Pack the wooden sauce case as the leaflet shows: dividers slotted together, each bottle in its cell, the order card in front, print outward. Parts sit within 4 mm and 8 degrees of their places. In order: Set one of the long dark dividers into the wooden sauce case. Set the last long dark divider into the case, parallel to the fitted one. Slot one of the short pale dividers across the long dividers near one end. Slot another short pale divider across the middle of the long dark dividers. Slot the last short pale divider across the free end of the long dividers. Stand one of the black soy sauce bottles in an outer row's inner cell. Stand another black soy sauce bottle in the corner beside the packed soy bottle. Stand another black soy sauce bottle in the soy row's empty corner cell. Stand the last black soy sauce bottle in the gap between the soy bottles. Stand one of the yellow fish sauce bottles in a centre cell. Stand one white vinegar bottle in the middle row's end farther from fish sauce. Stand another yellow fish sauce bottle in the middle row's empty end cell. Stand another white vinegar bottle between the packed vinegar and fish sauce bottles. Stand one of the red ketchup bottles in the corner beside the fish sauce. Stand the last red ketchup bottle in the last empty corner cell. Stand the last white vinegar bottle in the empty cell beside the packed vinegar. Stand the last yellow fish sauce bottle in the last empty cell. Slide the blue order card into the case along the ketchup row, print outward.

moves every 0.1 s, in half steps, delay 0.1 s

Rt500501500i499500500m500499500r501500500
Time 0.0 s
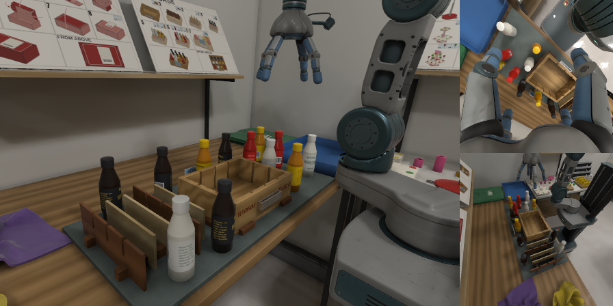C518 R539504442500600500428500430160t500407658i593500658m500593658r407500658e586465393

R489504491500504500500t500512500i488500500m500488500r512500500
R474508476500510500500
R452522460500514500500t500511499i489500499m500489499r511500499
R437538448500520500500t500511499i490500499m500490499r510500499
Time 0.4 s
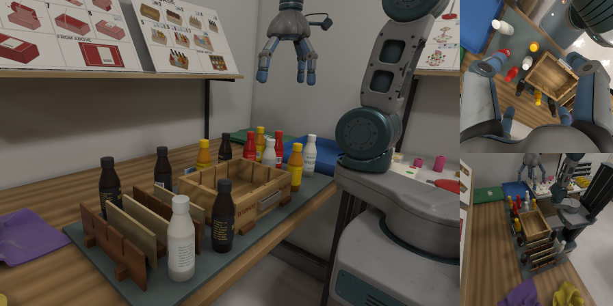C518 R535505438500600500425500434146t500418658i583500658m500583658r417500658e585465392

R430550440500522500500t500512500i489500500m500489500r511500500
R428552440500520500500t500513500i488500500m500488500r512500500
R430554440500514500500t500513500i488500500m500488500r512500500
R430556440498508502500t500512500i488500500m500488500r512500500
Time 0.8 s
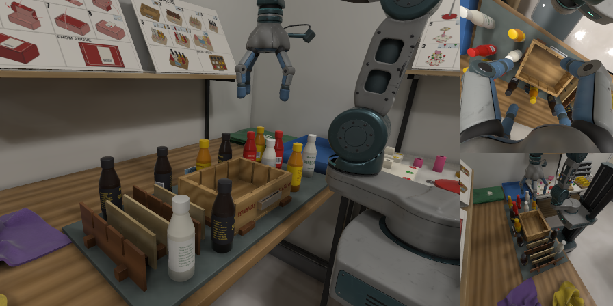C518 R521515426501600500416501445118t500433657i570500658m500570658r430500658e581465389

R430556440500506502500t500512500i488500500m500488500r512500500
R430556442500504502500t500512500i488500500m500488500r512500500
R430556440500506500500t500512500i488500500m500488500r512500500
R430556442500512500500t500512500i488500500m500488500r512500500
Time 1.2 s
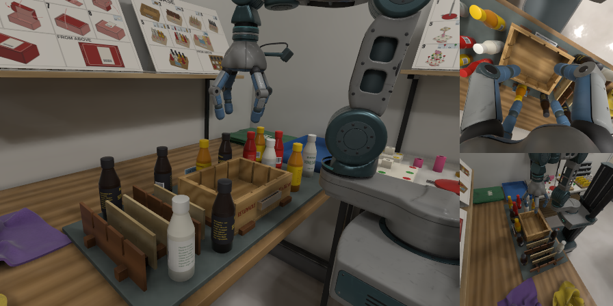C518 R506527414500600500414500449088t500449657i556500658m500556658r444500658e574465387

R430556442500518502500t500512500i488500500m500488500r512500500
R430554442500522502500t500512500i488500500m500488500r512500500
R430556442498524502500t500512500i488500500m500487500r512500500
R430556442498524502500t500512500i487500500m500487500r513500500
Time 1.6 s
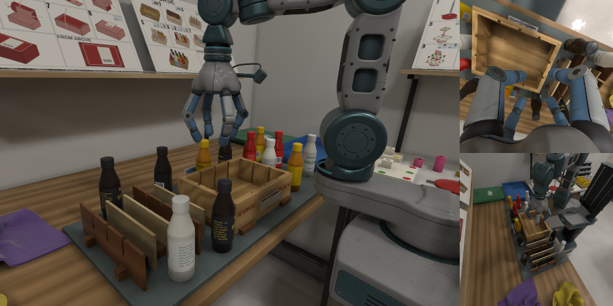C518 R492539402501600500408501461059t500464658i542500658m500541658r458500658e563464385

R432558442500524502500t500511500i487500500m500487500r513500500
R432558442500524502500t500505500i487500500m500487500r513500500
R433562444500524502500t500504500i494500500m500494500r506500500
R435566448500524502500t500501500
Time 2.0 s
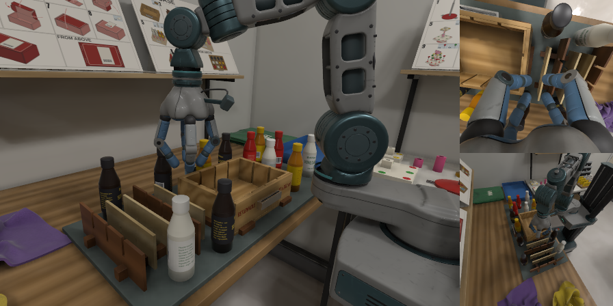C518 R477551389501600500403501478032t500475658i527500658m500526658r473500658e548465382

R446560455500522502500t500506498i493500497m500493497r507500497
R459550466498516502500t500501499i498500499m500498499r502500499
R476532482498510502500t500504498i493500497m500492497r507500497
R491514495t500498501i501500501m500501501r499500501
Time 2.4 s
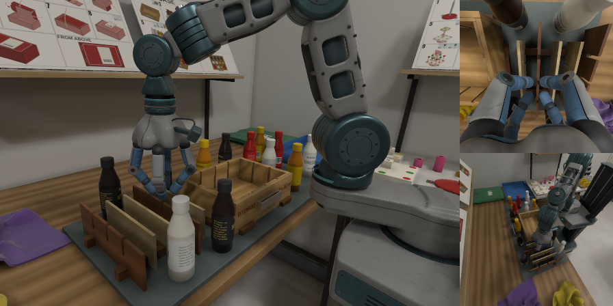C518 R467564380500600500400500492024t500479656i522500656m500521656r478500656e532469377

hold
hold
R500500500
R500506500
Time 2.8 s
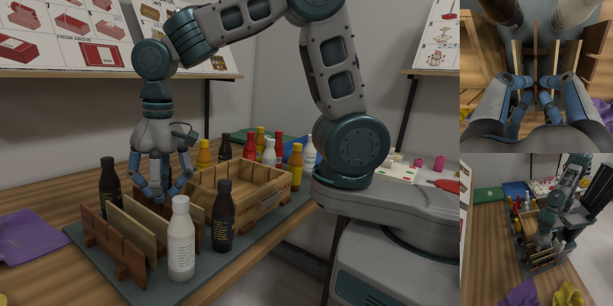C518 R466564380500600500400500492026t500477657i523500657m500522657r477500657e532469377

R500526500
R500542502t500505500i496500500m500496500r504500500
R500540502
R500528502t500505500i495500500m500495500r505500500
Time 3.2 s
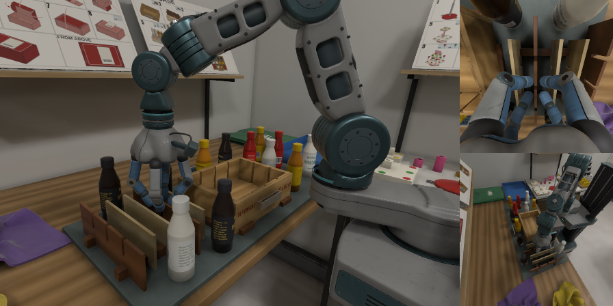C518 R466570381500600500400500492022t500480657i521500657m500521657r479500657e530470377

R500516500t500505500i495500500m500495500r505500500
Rt500505500i495500500m500495500r505500500
R500502500t500505500i495500500m500495500r505500500
Rt500499500i501500500m500501500r502500500
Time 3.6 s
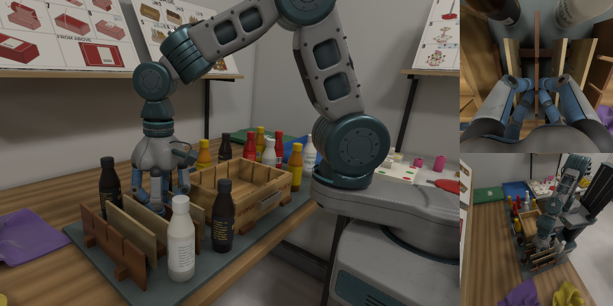C518 R466573381500600500400500492013t500485658i517500658m500516658r484500658e528471378

Rt500512493i482500489m500481489r518500490
Rt500523484i466500475m500466475r533500476
Rt500530478i458500465m500457464r541500465
R500482500t500528480i460500467m500459466
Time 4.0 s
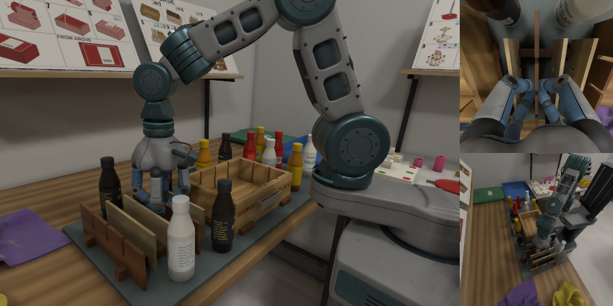C518 R466573381500600500400500492007t500488656i513500656m500513656r487500656e528471378

R500458500t500527481r539500467
R502436500500510500500
R504424500500524500500
R510420501502534500500
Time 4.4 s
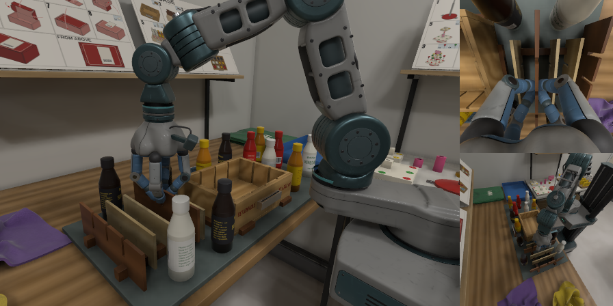C518 R467562381500600500400500500006t500488656i513500656m500513656r488500656e534469377

R518422504502538498500
R531426505500538498500
R541432506500538500500
R553440507502540500500
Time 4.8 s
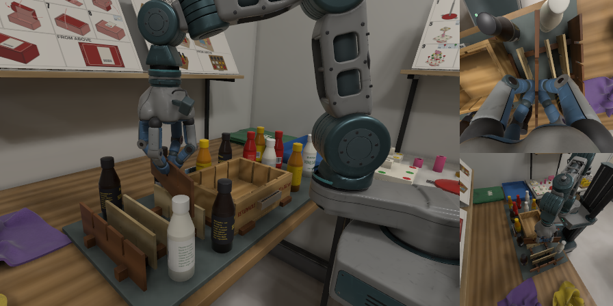C518 R471548381500600500403500524006t500488656i513500656m500513656r488500656e540467376

R561448508502540498500
R562452516500538500500
R563454524500538504500
R559454531503538508500
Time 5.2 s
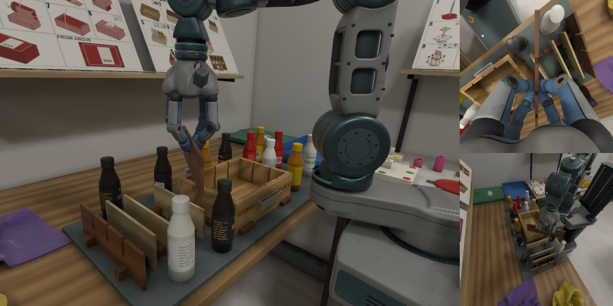C518 R483537384499600501413499550006t500488656i513500656m500513656r488500656e553464375

R555456535503536512500
R550460540503536514500
R548462546503536514500
R545476552503536510500
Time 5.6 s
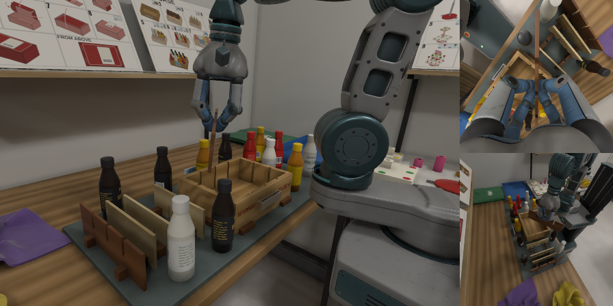C518 R496527393489599505433489574006t500488656i513500656m500513656r488500656e573466373

R543498556500536502500
R537522555497536494500
R531538547493536489500
R526548540493536485500
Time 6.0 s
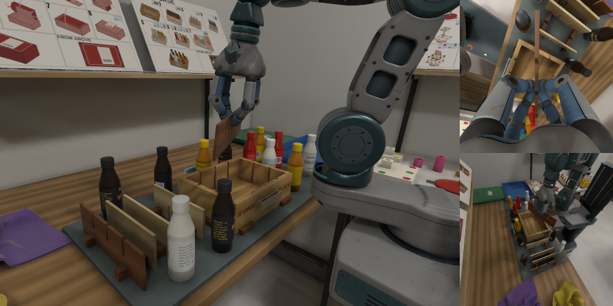C518 R504530404493600506454492589006t500488656i513500656m500513656r488500656e576467374

R525554536493536485500
R527560532495536488500
R531564527499536494500
R530560521502534498500
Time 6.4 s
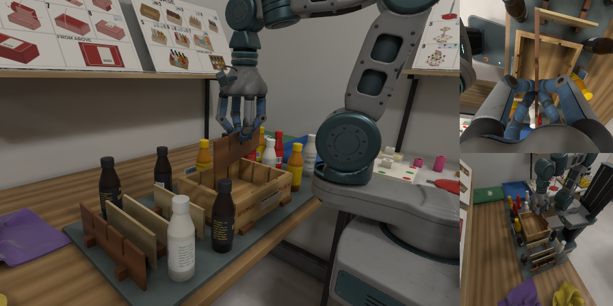C518 R509540410502600502476498597006t500488656i513500656m500513656r488500656e572466375

R524548516502526500500
R515530511500516500500
R506514503
hold
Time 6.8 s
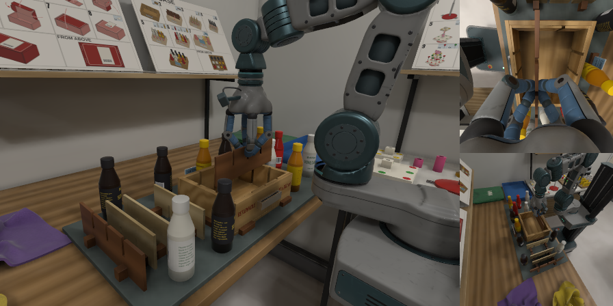C518 R514549413503600502492498600006t500488656i513500656m500513656r488500656e571466375

hold
hold
R502504502502500502500
R504510504504500504500
R504512504
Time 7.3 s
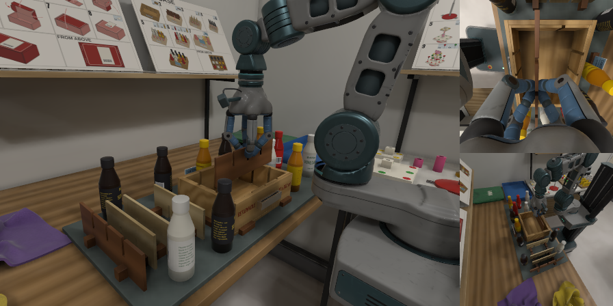C518 R514550413502600503492497600006t500488656i513500656m500513656r488500656e572466375

R502510502
R500510500
R500512500
R498510498
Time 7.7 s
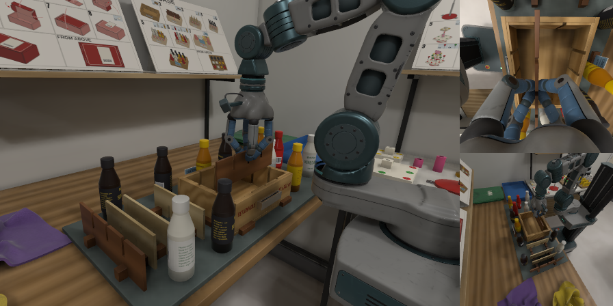C518 R514552413501600504492496600006t500488656i513500656m500513656r488500656e572466375

R498508496
R498508498t500526482i461500468m501460466r539500466
R502510500498500502500
R502512502496500504500
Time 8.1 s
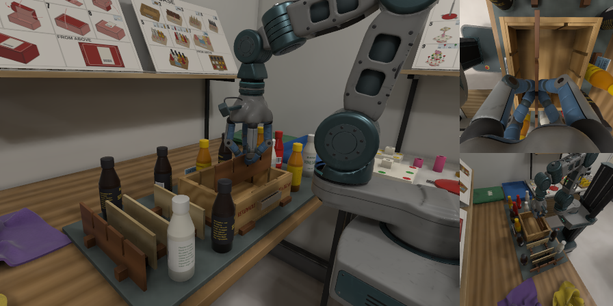C518 R514554413501600504492496600006t500488656i513500656m500513656r488500656e571466375

R504512504494500505500
hold
hold
hold
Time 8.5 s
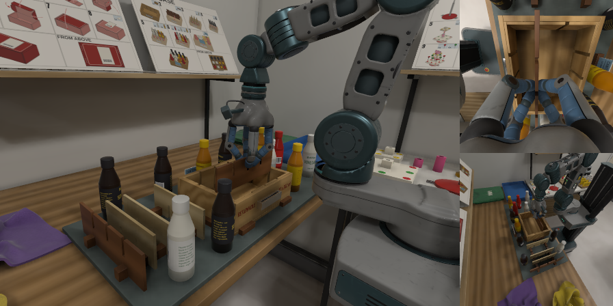C518 R514557413499600501492499600006t500488656i513500656m500513656r488500656e571466376

R500524500
R500548502498500502500
R500560502
R502556500
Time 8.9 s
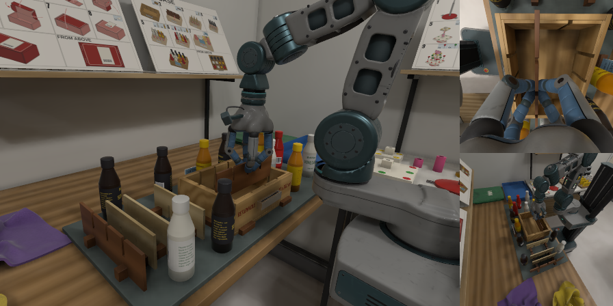C518 R514562413499600501492499600006t500488656i513500656m500513656r488500656e569465377

R502542498
R500526500t500520488i469500478m501468476r531500477
R500514500t500507497i489500494m500488494r512500494
R500508500t500499500i501500500m500501500r499500500
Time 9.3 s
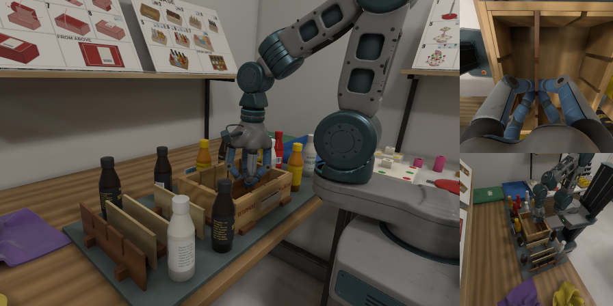C518 R514571413498600500492500600006t500488656i513500656m500513656r488500656e565465380

R500502500t500497500i503500500m500503500r497500500
Rt500495499i504500499m500505499r495500499
Rt500493500i507500500m500507500r492500500
Rt500492501i508500501m500507501r492500501
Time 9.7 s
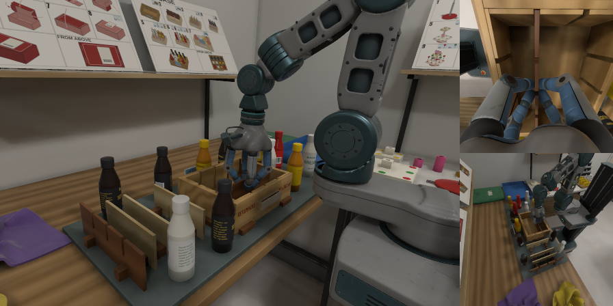C518 R514572413498600500492499600016t500483656i518500656m500518656r483500656e564464381

Rt500495501i505500501r495500501
Rt500498501m500502501r498500501
R500498500i500500501
R500480500
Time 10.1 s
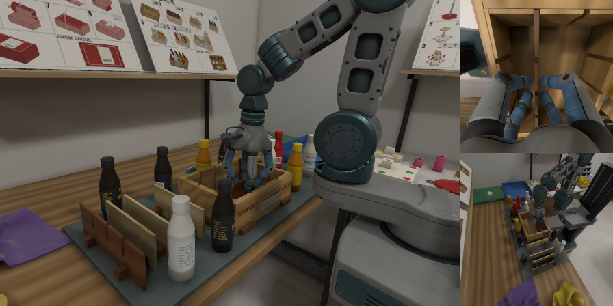C518 R514572413498600500492499600027t500477657i523500657m500523657r477500657e564464380

R500458498500498500500
R491452493500492500500
R480458484500482498500
R463466471500472498500
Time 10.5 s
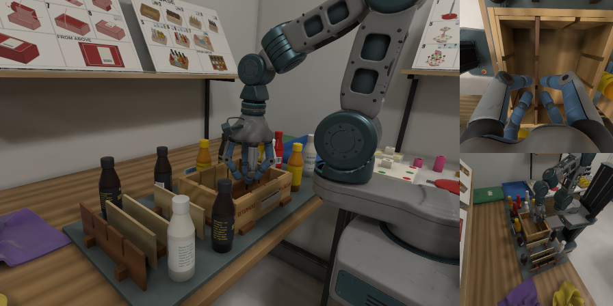C518 R514565413498600501490499599028t500477657i523500658m500523658r477500657e568465378

R450468460500466498500
R443474453500462500500
R441482451500462500500
R441488451500462500500
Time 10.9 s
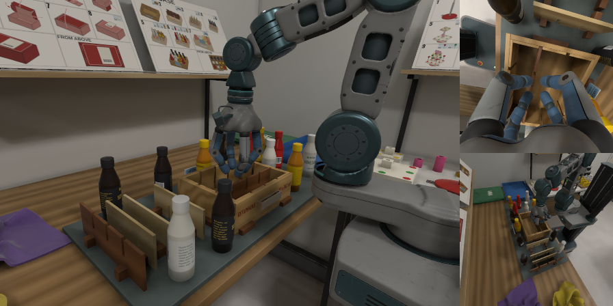C518 R504558405499600500467499594028t500477657i523500658m500523658r477500657e565465377

R439490451500462500500
R439494451500462500500
R441496451500462500500
R441496449500460500500
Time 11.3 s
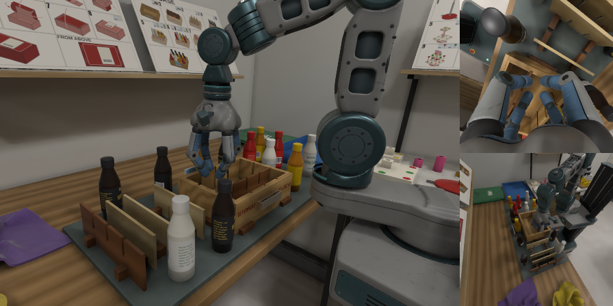C518 R492556395499600500443499582028t500477657i523500658m500523658r477500657e557464377

R439498449500460500500
R439498449500462502500
R439500451498462502500
R441500451498462500500
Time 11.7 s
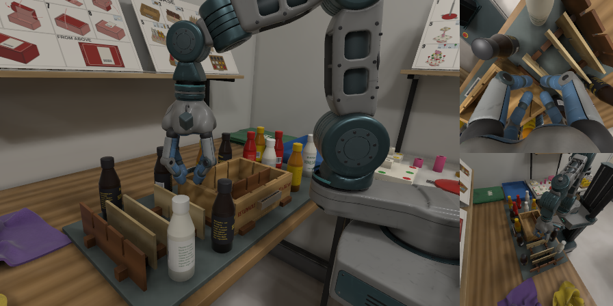C518 R478556383500600500420499560028t500477657i523500658m500523658r477500657e544466375

R441500451500462500500
R439502449500462500500
R439504449500462502500
R441508451500462502500
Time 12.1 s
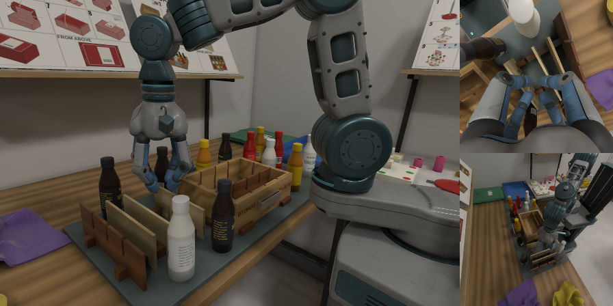C518 R467556374500600500408500538028t500477657i523500658m500523658r477500657e535468373

R441512451500462502500
R443520451500462500500
R446526455500462500500
R456528464500468500500
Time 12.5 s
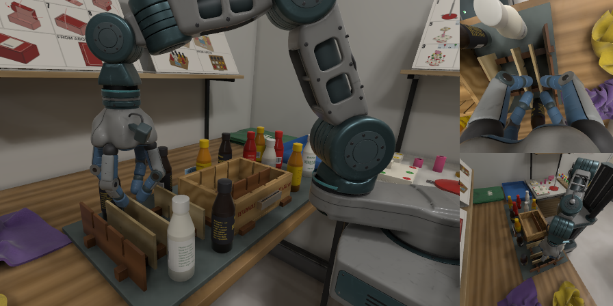C518 R454558364500600500401500511028t500477657i523500658m500523658r477500657e523473368

R470528475500476502500
R483518488500486502500
hold
hold
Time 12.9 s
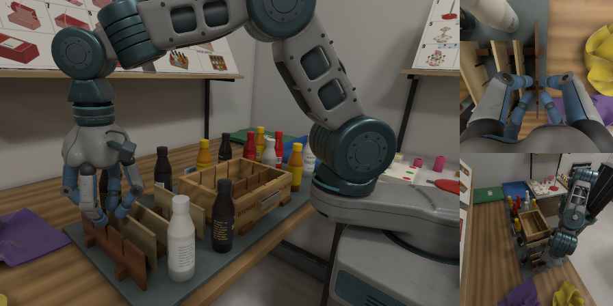C518 R447564358500600501400500492028t500477657i523500658m500523658r477500657e516478365

hold
hold
R502524500
R502546500t500505500i494500500m500495500r505500500
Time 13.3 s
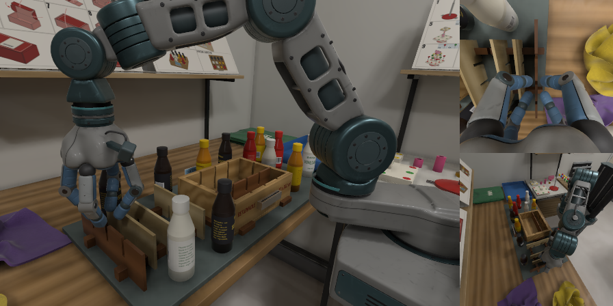C518 R447564358500600500400500492028t500477657i523500658m500523658r477500657e516478365

R500548500
R500530500t500505500i494500500m500495500r505500500
R500516500t500505500i494500500m500494500r505500500
R500506500t500505500i494500500m500495500r505500500
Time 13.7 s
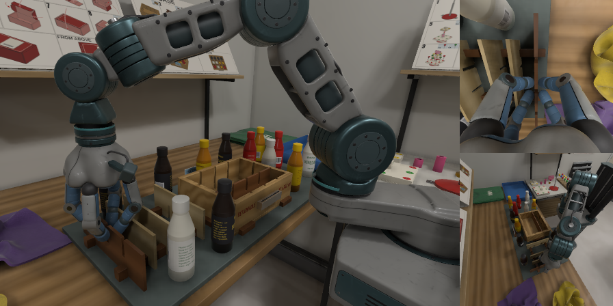C518 R447572358500600500400500492018t500482657i518500658m500519658r481500658e513480365

Rt500505500i497500500m500494500r505500500
Rt500505497i491500495m500491496r508500496
Rt500517489i473500482m500474483r525500483
Rt500526481i460500468m500461468r538500469
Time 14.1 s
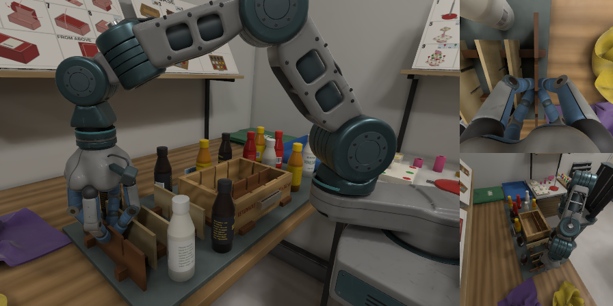C518 R447573358500600500400500493011t500485658i515500658m500515658r485500658e513480365

Rt500528479i458500463m500459464r541500465
R500486502t500527481i458500464m500460465r539500467
R500462502i459500465
R502432502500508500500
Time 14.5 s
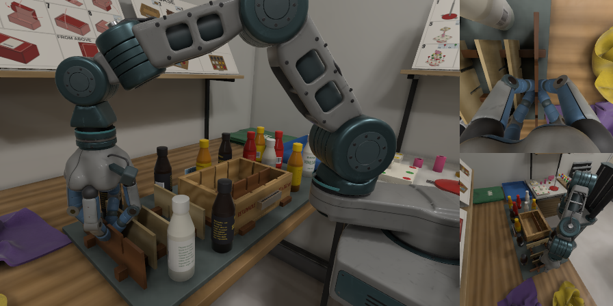C518 R447572358500600500400500492006t500487655i512500656m500513656r487500656e514480365

R504412502500522500500
R509400505500532500500
R517400510500536498500
R532404519502538500500
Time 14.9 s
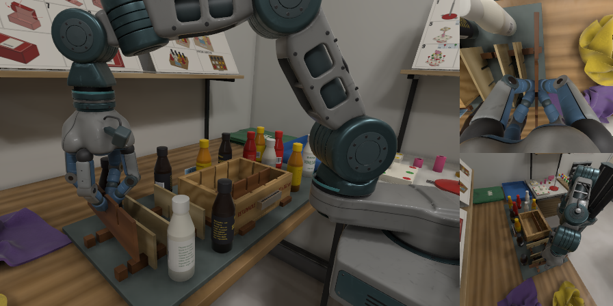C518 R448555358500600500400500506006t500487655i512500656m500513656r487500656e519476365

R547414526502538504500
R563428534501540506500
R575444545501540506500
R581458555500538504500
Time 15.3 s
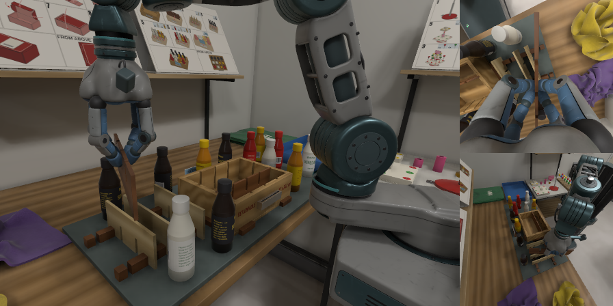C518 R457537363497600501406497533006t500487655i512500656m500513656r487500656e531469367

R582466559500538504500
R577470567501538506500
R571472572501538508500
R564472578501538508500
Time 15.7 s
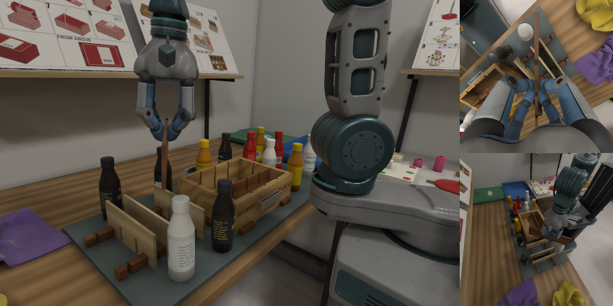C518 R475529378492600503421492561006t500487655i512500656m500513656r487500656e554464372

R558472581501538508500
R550480584501538506500
R546494586500538502500
R540514587498538496500
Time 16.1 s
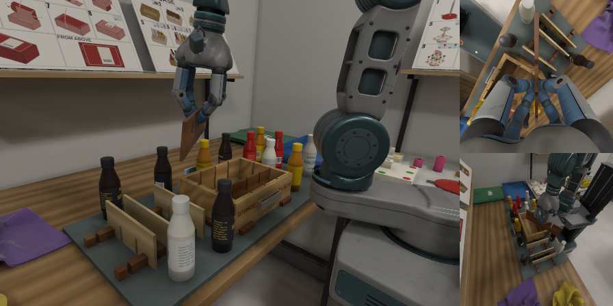C518 R485524392487599505438488578006t500487655i512500656m500513656r487500656e564465374

R536532581495536488500
R531546571495534484500
R528558562494534482500
R529566556495536486500
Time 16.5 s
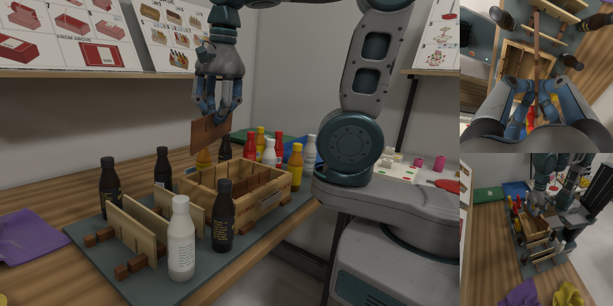C518 R493529409495600505461494592006t500487655i512500656m500512656r487500656e563465378

R535574553497536492500
R534572545500534496500
R527560532502526498500
R516538519502516500500t500526482m501460465
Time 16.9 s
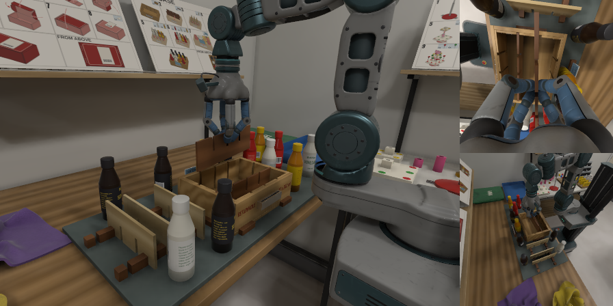C518 R501546421504600502488499599006t500487655i512500656m500512656r487500656e558464383

R507516507
R502502502
R500498500500500500500
hold
R500500500
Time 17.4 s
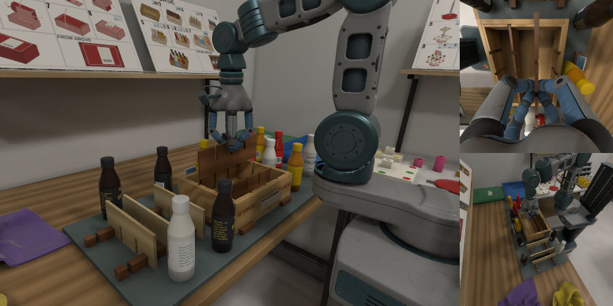C518 R503549423504600502492498600006t500487655i512500656m500512656r487500656e558464383

R502506498504500502500
R502510498507500505500
R502510498
R500510500
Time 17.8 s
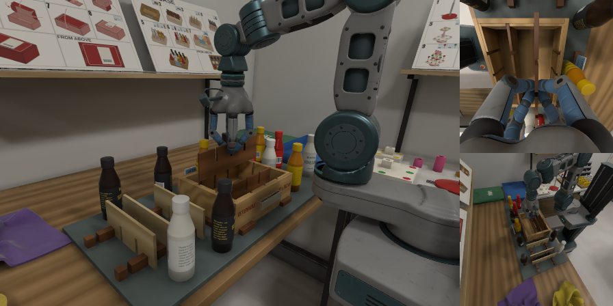C518 R503551422501600505493495600006t500487655i512500656m500512656r487500656e560464382

R500512500
R500512498
R500510498t500525483m501460464
R498508498
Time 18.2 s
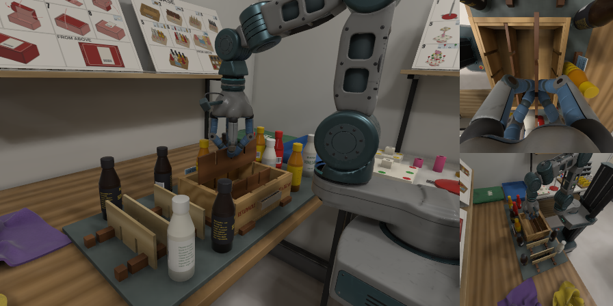C518 R503553422501600505493495600006t500487655i512500656m500512656r487500656e560464382

R498508498498500500500
R500510500496500502500
R502512504496500504500
R502512504496500504500
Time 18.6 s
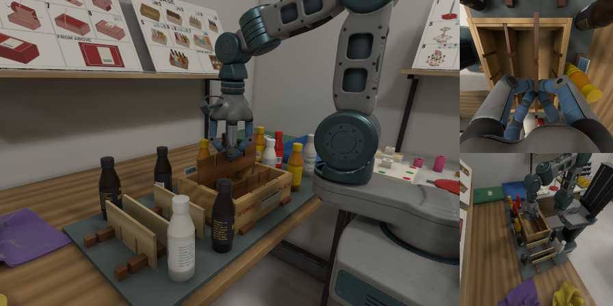C518 R503555422500600504493496600006t500487655i512500656m500512656r487500656e559464383

hold
hold
hold
R502522502m501460464r539499467
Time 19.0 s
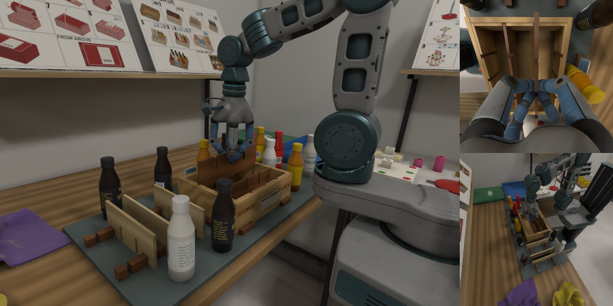C518 R503557422499600502493498600006t500487655i512500656m500512656r487500656e559464384

R502546502498498500500m501460464r539499467
R502560502m501460464r539499467
R500558500m501460464r539499467
R500544498i459499464m501460464r539499467
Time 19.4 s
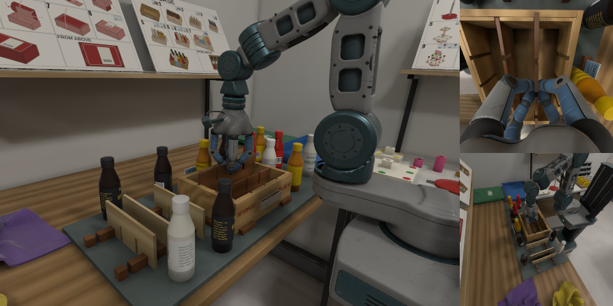C518 R503566423499600501492499600006t500487655i512500656m500512656r487500656e556465386

R500526498t500519488i467499475m501467475r531499477
R502514500t500507496i488500493m500488493r512500493
Rt500499500i501500500m500501500r499500500
R500502500t500497500i503500500m500503500r497500500
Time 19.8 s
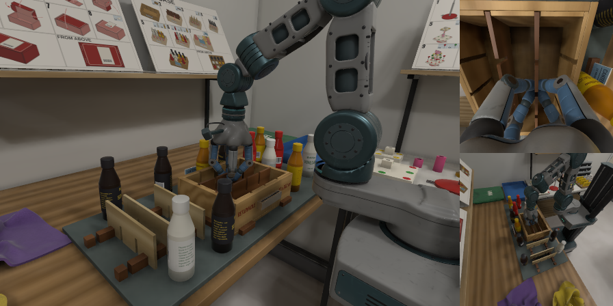C518 R503572422499600501492499600008t500486656i513500657m500513657r486500656e553465388

Rt500496500i504500500m500504500r495500500
Rt500492501i508500500m500508500r493500500
Rt500491501i509500500m500509500r492500501
Rt500495501i506500500m500506500r495500501
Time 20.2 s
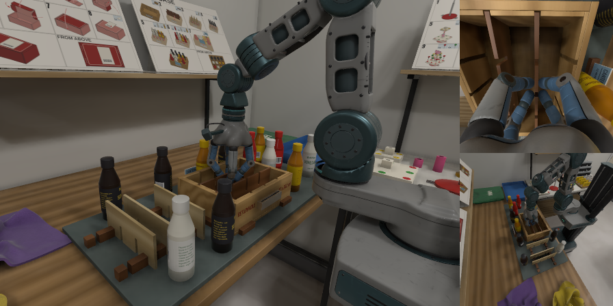C518 R503572422499600501492498600021t500479657i520500657m500520657r480500657e553465388

R500488500i502500500m500502500
R500466500t500501500
R498454498500496500500t500501500
R493460493500486500500
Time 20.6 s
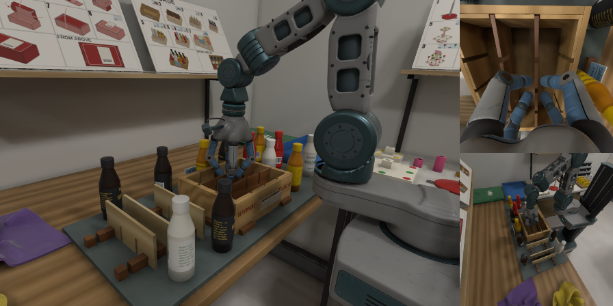C518 R503567422499600502491498600028t500477657i524500657m500524657r477500657e554465387

R487470485500476500500
R482474480500466500500
R477476474500462498500
R475478472500462498500
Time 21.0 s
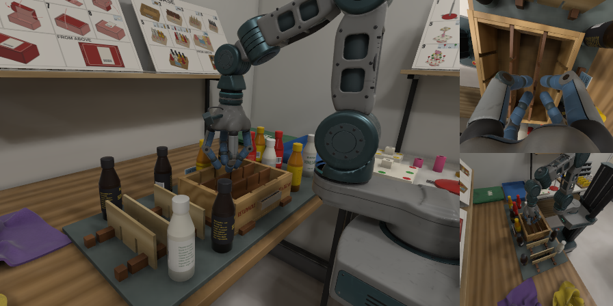C518 R500561419498600501472498596028t500477657i524500657m500524657r477500657e557465385

R473482470500462500500
R473484470500462500500
R473488470500462500500
R473492468500462498500
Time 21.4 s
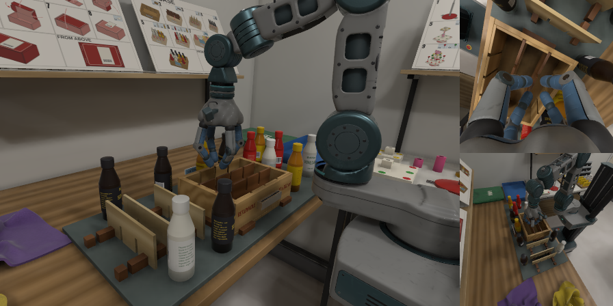C518 R495557413499600501447498585028t500477657i524500657m500524657r477500657e556465384

R473494468500462498500
R471496469500462500500
R471498467498462500500
R473498466498462500500
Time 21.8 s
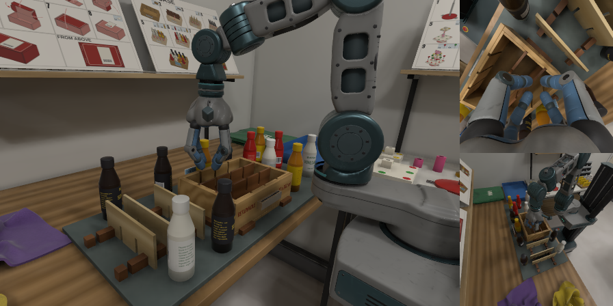C518 R489556406499600501426499567028t500477657i524500657m500524657r477500657e553465383

R473502466500462500500
R471502469500462500500
R471506469500462500500
R473508470500462500500
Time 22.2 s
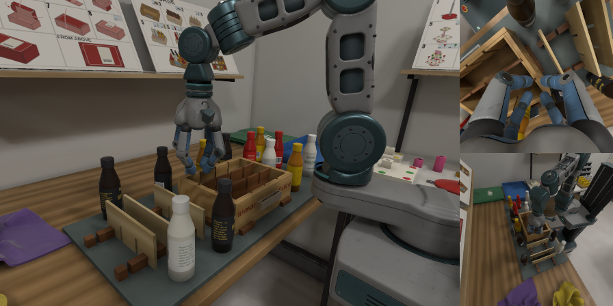C518 R483556399500600500410499544028t500477657i524500657m500524657r477500657e549465383

R475512468500462500500
R473514468500462500500
R475518470500462500500
R477522474500462500500
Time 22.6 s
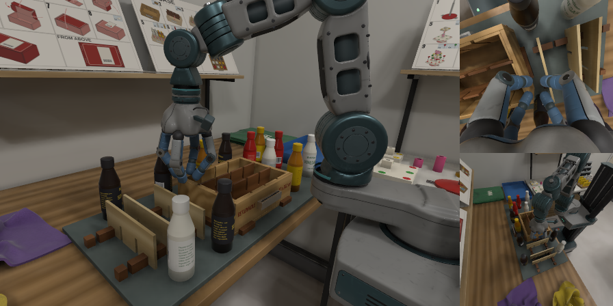C518 R477559393500600501402500517028t500477657i524500657m500524657r477500657e544466382

R480524480498466500500
R485522485498472500500
R491514491500482500500
R498506496
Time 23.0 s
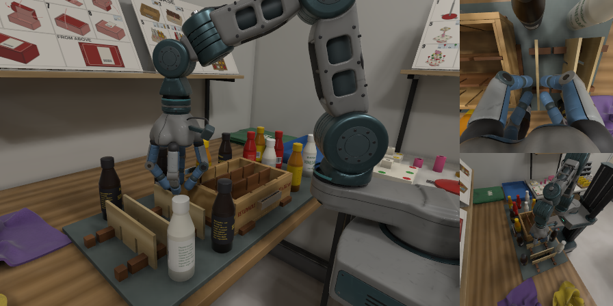C518 R473564388500600500400500493028t500477657i524500657m500524657r477500657e538468381

R500502498500498500500
hold
hold
R500516500
R500532502t500504500i496500500m500496500r505500500
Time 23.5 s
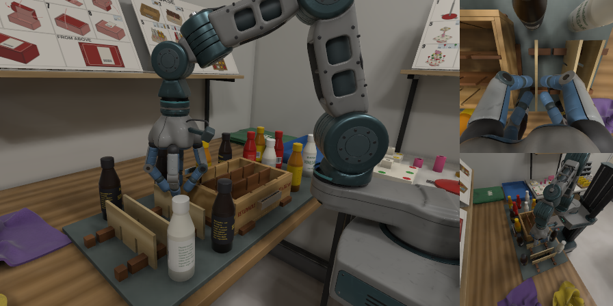C518 R473564388500600500400500492028t500477657i524500657m500524657r477500657e538468381

R500534502
R500526500t500504500i496500500r505500500
R500516500t500504500i496500500m500496500r505500500
R500508500t500504500i496500500m500496500r505500500
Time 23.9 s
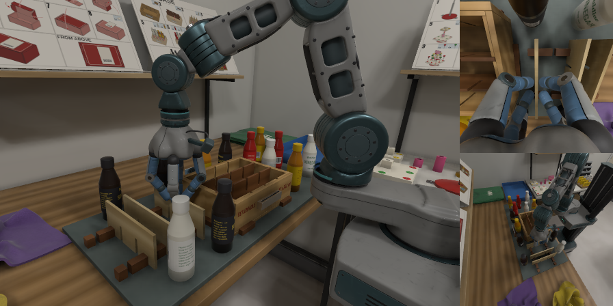C518 R473570388500600500400500492020t500481657i520500657m500520657r481500657e535469382

Rt500504500i496500500m500496500r505500500
Rt500504500i496500500m500496500r505500500
Rt500504498i493500497m500493497r508500496
Rt500515491i476500485m500476485r525500484
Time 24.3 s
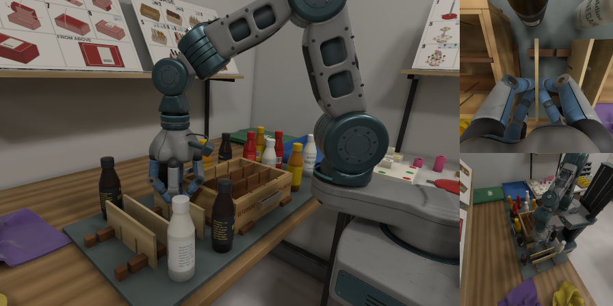C518 R473571388500600500400500492013t500485658i517500658m500517658r485500658e535469382

Rt500525482i462500470m500462471r538500469
R500488500t500527481i459500466m500459466r541500465
R500466500t500525482
R506448503i461500467m500461467
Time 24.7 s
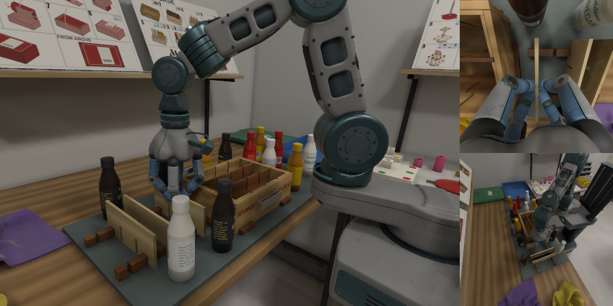C518 R473568388500600500400500492006t500488655i514500656m500514656r488500656e536469381

R515440509500500502500
R526432520
R541422528502500502500
R552420537502500502500
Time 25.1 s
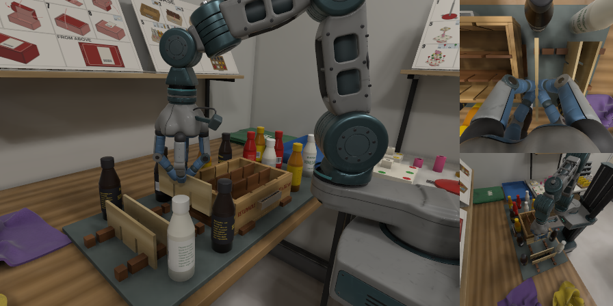C518 R477556391499600500400499492006t500488655i513500656m500514656r488500656e543466382

R562424542502500502500
R569446548502500502500
R577476553
R571506550502500500500
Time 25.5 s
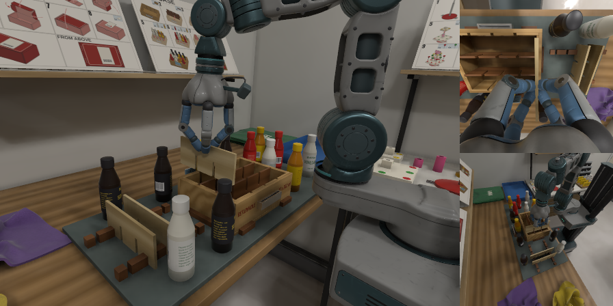C518 R490543400496600502400496492006t500488655i513500656m500514656r488500656e560464383

R551528535502500500500
R528530518
hold
hold
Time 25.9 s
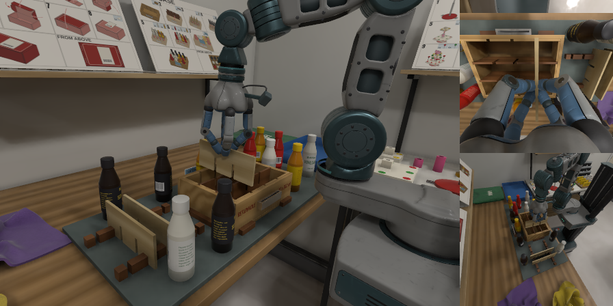C518 R499547407496600503400496492006t500488655i513500656m500514656r488500656e569465384

R500500500502500500500
hold
hold
R500506502500500502500
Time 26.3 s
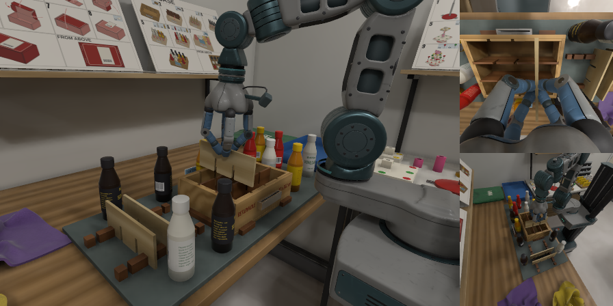C518 R499547407496600504400497492006t500488655i513500656m500514656r488500656e569465384

R498512502500500504500
R500514502
R500512502
R500510500
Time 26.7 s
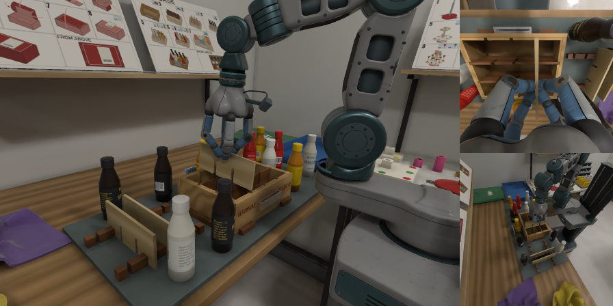C518 R499550407495600504400495492006t500488655i513500656m500514656r488500656e569465384

R500512500
R502510498
R502510498
R502508498498500498500
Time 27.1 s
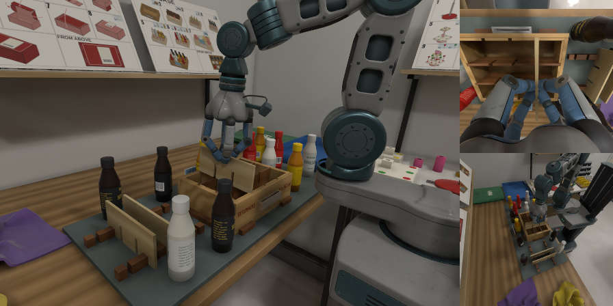C518 R499552407495600504400495492006t500488655i513500656m500514656r488500656e569465384

R500510500498500496500
R496512504495502494500
R494512505495500494500t500524483
hold
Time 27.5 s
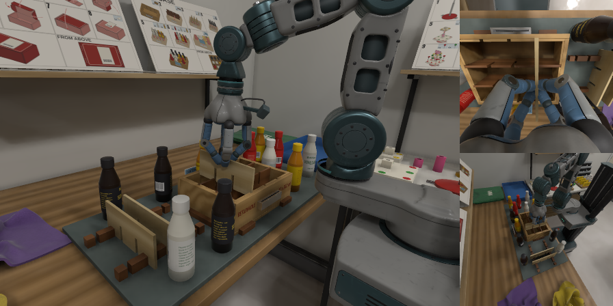C518 R499554407497600501400498493006t500488655i513500656m500514656r488500656e566464385

R500502502
hold
hold
hold
R500522500
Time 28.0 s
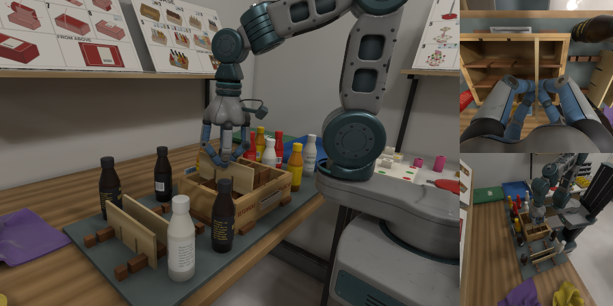C518 R499555407498600501400498492006t500488655i513500656m500514656r488500656e564464386

R500544500
R500558500
R500556500
R500542500500500500500
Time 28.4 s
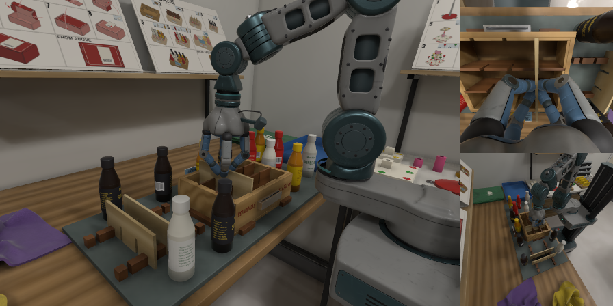C518 R499563407498600501400499492006t500488655i513500656m500514656r488500656e561464387

R500526500t500518488i469501477m500468476r532501475
R500514500t500506497i488500494m500488494r512500494
R500508500t500499500i501500500m500501500r499500500
Rt500497500i503500500m500503500r497500500
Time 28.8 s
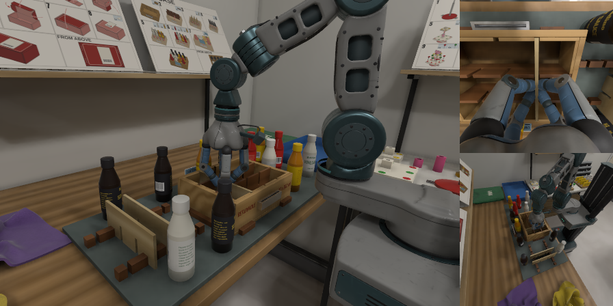C518 R499569407499600501400499492007t500488655i514500656m500514656r488500656e557465388

hold
hold
hold
hold
R498482500m500502500
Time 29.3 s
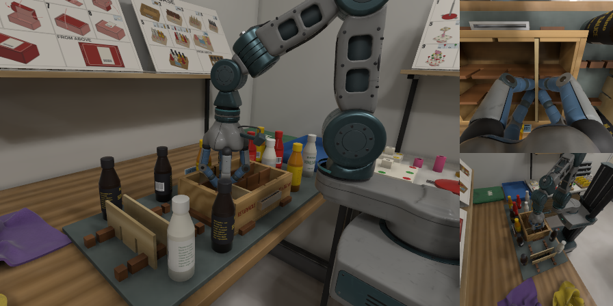C518 R499570407498600501400498492013t500484655i517500656m500516656r485500657e557465388

R496464498t500497500i504500500m500506501r494500500
R485454485t500494501i506500500m500507501r492500500
R467454469t500493501i505500501
R445458453t500496502m500502501r497500501
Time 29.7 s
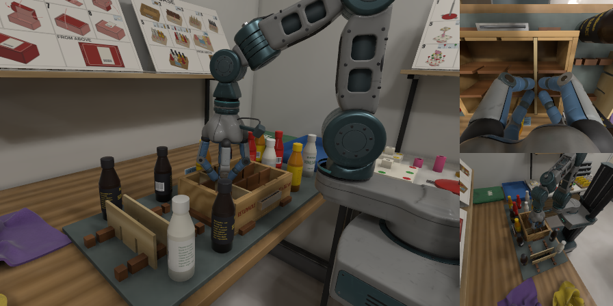C518 R498564406498600501400498493020t500481656i520500656m500521656r480500657e559465387

R434466442498500498500
R426478435
R423488431
R423496431
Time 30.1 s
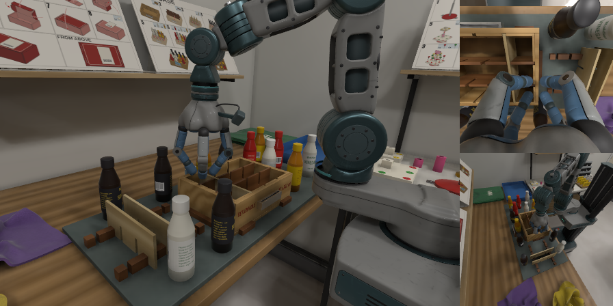C518 R485556395499600500400499492027t500477658i523500657m500523657r477500657e551465383

R423504433500500500500
R426518435
R430530438
R445534451
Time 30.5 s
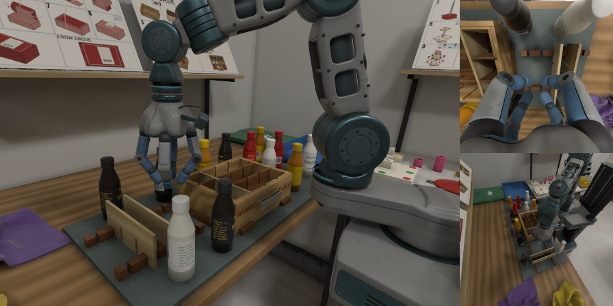C518 R467558379500600500400500493027t500477658i523500657m500523657r477500658e533469376

R465534467
R483522486
hold
R500498500500500500500
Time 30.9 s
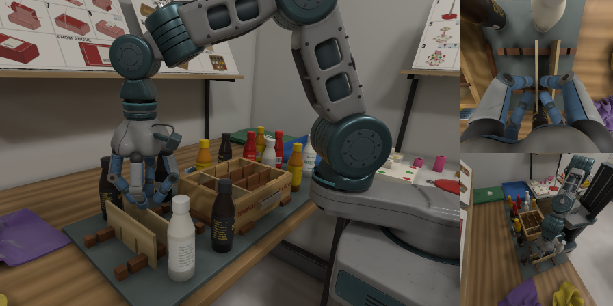C518 R460564373500600500400500493027t500477658i523500657m500523657r477500658e527471374

R502498500
hold
R500508502
R500524502
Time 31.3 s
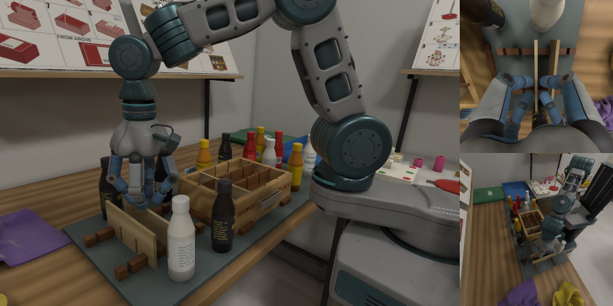C518 R460564373500600500400500493027t500477658i523500657m500523657r477500658e527471373

R500534500t500506500i496500500m500495500r505500500
R500530500
R502520500t500506500i496500500m500495500r505500500
R500512500t500506500i496500500m500495500r505500500
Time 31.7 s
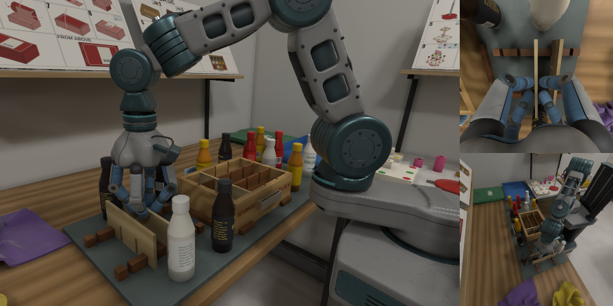C518 R460569373500600500400500492019t500482658i521500657m500520657r480500658e525473374

Rt500506500i496500500m500495500r505500500
Rt500501500i496500501m500499500r505500500
Ri501500500m500501500r503500500
Rt500514493i483500491m500481490r517500490
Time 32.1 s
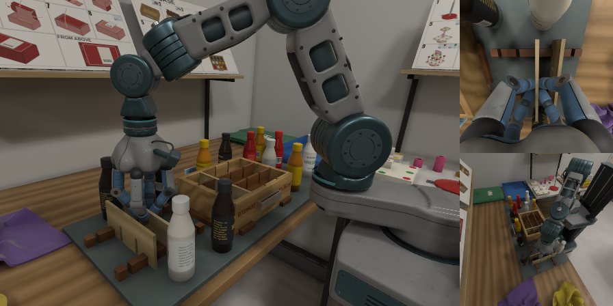C518 R460571373500600500400500492013t500485659i517500658m500517658r485500658e524473374

Rt500525484i467500477m500465476r532500476
R502496500t500531477i458500465m500456463r541500464
R502476500m500457464r540500466
R502454502t500529479
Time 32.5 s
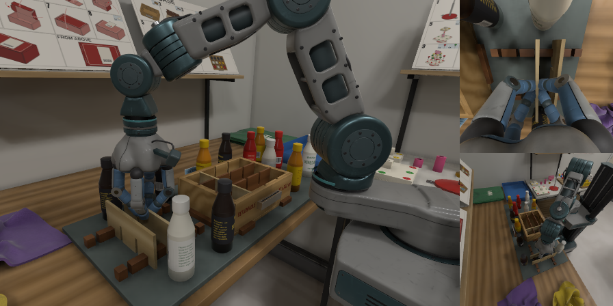C518 R460570373500600500400500492006t500489656i514500656m500514657r489500656e524473374

R507444509i460500467m500458465r539500467
R518444516
R533436531500500500500
R546424542500500502500
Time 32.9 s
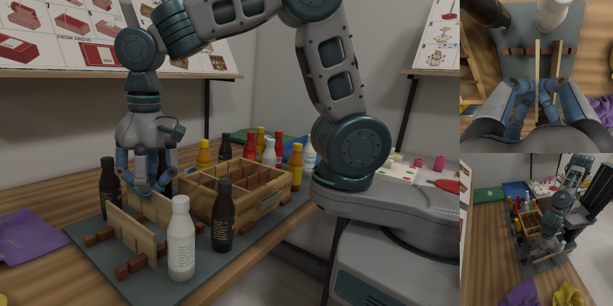C518 R462559375500600500400500493006t500489656i514500656m500514657r489500656e530470374

R557422551
R561428557502500502500
R566440560
R572452564
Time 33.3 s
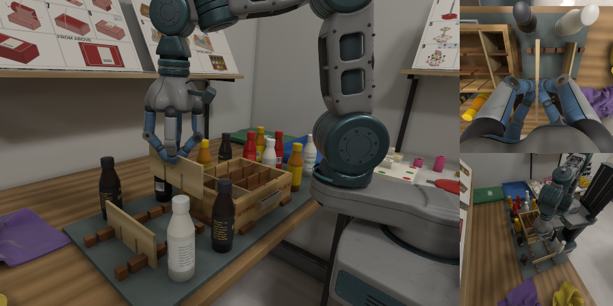C518 R474543386497600501400497492006t500489656i514500656m500514657r489500656e545466378

R577468569502500500500
R579484573
R579498573502500500500
R579510573502500500500
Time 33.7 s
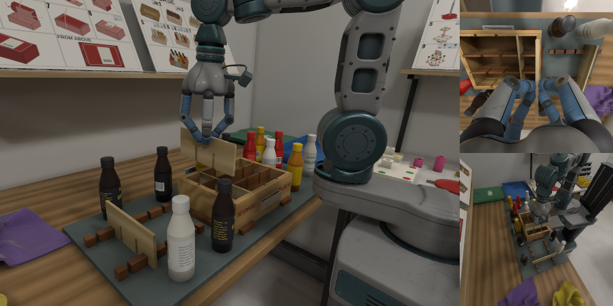C518 R492538402497600502400497492006t500489656i514500656m500514657r489500656e564464383

R577524571
R572536566502500500500
R555540549
R535536531502500500500t500528480i460500466m501458464
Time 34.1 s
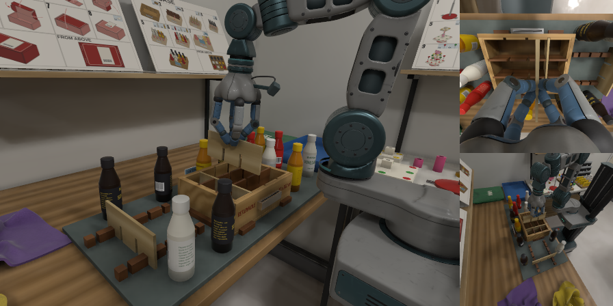C518 R506543415496600503400496492006t500489656i514500656m500514657r489500656e573465385

R515522515
hold
hold
hold
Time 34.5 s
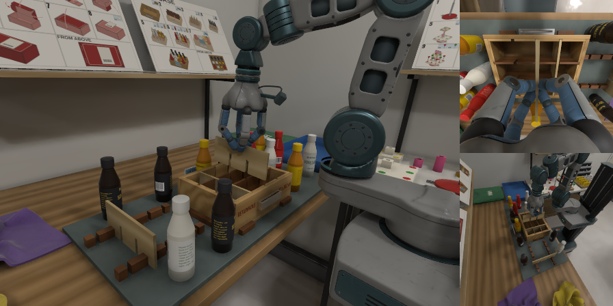C518 R509547418496600503400496492006t500489656i514500656m500514657r489500656e575465385

R500506502498500502500
R502510502496498504500
R502512504
R500510500
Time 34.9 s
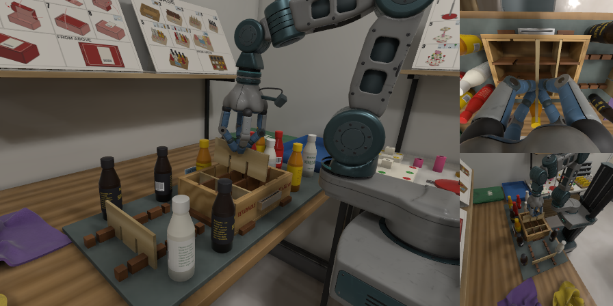C518 R509549418494600502401494491006t500489656i514500656m500514657r489500656e575465386

R500512498
R500512500
R502510500
R502508498
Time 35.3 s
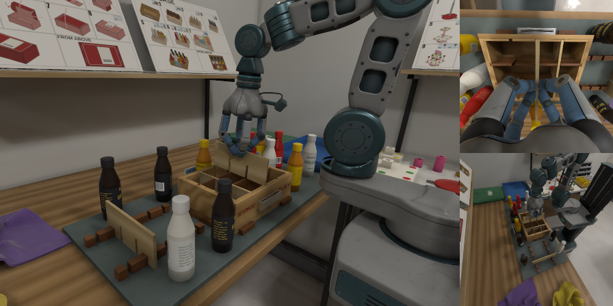C518 R509552418494600502401494491006t500489656i514500656m500514657r489500656e575465386

R502508498498500498500
R498510500496500496500
R496512504495500494500
R496512504495500494500i460501466m501458464r538501467
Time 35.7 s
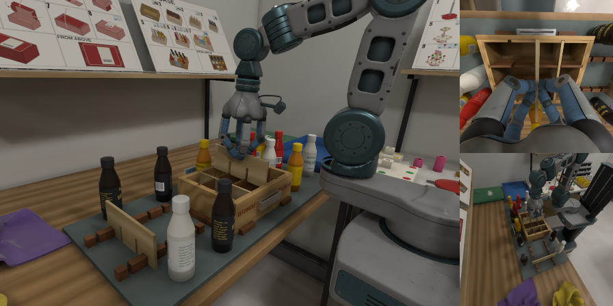C518 R509553418496600500400496491006t500489656i514500656m500514657r489500656e573465387

Ri460501466m501458464r538501467
R498502502t501527481i460501466m501458464r538501467
Ri460501466m501458464r538501467
Ri460501466m501458464
Ri460501466m501458464
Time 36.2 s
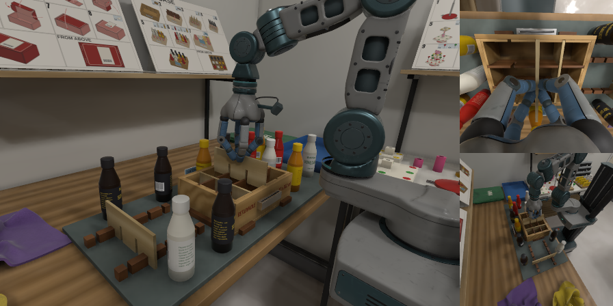C518 R509555418498600498400498491006t500489656i514500656m500514657r489500656e570464389

R500512500t501527481i460501466m501458464
R500534500t501527481i460501466m502458464
R500552500t501527481i460501466m502458464r538501468
R500560500t501527481i460501466m502458464r538501468
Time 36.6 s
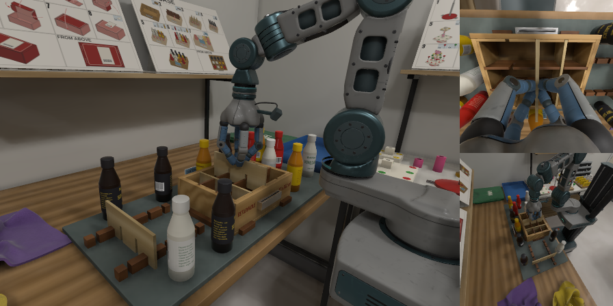C518 R508559418498600498400498491006t500489656i514500656m500514657r489500656e569464389

R500552500t501527481i460501465m502458463r538501467
R500534500t501527481i460501465m502458463r538501467
R500518500t500515492i477501486m501476485r522501486
R502510500t500501500i500500501m500500501r500500501
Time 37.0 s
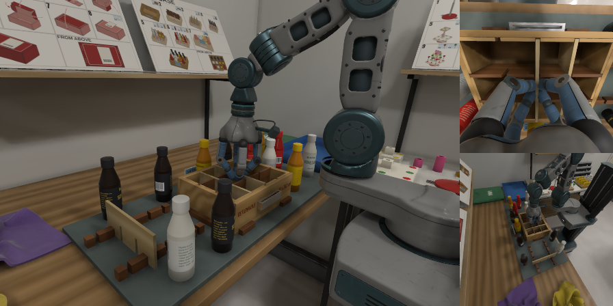C518 R508569418498600498400498491006t500489656i514500656m500514656r489500656e564464392

R500504500t500498500i502500500m500502500r498500500
Rt500496499i504500499m500504499r496500499
Rt500496499i503500499m500503499
Rr498500499
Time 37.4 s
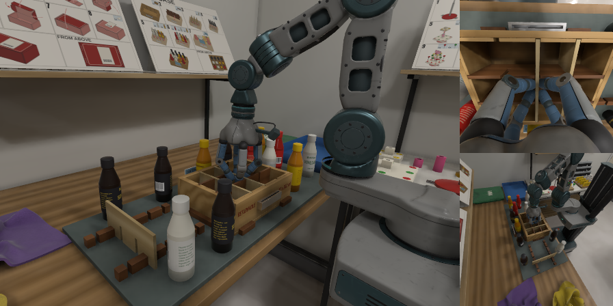C518 R509570418498600498400498491013t500485657i518500656m500517657r485500656e564465392

Rm500503500r498500500
Ri502500500
R500498500t500495501i506500501m500507501r494500501
R500482500i508500501m500508502r493500501
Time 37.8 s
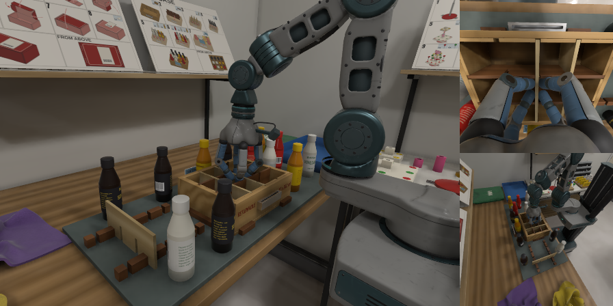C518 R509570418498600498400498491016t500483656i519500656m500518656r483500656e564465392

R496466498t500495501i509500502m500509502r492500502
R482456484i505500501r496500501
R465456465i498500500m500499500r499500500
R445462447500500498500i496500500r501500500
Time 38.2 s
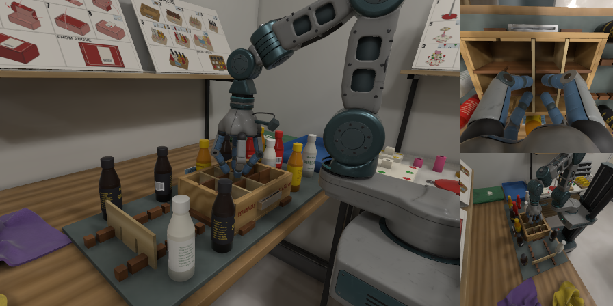C518 R506562416498600498400497491030t500477658i527500657m500527658r476500657e566464390

R432470436
R425478429500500498500m500498500
R425486427
R425492427
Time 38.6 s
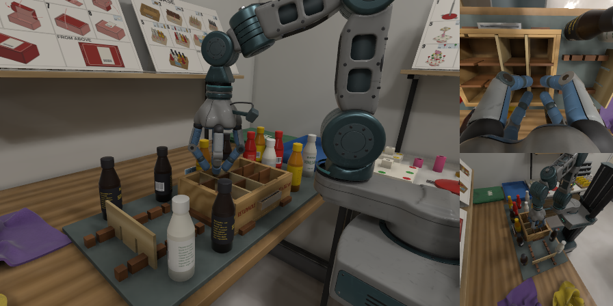C518 R492556403499600499400499492027t500477658i523500657m500523657r477500657e559465386

R425496427500500500500
R425498427
R425500427500502500500
R425504427
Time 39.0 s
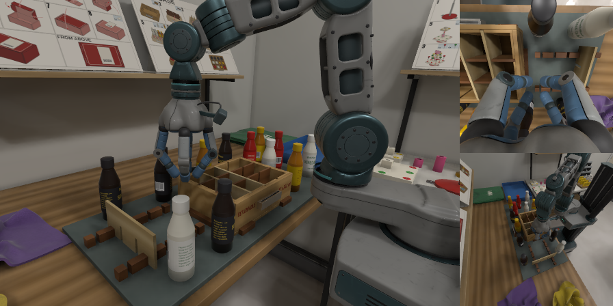C518 R476556387500600499400500492027t500477658i523500657m500523657r477500657e546466381

R423510427
R425520429502500502500
R429528432
R445532447
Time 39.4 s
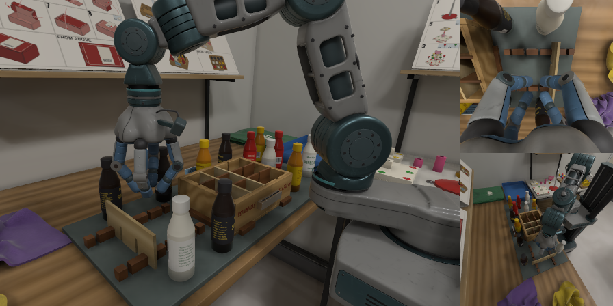C518 R460559372500600500400500493027t500477658i523500657m500523657r477500657e531470374

R463532465
R482520484
hold
hold
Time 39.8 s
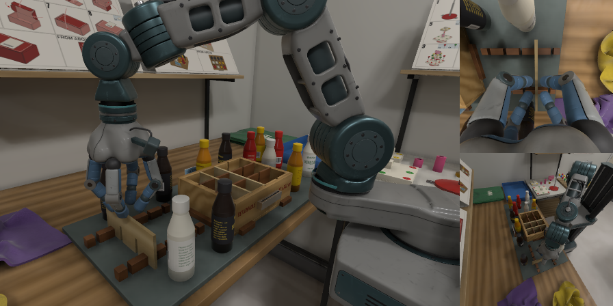C518 R453564365500600500400500493027t500477658i523500657m500523657r477500657e521474369

hold
hold
R500516500
R500532502t500505500i496500500m500495500r505500500
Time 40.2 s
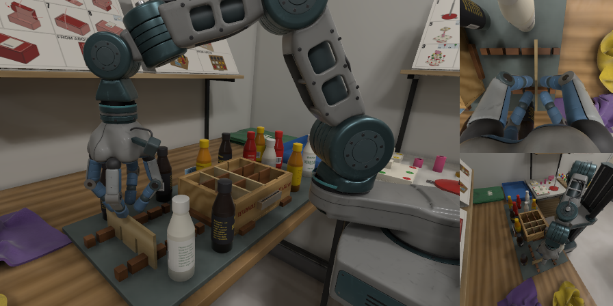C518 R453564365499600500400499493027t500477658i523500657m500523657r477500657e522474369

R500536500500500498500
R502526500t500506500i496500500m500495500r505500500
R500514500t500506500i495500500m500495500r505500500
R500508502t500506500m500495500r505500500
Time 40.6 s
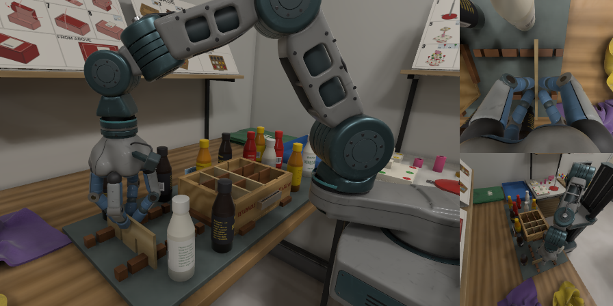C518 R454570365500600500400500493016t500483658i519500657m500518657r482500657e519476369

Rt500504500i495500500m500495500r505500500
Rt500502499i499500499m500498499r501500499
Rt500513492i482500490m500482489r517500490
Rt500524484i467500476m500466475r533500476
Rt500530478i458500465m500457464r541500465
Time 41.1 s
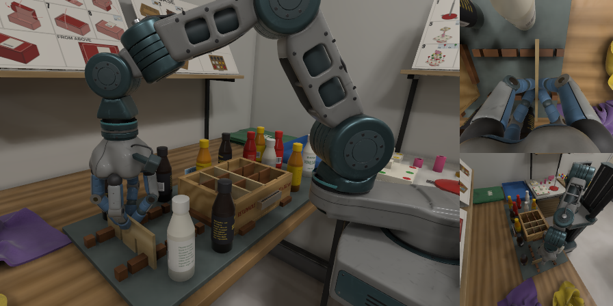C518 R454571366500600500400500493009t500487658i516500657m500515657r486500657e519476369

R500486500r539500467
R500464500i460500467
R506448503t500528480m500459466
R513446511
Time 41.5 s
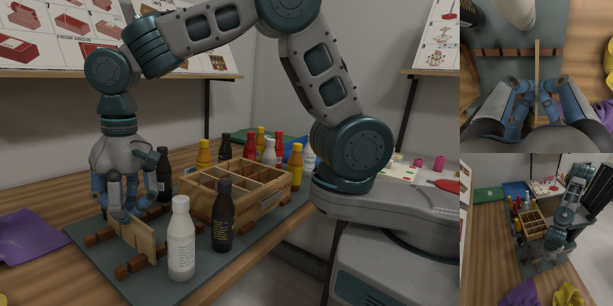C518 R453568366500600500400500493006t500489656i514500656m500513656r488500656e520475369

R526444526500500502500
R540434542
R555430553
R562436561500500500500
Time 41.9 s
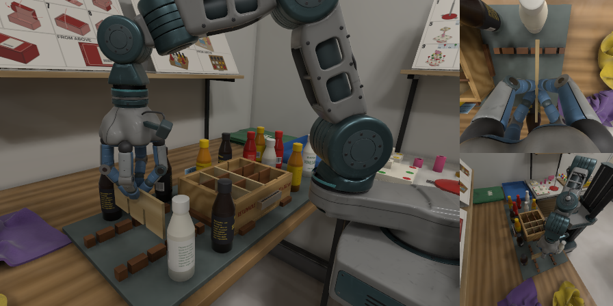C518 R459556371499600500400499493006t500489656i514500656m500513656r488500656e529470372

R566448564
R571456570502500500500
R575466571502500500500
R575476573
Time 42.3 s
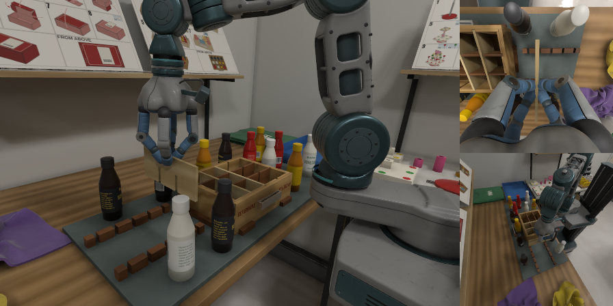C518 R472544384498600500400498493006t500489656i514500656m500513656r488500656e544466378

R577484575500500500500
R575490575
R577494575502500500500
R577496575
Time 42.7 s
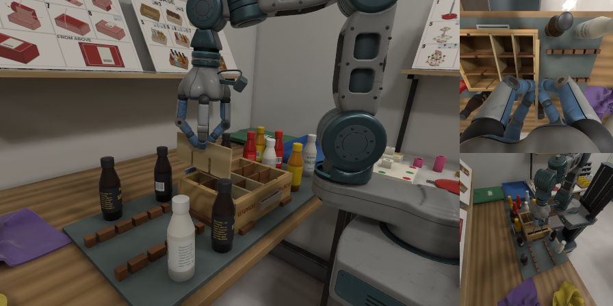C518 R490540401497600501400497493006t500489656i514500656m500513656r488500656e563464383

R577500575502500500500
R577504575
R575512575502502500500
R573522574504502500500
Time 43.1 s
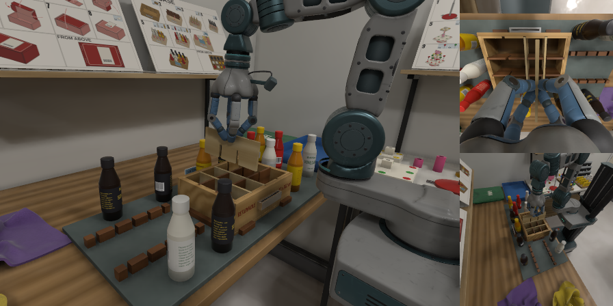C518 R504540415496600502400496492006t500489656i514500656m500513656r488500656e572465385

R562530561
R544532542
R522526522
R509514507m501459465r538500468
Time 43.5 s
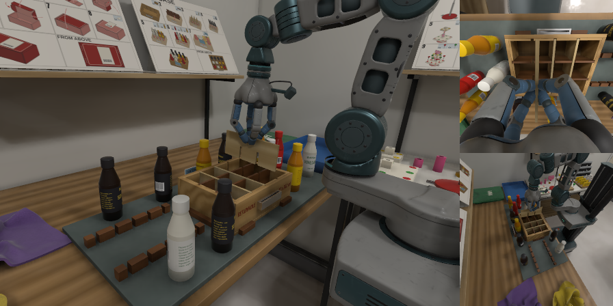C518 R517546428496600503400496493006t500489656i514500656m500513656r488500656e578465387

hold
hold
hold
R500508500500498500500
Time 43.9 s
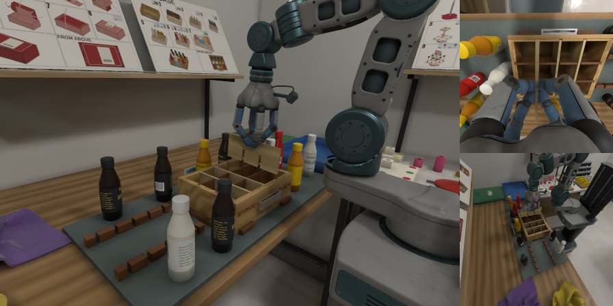C518 R518548429496600503400497493006t500489656i514500656m500513656r488500656e579465387

R500518500500496502500
R500520500
R502514500
R502510500
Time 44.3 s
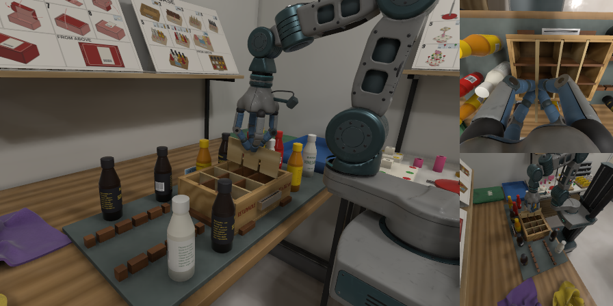C518 R518551429496600503400496491006t500489656i514500656m500513656r488500656e578465388

R504510498
R502510500498500498500
R498510502498500496500
R496512504495500494500
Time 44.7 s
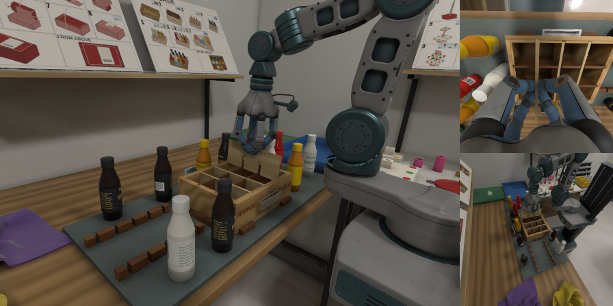C518 R519553429496600502400497491006t500489656i514500656m500513656r488500656e578465388

R494510505495500494500
R496506502
hold
hold
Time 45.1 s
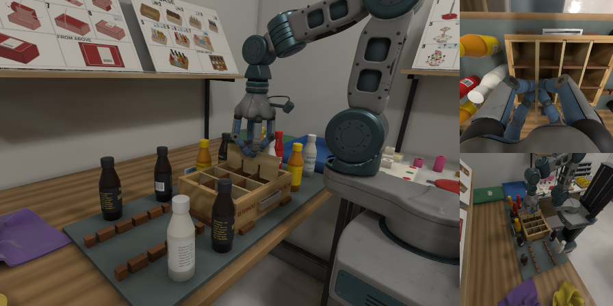C518 R518555429500600500400500491006t500489656i514500656m500513656r488500656e574465390

hold
hold
R500522500m501459464r538500469
R500546500
R500560500
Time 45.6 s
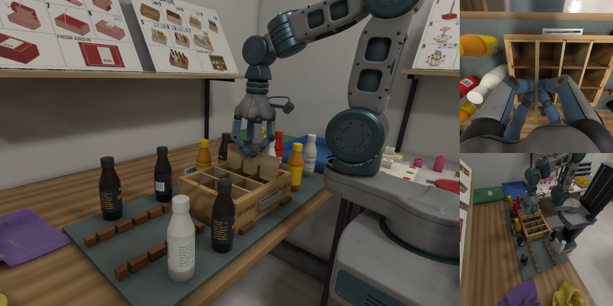C518 R518556429499600500400499491006t500489656i514500656m500513656r488500656e573464391

R500558500
R502544500
R502526500t500521486i468500477m501467475r530500478
R500512500t500508496i488500494m500488493r511500494
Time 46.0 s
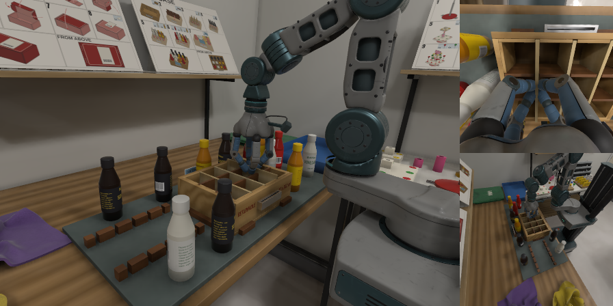C518 R518569429500600500400500491006t500488656i514500656m500513656r488500656e568464395

R500506500t500499500i501500500m500501500r499500500
Rt500497500i503500500m500503500r497500500
Rt500497500i503500500m500503500r497500500
Ri502500499
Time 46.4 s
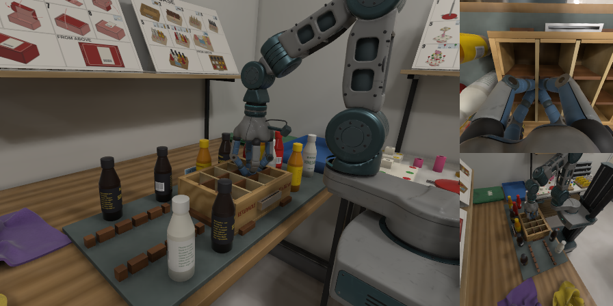C518 R518569429499600500400499491011t500486657i516500657m500516657r485500656e568464395

Rr499500499
Rt500499499m500501499r499500499
R500496500i501500500
R500482500e498482500
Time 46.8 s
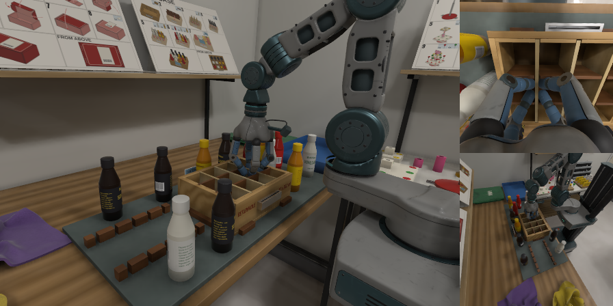C518 R518570429499600500400499491015t500484656i518500656m500518656r483500656e568464395

R500466500e498464500
R500456500t500499500e498454500
R500456500t500498501i500500501m500501501r499500501e498456500
R500464500t500498501r498500501e498462500
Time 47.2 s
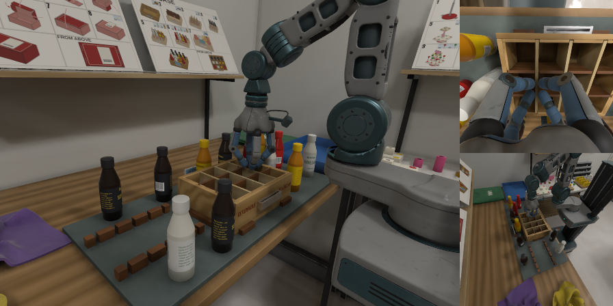C518 R518562429499600500400499491016t500483656i519500656m500518656r483500655e568459395

R500482500t500498501i501500501r498500501e498478502
Ri501500501m500501501r498500501e498494500
hold
Rr499500501
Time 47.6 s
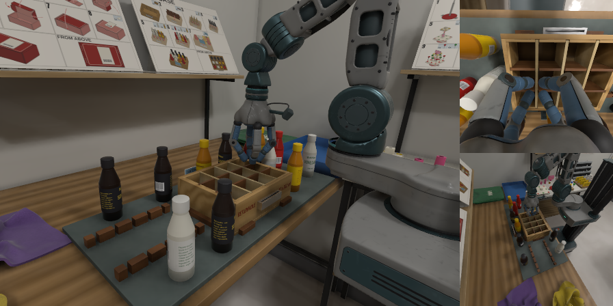C518 R518559429499600500400499491020t500481657i519500657m500520657r481500657e567453395

R500498500
hold
hold
R493480515t500493500i506500500m500506500r494500500
R483458532t500490500i509500500m500509500r491500500
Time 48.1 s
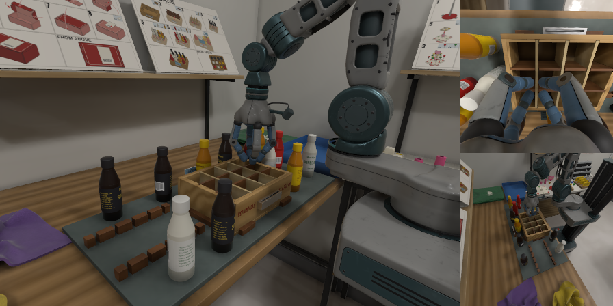C518 R518558429499600500400499491021t500480657i520500657m500520657r480500657e568454395

R471444555
R462438570
R457440580
R454448585500502500500
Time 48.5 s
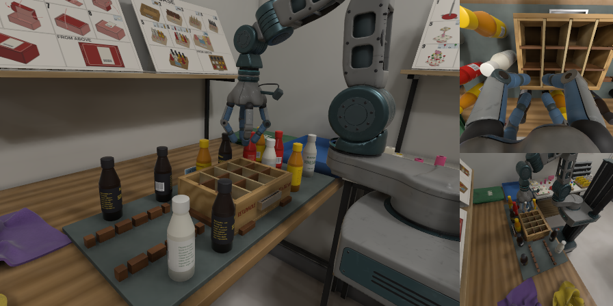C518 R511546441499600500400499491039t500471657i528500657m500529657r472500657e565454398

R450468589
R450490591
R461514574
R475528551502500500500
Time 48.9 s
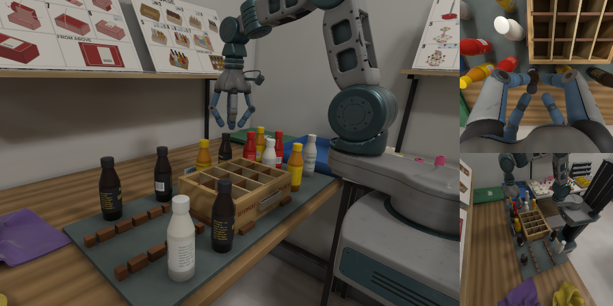C518 R502541459500600499400500492039t500471657i529500657m500529657r471500657e554458410

R486522525
hold
hold
hold
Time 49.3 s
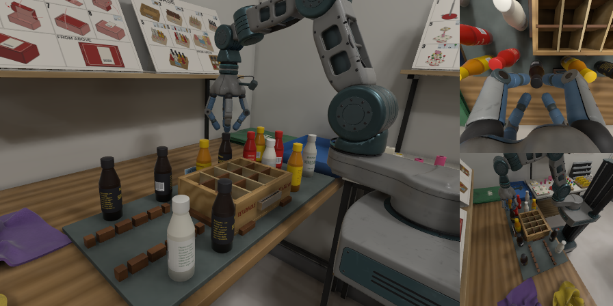C518 R499545464500600500400500492039t500471657i529500657m500529657r471500657e549461416

hold
R498524500
R498548500t500504500i495500500m500495500r505500500
R500548500
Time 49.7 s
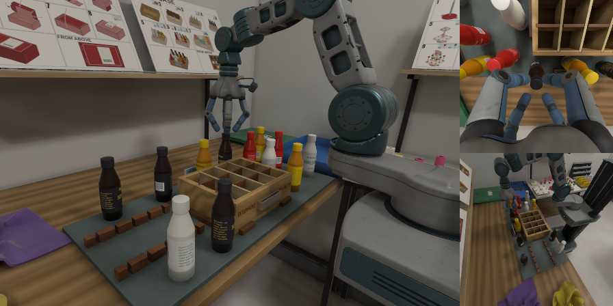C518 R499548464500600500400500492039t500471657i529500657m500529657r471500657e549461416

R500532500t500504500i495500500m500495500r505500500
R500516500t500504500i495500500m500495500r505500500
R500508500t500504500i495500500m500495500r505500500
Rt500504500i495500500m500495500r505500500
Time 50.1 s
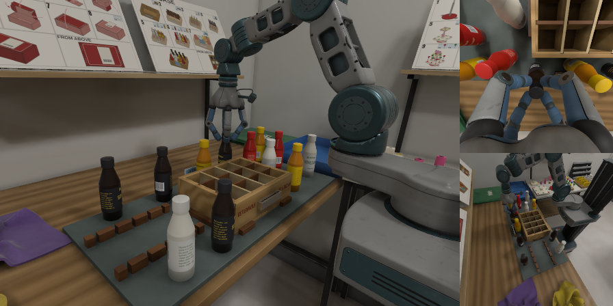C518 R499554464500600500400500492027t500476657i523500658m500523657r478500657e547463417

Rt500499501i500500499m500498500r500500499
Rt500510495i481500490m500483491r518500491
Rt500522487i465500477m500467478r534500478
Rt500530480i455500466m500457466r544500466
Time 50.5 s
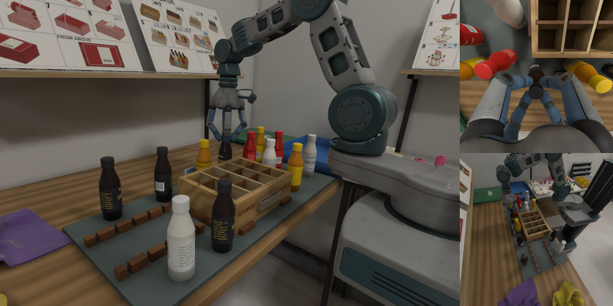C518 R499554464500600500400500492022t500478657i521500657m500520657r480500657e548463417

R500484500t500528482i457500467
R500456500r542500467
R500426496
R503402492
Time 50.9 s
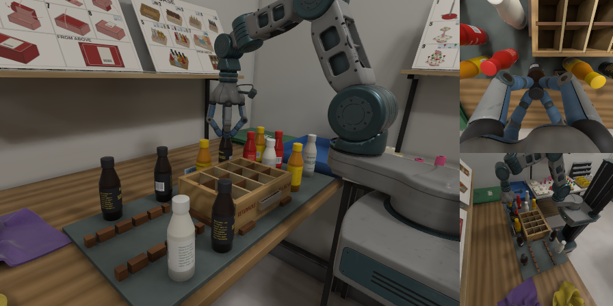C518 R499549464500600500400500492021t500479656i520500657m500519657r481500657e548462417

R508392479
R517396462
R520420438500500502500
R522452412
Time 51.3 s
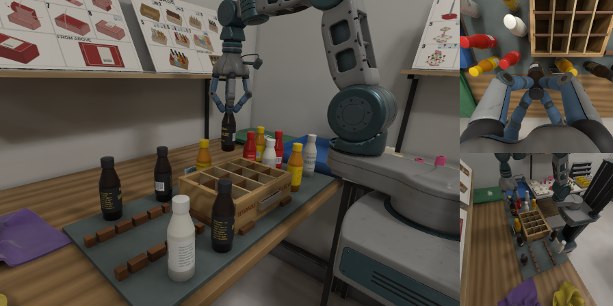C518 R501528458499600501400499492020t500480656i520500657m500519657r481500657e553458410

R508476397
R482486393
R459498399
R447516404498500496500
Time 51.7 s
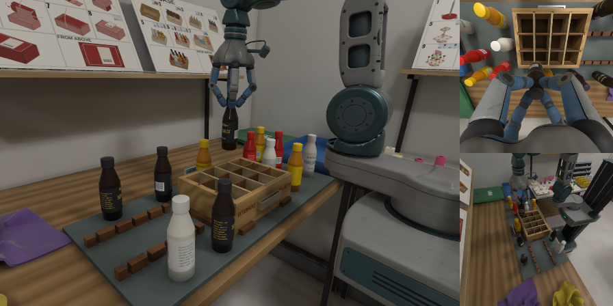C518 R501523438498600501400498492020t500480656i520500657m500519657r481500657e561454397

R454532420
R473542442
R489534469
hold
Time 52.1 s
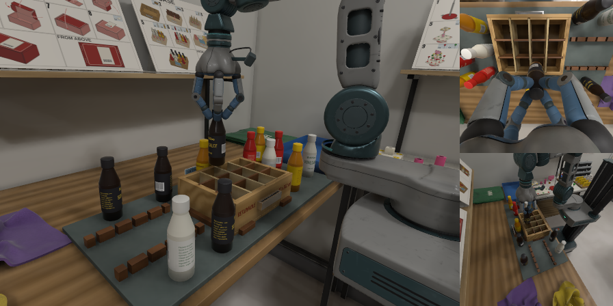C518 R493530423500600501400500492020t500480656i520500657m500519657r481500657e557454392

R500502498
hold
hold
R498508500
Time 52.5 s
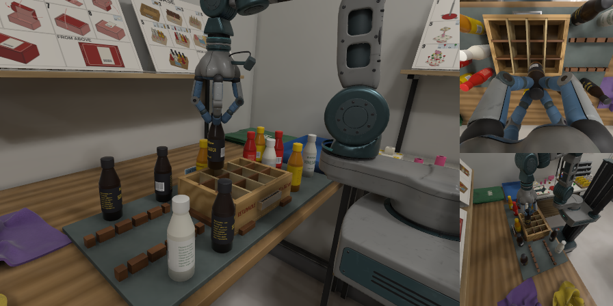C518 R493531422500600500400500492020t500480656i520500657m500519657r481500657e557454391

R498522498
R498548498
R500570498498500502500
R500582500
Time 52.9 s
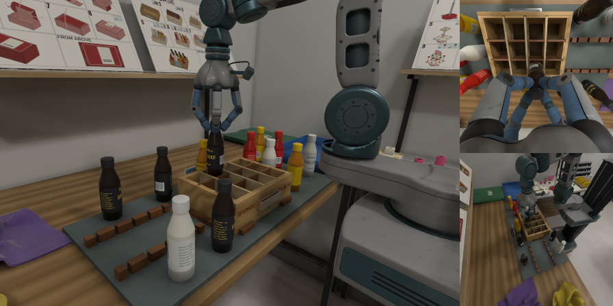C518 R492538422500600500400500492020t500480656i520500657m500519657r481500657e556454392

R502578502t500520489i466500477m500466477r534500477
R502552500t500507497i487500494m500487494r513500494
R500522500t500499500i501500500m500501500r499500500
R500504500t500497500i503500500m500503500r497500500
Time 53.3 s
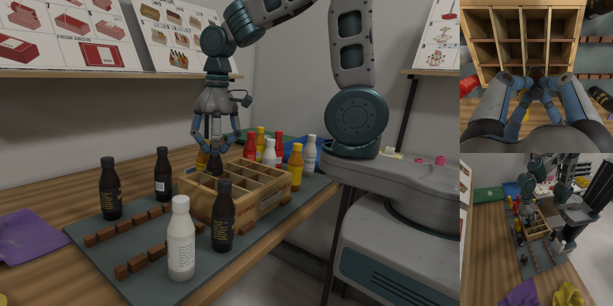C518 R492552422499600499400499492022t500479656i521500657m500520657r480500657e552455394

Rt500496500i505500500m500505500r495500500
Rt500493501i507500500m500508500r493500500
Rt500494501
Rt500497501i503500500m500504500
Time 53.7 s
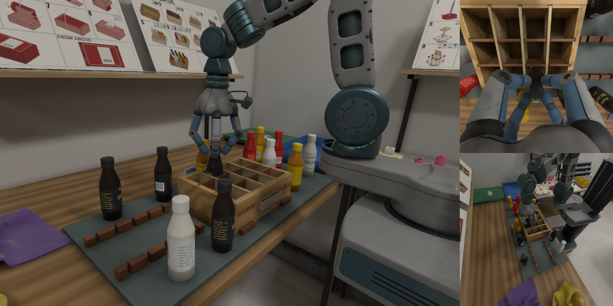C518 R492552422499600499400499492035t500473657i527500657m500526657r474500657e551455395

R500488500
R500470500
R496456498
R486452497
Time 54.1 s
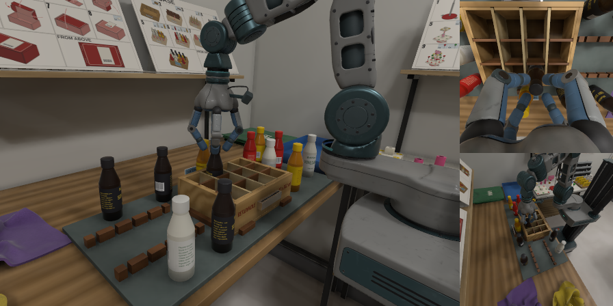C518 R492548422499600500400499492039t500471657i529500657m500529657r471500657e553455394

R465454495
R439454492
R419462489
R406478487
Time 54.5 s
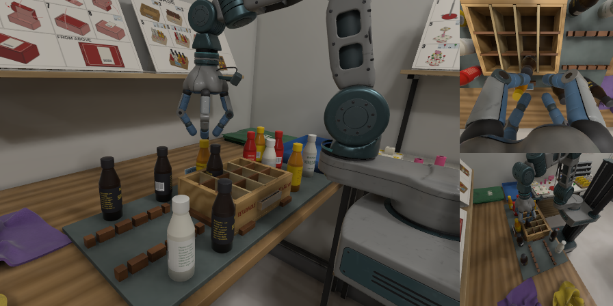C518 R483538420499600499400499492039t500471657i529500657m500529657r471500657e550455393

R404500487502500498500
R409524488
R423538489
R445540493
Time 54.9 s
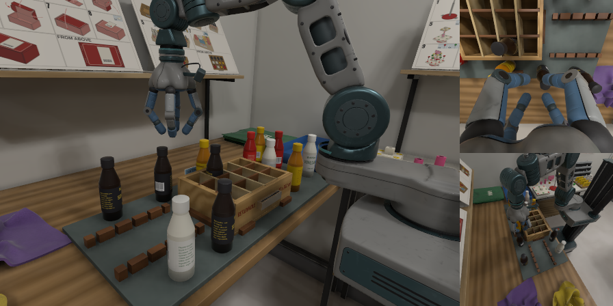C518 R464540418501600500400501492039t500471657i529500657m500529657r471500657e532461394

R470528497
R488514499
hold
hold
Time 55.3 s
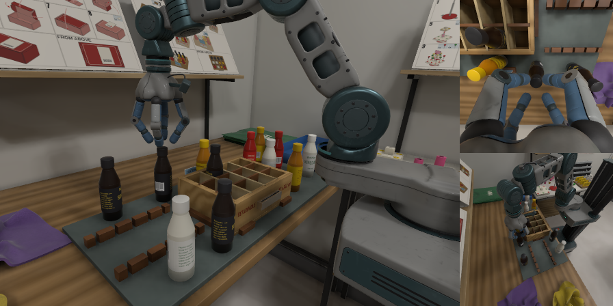C518 R458545417500600500400500492039t500471657i529500657m500529657r471500657e525465394

hold
R500524500
R500548500t500505500i495500500m500495500r505500500
R500548500
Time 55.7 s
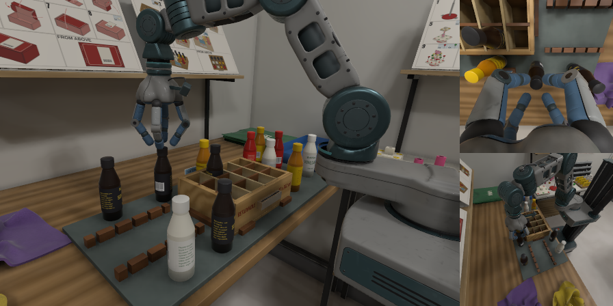C518 R458549417500600500400500492037t500472657i528500657m500528657r472500657e524466395

R502532500t500505500i495500500m500495500
R502516500t500505500i495500500m500495500r505500500
R500508500t500505500i495500500m500495500r505500500
Rt500505500i495500500m500495500r505500500
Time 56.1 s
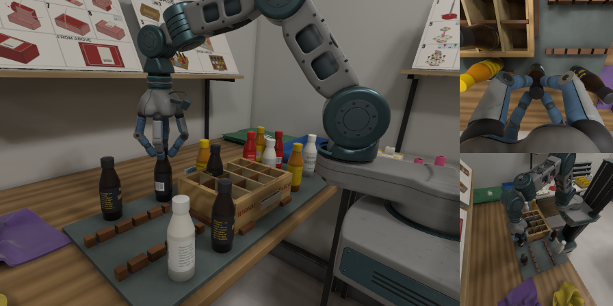C518 R458554417500600500400500492026t500478657i523500658m500523657r477500657e523467395

Rt500505498i492500497m500492497r507500497
Rt500517490i474500485m500475485r525500485
Rt500527482i460500471m500460471r539500472
Rt500529480i457500466m500457466r542500467
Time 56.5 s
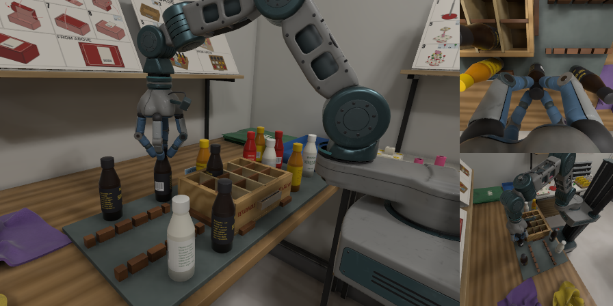C518 R458554417500600500400500492021t500480657i520500657m500520657r480500657e523467395

R502484500
R502456500t500528482
R504424500r541500468
R512400497
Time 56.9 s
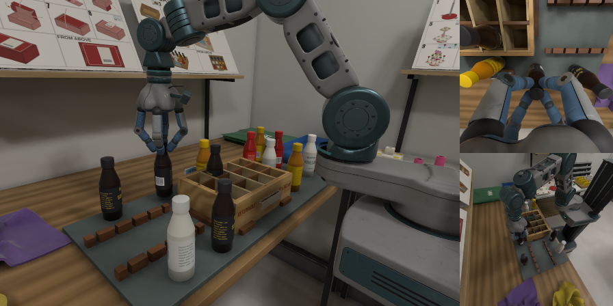C518 R458548417500600500400500492020t500481656i520500657m500520657r480500656e524466395

R530394493
R553402487500500502500
R579430481
R596466477
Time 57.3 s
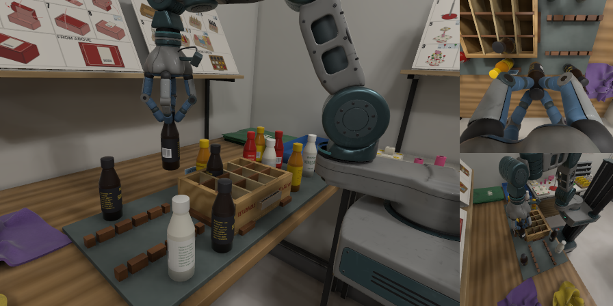C518 R466528415498600501400498492020t500481656i520500657m500520657r480500656e533460392

R590500480500500496500
R567526486
R537532491
R514518495498500498500
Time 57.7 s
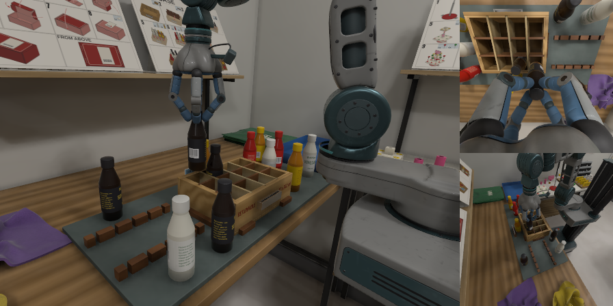C518 R482529411499600501400499492020t500481656i520500657m500520657r480500656e550455388

hold
hold
hold
R500510500
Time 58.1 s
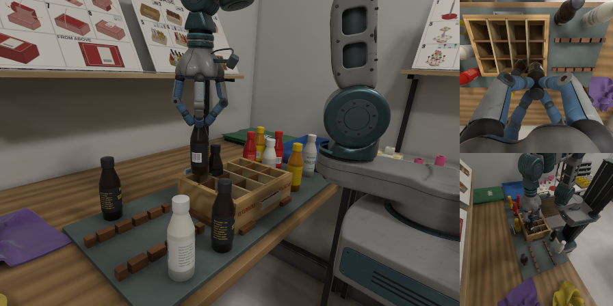C518 R483531411500600500400500492020t500481656i520500657m500520657r480500656e551455388

R500526500
R500550500
R500570500500500502500
R500582500
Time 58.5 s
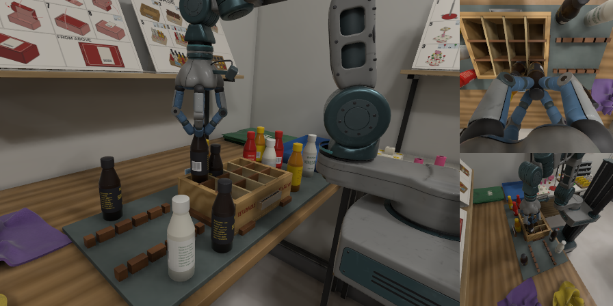C518 R483538411500600500400500492020t500481656i520500657m500520657r480500656e550455389

R500578500t500521488i466500477m500466477r533500478
R502552500t500508497i487500494m500487494r512500494
R502522500500500502500t500499500i501500500m500501500r499500500
Rt500497500i503500500m500503500r497500500
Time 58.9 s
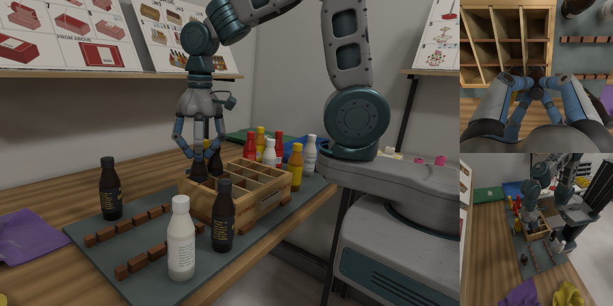C518 R483552411499600500400499492023t500479657i521500657m500521657r479500657e545456390

Rt500495500i505500500m500505500r495500500
Rt500493500i507500500m500507500r493500500
hold
R500500500
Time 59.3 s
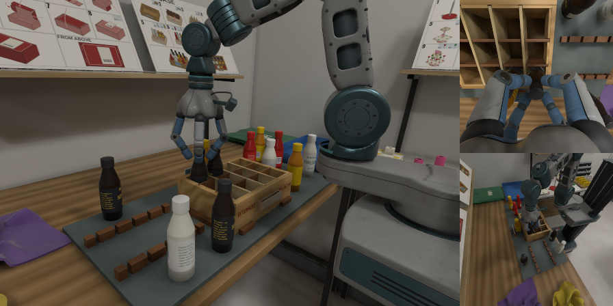C518 R483552411499600500400499492037t500472657i528500657m500528657r472500657e546456390

R500488500t500499501m500501500
R500466500
R492452497
R477450492
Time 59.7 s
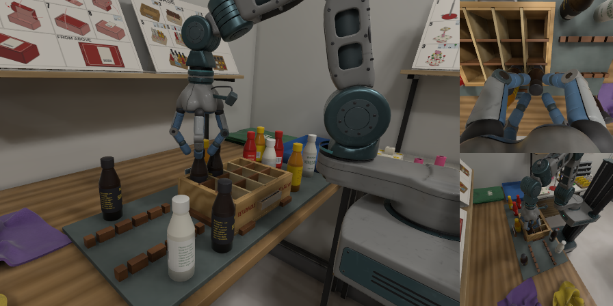C518 R482546411499600500400499492039t500471658i529500658m500529658r471500657e547455390

R454454482
R429458472
R408466466500500498500
R400480463
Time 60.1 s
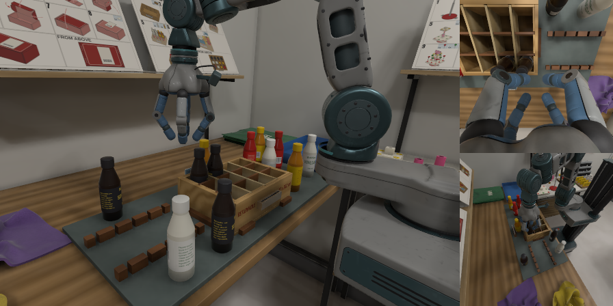C518 R469537406499600500400499492039t500471658i529500658m500529658r471500657e538458388

R398492461
R398500461
R398510463
R400524463
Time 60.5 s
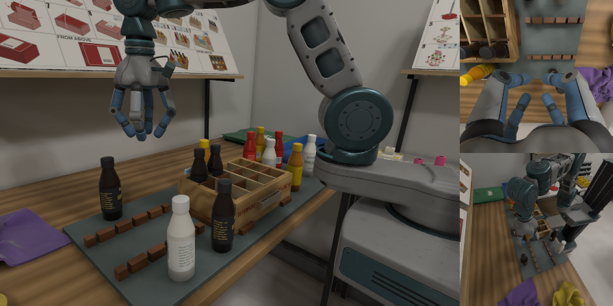C518 R450537399500600500400500492039t500471658i529500658m500529658r471500657e523464386

R415534468
R435538476
R463530489
R484516497
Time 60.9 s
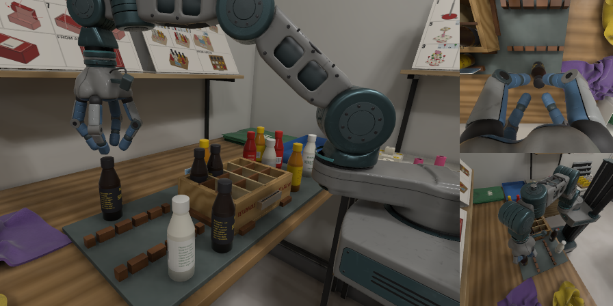C518 R435543393501600500400501492039t500471658i529500658m500529658r471500657e507477382

hold
hold
hold
R500524500
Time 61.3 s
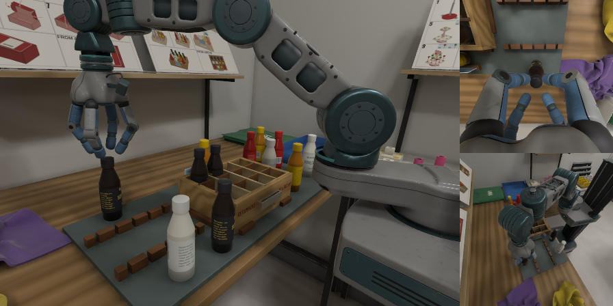C518 R433545393500600500400500492039t500471658i529500658m500529658r471500657e505479382

R500546500t500506500i495500500m500495500r504500500
R500548500
R500532500t500506500i495500500m500495500r504500501
R502516500t500506500i495500500m500495500r504500501
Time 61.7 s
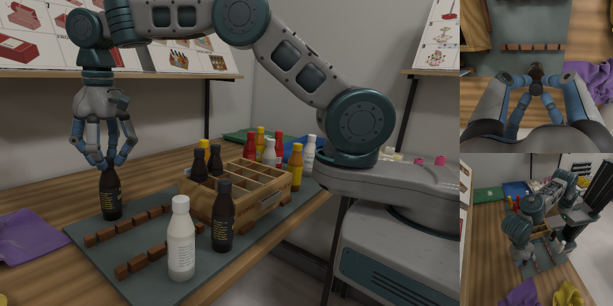C518 R433552392500600500400500492030t500476658i525500658m500525658r474500657e505480382

R500508500t500506500i495500500m500495500r505500500
Rt500501500i495500500m500498500r506500500
Rt500500499i499500500m500500499r506500500
Rt500509496i490500495m500488495r510500495
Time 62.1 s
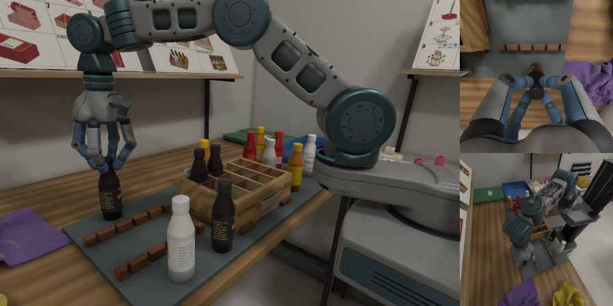C518 R433554392500600500400500492025t500479658i522500658m500523658r478500658e505480382

Rt500521489i472500484m500471484r527500484
Rt500525486i466500478m500465479r533500478
R500492500m500466479
R502474502
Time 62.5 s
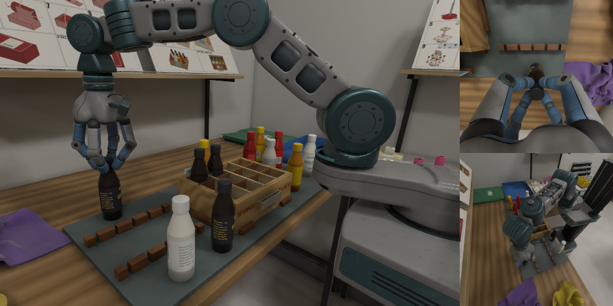C518 R433554392500600500400500492021t500481657i520500657m500521657r480500657e505480382

R511454507t500525486i465500477m500465477r533500477
R528440518t500527484i462500473m500461473r537500473
R545430528500500504500t500529482i460500470m500459470r539500471
R557422535503500506500t500531480i457500466m500456466r542500467
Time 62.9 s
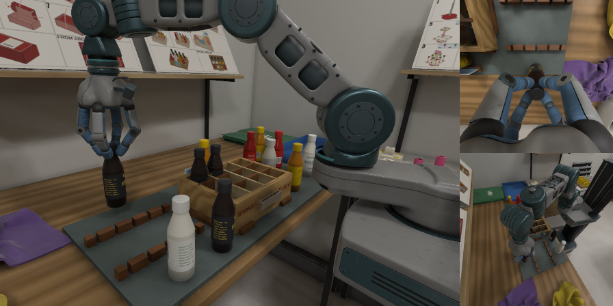C518 R437545395499600500400499492021t500481657i520500657m500521657r480500657e507477383

R566420540503500506500
R568424544503500506500
R569430552503500506500
R572436558503500506500
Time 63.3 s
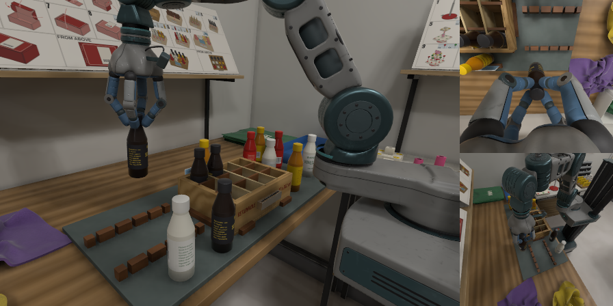C518 R450529403494600502400494492020t500481657i520500657m500521657r480500657e523465386

R572446564503500506500
R575458569505500506500
R579464567504500504500
R584464560504500502500
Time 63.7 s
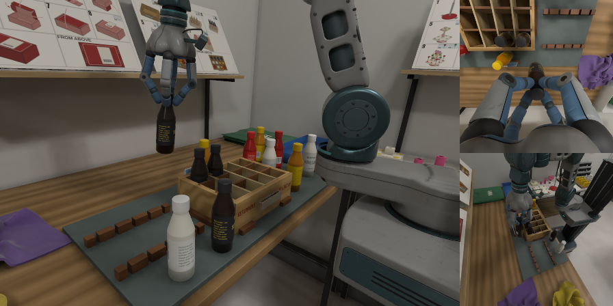C518 R468518419489599505401489492020t500481657i520500657m500521657r480500657e543457390

R591464550504502504500
R598466537504502504500
R601474531504500502500
R599488531504500498500
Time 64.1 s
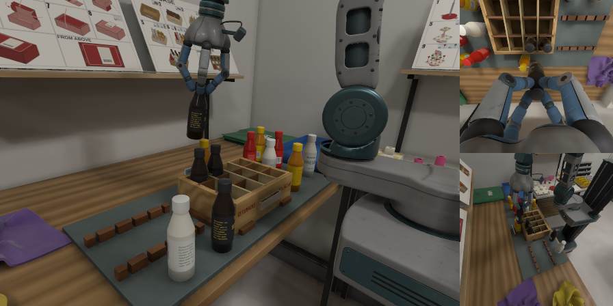C518 R487511427486599508401486492020t500481657i520500657m500521657r480500657e560454389

R592512540499500492500
R579540549493500485500
R563562556488500481500
R549576556488500483500
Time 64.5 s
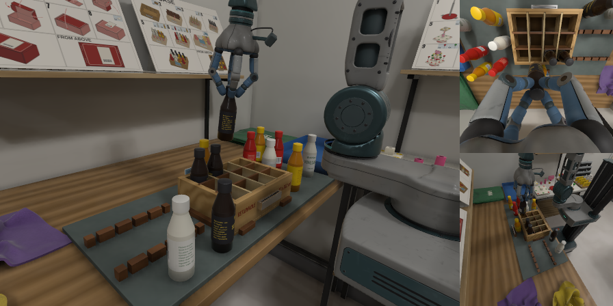C518 R503516435492600505401493492020t500481657i520500657m500521657r480500657e567453389

R540570544491500489500
R531554529
R519532514
R508514503
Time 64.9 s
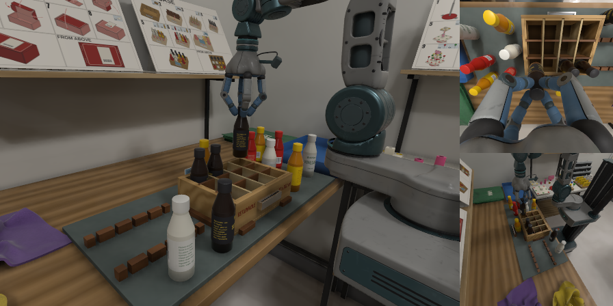C518 R511530444499600499400499492020t500481657i520500657m500521657r480500657e565454396

hold
hold
R498496500500500498500
hold
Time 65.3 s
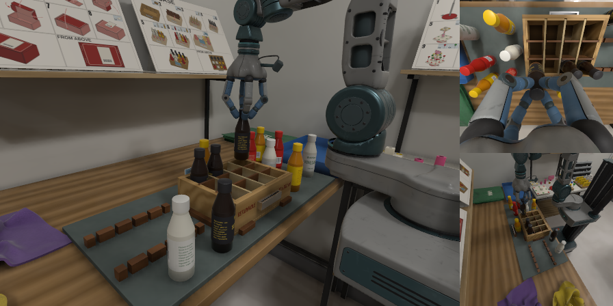C518 R512531444499600500400499492020t500481657i520500657m500521657r480500657e565454396

R500498500
R502500500
R502510500m501456466r542500466
R500524500m501456466
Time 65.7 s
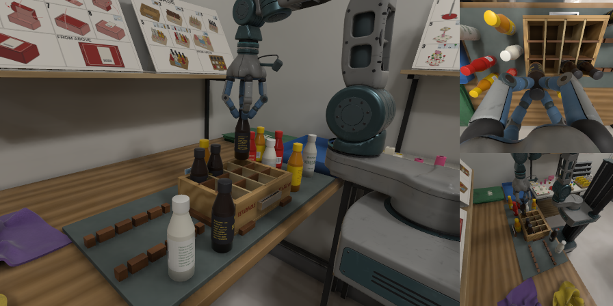C518 R512531444500600500400500492020t500481657i520500657m500521657r480500657e565454397

R498548500500500502500m501456466
R500570502m501456466
R502582502i457500465m501456466
R502578500t500523486i465500476m501465477r534500477
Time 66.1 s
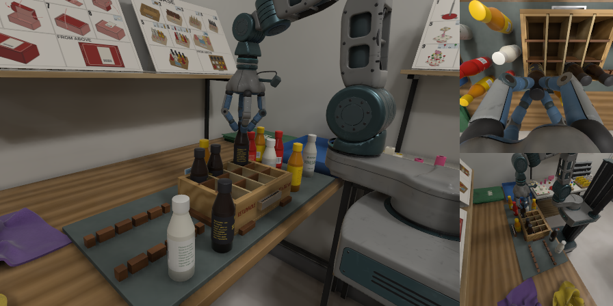C518 R511543444499600500400499492020t500481657i520500657m500521657r480500657e563454398

R502552498t500508496i487500494m501487494r513500494
R500522500500500502500t500499500i501500500m500501500r499500500
R500504500t500497500i503500500m500503500r497500500
Rt500495500i505500500m500505500r495500500
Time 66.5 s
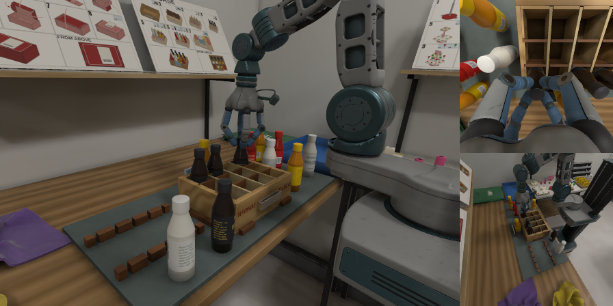C518 R512552444499600500400499492024t500479657i522500658m500523658r478500658e561455401

Rt500491500i508500500m500508500r492500500
Ri506500500m500506500
Rm500502500r496500500
R500488500t500499500i501500500r499500500
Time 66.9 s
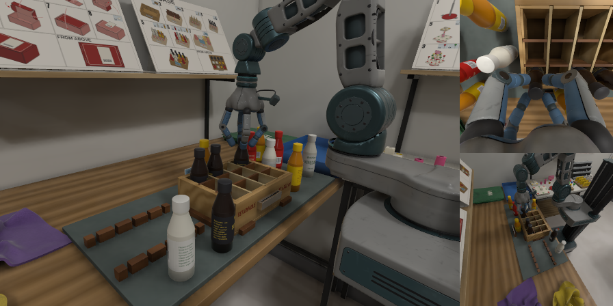C518 R512552444498600500400498492040t500470657i529500657m500530658r471500658e561455401

R500466500
R499450492t500501500
R498450476
R491456451
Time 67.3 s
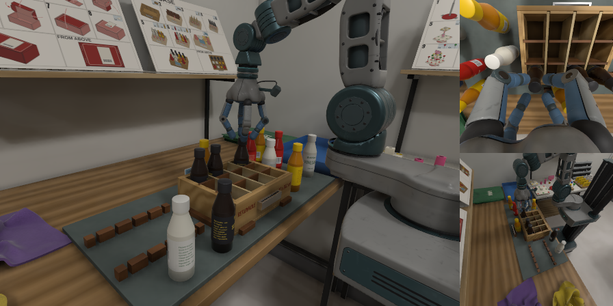C518 R512545443498600500400498492039t500471657i529500657m500529658r471500658e563454399

R487462423500500498500
R485468403
R484478393
R484486393
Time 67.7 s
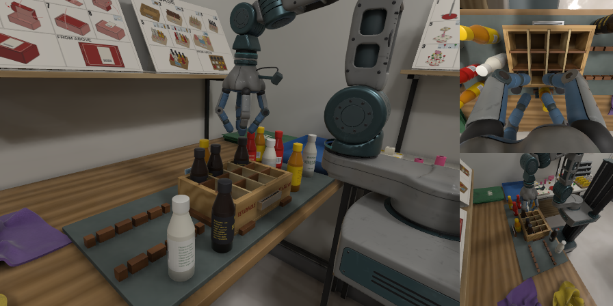C518 R509538426499600500400499492039t500471657i529500657m500529658r471500658e567453390

R482492393
R482496391498500498500
R482500391
R484502391
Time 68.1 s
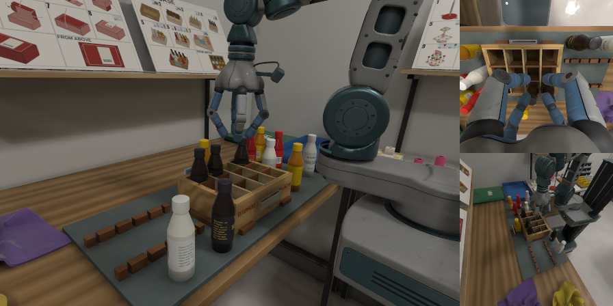C518 R505536403500600500400500492039t500471657i529500657m500529658r471500658e571454381

R484506393
R484514393
R484524395
R486530409500500500500
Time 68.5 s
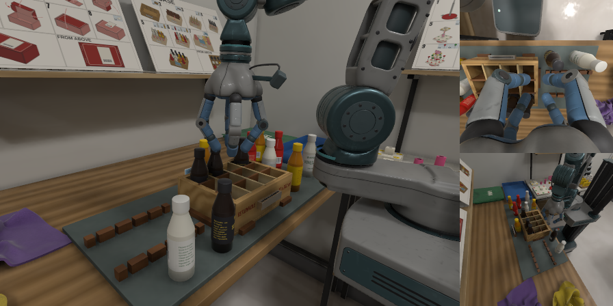C518 R502538381500600500400500492039t500471657i529500657m500529658r471500658e572455375

R490534433
R494528460
R499514484
hold
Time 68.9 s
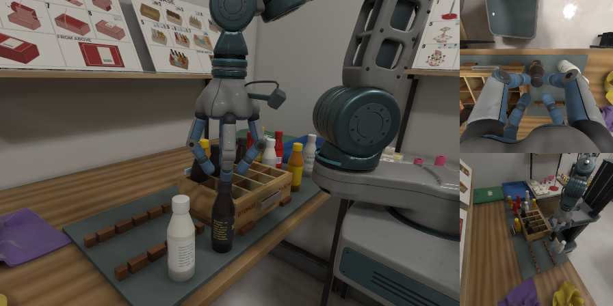C518 R500544368500600500400500493039t500471657i529500657m500529658r471500658e567454372

hold
hold
hold
R500524502
R500548500t500505500i495500500m500495500r506500500
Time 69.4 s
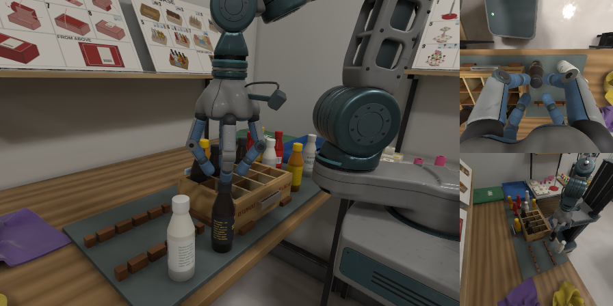C518 R500544368500600500400500493039t500471657i529500657m500529658r471500658e568454372

R498548500
R500532500t500505500i495500500m500495500r506500500
R500516500t500505500i495500500m500495500r506500500
R500508500t500505500i495500500m500495500r506500500
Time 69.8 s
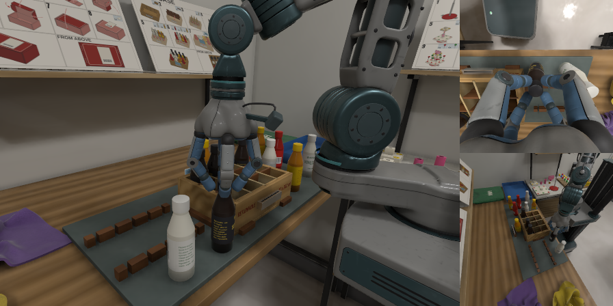C518 R500553368500600500400500493028t500476658i524500658m500524658r477500658e563454371

Rt500501500i495500500m500495500r506500500
Rt500506497i491500496m500491496r509500496
Rt500518490i474500485m500474485r526500484
Rt500528482i460500470m500460470r540500469
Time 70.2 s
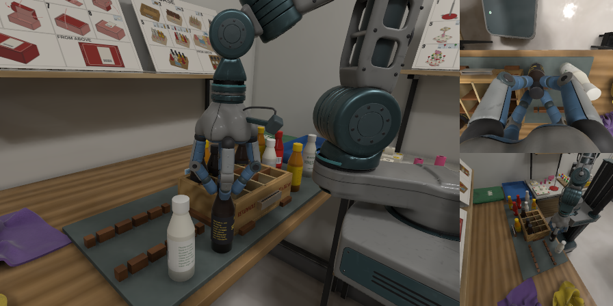C518 R500554368500600500400500493023t500479657i522500658m500521658r480500658e563454371

Rt500530480i457500466m500457466r543500465
R500484502t500529481m500458467
R500458502r542500466
R502428504
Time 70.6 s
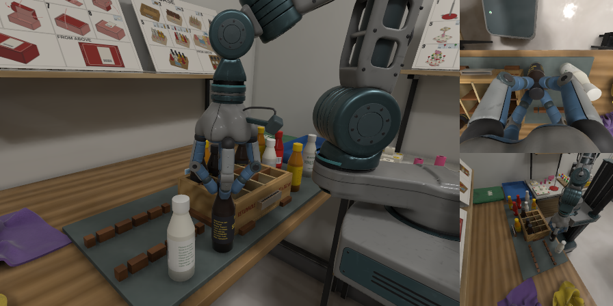C518 R500553368500600500400500492020t500480656i520500657m500520657r481500657e563454371

R507404507
R513394515
R523400526500500502500
R542418538503500510500
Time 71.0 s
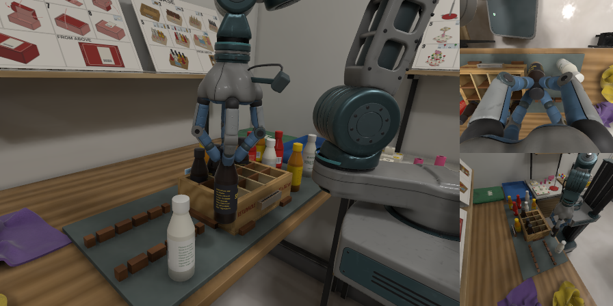C518 R501535370499600500400499492020t500480656i520500657m500520657r481500657e572455372

R567438550506500522500
R580460563508500523500e623562503
R579482577508500517500e599560483
R556498589507502505500e553530485
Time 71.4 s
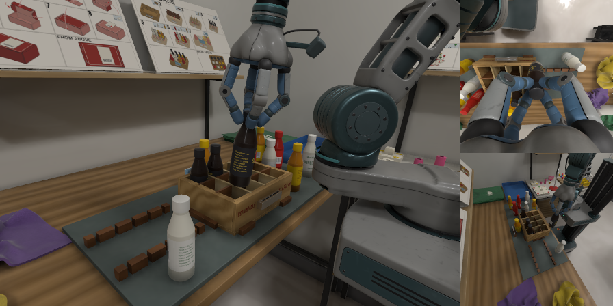C518 R515521382485599504401485492020t500480656i520500657m500520657r481500657e598467374

R528504604505502493500e502486502
R496502613501500486500e453450516
R470500611497500484500
R453500605495502484500
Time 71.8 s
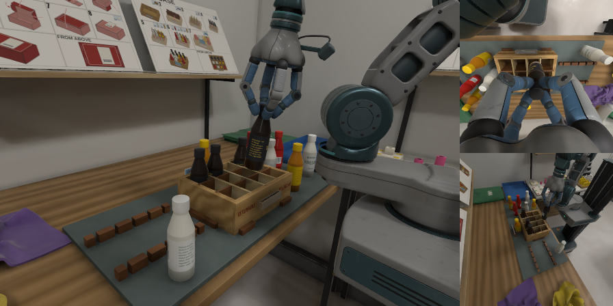C518 R520521400488599506401488492020t500480656i520500657m500520657r481500657e596463375

R443502600495500488500
R439510596495500490500
R440520594497500492500t500528483
R451534577
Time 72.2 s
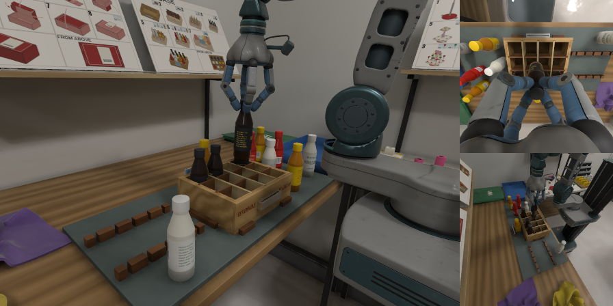C518 R509522421498600501400498492020t500480656i520500657m500520657r481500657e574454386

R468546547500500500500
R486538521
R495518507
hold
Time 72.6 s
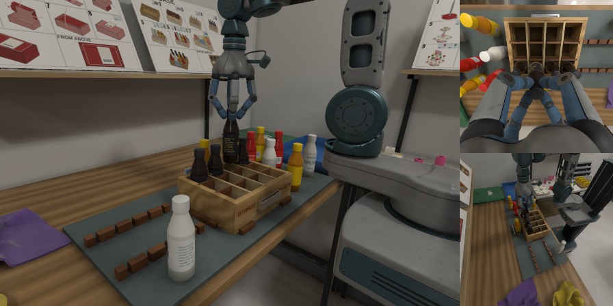C518 R502530433500600499400500492020t500480656i520500657m500520657r481500657e562454395

R500498498
hold
R500500500
R500510498
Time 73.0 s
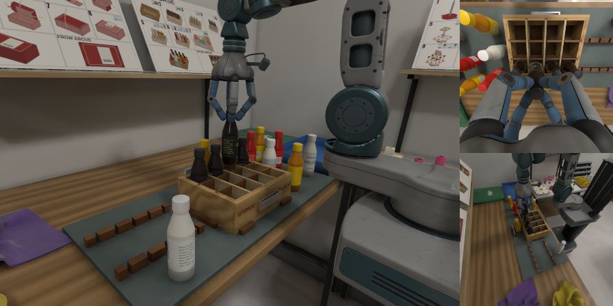C518 R502531433500600500400500492020t500480656i520500657m500519657r481500657e562454395

R498524500
R498548500
R498570500500500502500
R500580500
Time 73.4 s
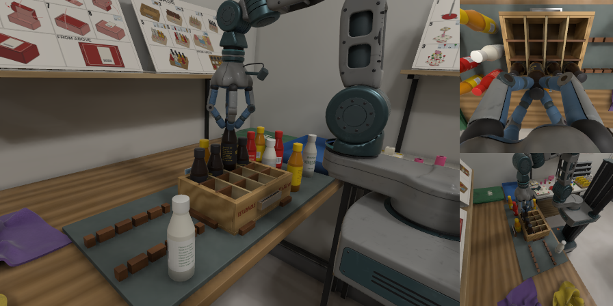C518 R502539433500600500400500492020t500480656i520500657m500520657r481500657e561454395

R502578500t500521488i466500477m500466477r534500476
R502552500t500508497i487500494m500487494r513500494
R502522500t500499500i501500500m500501500r499500500
R500504500t500497500i503500500m500503500r497500500
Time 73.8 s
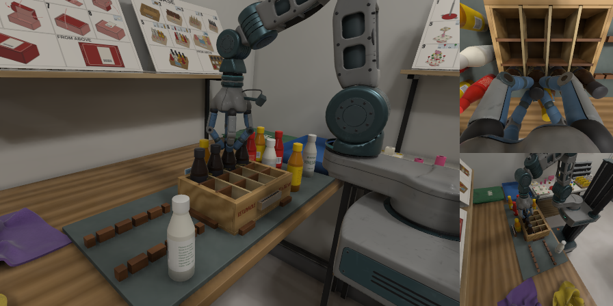C518 R502552433499600500400499492023t500479657i522500657m500521657r480500658e557455398

Rt500495500i505500500m500505500r495500500
Rt500493500i507500499m500508499r492500499
Rt500493501i505500500m500506500
Rt500497500r496500500
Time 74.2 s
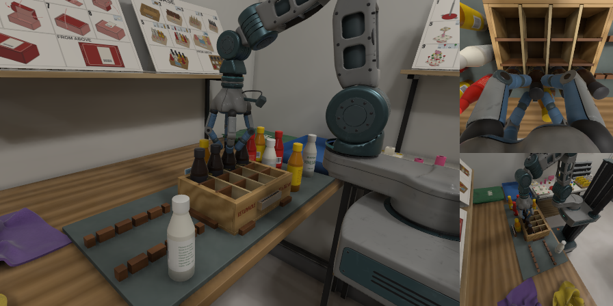C518 R502552433499600500400499492035t500473657i527500657m500527657r474500657e557455398

R502488500
R500470500t500501500
R496456502
R488454505
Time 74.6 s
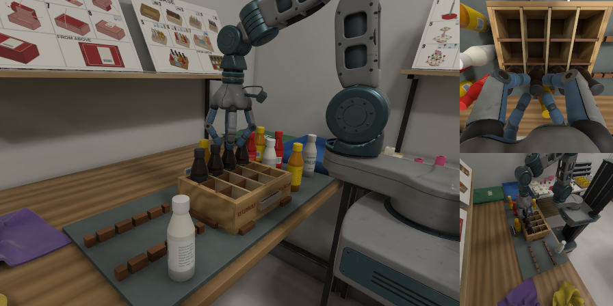C518 R501547433499600500400499492038t500471657i529500657m500529657r471500657e558454397

R473452511
R453448516500500498500
R440466522
R434504524
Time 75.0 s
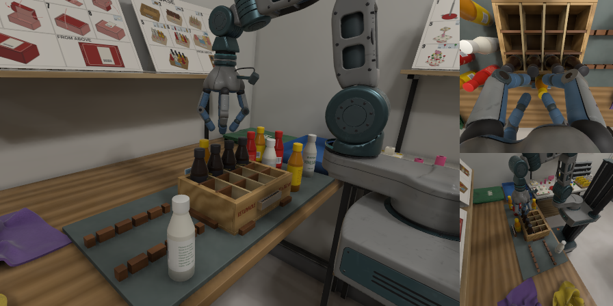C518 R493538436500600500400500492038t500471657i529500657m500529657r471500657e553456399

R440532522
R457538516
R477528510
R490514505
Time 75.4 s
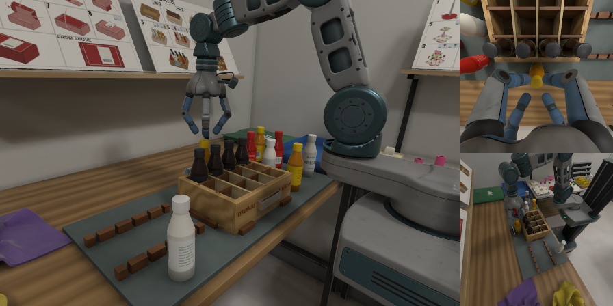C518 R484544440500600499400500492038t500471657i529500657m500529657r471500657e544459403

R498504500
hold
hold
R500526500
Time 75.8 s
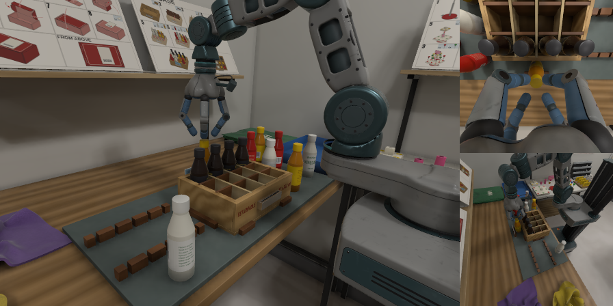C518 R483544440500600500400500492038t500471657i529500657m500529657r471500657e543460404

R500548500t500504500i495500500m500495500r505500500
R500548500
R500532500t500504500r505500500
R500516500t500504500i495500500m500495500r505500500
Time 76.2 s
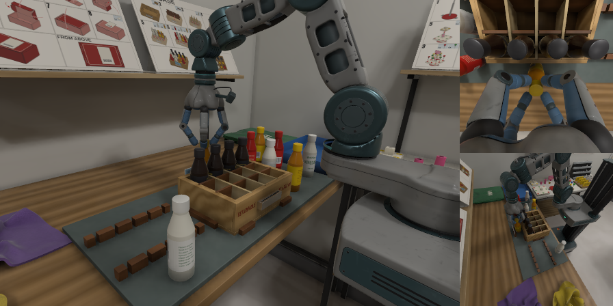C518 R483553440500600500400500492031t500475657i525500657m500525657r475500657e541461405

R500506500t500504500i495500500m500495500r505500500
Rt500505500i495500500m500495500r505500500
Rt500501500i499500500m500499500r501500500
Rt500511494i482500491m500483491r518500491
R500502500t500522487i466500478m500466478r534500478
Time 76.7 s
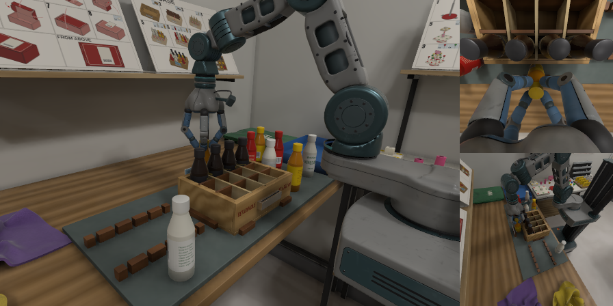C518 R483554440500600500400500492025t500478658i522500658m500521658r478500658e540461405

Rt500530480i456500465m500457466r544500465
R500484500i457500466m500458467r543500466
R500458500t500528482i458500467
R500426500r542500467
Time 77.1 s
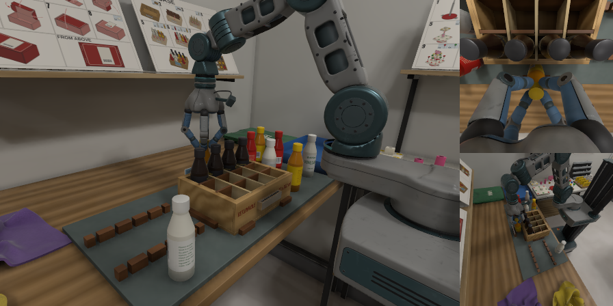C518 R483553440500600500400500492020t500480656i520500657m500519657r480500657e541461405

R502400500
R504388498502500502500
R509386491504500504500
R518390482507500509500
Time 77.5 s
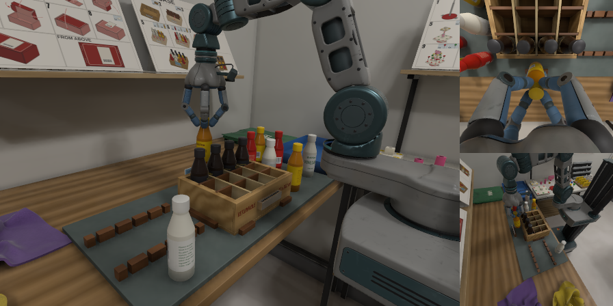C518 R483535440499600501400499492020t500480656i520500657m500519657r480500657e545458402

R531394471512500517500
R542406458514500521500
R553420441512500519500
R562446430507500513500
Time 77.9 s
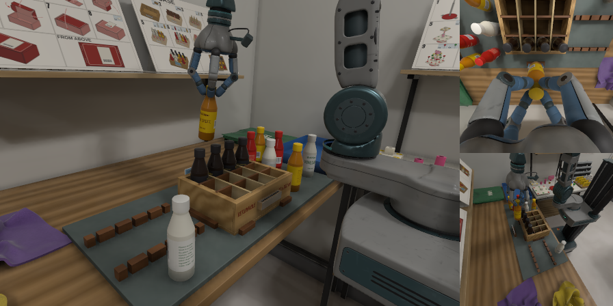C518 R489513434488599508401488492020t500480656i520500657m500519657r480500657e559454392

R574476427505500510500
R587498440505500506500
R595508461
R581522486499500494500
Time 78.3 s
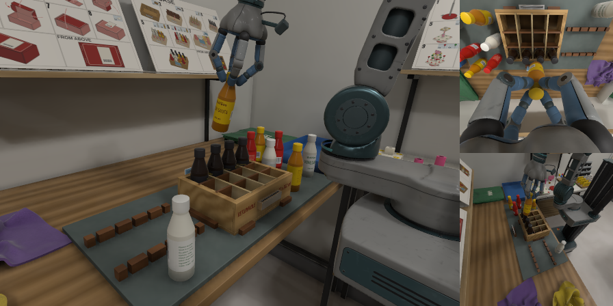C518 R504506420479597514402480491020t500480656i520500657m500519657r480500657e580456379

R551546509493500485500
R514568523484500475500
R489584529479500470500
R482584526482500476500
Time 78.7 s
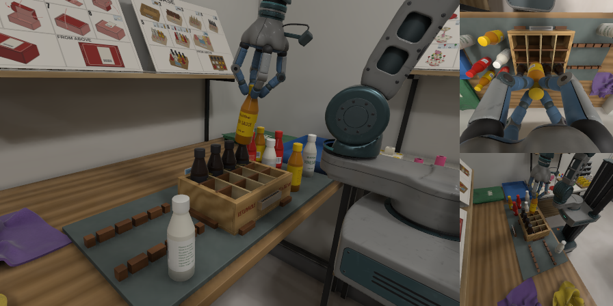C518 R515515420488599509401488492020t500480656i520500657m500519657r480500657e586457379

R487572513489500487500
R496548504
R502522502500502500500
R500504500
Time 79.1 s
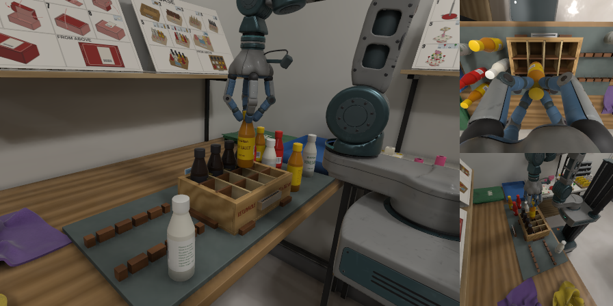C518 R513531423500600500400500492020t500480656i520500657m500519657r480500657e574454387

R500498500500500500500
hold
R500498500
R500500498
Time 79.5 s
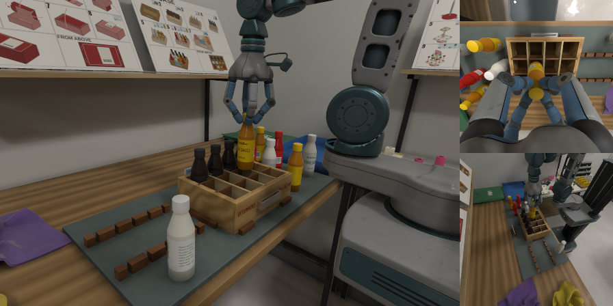C518 R513531424500600500400500493020t500480656i520500657m500519657r480500657e574454387

R500510498
R500524500
R500548500
R502570500
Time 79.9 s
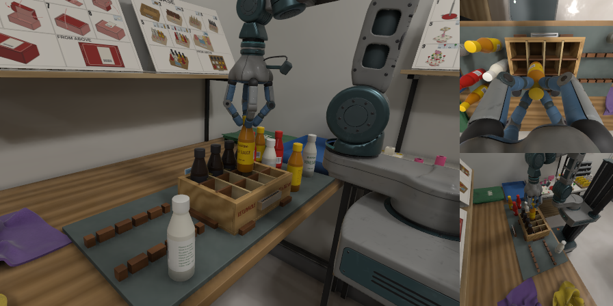C518 R513533423500600500400500493020t500480656i520500657m500519657r480500657e574454387

R502580500
R502578500t500521488i466500477m500466477r534500477
R500552500t500507497i487500494m500488494r513500494
R500522500t500499500i501500500m500501500r499500500
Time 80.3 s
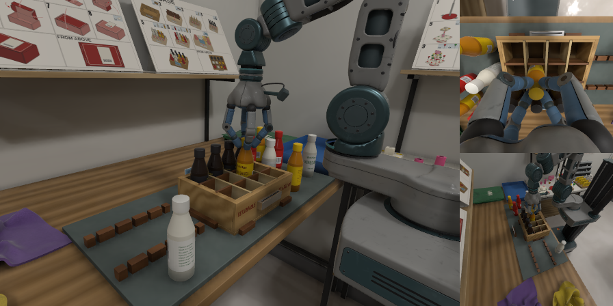C518 R513549423500600500400500493021t500480656i520500657m500519657r480500657e569453390

Rt500497500i503500500m500503500r497500500
Rt500496500i505500500m500505500r495500500
Rt500493500i507500500m500507500r493500500
R500500500
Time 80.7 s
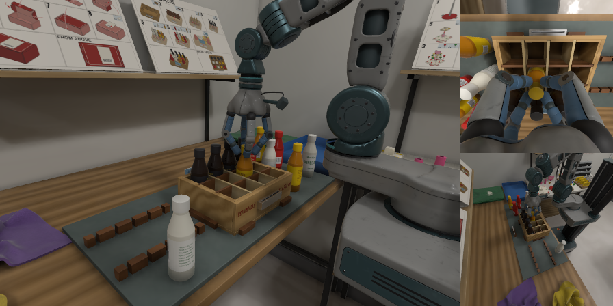C518 R513552423500600500400500493028t500476657i523500657m500523657r476500657e568453391

Rt500497501
R500490500r499500500
R500470500
R504456504
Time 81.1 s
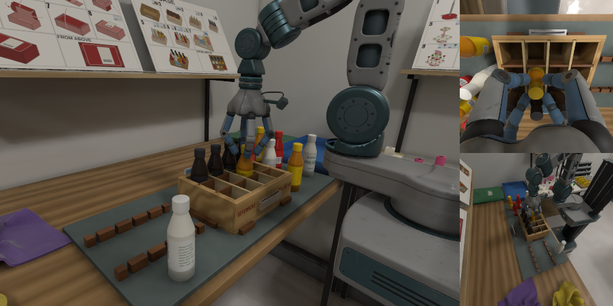C518 R513551423500600500400500493039t500471657i529500657m500529657r471500658e569453391

R511452511
R521454528
R537454549
R550462566
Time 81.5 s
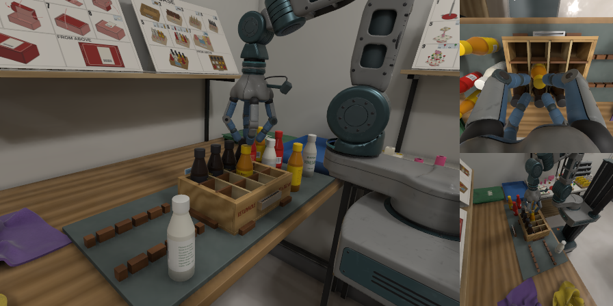C518 R515542426499600500400499493039t500471658i529500657m500529657r471500657e573454389

R557476575
R557500577
R557524575
R548536562
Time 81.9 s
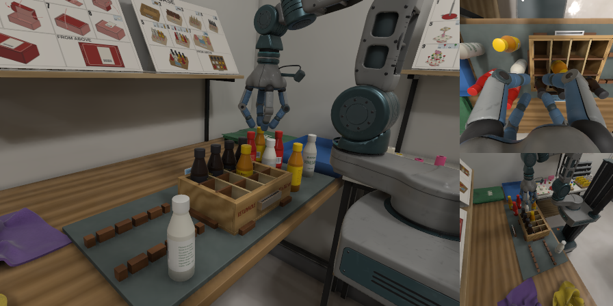C518 R526537441499600499400499493039t500471658i529500657m500529657r471500658e577454393

R534538543
R518530524
hold
R502504502
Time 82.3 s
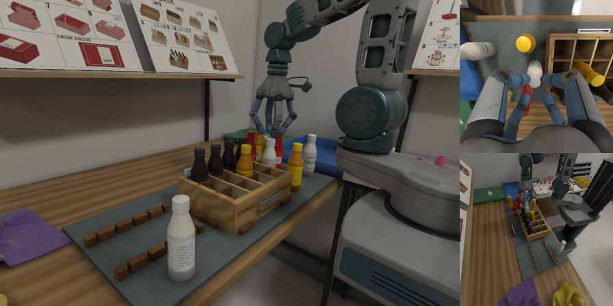C518 R534545451500600499400499493039t500471658i529500657m500529657r471500658e577453399

hold
hold
R500524500
R500546500t500505500i495500500m500496500r505500500
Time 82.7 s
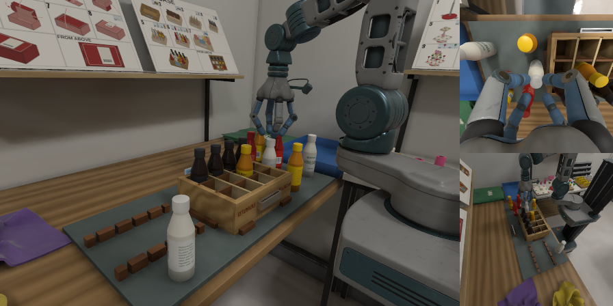C518 R534545451500600500400500493039t500471658i529500657m500529657r471500658e577453399

R500546500
R500532500t500505500i495500500m500496500r505500500
R500516500502500500500t500505500i495500500m500496500r505500500
R500508500t500505500i495500500m500496500r505500500
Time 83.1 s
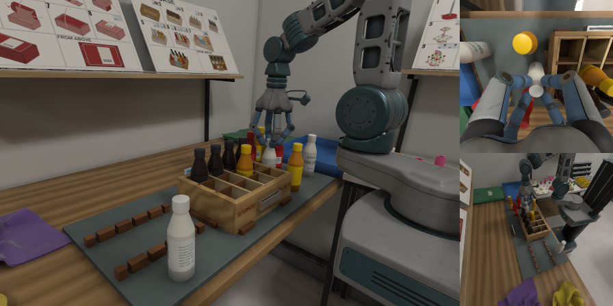C518 R534553451500600500400500493030t500476658i525500657m500525657r475500658e575454402

Rt500503500i495500500m500496500r505500500
Ri499500499m500500499r502500499
Rt500513493i482500490m500483491r519500490
Rt500524485i466500477m500467478r534500477
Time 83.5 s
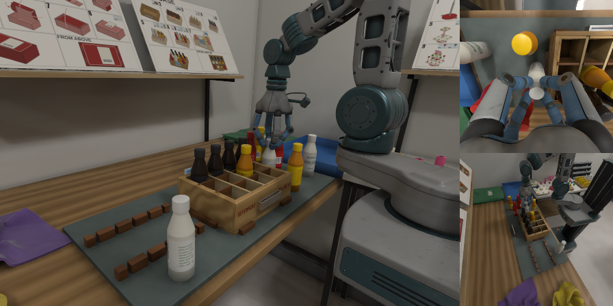C518 R534554451500600500400500493025t500479658i522500658m500523657r478500658e574454402

Rt500530479i456500466m500457468r544500466
R500484500t500529481
R500460500i458500468r542500467
R500432498m500459469
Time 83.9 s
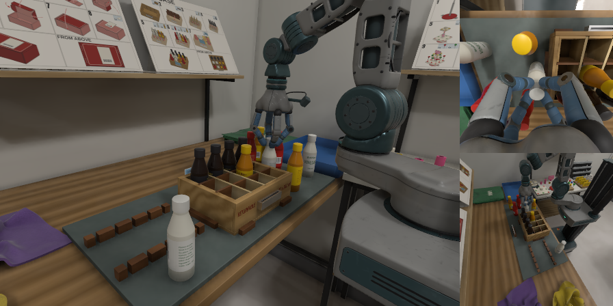C518 R534551451500600500400500493020t500481656i520500656m500521656r480500657e575454401

R497408492
R497398484
R493396472
R494406456502500504500
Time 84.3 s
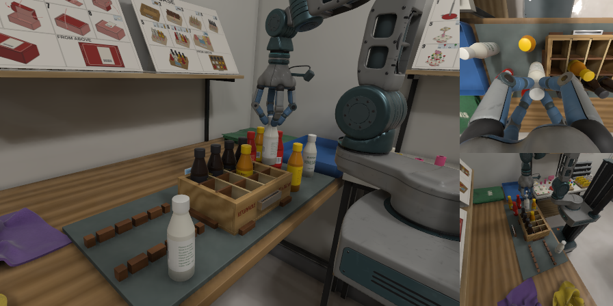C518 R534533449500600501400500493020t500481656i520500656m500521656r480500657e579453395

R498422436509500507500
R502438415515500513500
R499452404520500518500
R493458402518500520500
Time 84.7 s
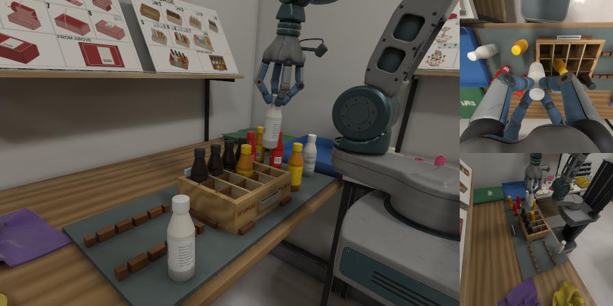C518 R533517432490599511401491492020t500481656i520500656m500521656r480500657e593459378

R481458405514498523500
R460458417510498519500
R438460435501500512500
R419478451494500503500
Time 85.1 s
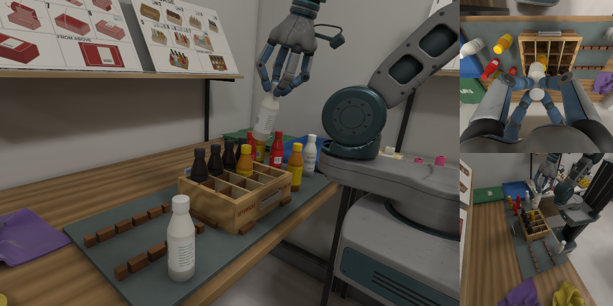C518 R527509417478596519403479490020t500481656i520500656m500521656r480500657e598467366

R412508464487498495500
R413534468485498487500
R415552472482500478500
R417564474481500474500
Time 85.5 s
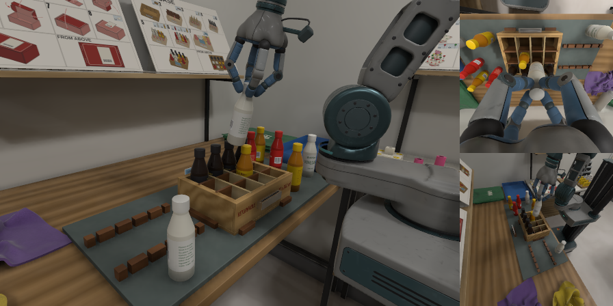C518 R510512409484598510402485492020t500481656i520500656m500521656r480500657e588460375

R423574473484498475500
R441572475488498483500
R464560477
R482540484
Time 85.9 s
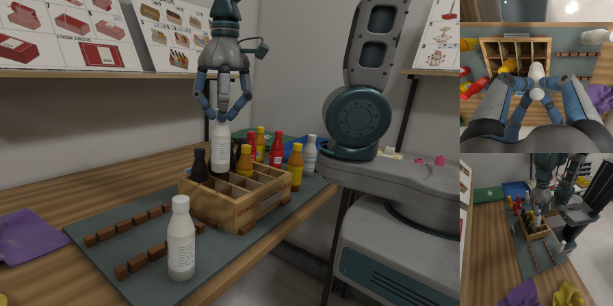C518 R495527403500600501400500492020t500481656i520500656m500521656r480500657e566454383

hold
hold
R502498500500500500500
hold
R500500500
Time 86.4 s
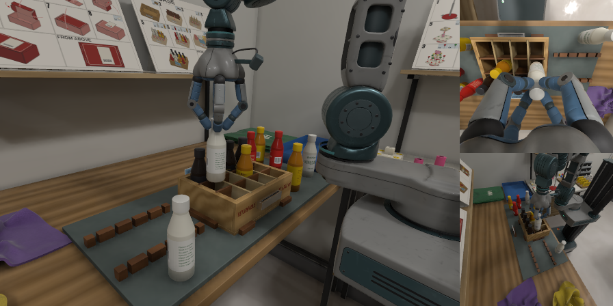C518 R494531401500600500400500492020t500481656i520500656m500521656r480500657e563453384

hold
R500510502
R502522500
R500548500
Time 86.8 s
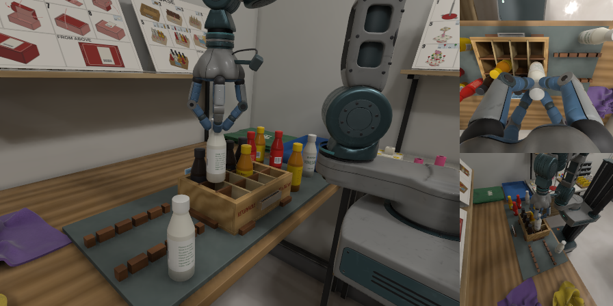C518 R494531402500600500400500492020t500481656i520500656m500521656r480500657e563453384

R500570498
R500582498
R502578500t500521488i466500478m500467479r534500477
R502550500t500508496i487500494m500488494r513500494
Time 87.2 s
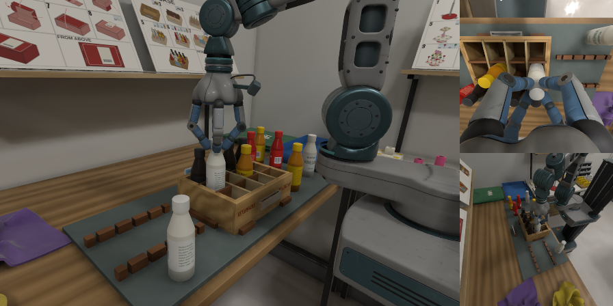C518 R494545401500600500400500492020t500481656i520500656m500521656r480500657e559453385

R500522500t500499500i501500500m500501500r499500500
R500504500t500497500i503500500m500503500r497500500
Rt500496500i505500500m500505500r495500500
Rt500493500i507500500m500507500r493500500
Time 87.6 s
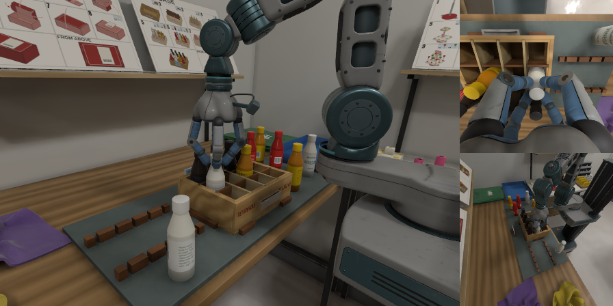C518 R494552401500600500400500492026t500479657i522500657m500523656r478500657e556454385

Rt500493501m500505501
Rm500502501
R500486500
R500464500
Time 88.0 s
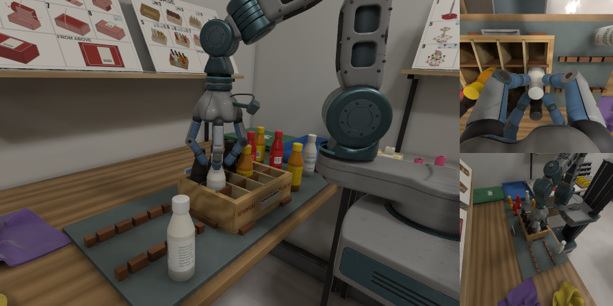C518 R494552401500600500400500492039t500471657i529500657m500529657r472500657e557454385

R511450505
R526448518
R550454536
R573462551
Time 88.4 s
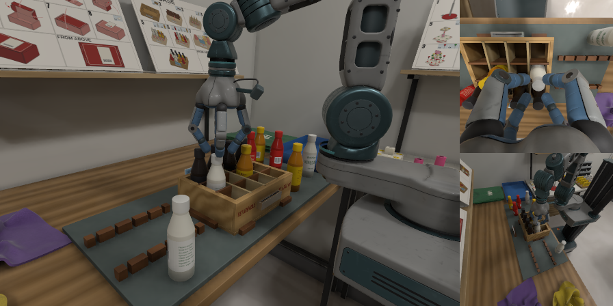C518 R496543403500600501400500492039t500471657i529500657m500529657r471500657e562453385

R590472560
R596480565
R597488567
R597496567
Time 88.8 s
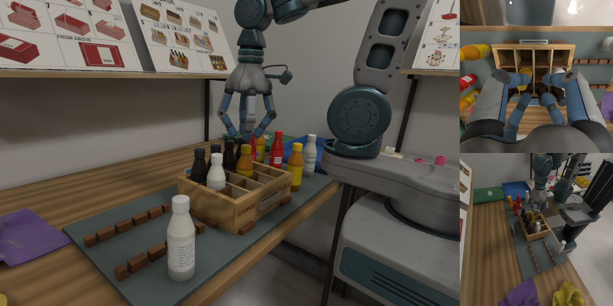C518 R514537415499600500400499492039t500471657i529500657m500529657r471500657e578454385

R596502565
R596506565
R594512566
R592522564
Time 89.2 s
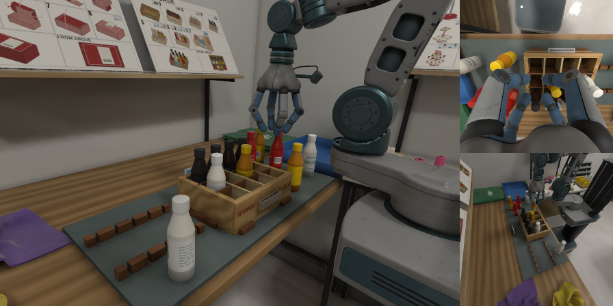C518 R537537430499600500400499492039t500471657i529500657m500529657r471500657e591456384

R581530555
R562536542
R537530527
R515516511
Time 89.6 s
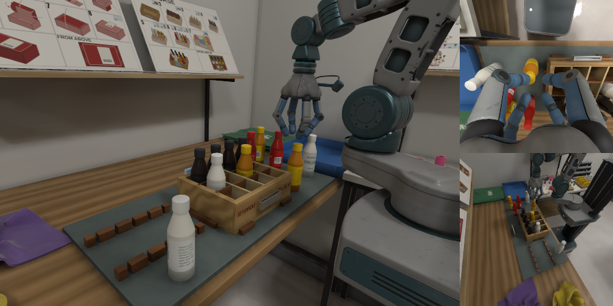C518 R552543441499600500400499492039t500471657i529500657m500528657r471500657e594456386

hold
hold
hold
R500524502
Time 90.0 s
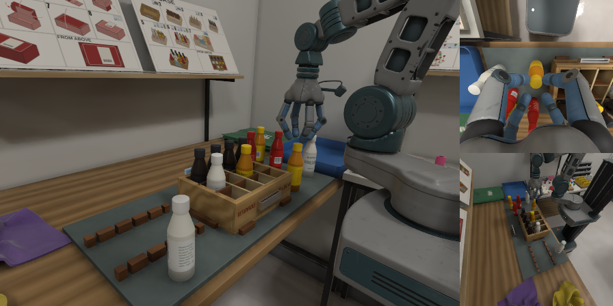C518 R553545441500600500400500492039t500471657i529500657m500528657r471500657e594456386

R500548502t500505500i496500500m500495500r505500500
R500548500
R500530500t500505500i496500500m500495500
R500516498t500505500i496500500m500495500r505500500
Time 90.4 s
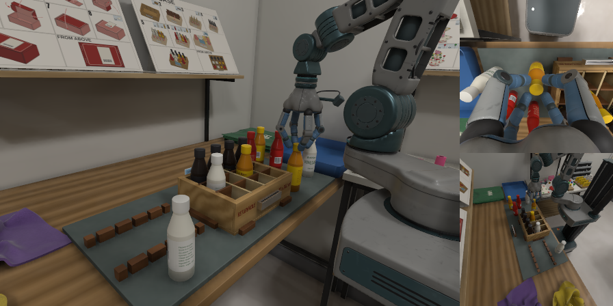C518 R553552442500600500400500492032t500474658i527500657m500525657r474500657e591455389

R500508500t500505500i496500500m500495500r505500500
Rt500505500i496500500m500495500r505500500
Rt500500499i496500501m500501500r499500500
Rt500502499i501500500m500498499r501500499
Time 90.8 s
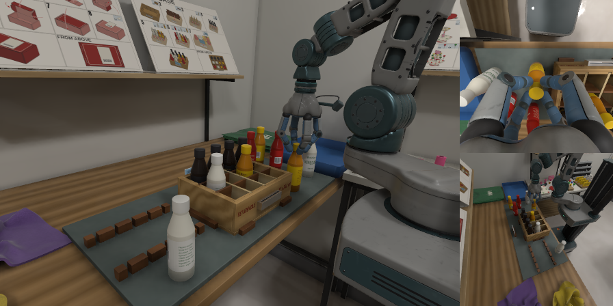C518 R553554441500600500400500492026t500478658i522500658m500522658r477500658e591454390

Rt500514493i483500491m500480490r519500490
Rt500523488i470500481m500467480r533500480
R498488500t500523487i468500480m500465478r534500479
R498470500m500466478
R490446497t500525485i466500477m500463474r536500476
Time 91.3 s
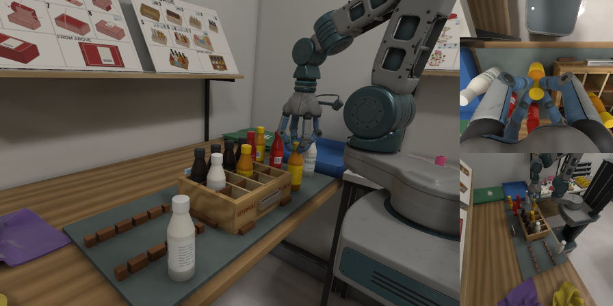C518 R553553441500600500400500492021t500480657i520500656m500520657r480500657e591455390

R477426494t500522488i470500481m500466479r532500480
R463412491t500525486i466500477m500463474r536500476
R453406490t500528483i462500473m500459470r539500472
R444412485500500500500t500530480i459500468m500456465r543500467
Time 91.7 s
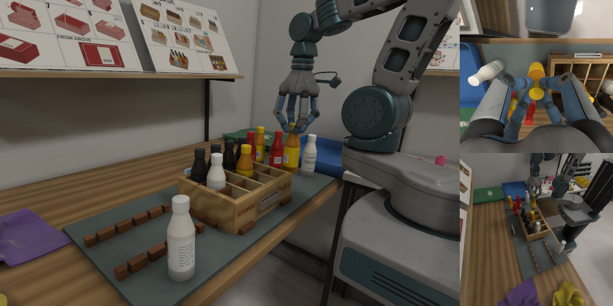C518 R546534440500600501400500492021t500480657i520500656m500520657r480500657e592456386

R438426480502500502500
R426456479
R414492482498500500500t500530481
R418524487496500498500
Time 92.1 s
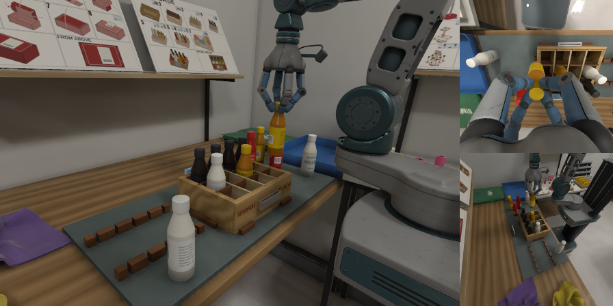C518 R533524436499600502400499492020t500481656i520500656m500520657r480500657e589455386

R443538491
R471532493
R490516497
hold
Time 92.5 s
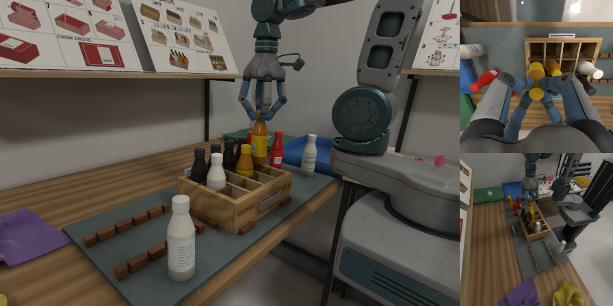C518 R523531434500600500400500492020t500481656i520500656m500520657r480500657e579454391

hold
hold
hold
R498510500
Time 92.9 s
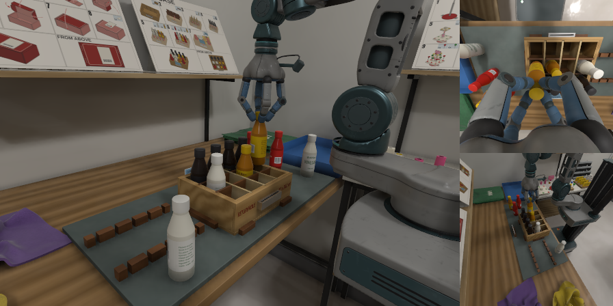C518 R523531435500600500400500492020t500481656i520500656m500520657r480500657e579454391

R498524502
R500550500
R504570500500500502500
R504580498
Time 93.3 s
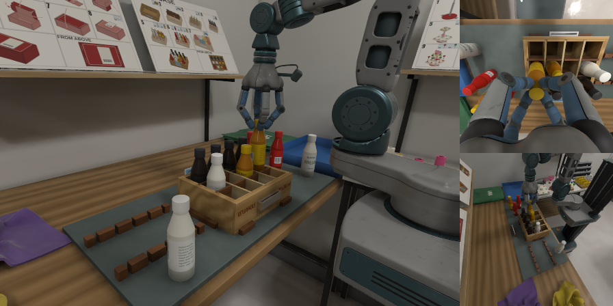C518 R522541435500600500400500492020t500481656i520500656m500520657r480500657e577454392

R502578500t500523487i467500478m500464476r534500478
R500552500t500508496i488500494m500487493r513500494
R500522500t500499500i501500500m500501500r499500500
Rt500497500i503500500m500503500r497500500
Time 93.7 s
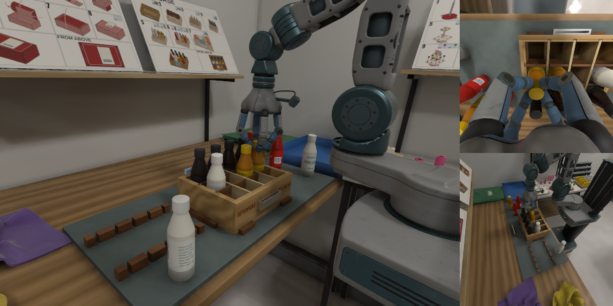C518 R522552435499600500400499492022t500480657i521500657m500521657r480500657e574453395

Rt500496500i505500500m500505500r495500500
Rt500493500i507500500m500508500r493500500
R500500500i507500500m500506500
Ri503500501
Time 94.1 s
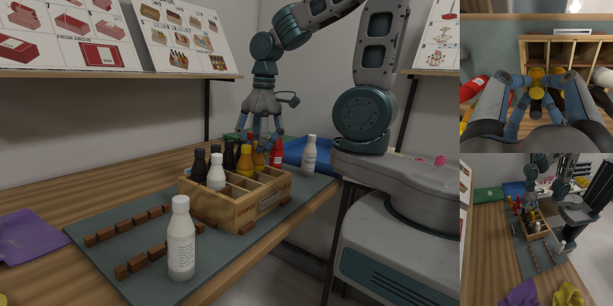C518 R523552435499600500400499492035t500473657i527500657m500527658r474500657e574453395

R500488500
R500468500
R506454503
R517452512
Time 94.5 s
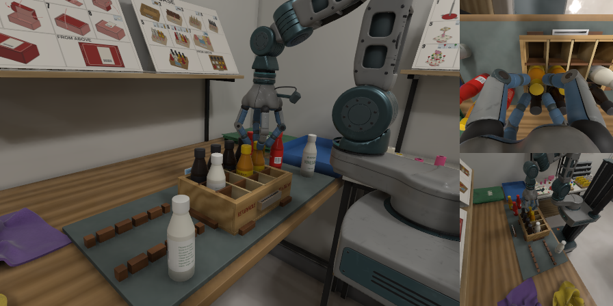C518 R523548435499600500400499492039t500471657i529500658m500529658r471500657e575453394

R539456529
R561460547
R578468557
R582476563
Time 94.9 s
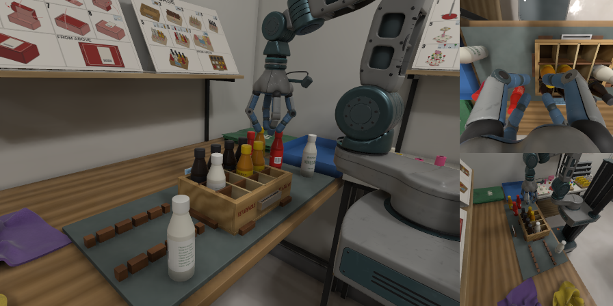C518 R534538443499600500400499492039t500471657i529500658m500529658r471500657e583454393

R584488564500500498500
R586494564
R586500564
R586504564
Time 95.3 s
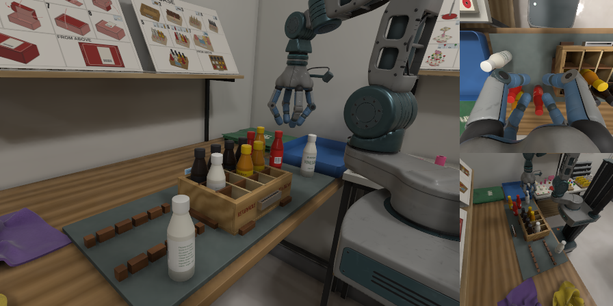C518 R550536455499600500400499492039t500471657i529500658m500529658r471500657e587454395

R584514564
R582524563
R571532554
R552536537500500498500
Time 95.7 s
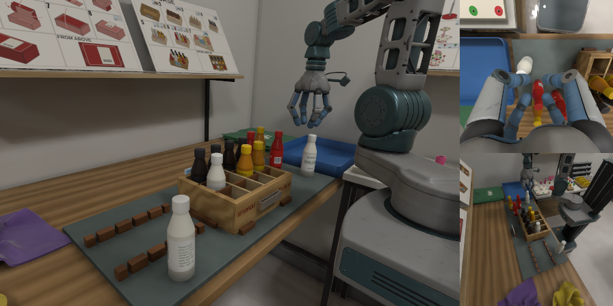C518 R568540468499600500400499492039t500471657i529500658m500529658r471500657e591453402

R530528523
R513514509
hold
hold
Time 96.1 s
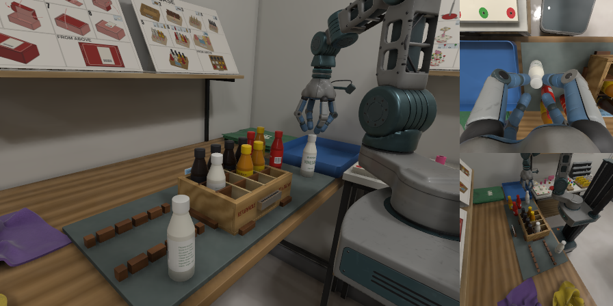C518 R574545472500600499400500492039t500471657i529500658m500529658r471500657e592454408

R498500500
R498504500
R498524500
R498544500t500504500i494500500m500495500r505500500
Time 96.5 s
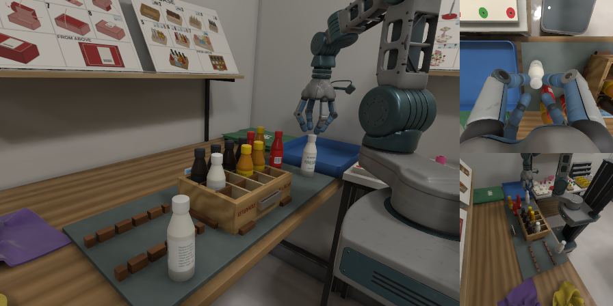C518 R573545472500600500400500492039t500471657i529500658m500529658r471500657e592454408

R498546500
R500532500t500504500i494500500m500495500
R500516500t500504500i494500500m500495500r505500500
R500506500t500504500i494500500m500495500r505500500
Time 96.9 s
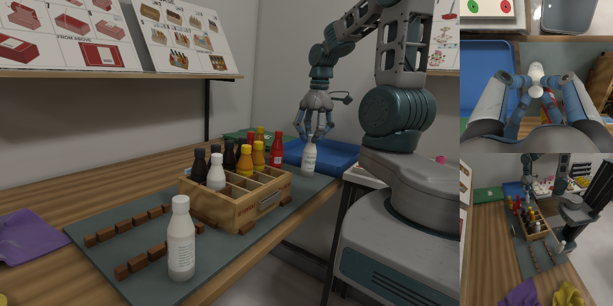C518 R573554472500600499400500492030t500475657i523500658m500524658r476500657e591454411

R500502500t500504500i499500500m500495500r505500500
Rt500499500m500494500r499500500
Rt500511495i480500490m500483491r518500491
R500502500t500522487i464500477m500467478r534500478
Rt500527484i460500471m500462472r540500472
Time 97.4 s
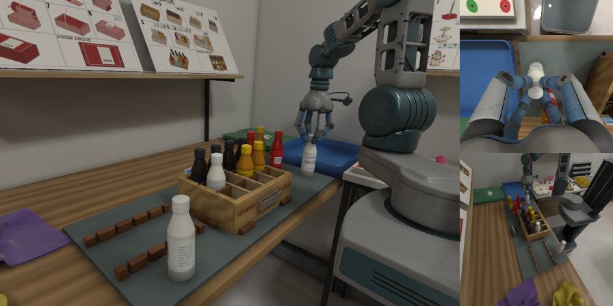C518 R573554472500600500400500492024t500477657i520500658m500520658r478500658e591454412

R500490500t500521488i467500478m500469479r533500479
R498472498m500470480
R487450489t500522488i465500477m500468478r535500478
R471432473
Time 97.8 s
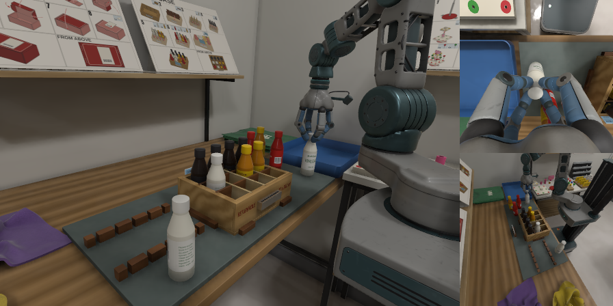C518 R573552472500600500400500492021t500478656i519500657m500519657r479500657e591454410

R456422458t500525485i461500472m500464473r538500473
R449418446t500528483i458500468m500460469r542500469
R444422439500500500500t500529482i457499466m500459467r543499467
R443428431i457499466r543499467
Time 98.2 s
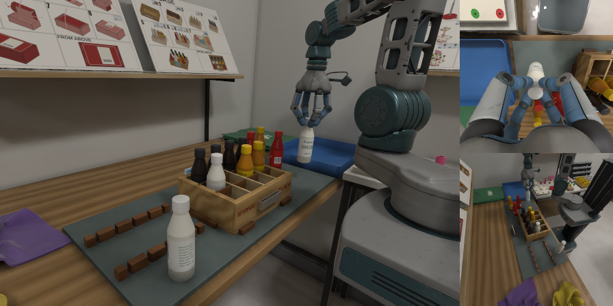C518 R565537464500600500400500492021t500479656i519500657m500518657r479500657e591453399

R446436421504500502500i457499466r543499467
R451444410511500507500
R459452399517500512500
R464460395522500516500
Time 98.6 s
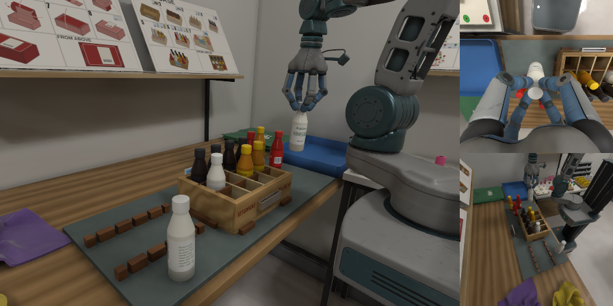C518 R554523449498600505400498493021t500479656i519500657m500518657r479500657e595456385

R464464395522500518500
R457462400518498520500
R446458411510498519500
R431454428501498514500
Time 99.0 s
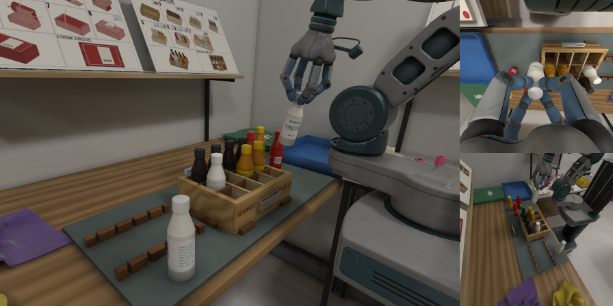C518 R544514425483596521402485491021t500479656i519500657m500518657r479500657e602471361

R418452441495498509500i457499466r543499466
R407452450492498505500i457499466r543499466
R408472456492498505500i457499466r543499466
R410504466490500503500i457499466r543499467
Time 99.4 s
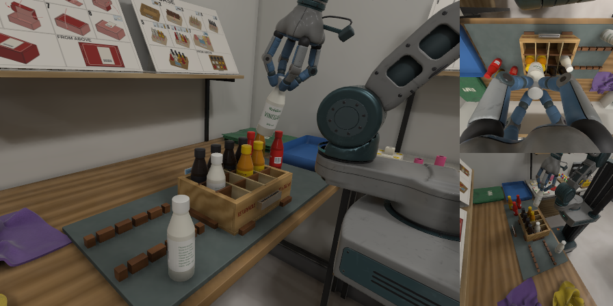C518 R527505414478596518403479490021t500479656i519500657m500518657r479500657e592465361

R418534480487500495500i457499466r543499467
R427554497484500483500i457498466r543498467
R436570508482498476500i457498466r543498467
R447580515481498472500i457498466r543498466
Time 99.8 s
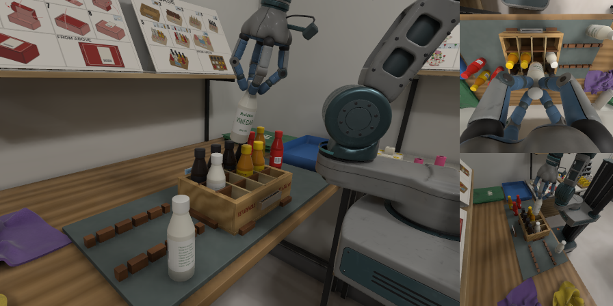C518 R512511410483598511402484492021t500479656i519500657m500518657r479500657e588459378

R461580516484500477500i457498467r543498467
R477574510491500487500i457498467r543498467
R493552507496500496500i457498467r543498467
R502524504i457498467r543498467
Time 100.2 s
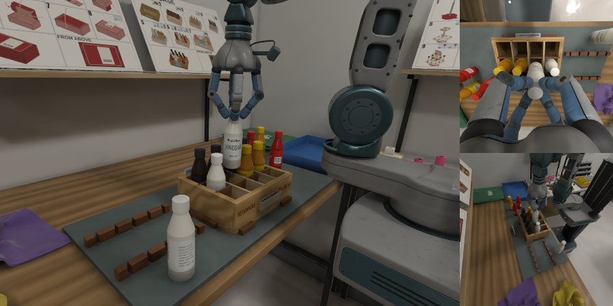C518 R503527412500600501400500493021t500479656i519500657m500518657r479500657e571454388

Ri457498467r543498467
Ri457498467m499459467r543498467
Ri457498467m499459467r543498467
R500500500i457498467m499459467r543498467
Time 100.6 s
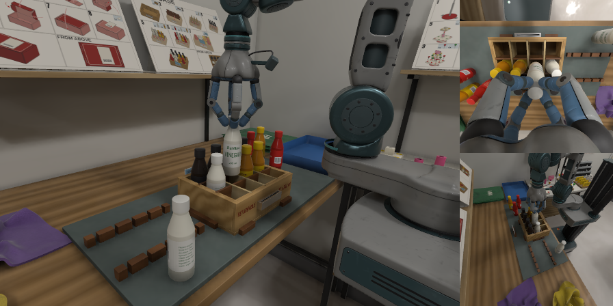C518 R503531413500600500400500493021t500479656i519500657m500518657r479500657e570454389

R500508498i457498467m499459467r543498467
R502522496i457498467m499459467r543498467
R502548496i457498467m499459467r543498467
R502570498i457497467m499459467r543497467
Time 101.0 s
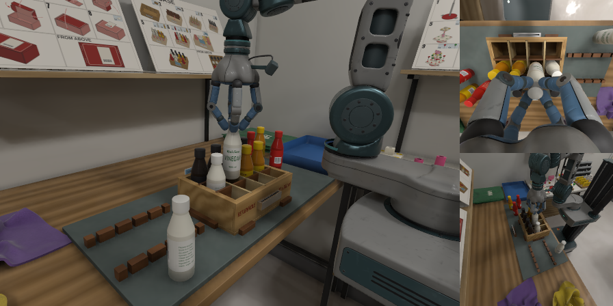C518 R503534412500600500400500493021t500479656i519500657m500518657r479500657e570454389

R500582500i457497467m499459467r543497467
R500578500t500522487i466498477m499467477r535498477
R502552500t500508496i487499494m500488494r513499494
R502522500t500499500i501500500m500501500r499500500
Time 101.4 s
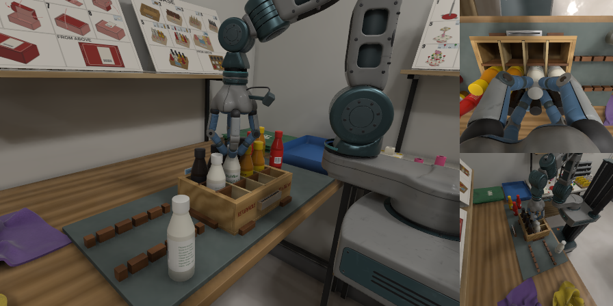C518 R503551412500600500400500493021t500478656i519500657m500519657r479500657e565453391

R500504500t500497500i503500500m500503500r497500500
Rt500496500i505500500m500505500r495500500
Rt500494500i509500499m500509499r494500499
Rt500494501m500508500r495500500
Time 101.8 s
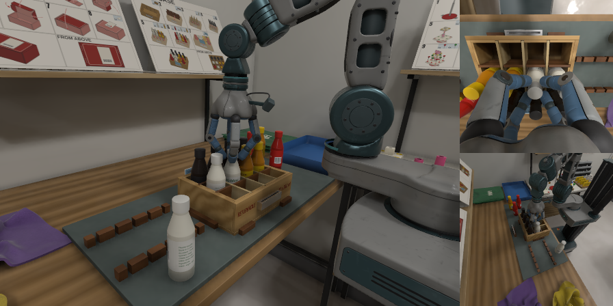C518 R503552412500600500400500493032t500473657i525500657m500524657r474500657e564454391

Rt500498501i505500500m500505500
R500488500i501500500
R500466500
R503452508
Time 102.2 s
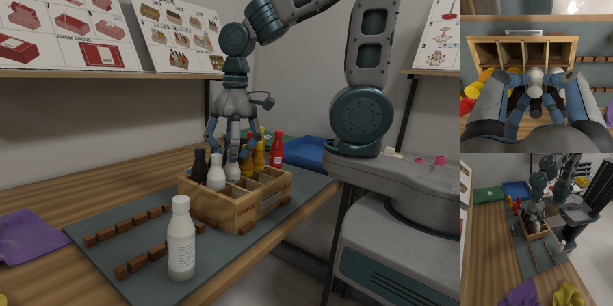C518 R503550412500600500400500493039t500471658i529500657m500529657r471500657e565453391

R506450522
R512456545
R521460574
R527468594
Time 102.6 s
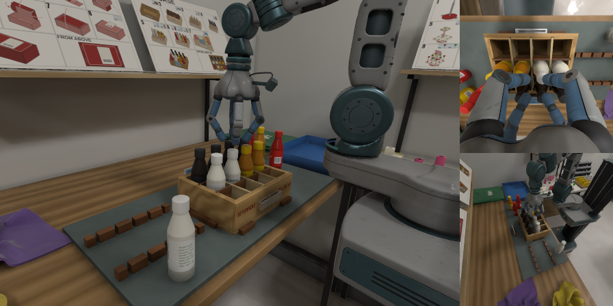C518 R506539421500600500400500493039t500471658i529500657m500529657r471500657e569453392

R528478602
R528488602
R530496604
R530502606
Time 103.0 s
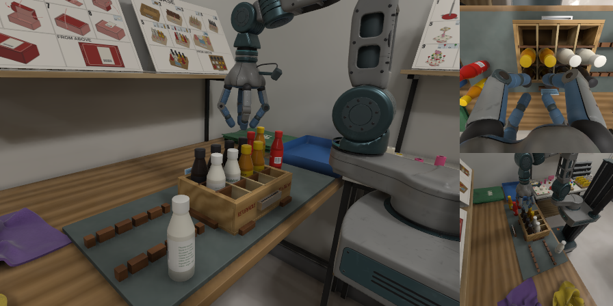C518 R511536439500600499400500492039t500471658i529500657m500529657r471500657e569454398

R528506604
R528514602
R527524600
R524532586
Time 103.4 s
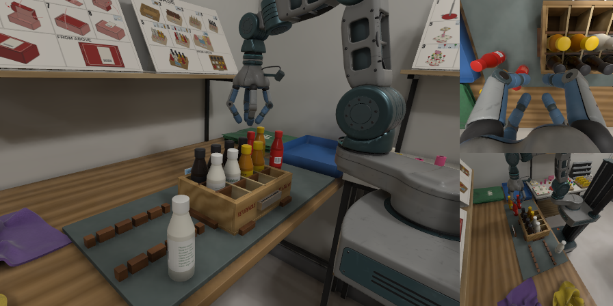C518 R518539464500600499400500492039t500471658i529500657m500529657r471500657e565457412

R518536563
R509530535
R503514516
hold
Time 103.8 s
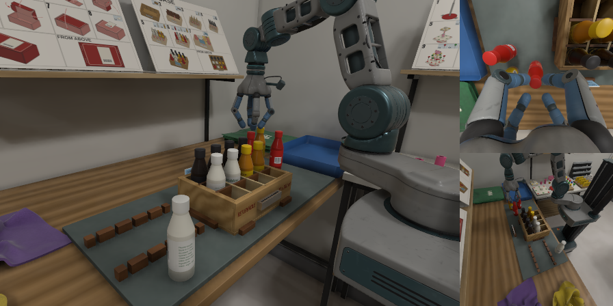C518 R521545473500600499400500493039t500471658i529500657m500529657r471500657e564459419

hold
R500500498
R500504498
R500524498
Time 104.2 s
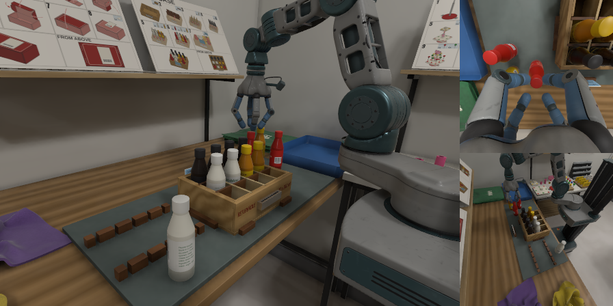C518 R521545473500600500400500493039t500471658i529500657m500529657r471500657e564459419

R498546500t500505500i496500500m500496500r504500500
R498546500
R500532500t500505500i496500500m500496500r504500500
R502516500t500505500i496500500m500496500r504500500
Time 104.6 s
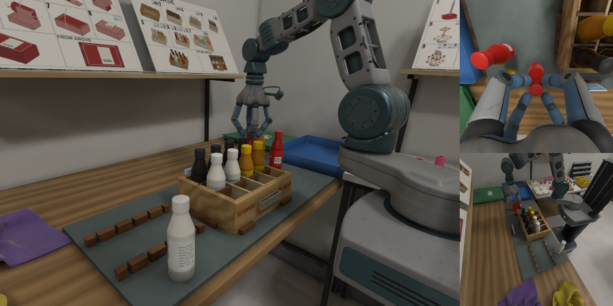C518 R520553473500600500400500493032t500475658i526500657m500526657r474500657e562460421

Rt500505500i496500500m500496500r504500500
R498502500t500506499i496500500m500496500r504500500
Rt500500499i496500500m500501500r504500500
Rt500502499i499500499m500498499r501500499
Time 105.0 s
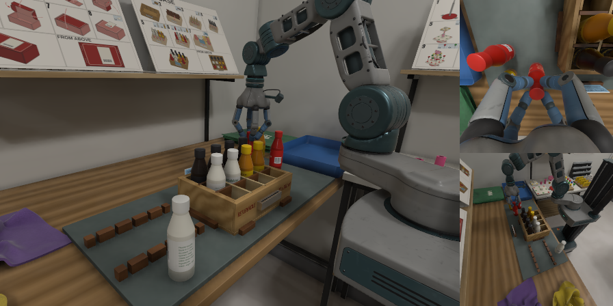C518 R521554473500600500400500493025t500480658i522500657m500524658r477500658e562460421

Rt500513494i483500491m500481491r518500491
Rt500525486i467500478m500465478r534500478
R502490500t500531480i458500468m500456467r543500467
R502474498r542500468
R505454487t500529481i460500469
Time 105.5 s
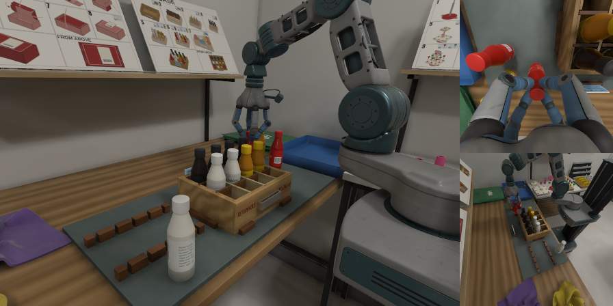C518 R521554473500600500400500493021t500482656i520500656m500522657r480500656e562460421

R509438469
R520430452
R531426443
R545430440
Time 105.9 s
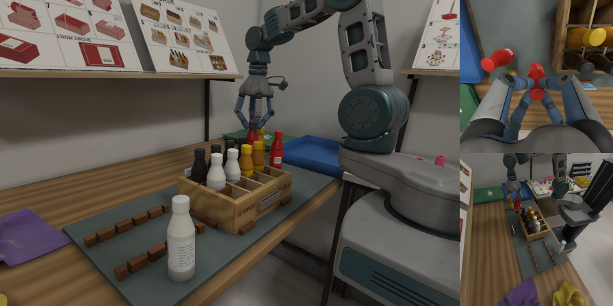C518 R523542467500600500400500492021t500482656i519500656m500522657r480500656e567457414

R559440438
R571456439
R579474438
R564486430
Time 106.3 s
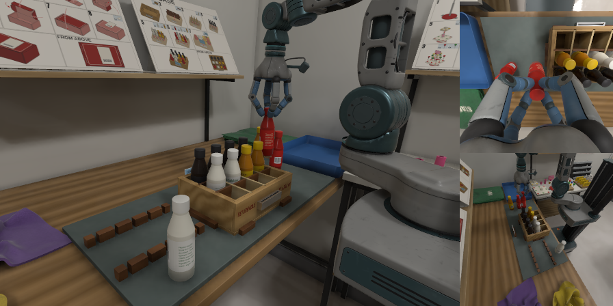C518 R536529453499600501400499492021t500482656i519500656m500522657r480500656e584454396

R532492415
R493494404
R463496405
R455504422
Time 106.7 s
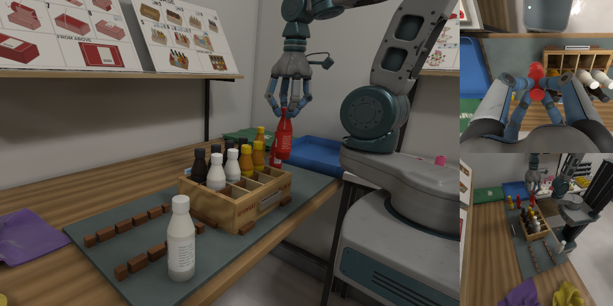C518 R541528438499600501400499493021t500482656i519500656m500522657r480500656e592456386

R463516443
R477516466
R491508485
Rt500528482i460501470m500456466r541501468
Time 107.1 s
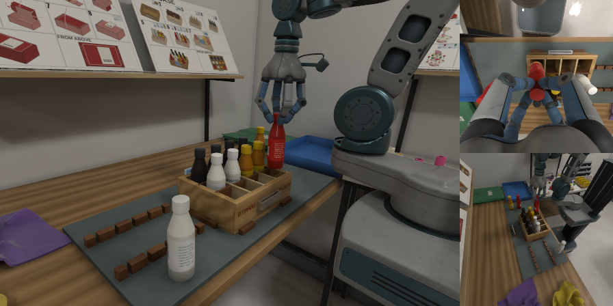C518 R534530425500600500400500493021t500482656i519500656m500522657r480500656e592457383

hold
hold
R500510502
R500526502
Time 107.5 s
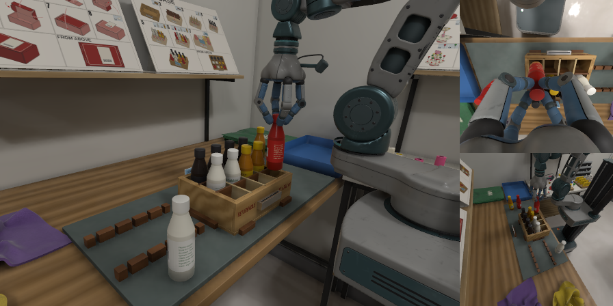C518 R533531425500600500400500493021t500482656i519500656m500522657r480500656e592457383

R502552502500500502500
R504572500500500504500
R506580499500500504500
R504576500t500522488i468501479m500465477r533501478
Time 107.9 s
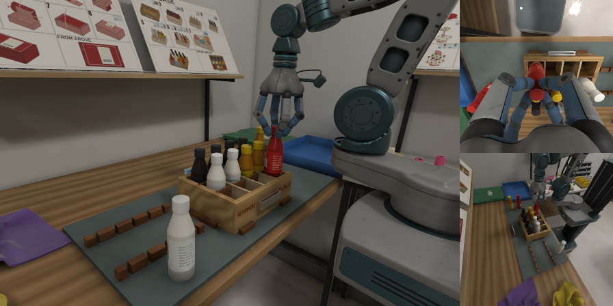C518 R534541425499600500400499493021t500482656i519500656m500522657r480500656e590456384

R502552500t500508496i488500494m500487494r512500494
R502524500t500499500i501500500m500501500r499500500
Rt500497500i503500500m500503500r497500500
Rt500495500i505500500m500505500r495500500
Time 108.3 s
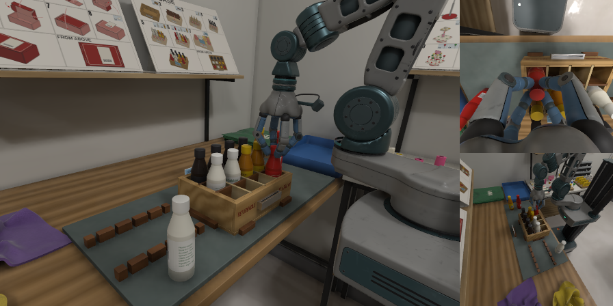C518 R534552425498600500400498493023t500481657i521500656m500523657r479500657e587455386

Rt500492500i507500500m500506500r493500500
Rt500493500
Rt500496501i504500501m500502500r497500501
R500488500
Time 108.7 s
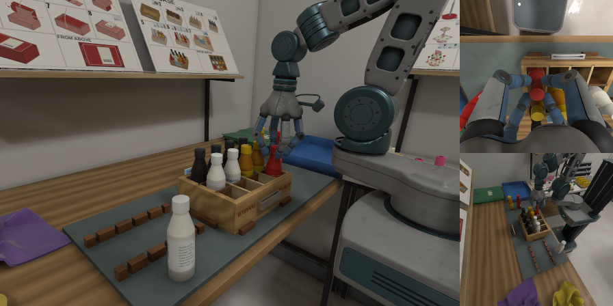C518 R534552425498600500400498493038t500472657i528500657m500529657r471500657e588455386

R500464500
R501448510
R505446528
R511454555
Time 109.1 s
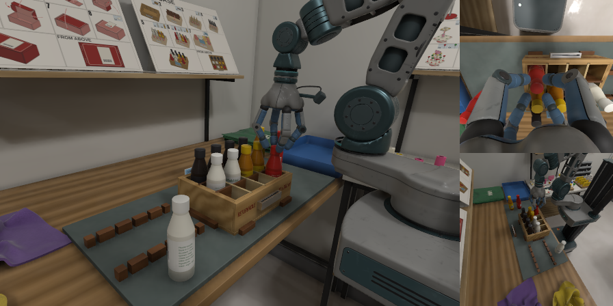C518 R534546426498600500400498492039t500472658i529500657m500530657r471500658e590456385

R518460585
R522470602500500498500
R524482610
R524494612502500498500
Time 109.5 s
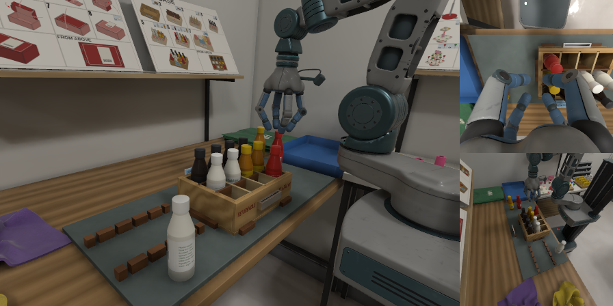C518 R538537444498600500400498493039t500472658i529500657m500530657r471500658e585454394

R524500612
R522510610
R522522610502500498500
R521534596
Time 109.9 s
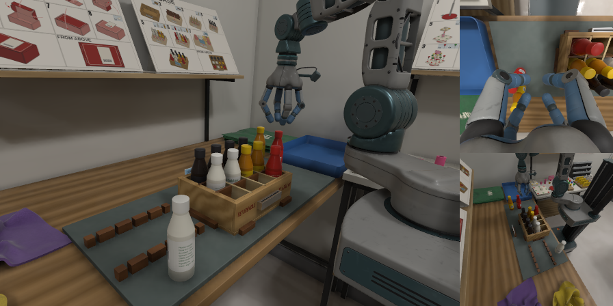C518 R543537465499600500400499492039t500472658i529500657m500530657r471500658e581454406

R515540571
R508532541
R502516518
hold
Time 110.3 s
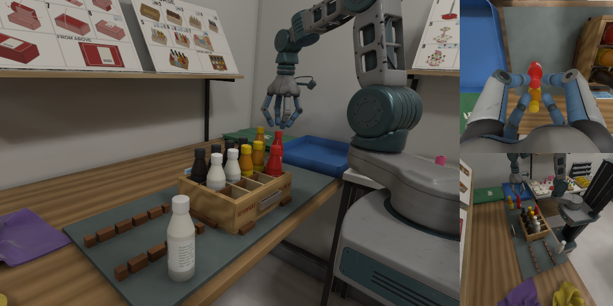C518 R546544480500600499400500492039t500472658i529500657m500530657r471500658e577457419

hold
R500500498
hold
hold
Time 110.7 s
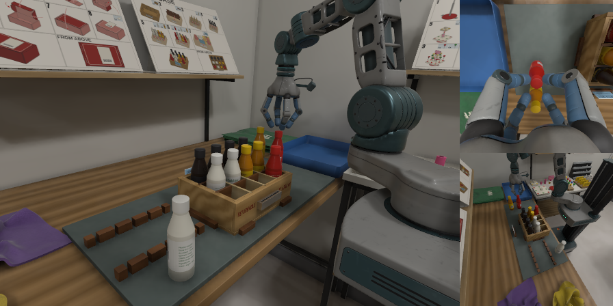C518 R546545481500600500400500492039t500472658i529500657m500530657r471500658e577457419

R498526500
R496548500t500505500i495500500m500495500r506500500
R496548500
R500530500t500506500i495500500r506500500
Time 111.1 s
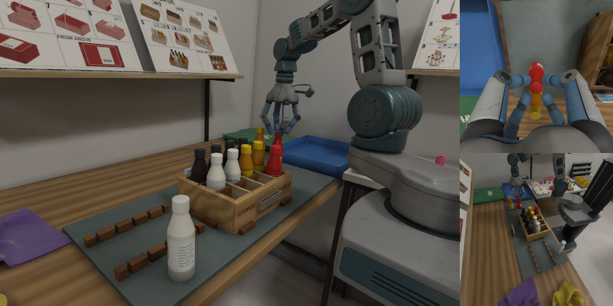C518 R546552481500600500400500492032t500475658i526500657m500526657r475500658e576458422

R502516500t500506500i495500500m500495500r506500500
R500508500t500506500i495500500m500495500r506500500
Rt500501499i495500500m500495500r506500499
Rt500506497i491500496m500492496r510500495
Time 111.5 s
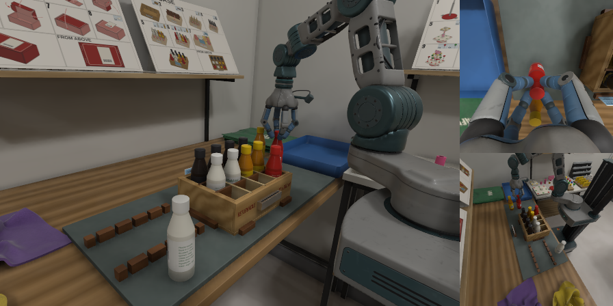C518 R546554481500600500400500492025t500480658i522500658m500523658r479500659e575458422

Rt500518490i474500485m500474485r527500484
Rt500529482i460500471m500461472r541500470
Rt500530480i457500467m500458468r544500465
R500488498
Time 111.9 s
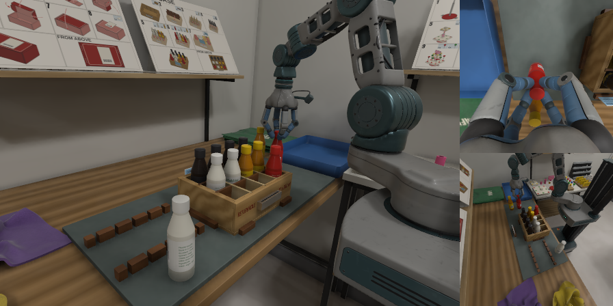C518 R546554481500600500400500492021t500481656i520500657m500521657r481500657e575458422

R500470498
R493448487i458500467
R485428467
R477412452
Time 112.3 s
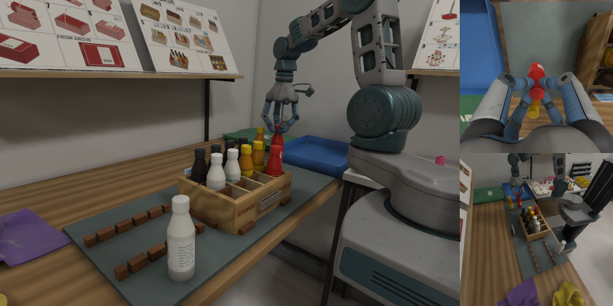C518 R544545478500600500400500492020t500481656i520500657m500521657r481500657e577456417

R475404444
R474404438500500500500
R476408432502500502500
R479414422509500505500
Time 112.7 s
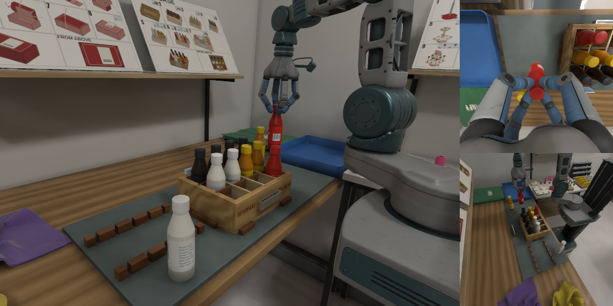C518 R540528467500600501400500492020t500481656i520500657m500521657r481500657e579454408

R484426409515500511500
R485438399519500514500e568512405
R486448393520500516500e572526409
R484458391516498519500e562538416
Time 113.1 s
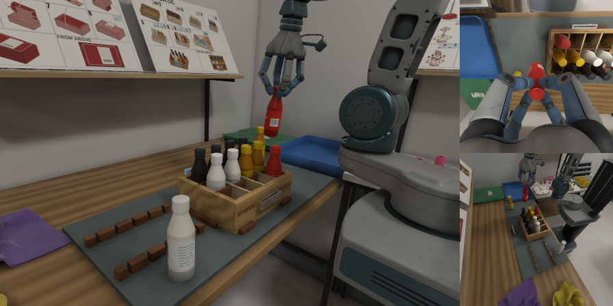C518 R536513448491599514401492492020t500481656i520500657m500521657r481500657e588455389

R480468387512498517500e543548418
R476478388505500516500
R466486389499500510500
R458494391495498507500
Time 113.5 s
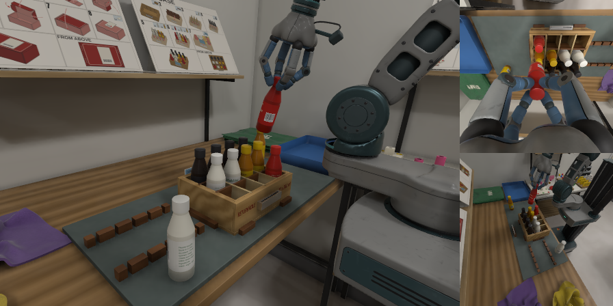C518 R530507423478595521403480491020t500482656i520500657m500521657r481500657e598465368

R454502392490498505500
R456512396488498505500t500527483m500458467
R457524404488498505500
R453536422488498497500
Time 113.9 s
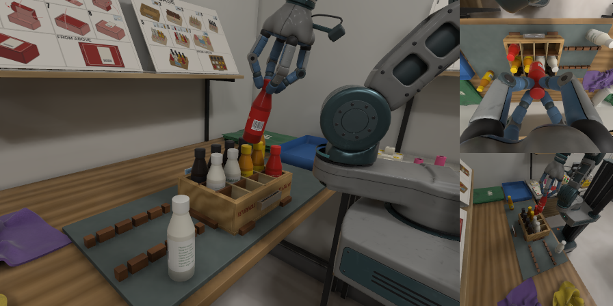C518 R522509403475596515403476491020t500482656i520500657m500521657r481500657e597467364

R445546445487498485500
R441554469485500473500
R442562483483500467500
R455564490485500471500
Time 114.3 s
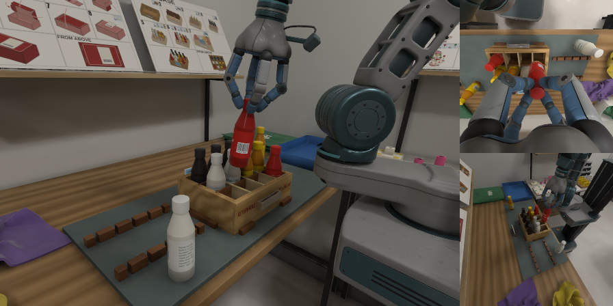C518 R510519393488599507401489492020t500482656i520500657m500521657r481500657e591461380

R472562497488500483500
R486546501493500493500
R496522502
hold
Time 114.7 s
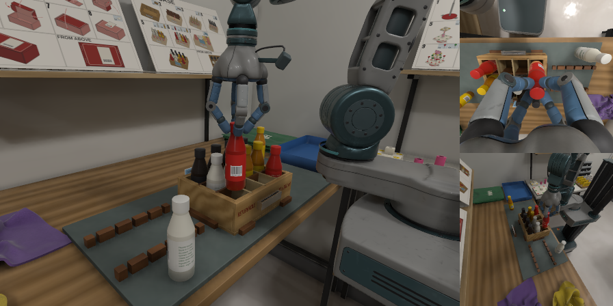C518 R505531392500600500400500493020t500482656i520500657m500521657r481500657e576455383

hold
hold
hold
R498508504
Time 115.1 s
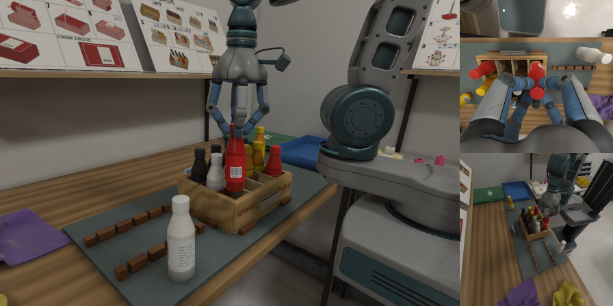C518 R505531392500600500400500493020t500482656i520500657m500521657r481500657e576455383

R499520506
R502546504502500502500
R506570497503500506500t500527484i457500466m500457466
R506580495
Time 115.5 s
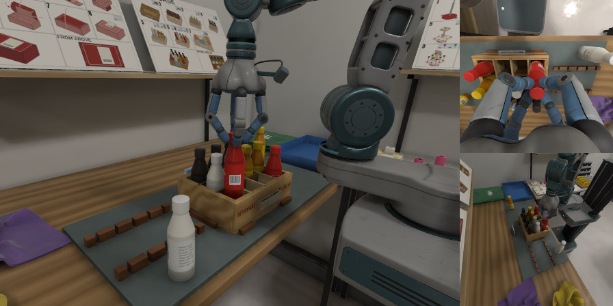C518 R505538393499600501400499493020t500482656i520500657m500521657r481500657e575454383

R504576498t500521489i466500477m500466477r535500476
R502552500t500507497i487500494m500487494r513500494
R502524500t500499500i501500500m500501500r499500500
Rt500497500i503500500m500503500r497500500
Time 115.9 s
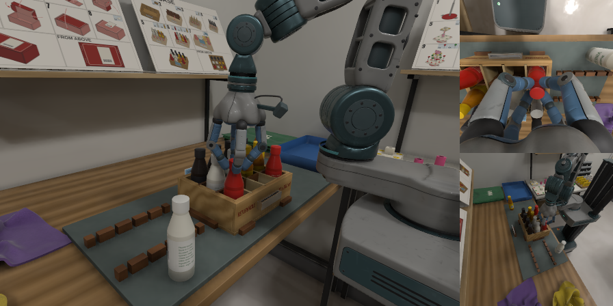C518 R505551392498600501400498493022t500481657i521500657m500522657r480500658e571454384

Rt500495500i505500500m500505500r495500500
Rt500492500i507500500m500507500r491500499
Rr493500500
R500500500t500496501i503500500m500502500r496500500
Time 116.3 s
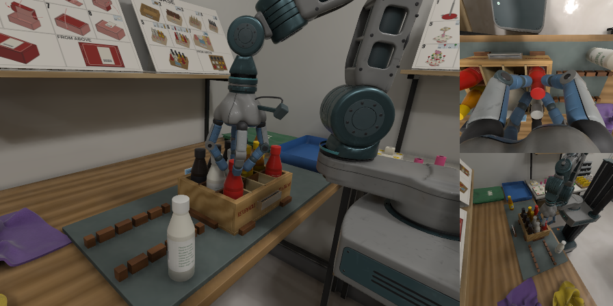C518 R506552392497600501400498493035t500474657i527500657m500528657r473500657e571454384

R500488500
R500468500
R497454494
R490452483
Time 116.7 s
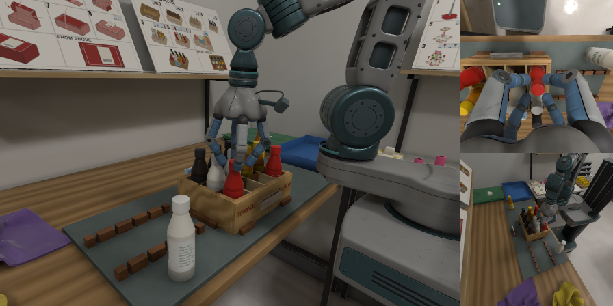C518 R506547392497600501400497493039t500472658i529500657m500529657r471500657e573454384

R478456462
R466458439
R457464422500498498500t500499500
R452476412
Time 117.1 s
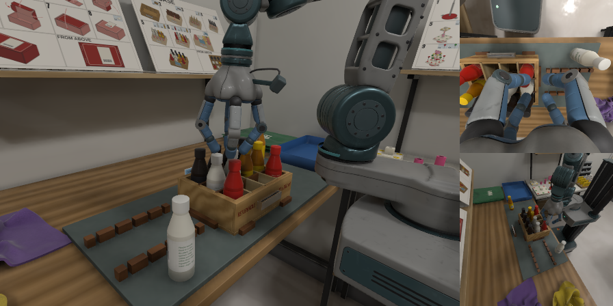C518 R500538383497600501400497493039t500472658i529500657m500529657r471500657e573454382

R449492410498500498500
R451502408
R451512410498500498500
R454524412
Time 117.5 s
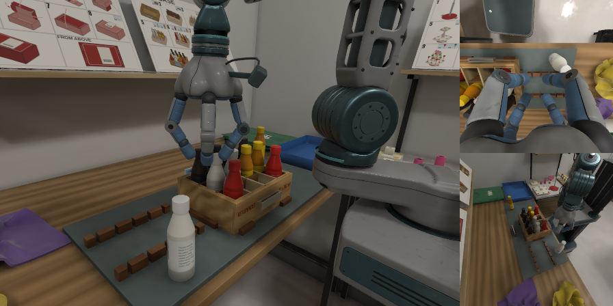C518 R490536364499600501400499493040t500471658i529500657m500529657r471500657e561453376

R459534425
R471538446500500500500
R483530471
R493514491
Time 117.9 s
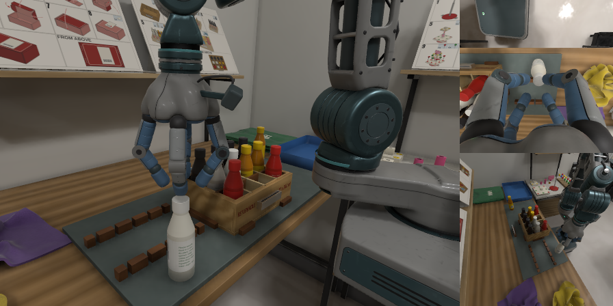C518 R483543350501600501400501492040t500471658i529500657m500529657r471500657e549454368

hold
hold
R502500500
R500504500
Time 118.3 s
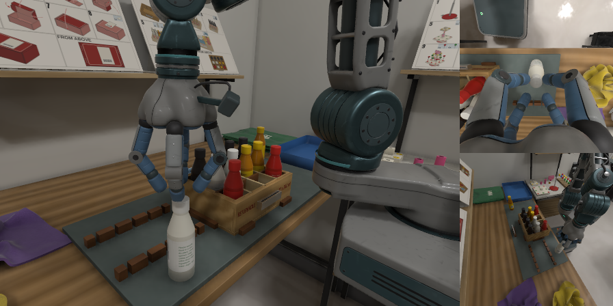C518 R482544349500600500400500492040t500471658i529500657m500529657r471500657e547454367

R500526500
R500546500t500505500i495500500m500496500r505500500
R502546500
R502532500t500505500i495500500m500496500r505500500
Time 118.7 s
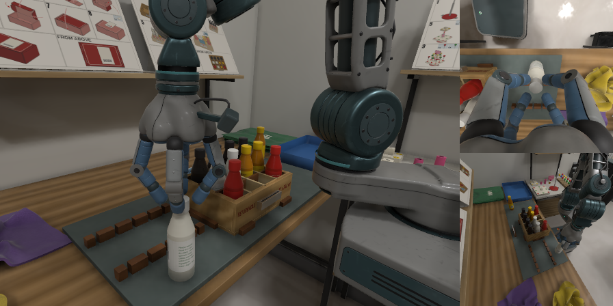C518 R482551349500600500400500492035t500473658i527500657m500528657r473500658e545454367

R502516502t500505500i495500500m500495500r505500500
R500506500t500505500i495500500r505500500
R500502500t500505500i495500500m500495500r505500500
Rt500500499i500500499m500495500r500500499
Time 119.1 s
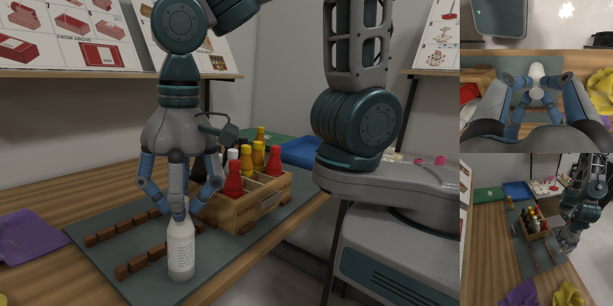C518 R482554349500600500400500492026t500478658i522500658m500523657r478500658e543455366

Rt500507496i490500495m500491496r511500495
Rt500519490i472500484m500474485r528500484
Rt500529482i459500471m500461471r541500470
R500490500t500531480i457500467m500458467r544500466
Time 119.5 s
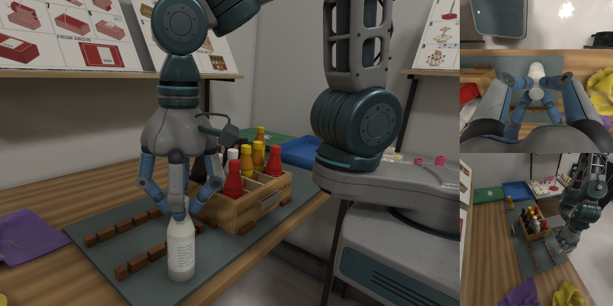C518 R482554349500600500400500492021t500480657i520500657m500520657r480500657e543455366

R500472502
R507452513t500529481r543500467
R519436530
R530424543
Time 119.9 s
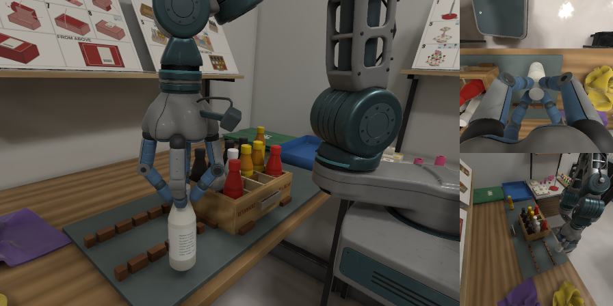C518 R483547351500600500400500492020t500481656i520500657m500520657r480500657e546454368

R537418551
R541418554
R547420556500500500500
R561428553501500508500
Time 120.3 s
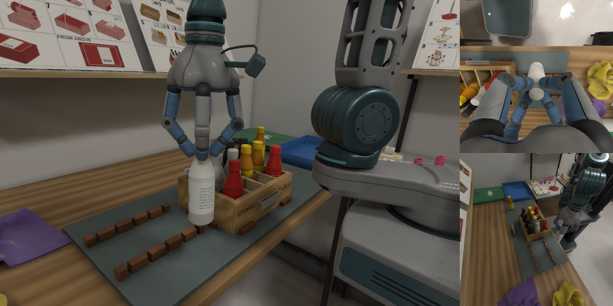C518 R492529363499600500400499492020t500481656i520500657m500520657r480500657e563454375

R578440545502500518500
R586454538504500524500
R582466535506500526500e611564532
R573476529506500526500e590576492
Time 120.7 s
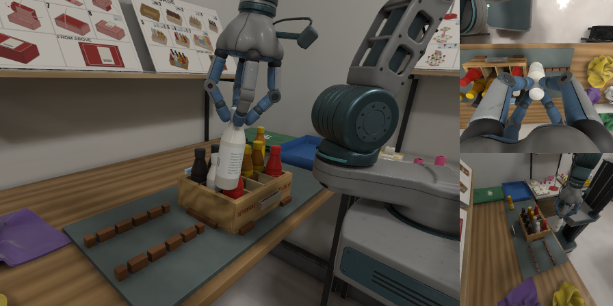C518 R506519371485599502401485492020t500481656i520500657m500520657r480500657e583459382

R570474536508500519500
R567468548511502513500
R550460568513502505500
R532458583512502499500
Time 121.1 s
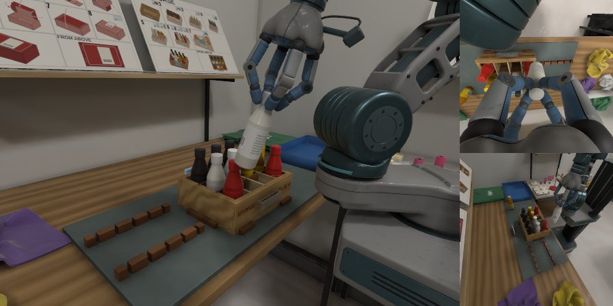C518 R520512379471596506404472492020t500481656i520500657m500520657r480500657e600472372

R514486585512502495500
R505526574509502493500
R491550557503502488500
R476554544494502480500e502466628
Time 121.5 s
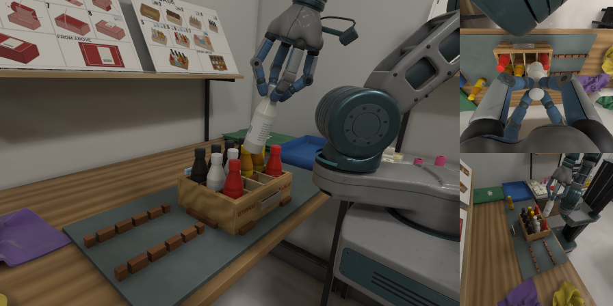C518 R523512395475596512403476491020t500481656i520500657m500520657r480500657e600471366

R467552531490500475500
R468552523487500473500
R471550517486500477500
R475550512486500483500
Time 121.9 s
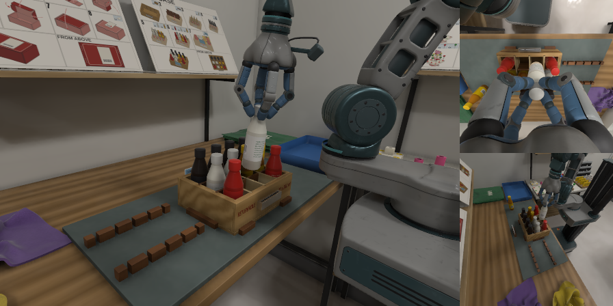C518 R517525402495600504400496492020t500481656i520500657m500520657r480500657e590458385

R485542509491500491500
R494522505496500496500
Rt500528482m500458466
R500498500
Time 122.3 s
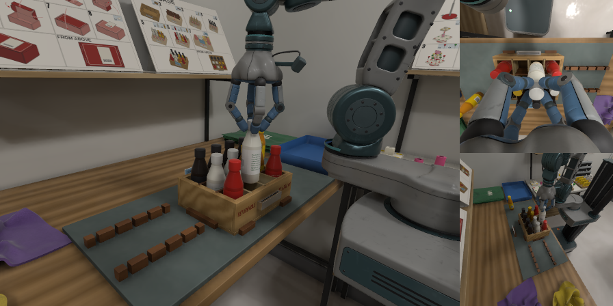C518 R515531403500600500400500492020t500481656i520500657m500520657r480500657e584456386

hold
R500500502
R500508502
R498518502
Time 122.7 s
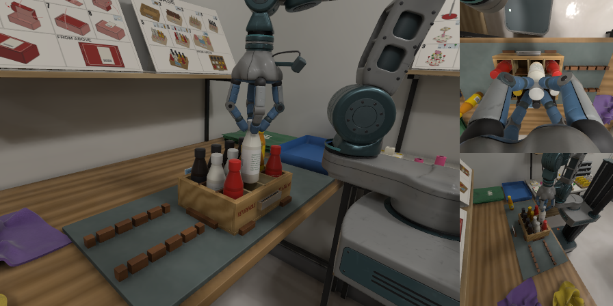C518 R515531403500600500400500492020t500481656i520500657m500520657r480500657e584456386

R498542500
R500566500
R502580500
R502582500t500525486i463499474m500463473r538499473
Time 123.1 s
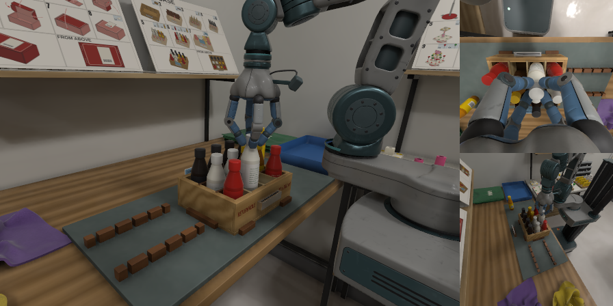C518 R515542403500600500400500492020t500481656i520500657m500520657r480500657e582455387

R500558500t500511495i483500491m500483491r517500491
R500526500t500499500i501500500m500501500r499500500
R500506500t500497500i503500500m500503500r497500500
Rt500496500i504500500m500504500r496500500
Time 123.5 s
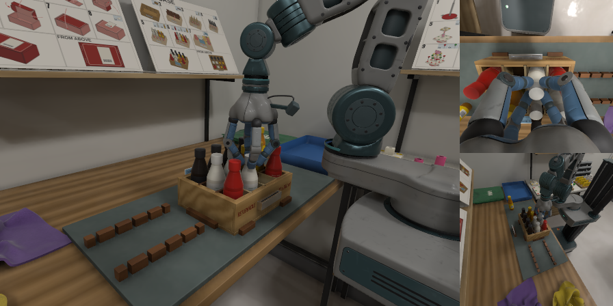C518 R515552403500600500400500492025t500478657i522500657m500523657r478500657e577454388

Rt500493500i507500500m500506500r493500500
Rm500506500
Rm500504500
R500490500
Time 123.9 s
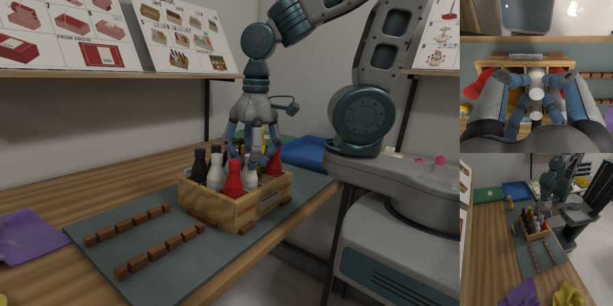C518 R515552403500600500400500492037t500472657i528500657m500528657r472500657e577454388

R500470500
R503452506
R504448524
R509454549
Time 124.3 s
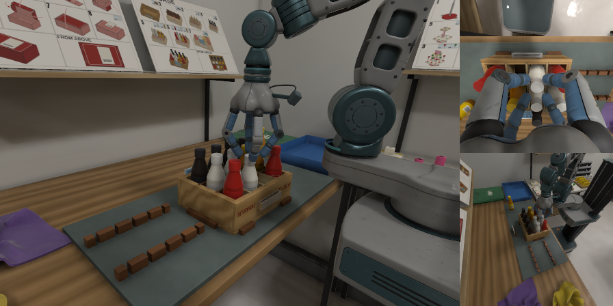C518 R515545404500600500400500492039t500471657i529500657m500529657r471500657e580455387

R513462579
R517470601
R520478611
R520486613
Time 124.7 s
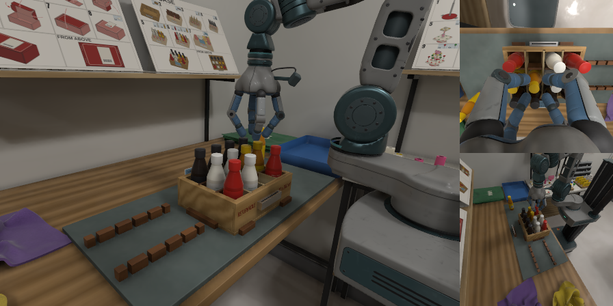C518 R518538421500600500400500492039t500471657i529500657m500529657r471500657e581454390

R520494613
R520498613
R520500613
R518500611
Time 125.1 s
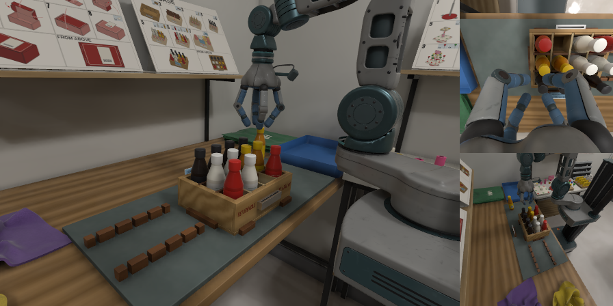C518 R522536445500600499400500492039t500471657i529500657m500529657r471500657e576453398

R518500611
R519502613
R520506613
R518512611
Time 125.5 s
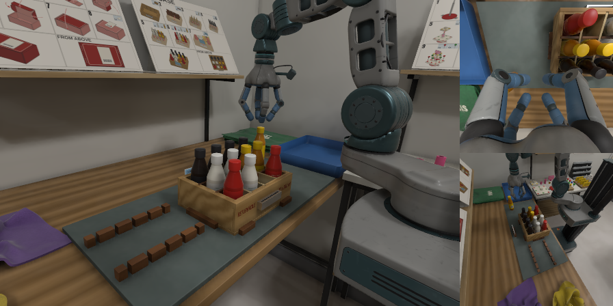C518 R527536468500600499400500492039t500471657i529500657m500529657r471500657e571455412

R518522609
R517530599
R513536577
R507532550
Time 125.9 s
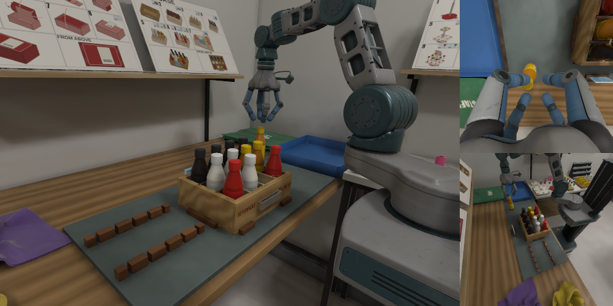C518 R531541490500600499400500492039t500471657i529500657m500529657r471500657e567462428

R500518522
hold
hold
hold
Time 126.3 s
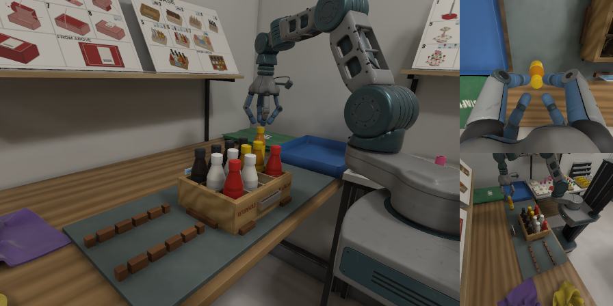C518 R531545494500600500400500492039t500471657i529500657m500529657r471500657e566465433

hold
R498526500
R498548500t500504500i495500500m500496500r505500500
R498548500
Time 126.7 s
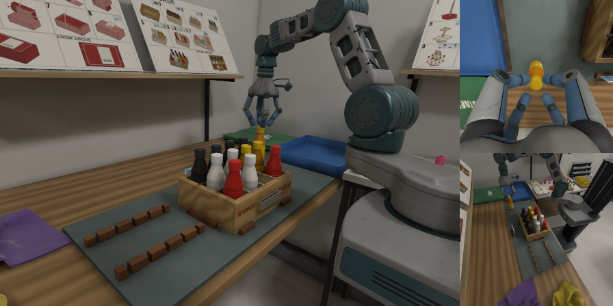C518 R531548494500600500400500492039t500471657i529500657m500529657r471500657e566465433

R500530500m500496500r505500500
R502516500t500504500i495500500m500496500r505500500
Ri495500500m500496500r505500500
R500502500t500504500m500496500r505500500
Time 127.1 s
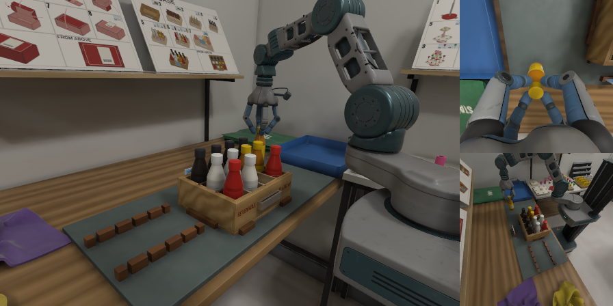C518 R531554494500600500400500492028t500477657i523500657m500524657r477500657e565467435

Rt500499500i501500500m500496500r499500500
Rt500499500i499500499m500499500r502500499
Rt500511495i481500491m500483492r519500491
Rt500523488i465500479m500467479r535500478
R500500500t500530481i456500467m500458467r545500466
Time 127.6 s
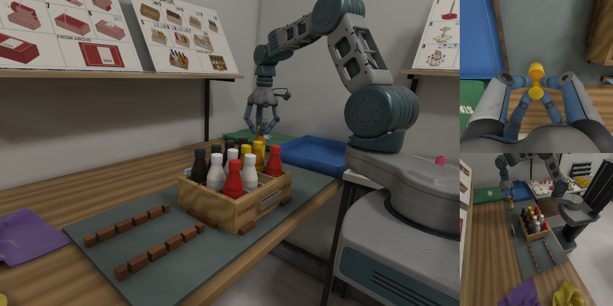C518 R531554494500600500400500492022t500479657i521500657m500520657r480500657e565467435

Ri457500467r544500466
hold
hold
R500482498
R499462494
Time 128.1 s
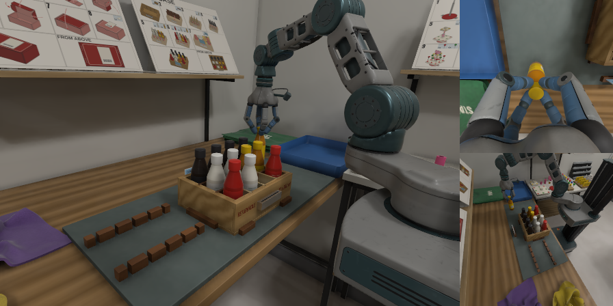C518 R531554494500600500400500492020t500480656i520500657m500519656r480500657e565467435

R498442476
R496430456
R494422436
R493418426
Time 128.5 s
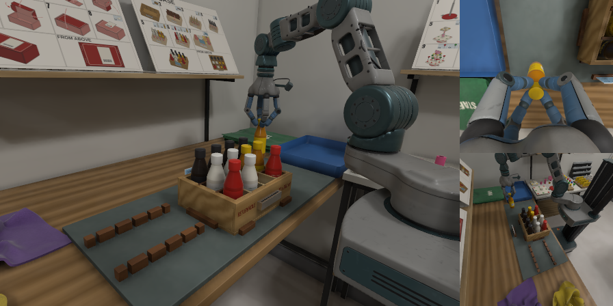C518 R531544490500600500400500492020t500480656i520500657m500519656r480500657e567463429

R493420420
R494424416500500500500
R497430408504500502500e541478426
R499436402507500505500e553482417
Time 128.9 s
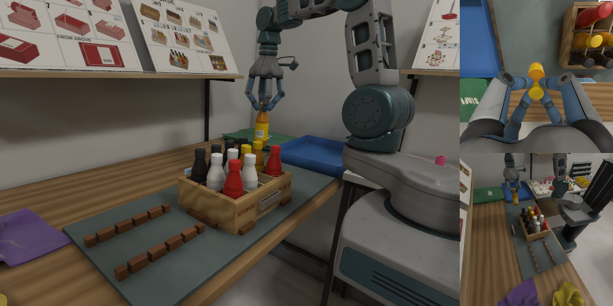C518 R529528474499600501400500493020t500480656i520500657m500519656r480500657e572456414

R505444399511500509500
R506450395513500511500
R510454393513500513500
R512458392513500515500
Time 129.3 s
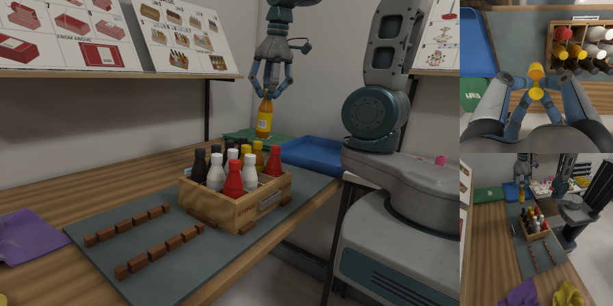C518 R530515450492599511401493492020t500480656i520500657m500519656r480500657e589454391

R514464392516498517500
R514468390514498517500
R510476387505500512500
R502490389499500506500
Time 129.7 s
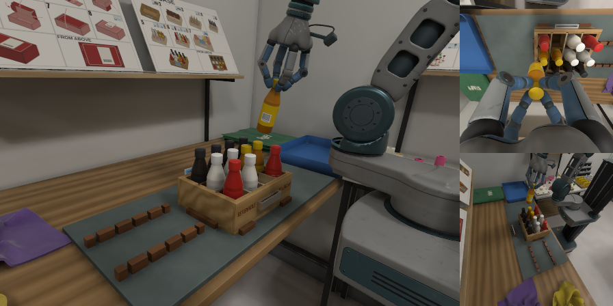C518 R532508431481596520402483490020t500480656i520500657m500519656r480500657e599462377

R495524404496498502500e507534445
R493552428494498499500e537530511
R487562469487500491500e537506575
R476558498482500484500e518470609
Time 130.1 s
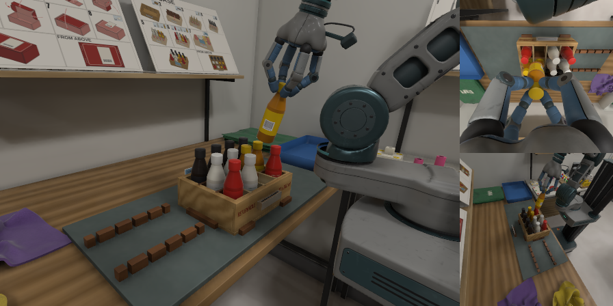C518 R532512411478596519403479490020t500480656i520500657m500519656r480500657e602470365

R469554515480500476500t500527483i457501466m500460468r543501465e488438604
R471550517479500474500e448430567
R475548512482500480500e435448534
R477546512487500487500
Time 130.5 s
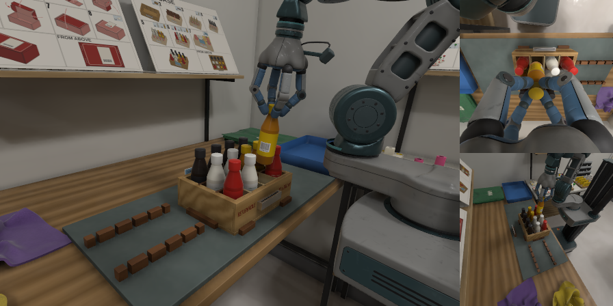C518 R527524413494600506400494492020t500480656i520500657m500519656r480500657e598460384

R489530511491500495500
hold
R500500500
hold
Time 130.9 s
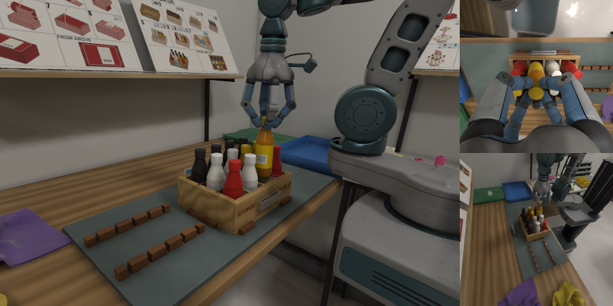C518 R524531414500600500400500493020t500480656i520500657m500519656r480500657e590456386

hold
R500508502
R500522502
R500550500
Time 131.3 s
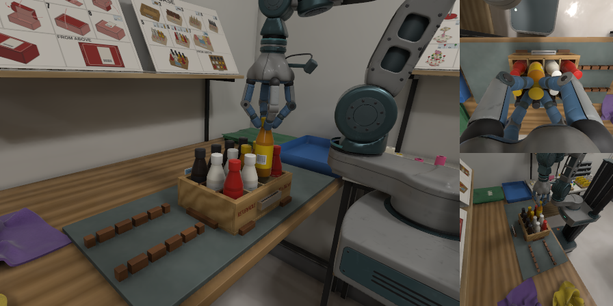C518 R524532414500600500400500493020t500480656i520500657m500519656r480500657e590456386

R500572500
R500582500
R502576500t500521488i465501476m500468478r535501476
R502550498t500507497i487500494m500488494r513500494
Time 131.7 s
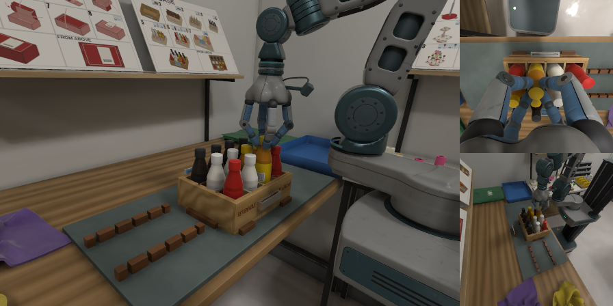C518 R524545414500600500400500493020t500480656i520500657m500519656r480500657e586455388

R500522500t500499500i501500500m500501500r499500500
R500504500t500497500i503500500m500503500r497500500
Rt500495500i505500500m500505500r495500500
R500502500t500494500i507500500m500507500r493500500
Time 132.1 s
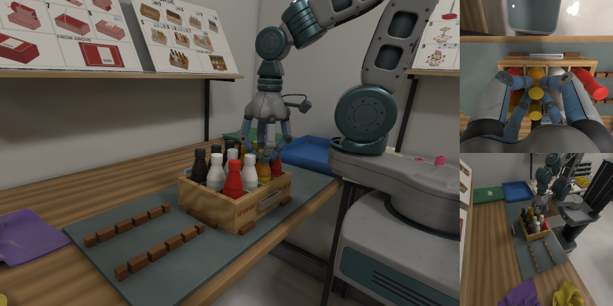C518 R524552414500600500400500493025t500477656i522500657m500521657r478500658e583454389

Rt500495501
Rt500498501
R500486500
R500464500
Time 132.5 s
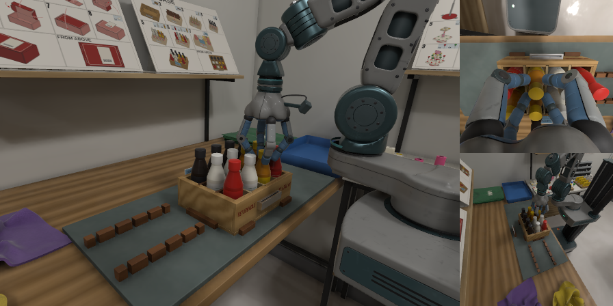C518 R524552414500600500400500493038t500471657i529500657m500528657r472500658e583454389

R500448500
R500444500
R500456500500500498500
R500478500
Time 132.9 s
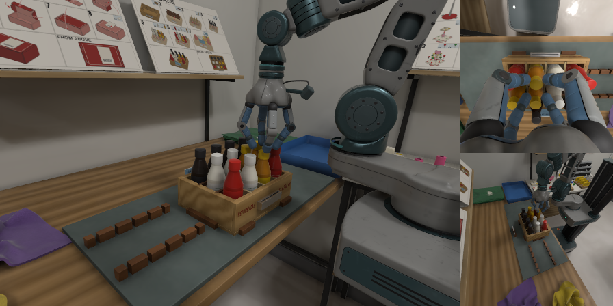C518 R524543414499600500400499493038t500472657i529500657m500528657r471500658e588455387

hold
hold
Rt500499500m500501500r499500500
Rt500490503i514500504m500510503r487500504
Rt500470506i547500505m500531506r457500505
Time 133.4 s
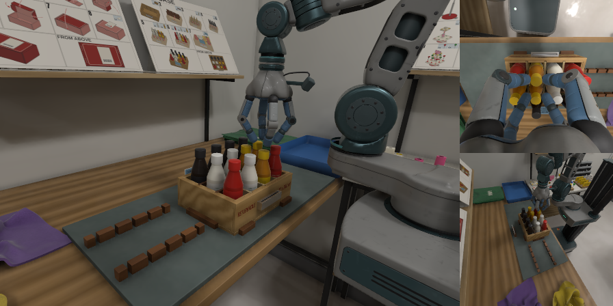C518 R524540414500600500400500493039t500471657i529500657m500529657r470500658e588456387

Rt500451503i575500493m500551503r429500494
Rt500450497i575500480m500553497r423500479
Rt500465494i552500477m500538494r444500476
Rm500520495r474500486
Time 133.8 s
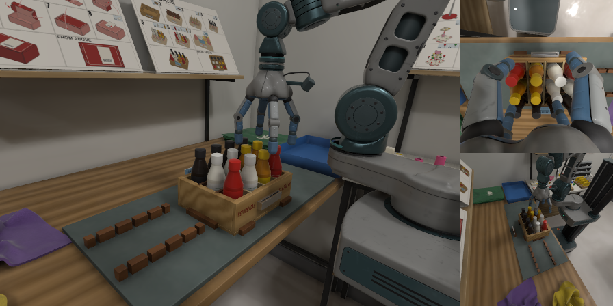C518 R524540414500600500400500493131t500424662i596500656m500574662r407500657e588456387

Ri512500490m500508498r488500491
Rr495500495
hold
R496500502 B499500500
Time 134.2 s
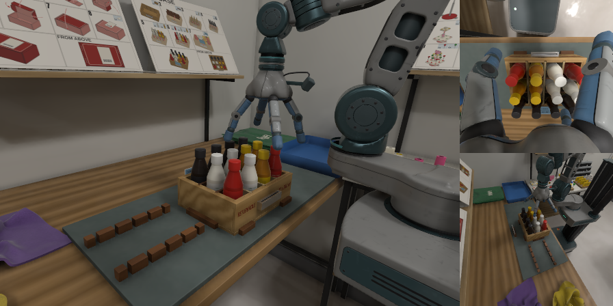C518 R524540414500600500400500493160t500407658i623500639m500594657r378500640e588456387

R493500507 B496500500
R491500511 B493500500
R489500513 B491500500
R485500515 B489500500
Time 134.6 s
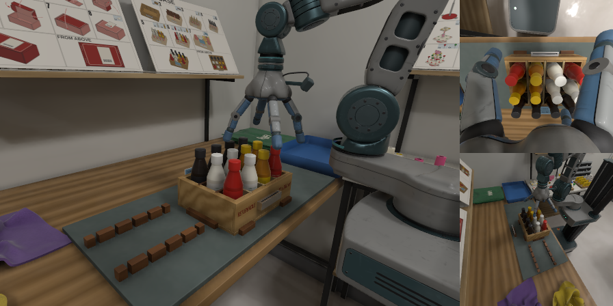C518 R524540414500600500400500493160t500407657i624500638m500594657r376500638e587455387

R482500518 B488500500
R482498520 B487500500
R480498522 B485500500
R478500522 B485500500
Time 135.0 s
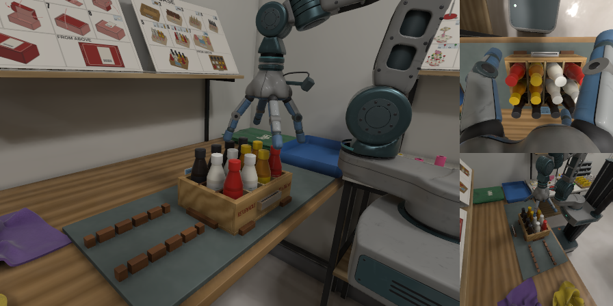C518 R524540414500600500400500493160t500407657i624500638m500594657r376500638e586454384

R480500520 B485500500
R478500522 B486500500
R482500520 B487500500
R484500518 B488500500
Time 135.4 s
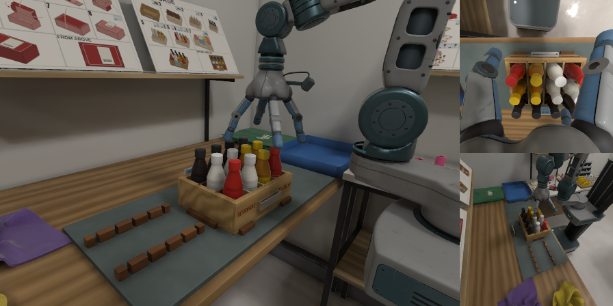C518 R524540414501600500400500493160t500407657i624500638m500594657r376500638e585453383

R485500513 B490500500
R489500511 B493500500
B496500500
R496500504
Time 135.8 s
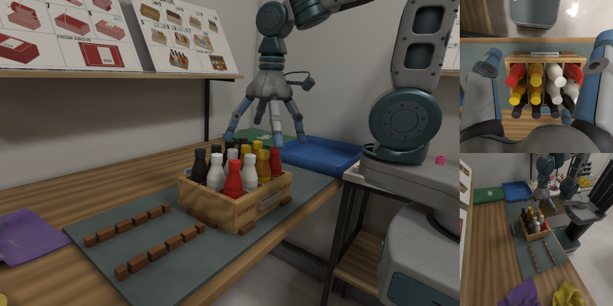C518 R524540414500600500400500493160t500407657i624500638m500594657r376500638e584453382

hold
hold
hold
hold
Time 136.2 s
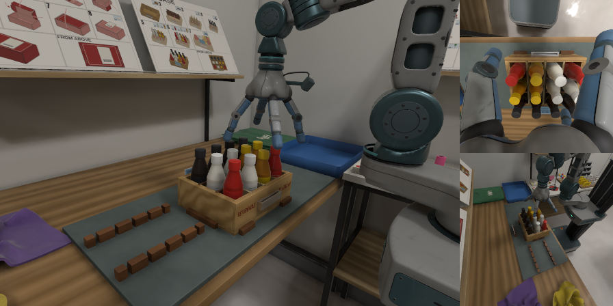C518 R524540414500600500400500493160t500407657i624500638m500594657r376500638e584453382

R492490505500504500500t500509500m500490500
R485478511500508500500t500512500m500488500
R475474516500512500500t500511500m500489500
R468474521500514500500t500511500m500489500
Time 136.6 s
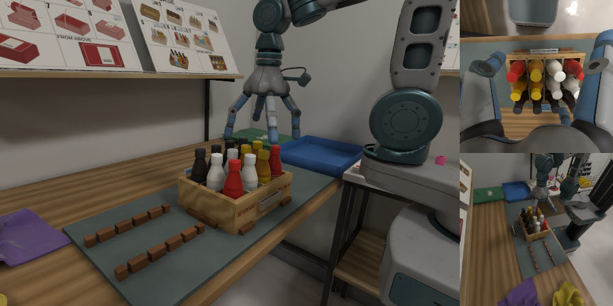C518 R522537416500600500400500496148t500417658i624500638m500584658r376500638e583453382

R458474528500516500500t500511500m500489500
R451476533500518500500t500511500m500489500
R447482535500518500500t500511500m500490500
R445490535500518500500t500511500m500489500
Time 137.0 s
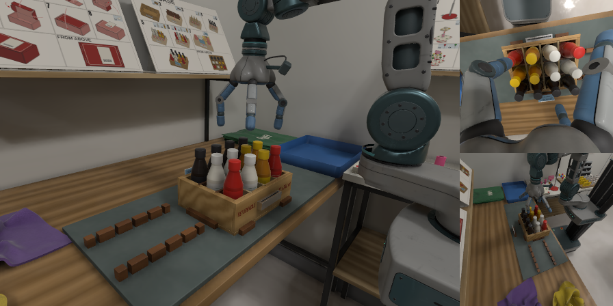C518 R511532422500600499401501510119t500432658i624500638m500570658r376500638e572455386

R445496537502518500500t500511500m500489500
R445500537502518502500t500511500m500489500
R447508535500518502500t500512500m500489500
R449518535500518502500t500512500m500489500
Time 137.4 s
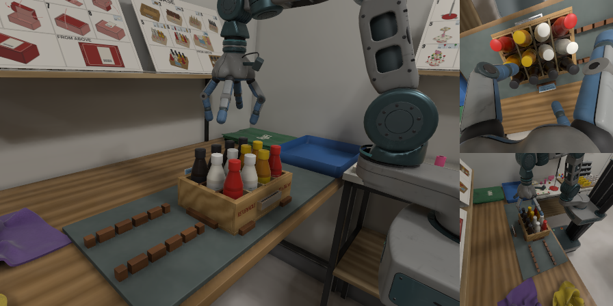C518 R501531429501600500402501522096t500444658i624500638m500559658r376500638e563457391

R451528533502518500500t500512500m500488500
R455534530502518500500t500513499m500488499
R458540528502520502500t500513499m500487499
R462546526500520502500t500513500m500487500
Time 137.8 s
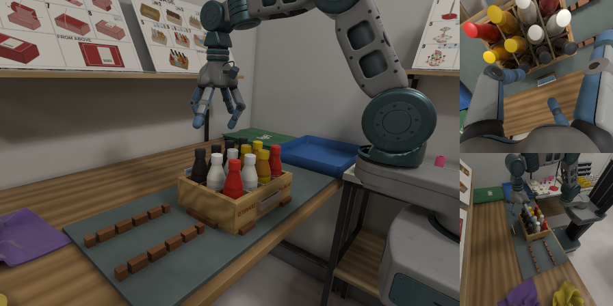C518 R491538436501600500406501535066t500460657i624500638m500545658r376500638e552463396

R466550523500518502500t500512500m500488500
R468554521500518502500t500512500m500488500
R470556521502518502500t500512500m500488500
R474558519502518500500t500505500m500488500
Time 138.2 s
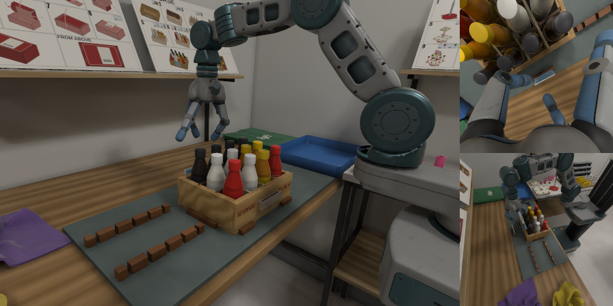C518 R484548441500600499412501548036t500476657i624500638m500531658r376500638e544469401

R474560519500518500500t500505500m500489500
R475560516500518502500t500509496i499500501m500488495r501500501
R479554514502516502500t500502500i500500499m500496500r500500499
R483544510502514502500t500507497i499500501m500489495r501500501
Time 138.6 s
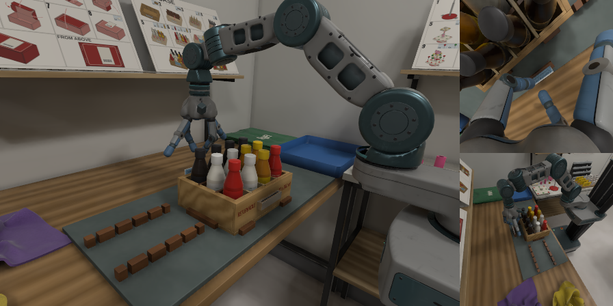C518 R479561445500600500419501559012t500486656i624500638m500517656r376500639e537477405

R487536509500512502500t500497502i501500499m500501502r499500499
R491528509500510500500t500504498i498500502m500494497r502500502
R495516507t500495502i500500499m500505503r499500499
hold
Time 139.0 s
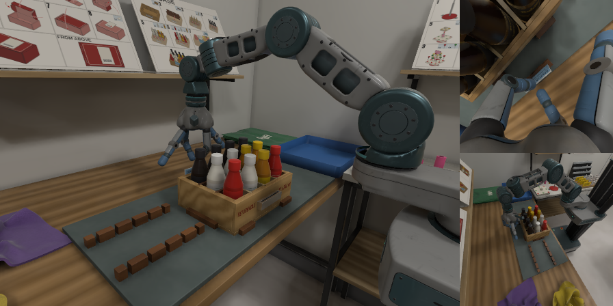C518 R476568446500600500424500565007t500487656i623500639m500513655r377500639e533482407

Rt500496502i501500499r499500499
hold
Ri500500501
R500510500i501500500
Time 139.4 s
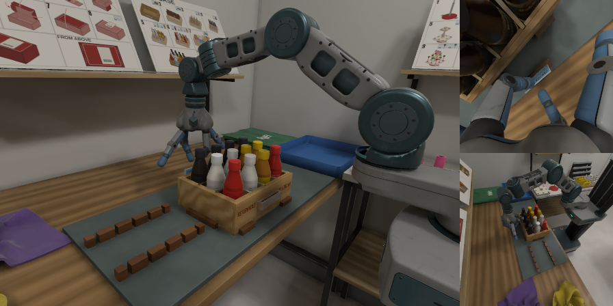C518 R476568446500600500424500565016t500482658i624500638m500517658r376500638e533483407

R500530500
R500542502t500505500m500495500
R500536502
R502522500t500505500m500494500
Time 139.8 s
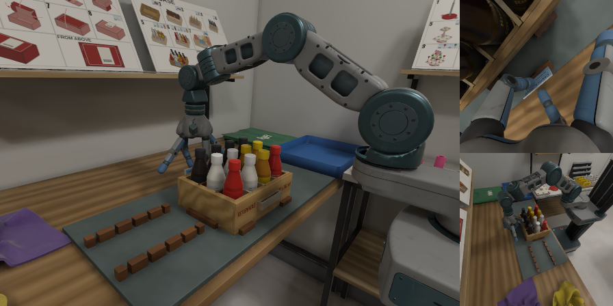C518 R476574447501600500424500565011t500485658i625500638m500515658r376500638e532485407

R502512500t500506500m500494500
R500504500t500505500m500494500
Rt500506500m500494500
Rt500502498i499500501m500496497r501500501
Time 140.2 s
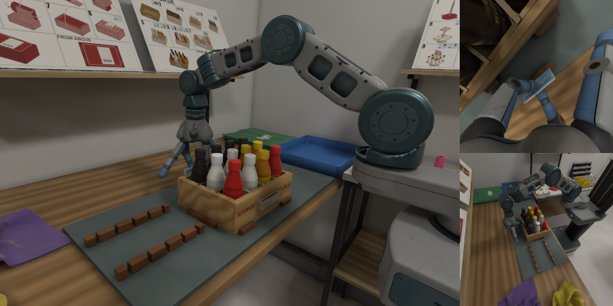C518 R476577447500600500424500565000t500491658i625500638m500510658r376500638e531486408

Rt500505496i497500503m500491494r505500504
Rt500507494i493500506m500487491r507500506
R500496500i493500506m500488493r507500506
R500476500t500508496i493500506r507500505
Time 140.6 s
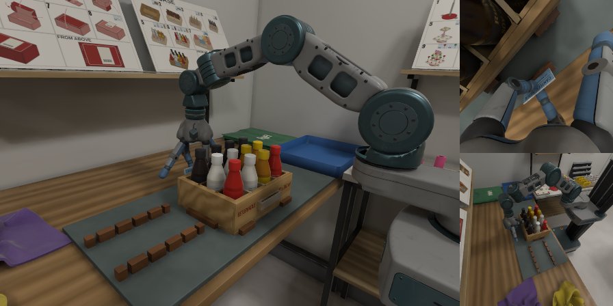C518 R476577447500600500424500565000t500491657i620500641m500508657r381500642e531486408

R502454498i493500505r507500505
R509434491i493500505r507500505
R519422484i493500505r507500505
R526410477i493500505r507500505
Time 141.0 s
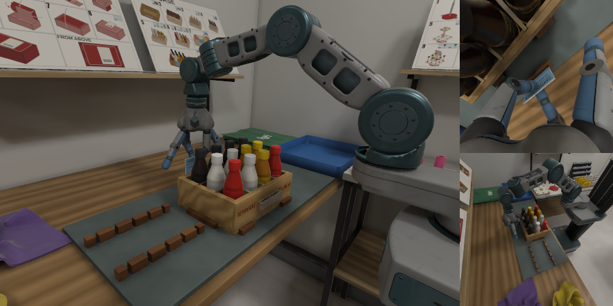C518 R477566446500600500424500565000t500491657i612500648m500508657r389500649e533482406

R532400473i493500505r507500504
R535394471500500498500i496500502
R537394468i500500499
R543400464502500498500i503500498r504500502
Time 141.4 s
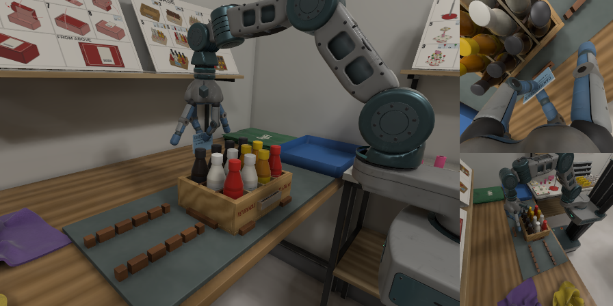C518 R485542439500600501424499565000t500491657i606500652m500508657r397500653e544468398

R548408457502500500500i502500499r505500502
R559418448502500502500i497500502
R569432441504500502500i498500501r503500501
R578452432i501500500
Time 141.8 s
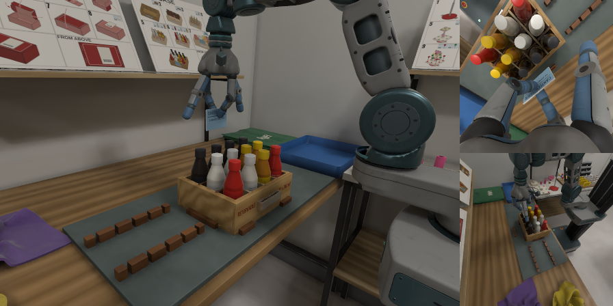C518 R497525429498600504424496565000t500491657i605500653m500508657r402500655e558457387

R582470428i500500499
R586492426498500496500
R586512428495500492500
R578538431495500492500i494500503
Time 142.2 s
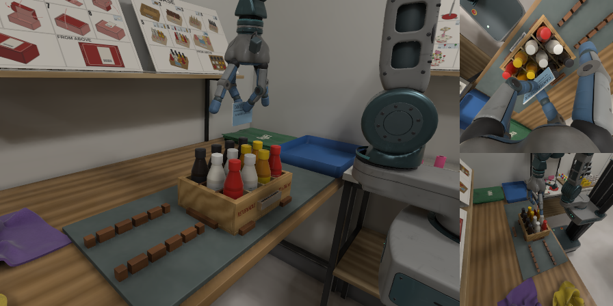C518 R514523414500600504424497565000t500491657i605500652m500508657r403500655e577453376

R570560437497500494500i492500504e566504472
R557580448e550504481
R545594464500500496500e527504491
R528606477
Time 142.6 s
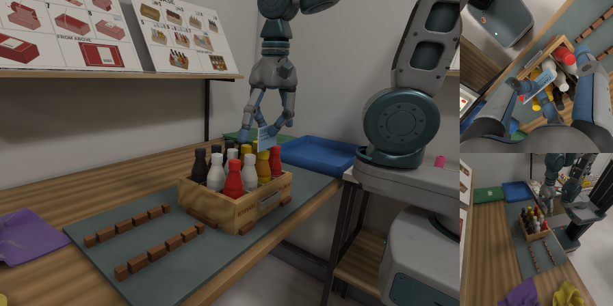C518 R525536404502600503424499565000t500491657i598500655m500508657r403500655e586454372

R515608487
R507590493
R502568498
R500538500
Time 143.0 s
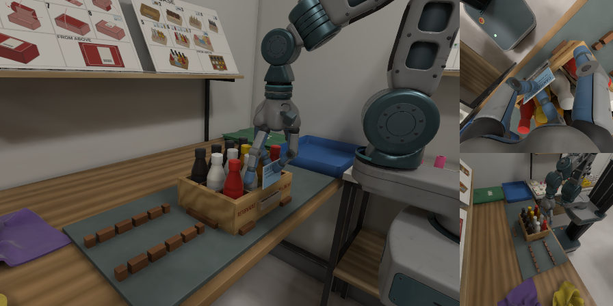C518 R528556401504600503424501565000t500491657i598500656m500508657r403500655e583454373

hold
hold
R500498500
hold
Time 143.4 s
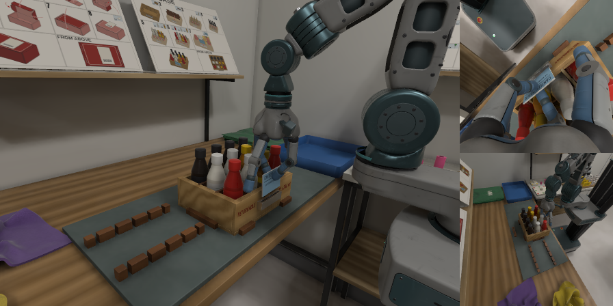C518 R528559401503600503424501565000t500491657i598500656m500508657r403500655e580453374

R502504500502500502500
R504508500507500505500
R504512500507500507500
R502510498
R502510500
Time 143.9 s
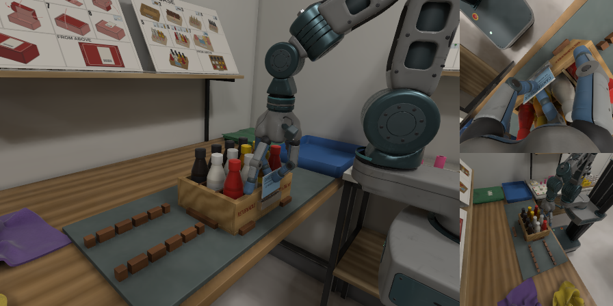C518 R529561401500600506424495565000t500491657i598500656m500508657r403500655e582454373

R500510500
R500508500
R498504498
R500504498498500502500
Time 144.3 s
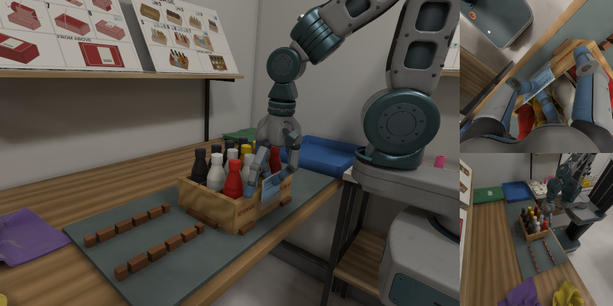C518 R529563401499600506424495565000t500491657i598500656m500508657r403500655e581453374

R500504500
R502506502496500504500
R502508504496500504500e506498520
R502508504496500502500e506498522
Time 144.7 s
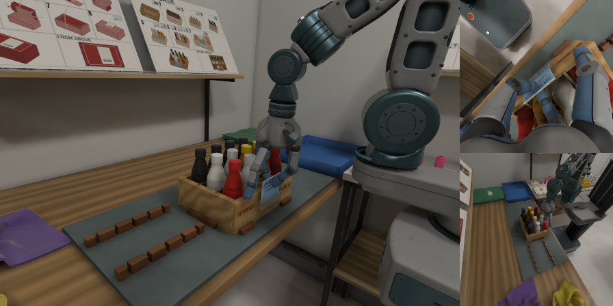C518 R529564401498600505424495565000t500491657i598500656m500508657r403500655e581453374

hold
hold
hold
hold
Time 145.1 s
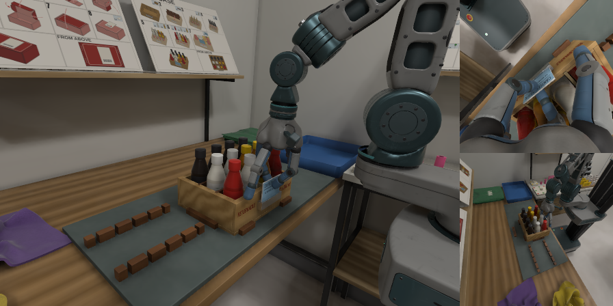C518 R529565401497600503424495565000t500491657i598500656m500508657r403500655e582453377

R500500500498500500500
Rt500506497m500492495
R502500500498498498500t500502499m500497498
R502502500t500499500m500501500
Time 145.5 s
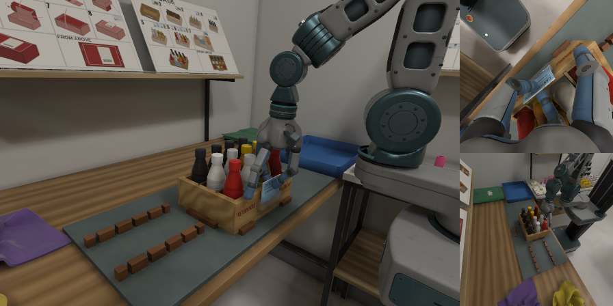C518 R529565401497600503424496565000t500491657i598500656m500508657r403500655e582453377

Rt500497500m500503500
Rt500495500m500505500
Rt500493500i513500493m500508501r488500494
Rt500495500i518500489m500508501r482500490
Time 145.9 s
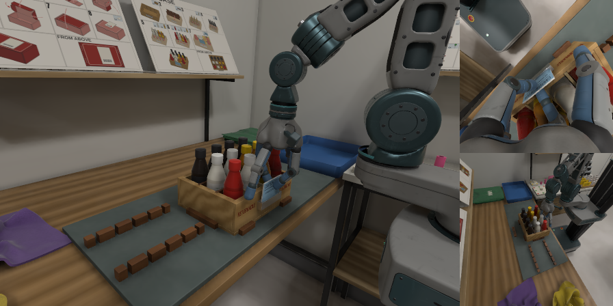C518 R529565401497600502424497564003t500488657i598500656m500510656r403500655e581453377

Rt500498500i518500489m500508501r485500491
Ri515500489m500507501r486500490
R500488500i510500492r489500491
R500462500m500504502
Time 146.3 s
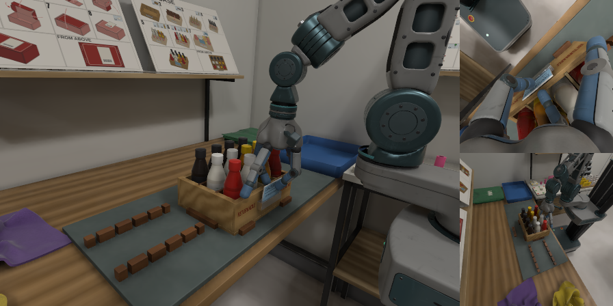C518 R529565401497600502424497564016t500483657i619500643m500518657r383500644e582453377

R506434495498500498500t500486500i504500497m500513500r495500496
R517412486t500474500m500523500
R526402477t500475500m500522500
R532398473498500496500
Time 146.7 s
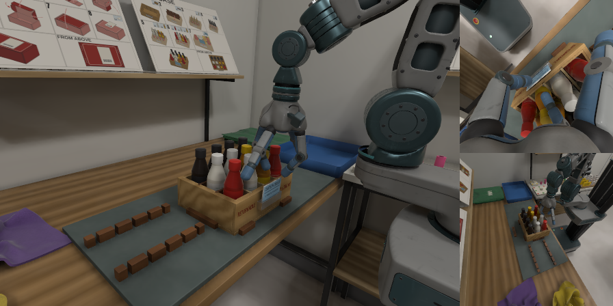C518 R531553400498600501424498565041t500471657i624500638m500530658r376500639e591454373

R530408475
R524428480
R517454484
R507478493
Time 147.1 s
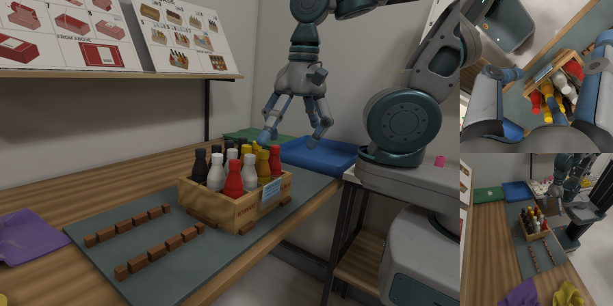C518 R537534395499600501424499565070t500456657i624500638m500544658r376500638e604458368

hold
hold
hold
hold
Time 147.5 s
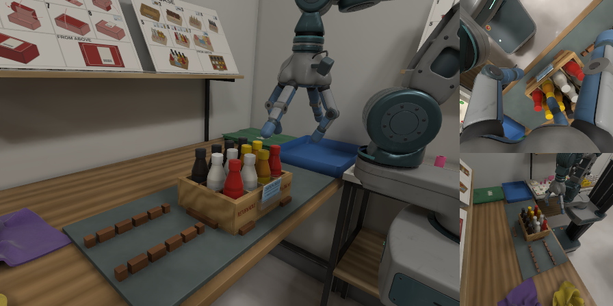C518 R538531394499600500424499565070t500456657i624500638m500545658r376500638e605459368

hold
hold
hold
hold
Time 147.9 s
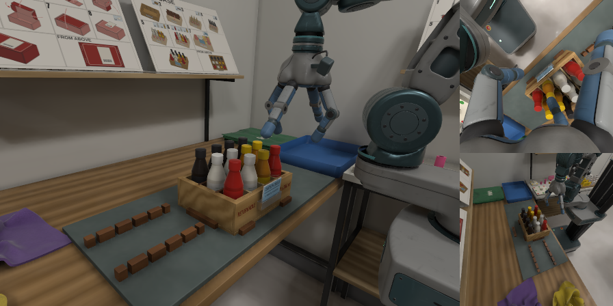C518 R538531394499600500424499565070t500456657i624500638m500545658r376500638e605459368

hold
hold
hold
hold
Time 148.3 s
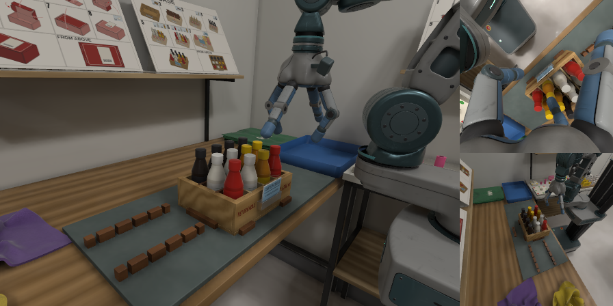C518 R538531394499600500424499565070t500456657i624500638m500545658r376500638e605459368

done
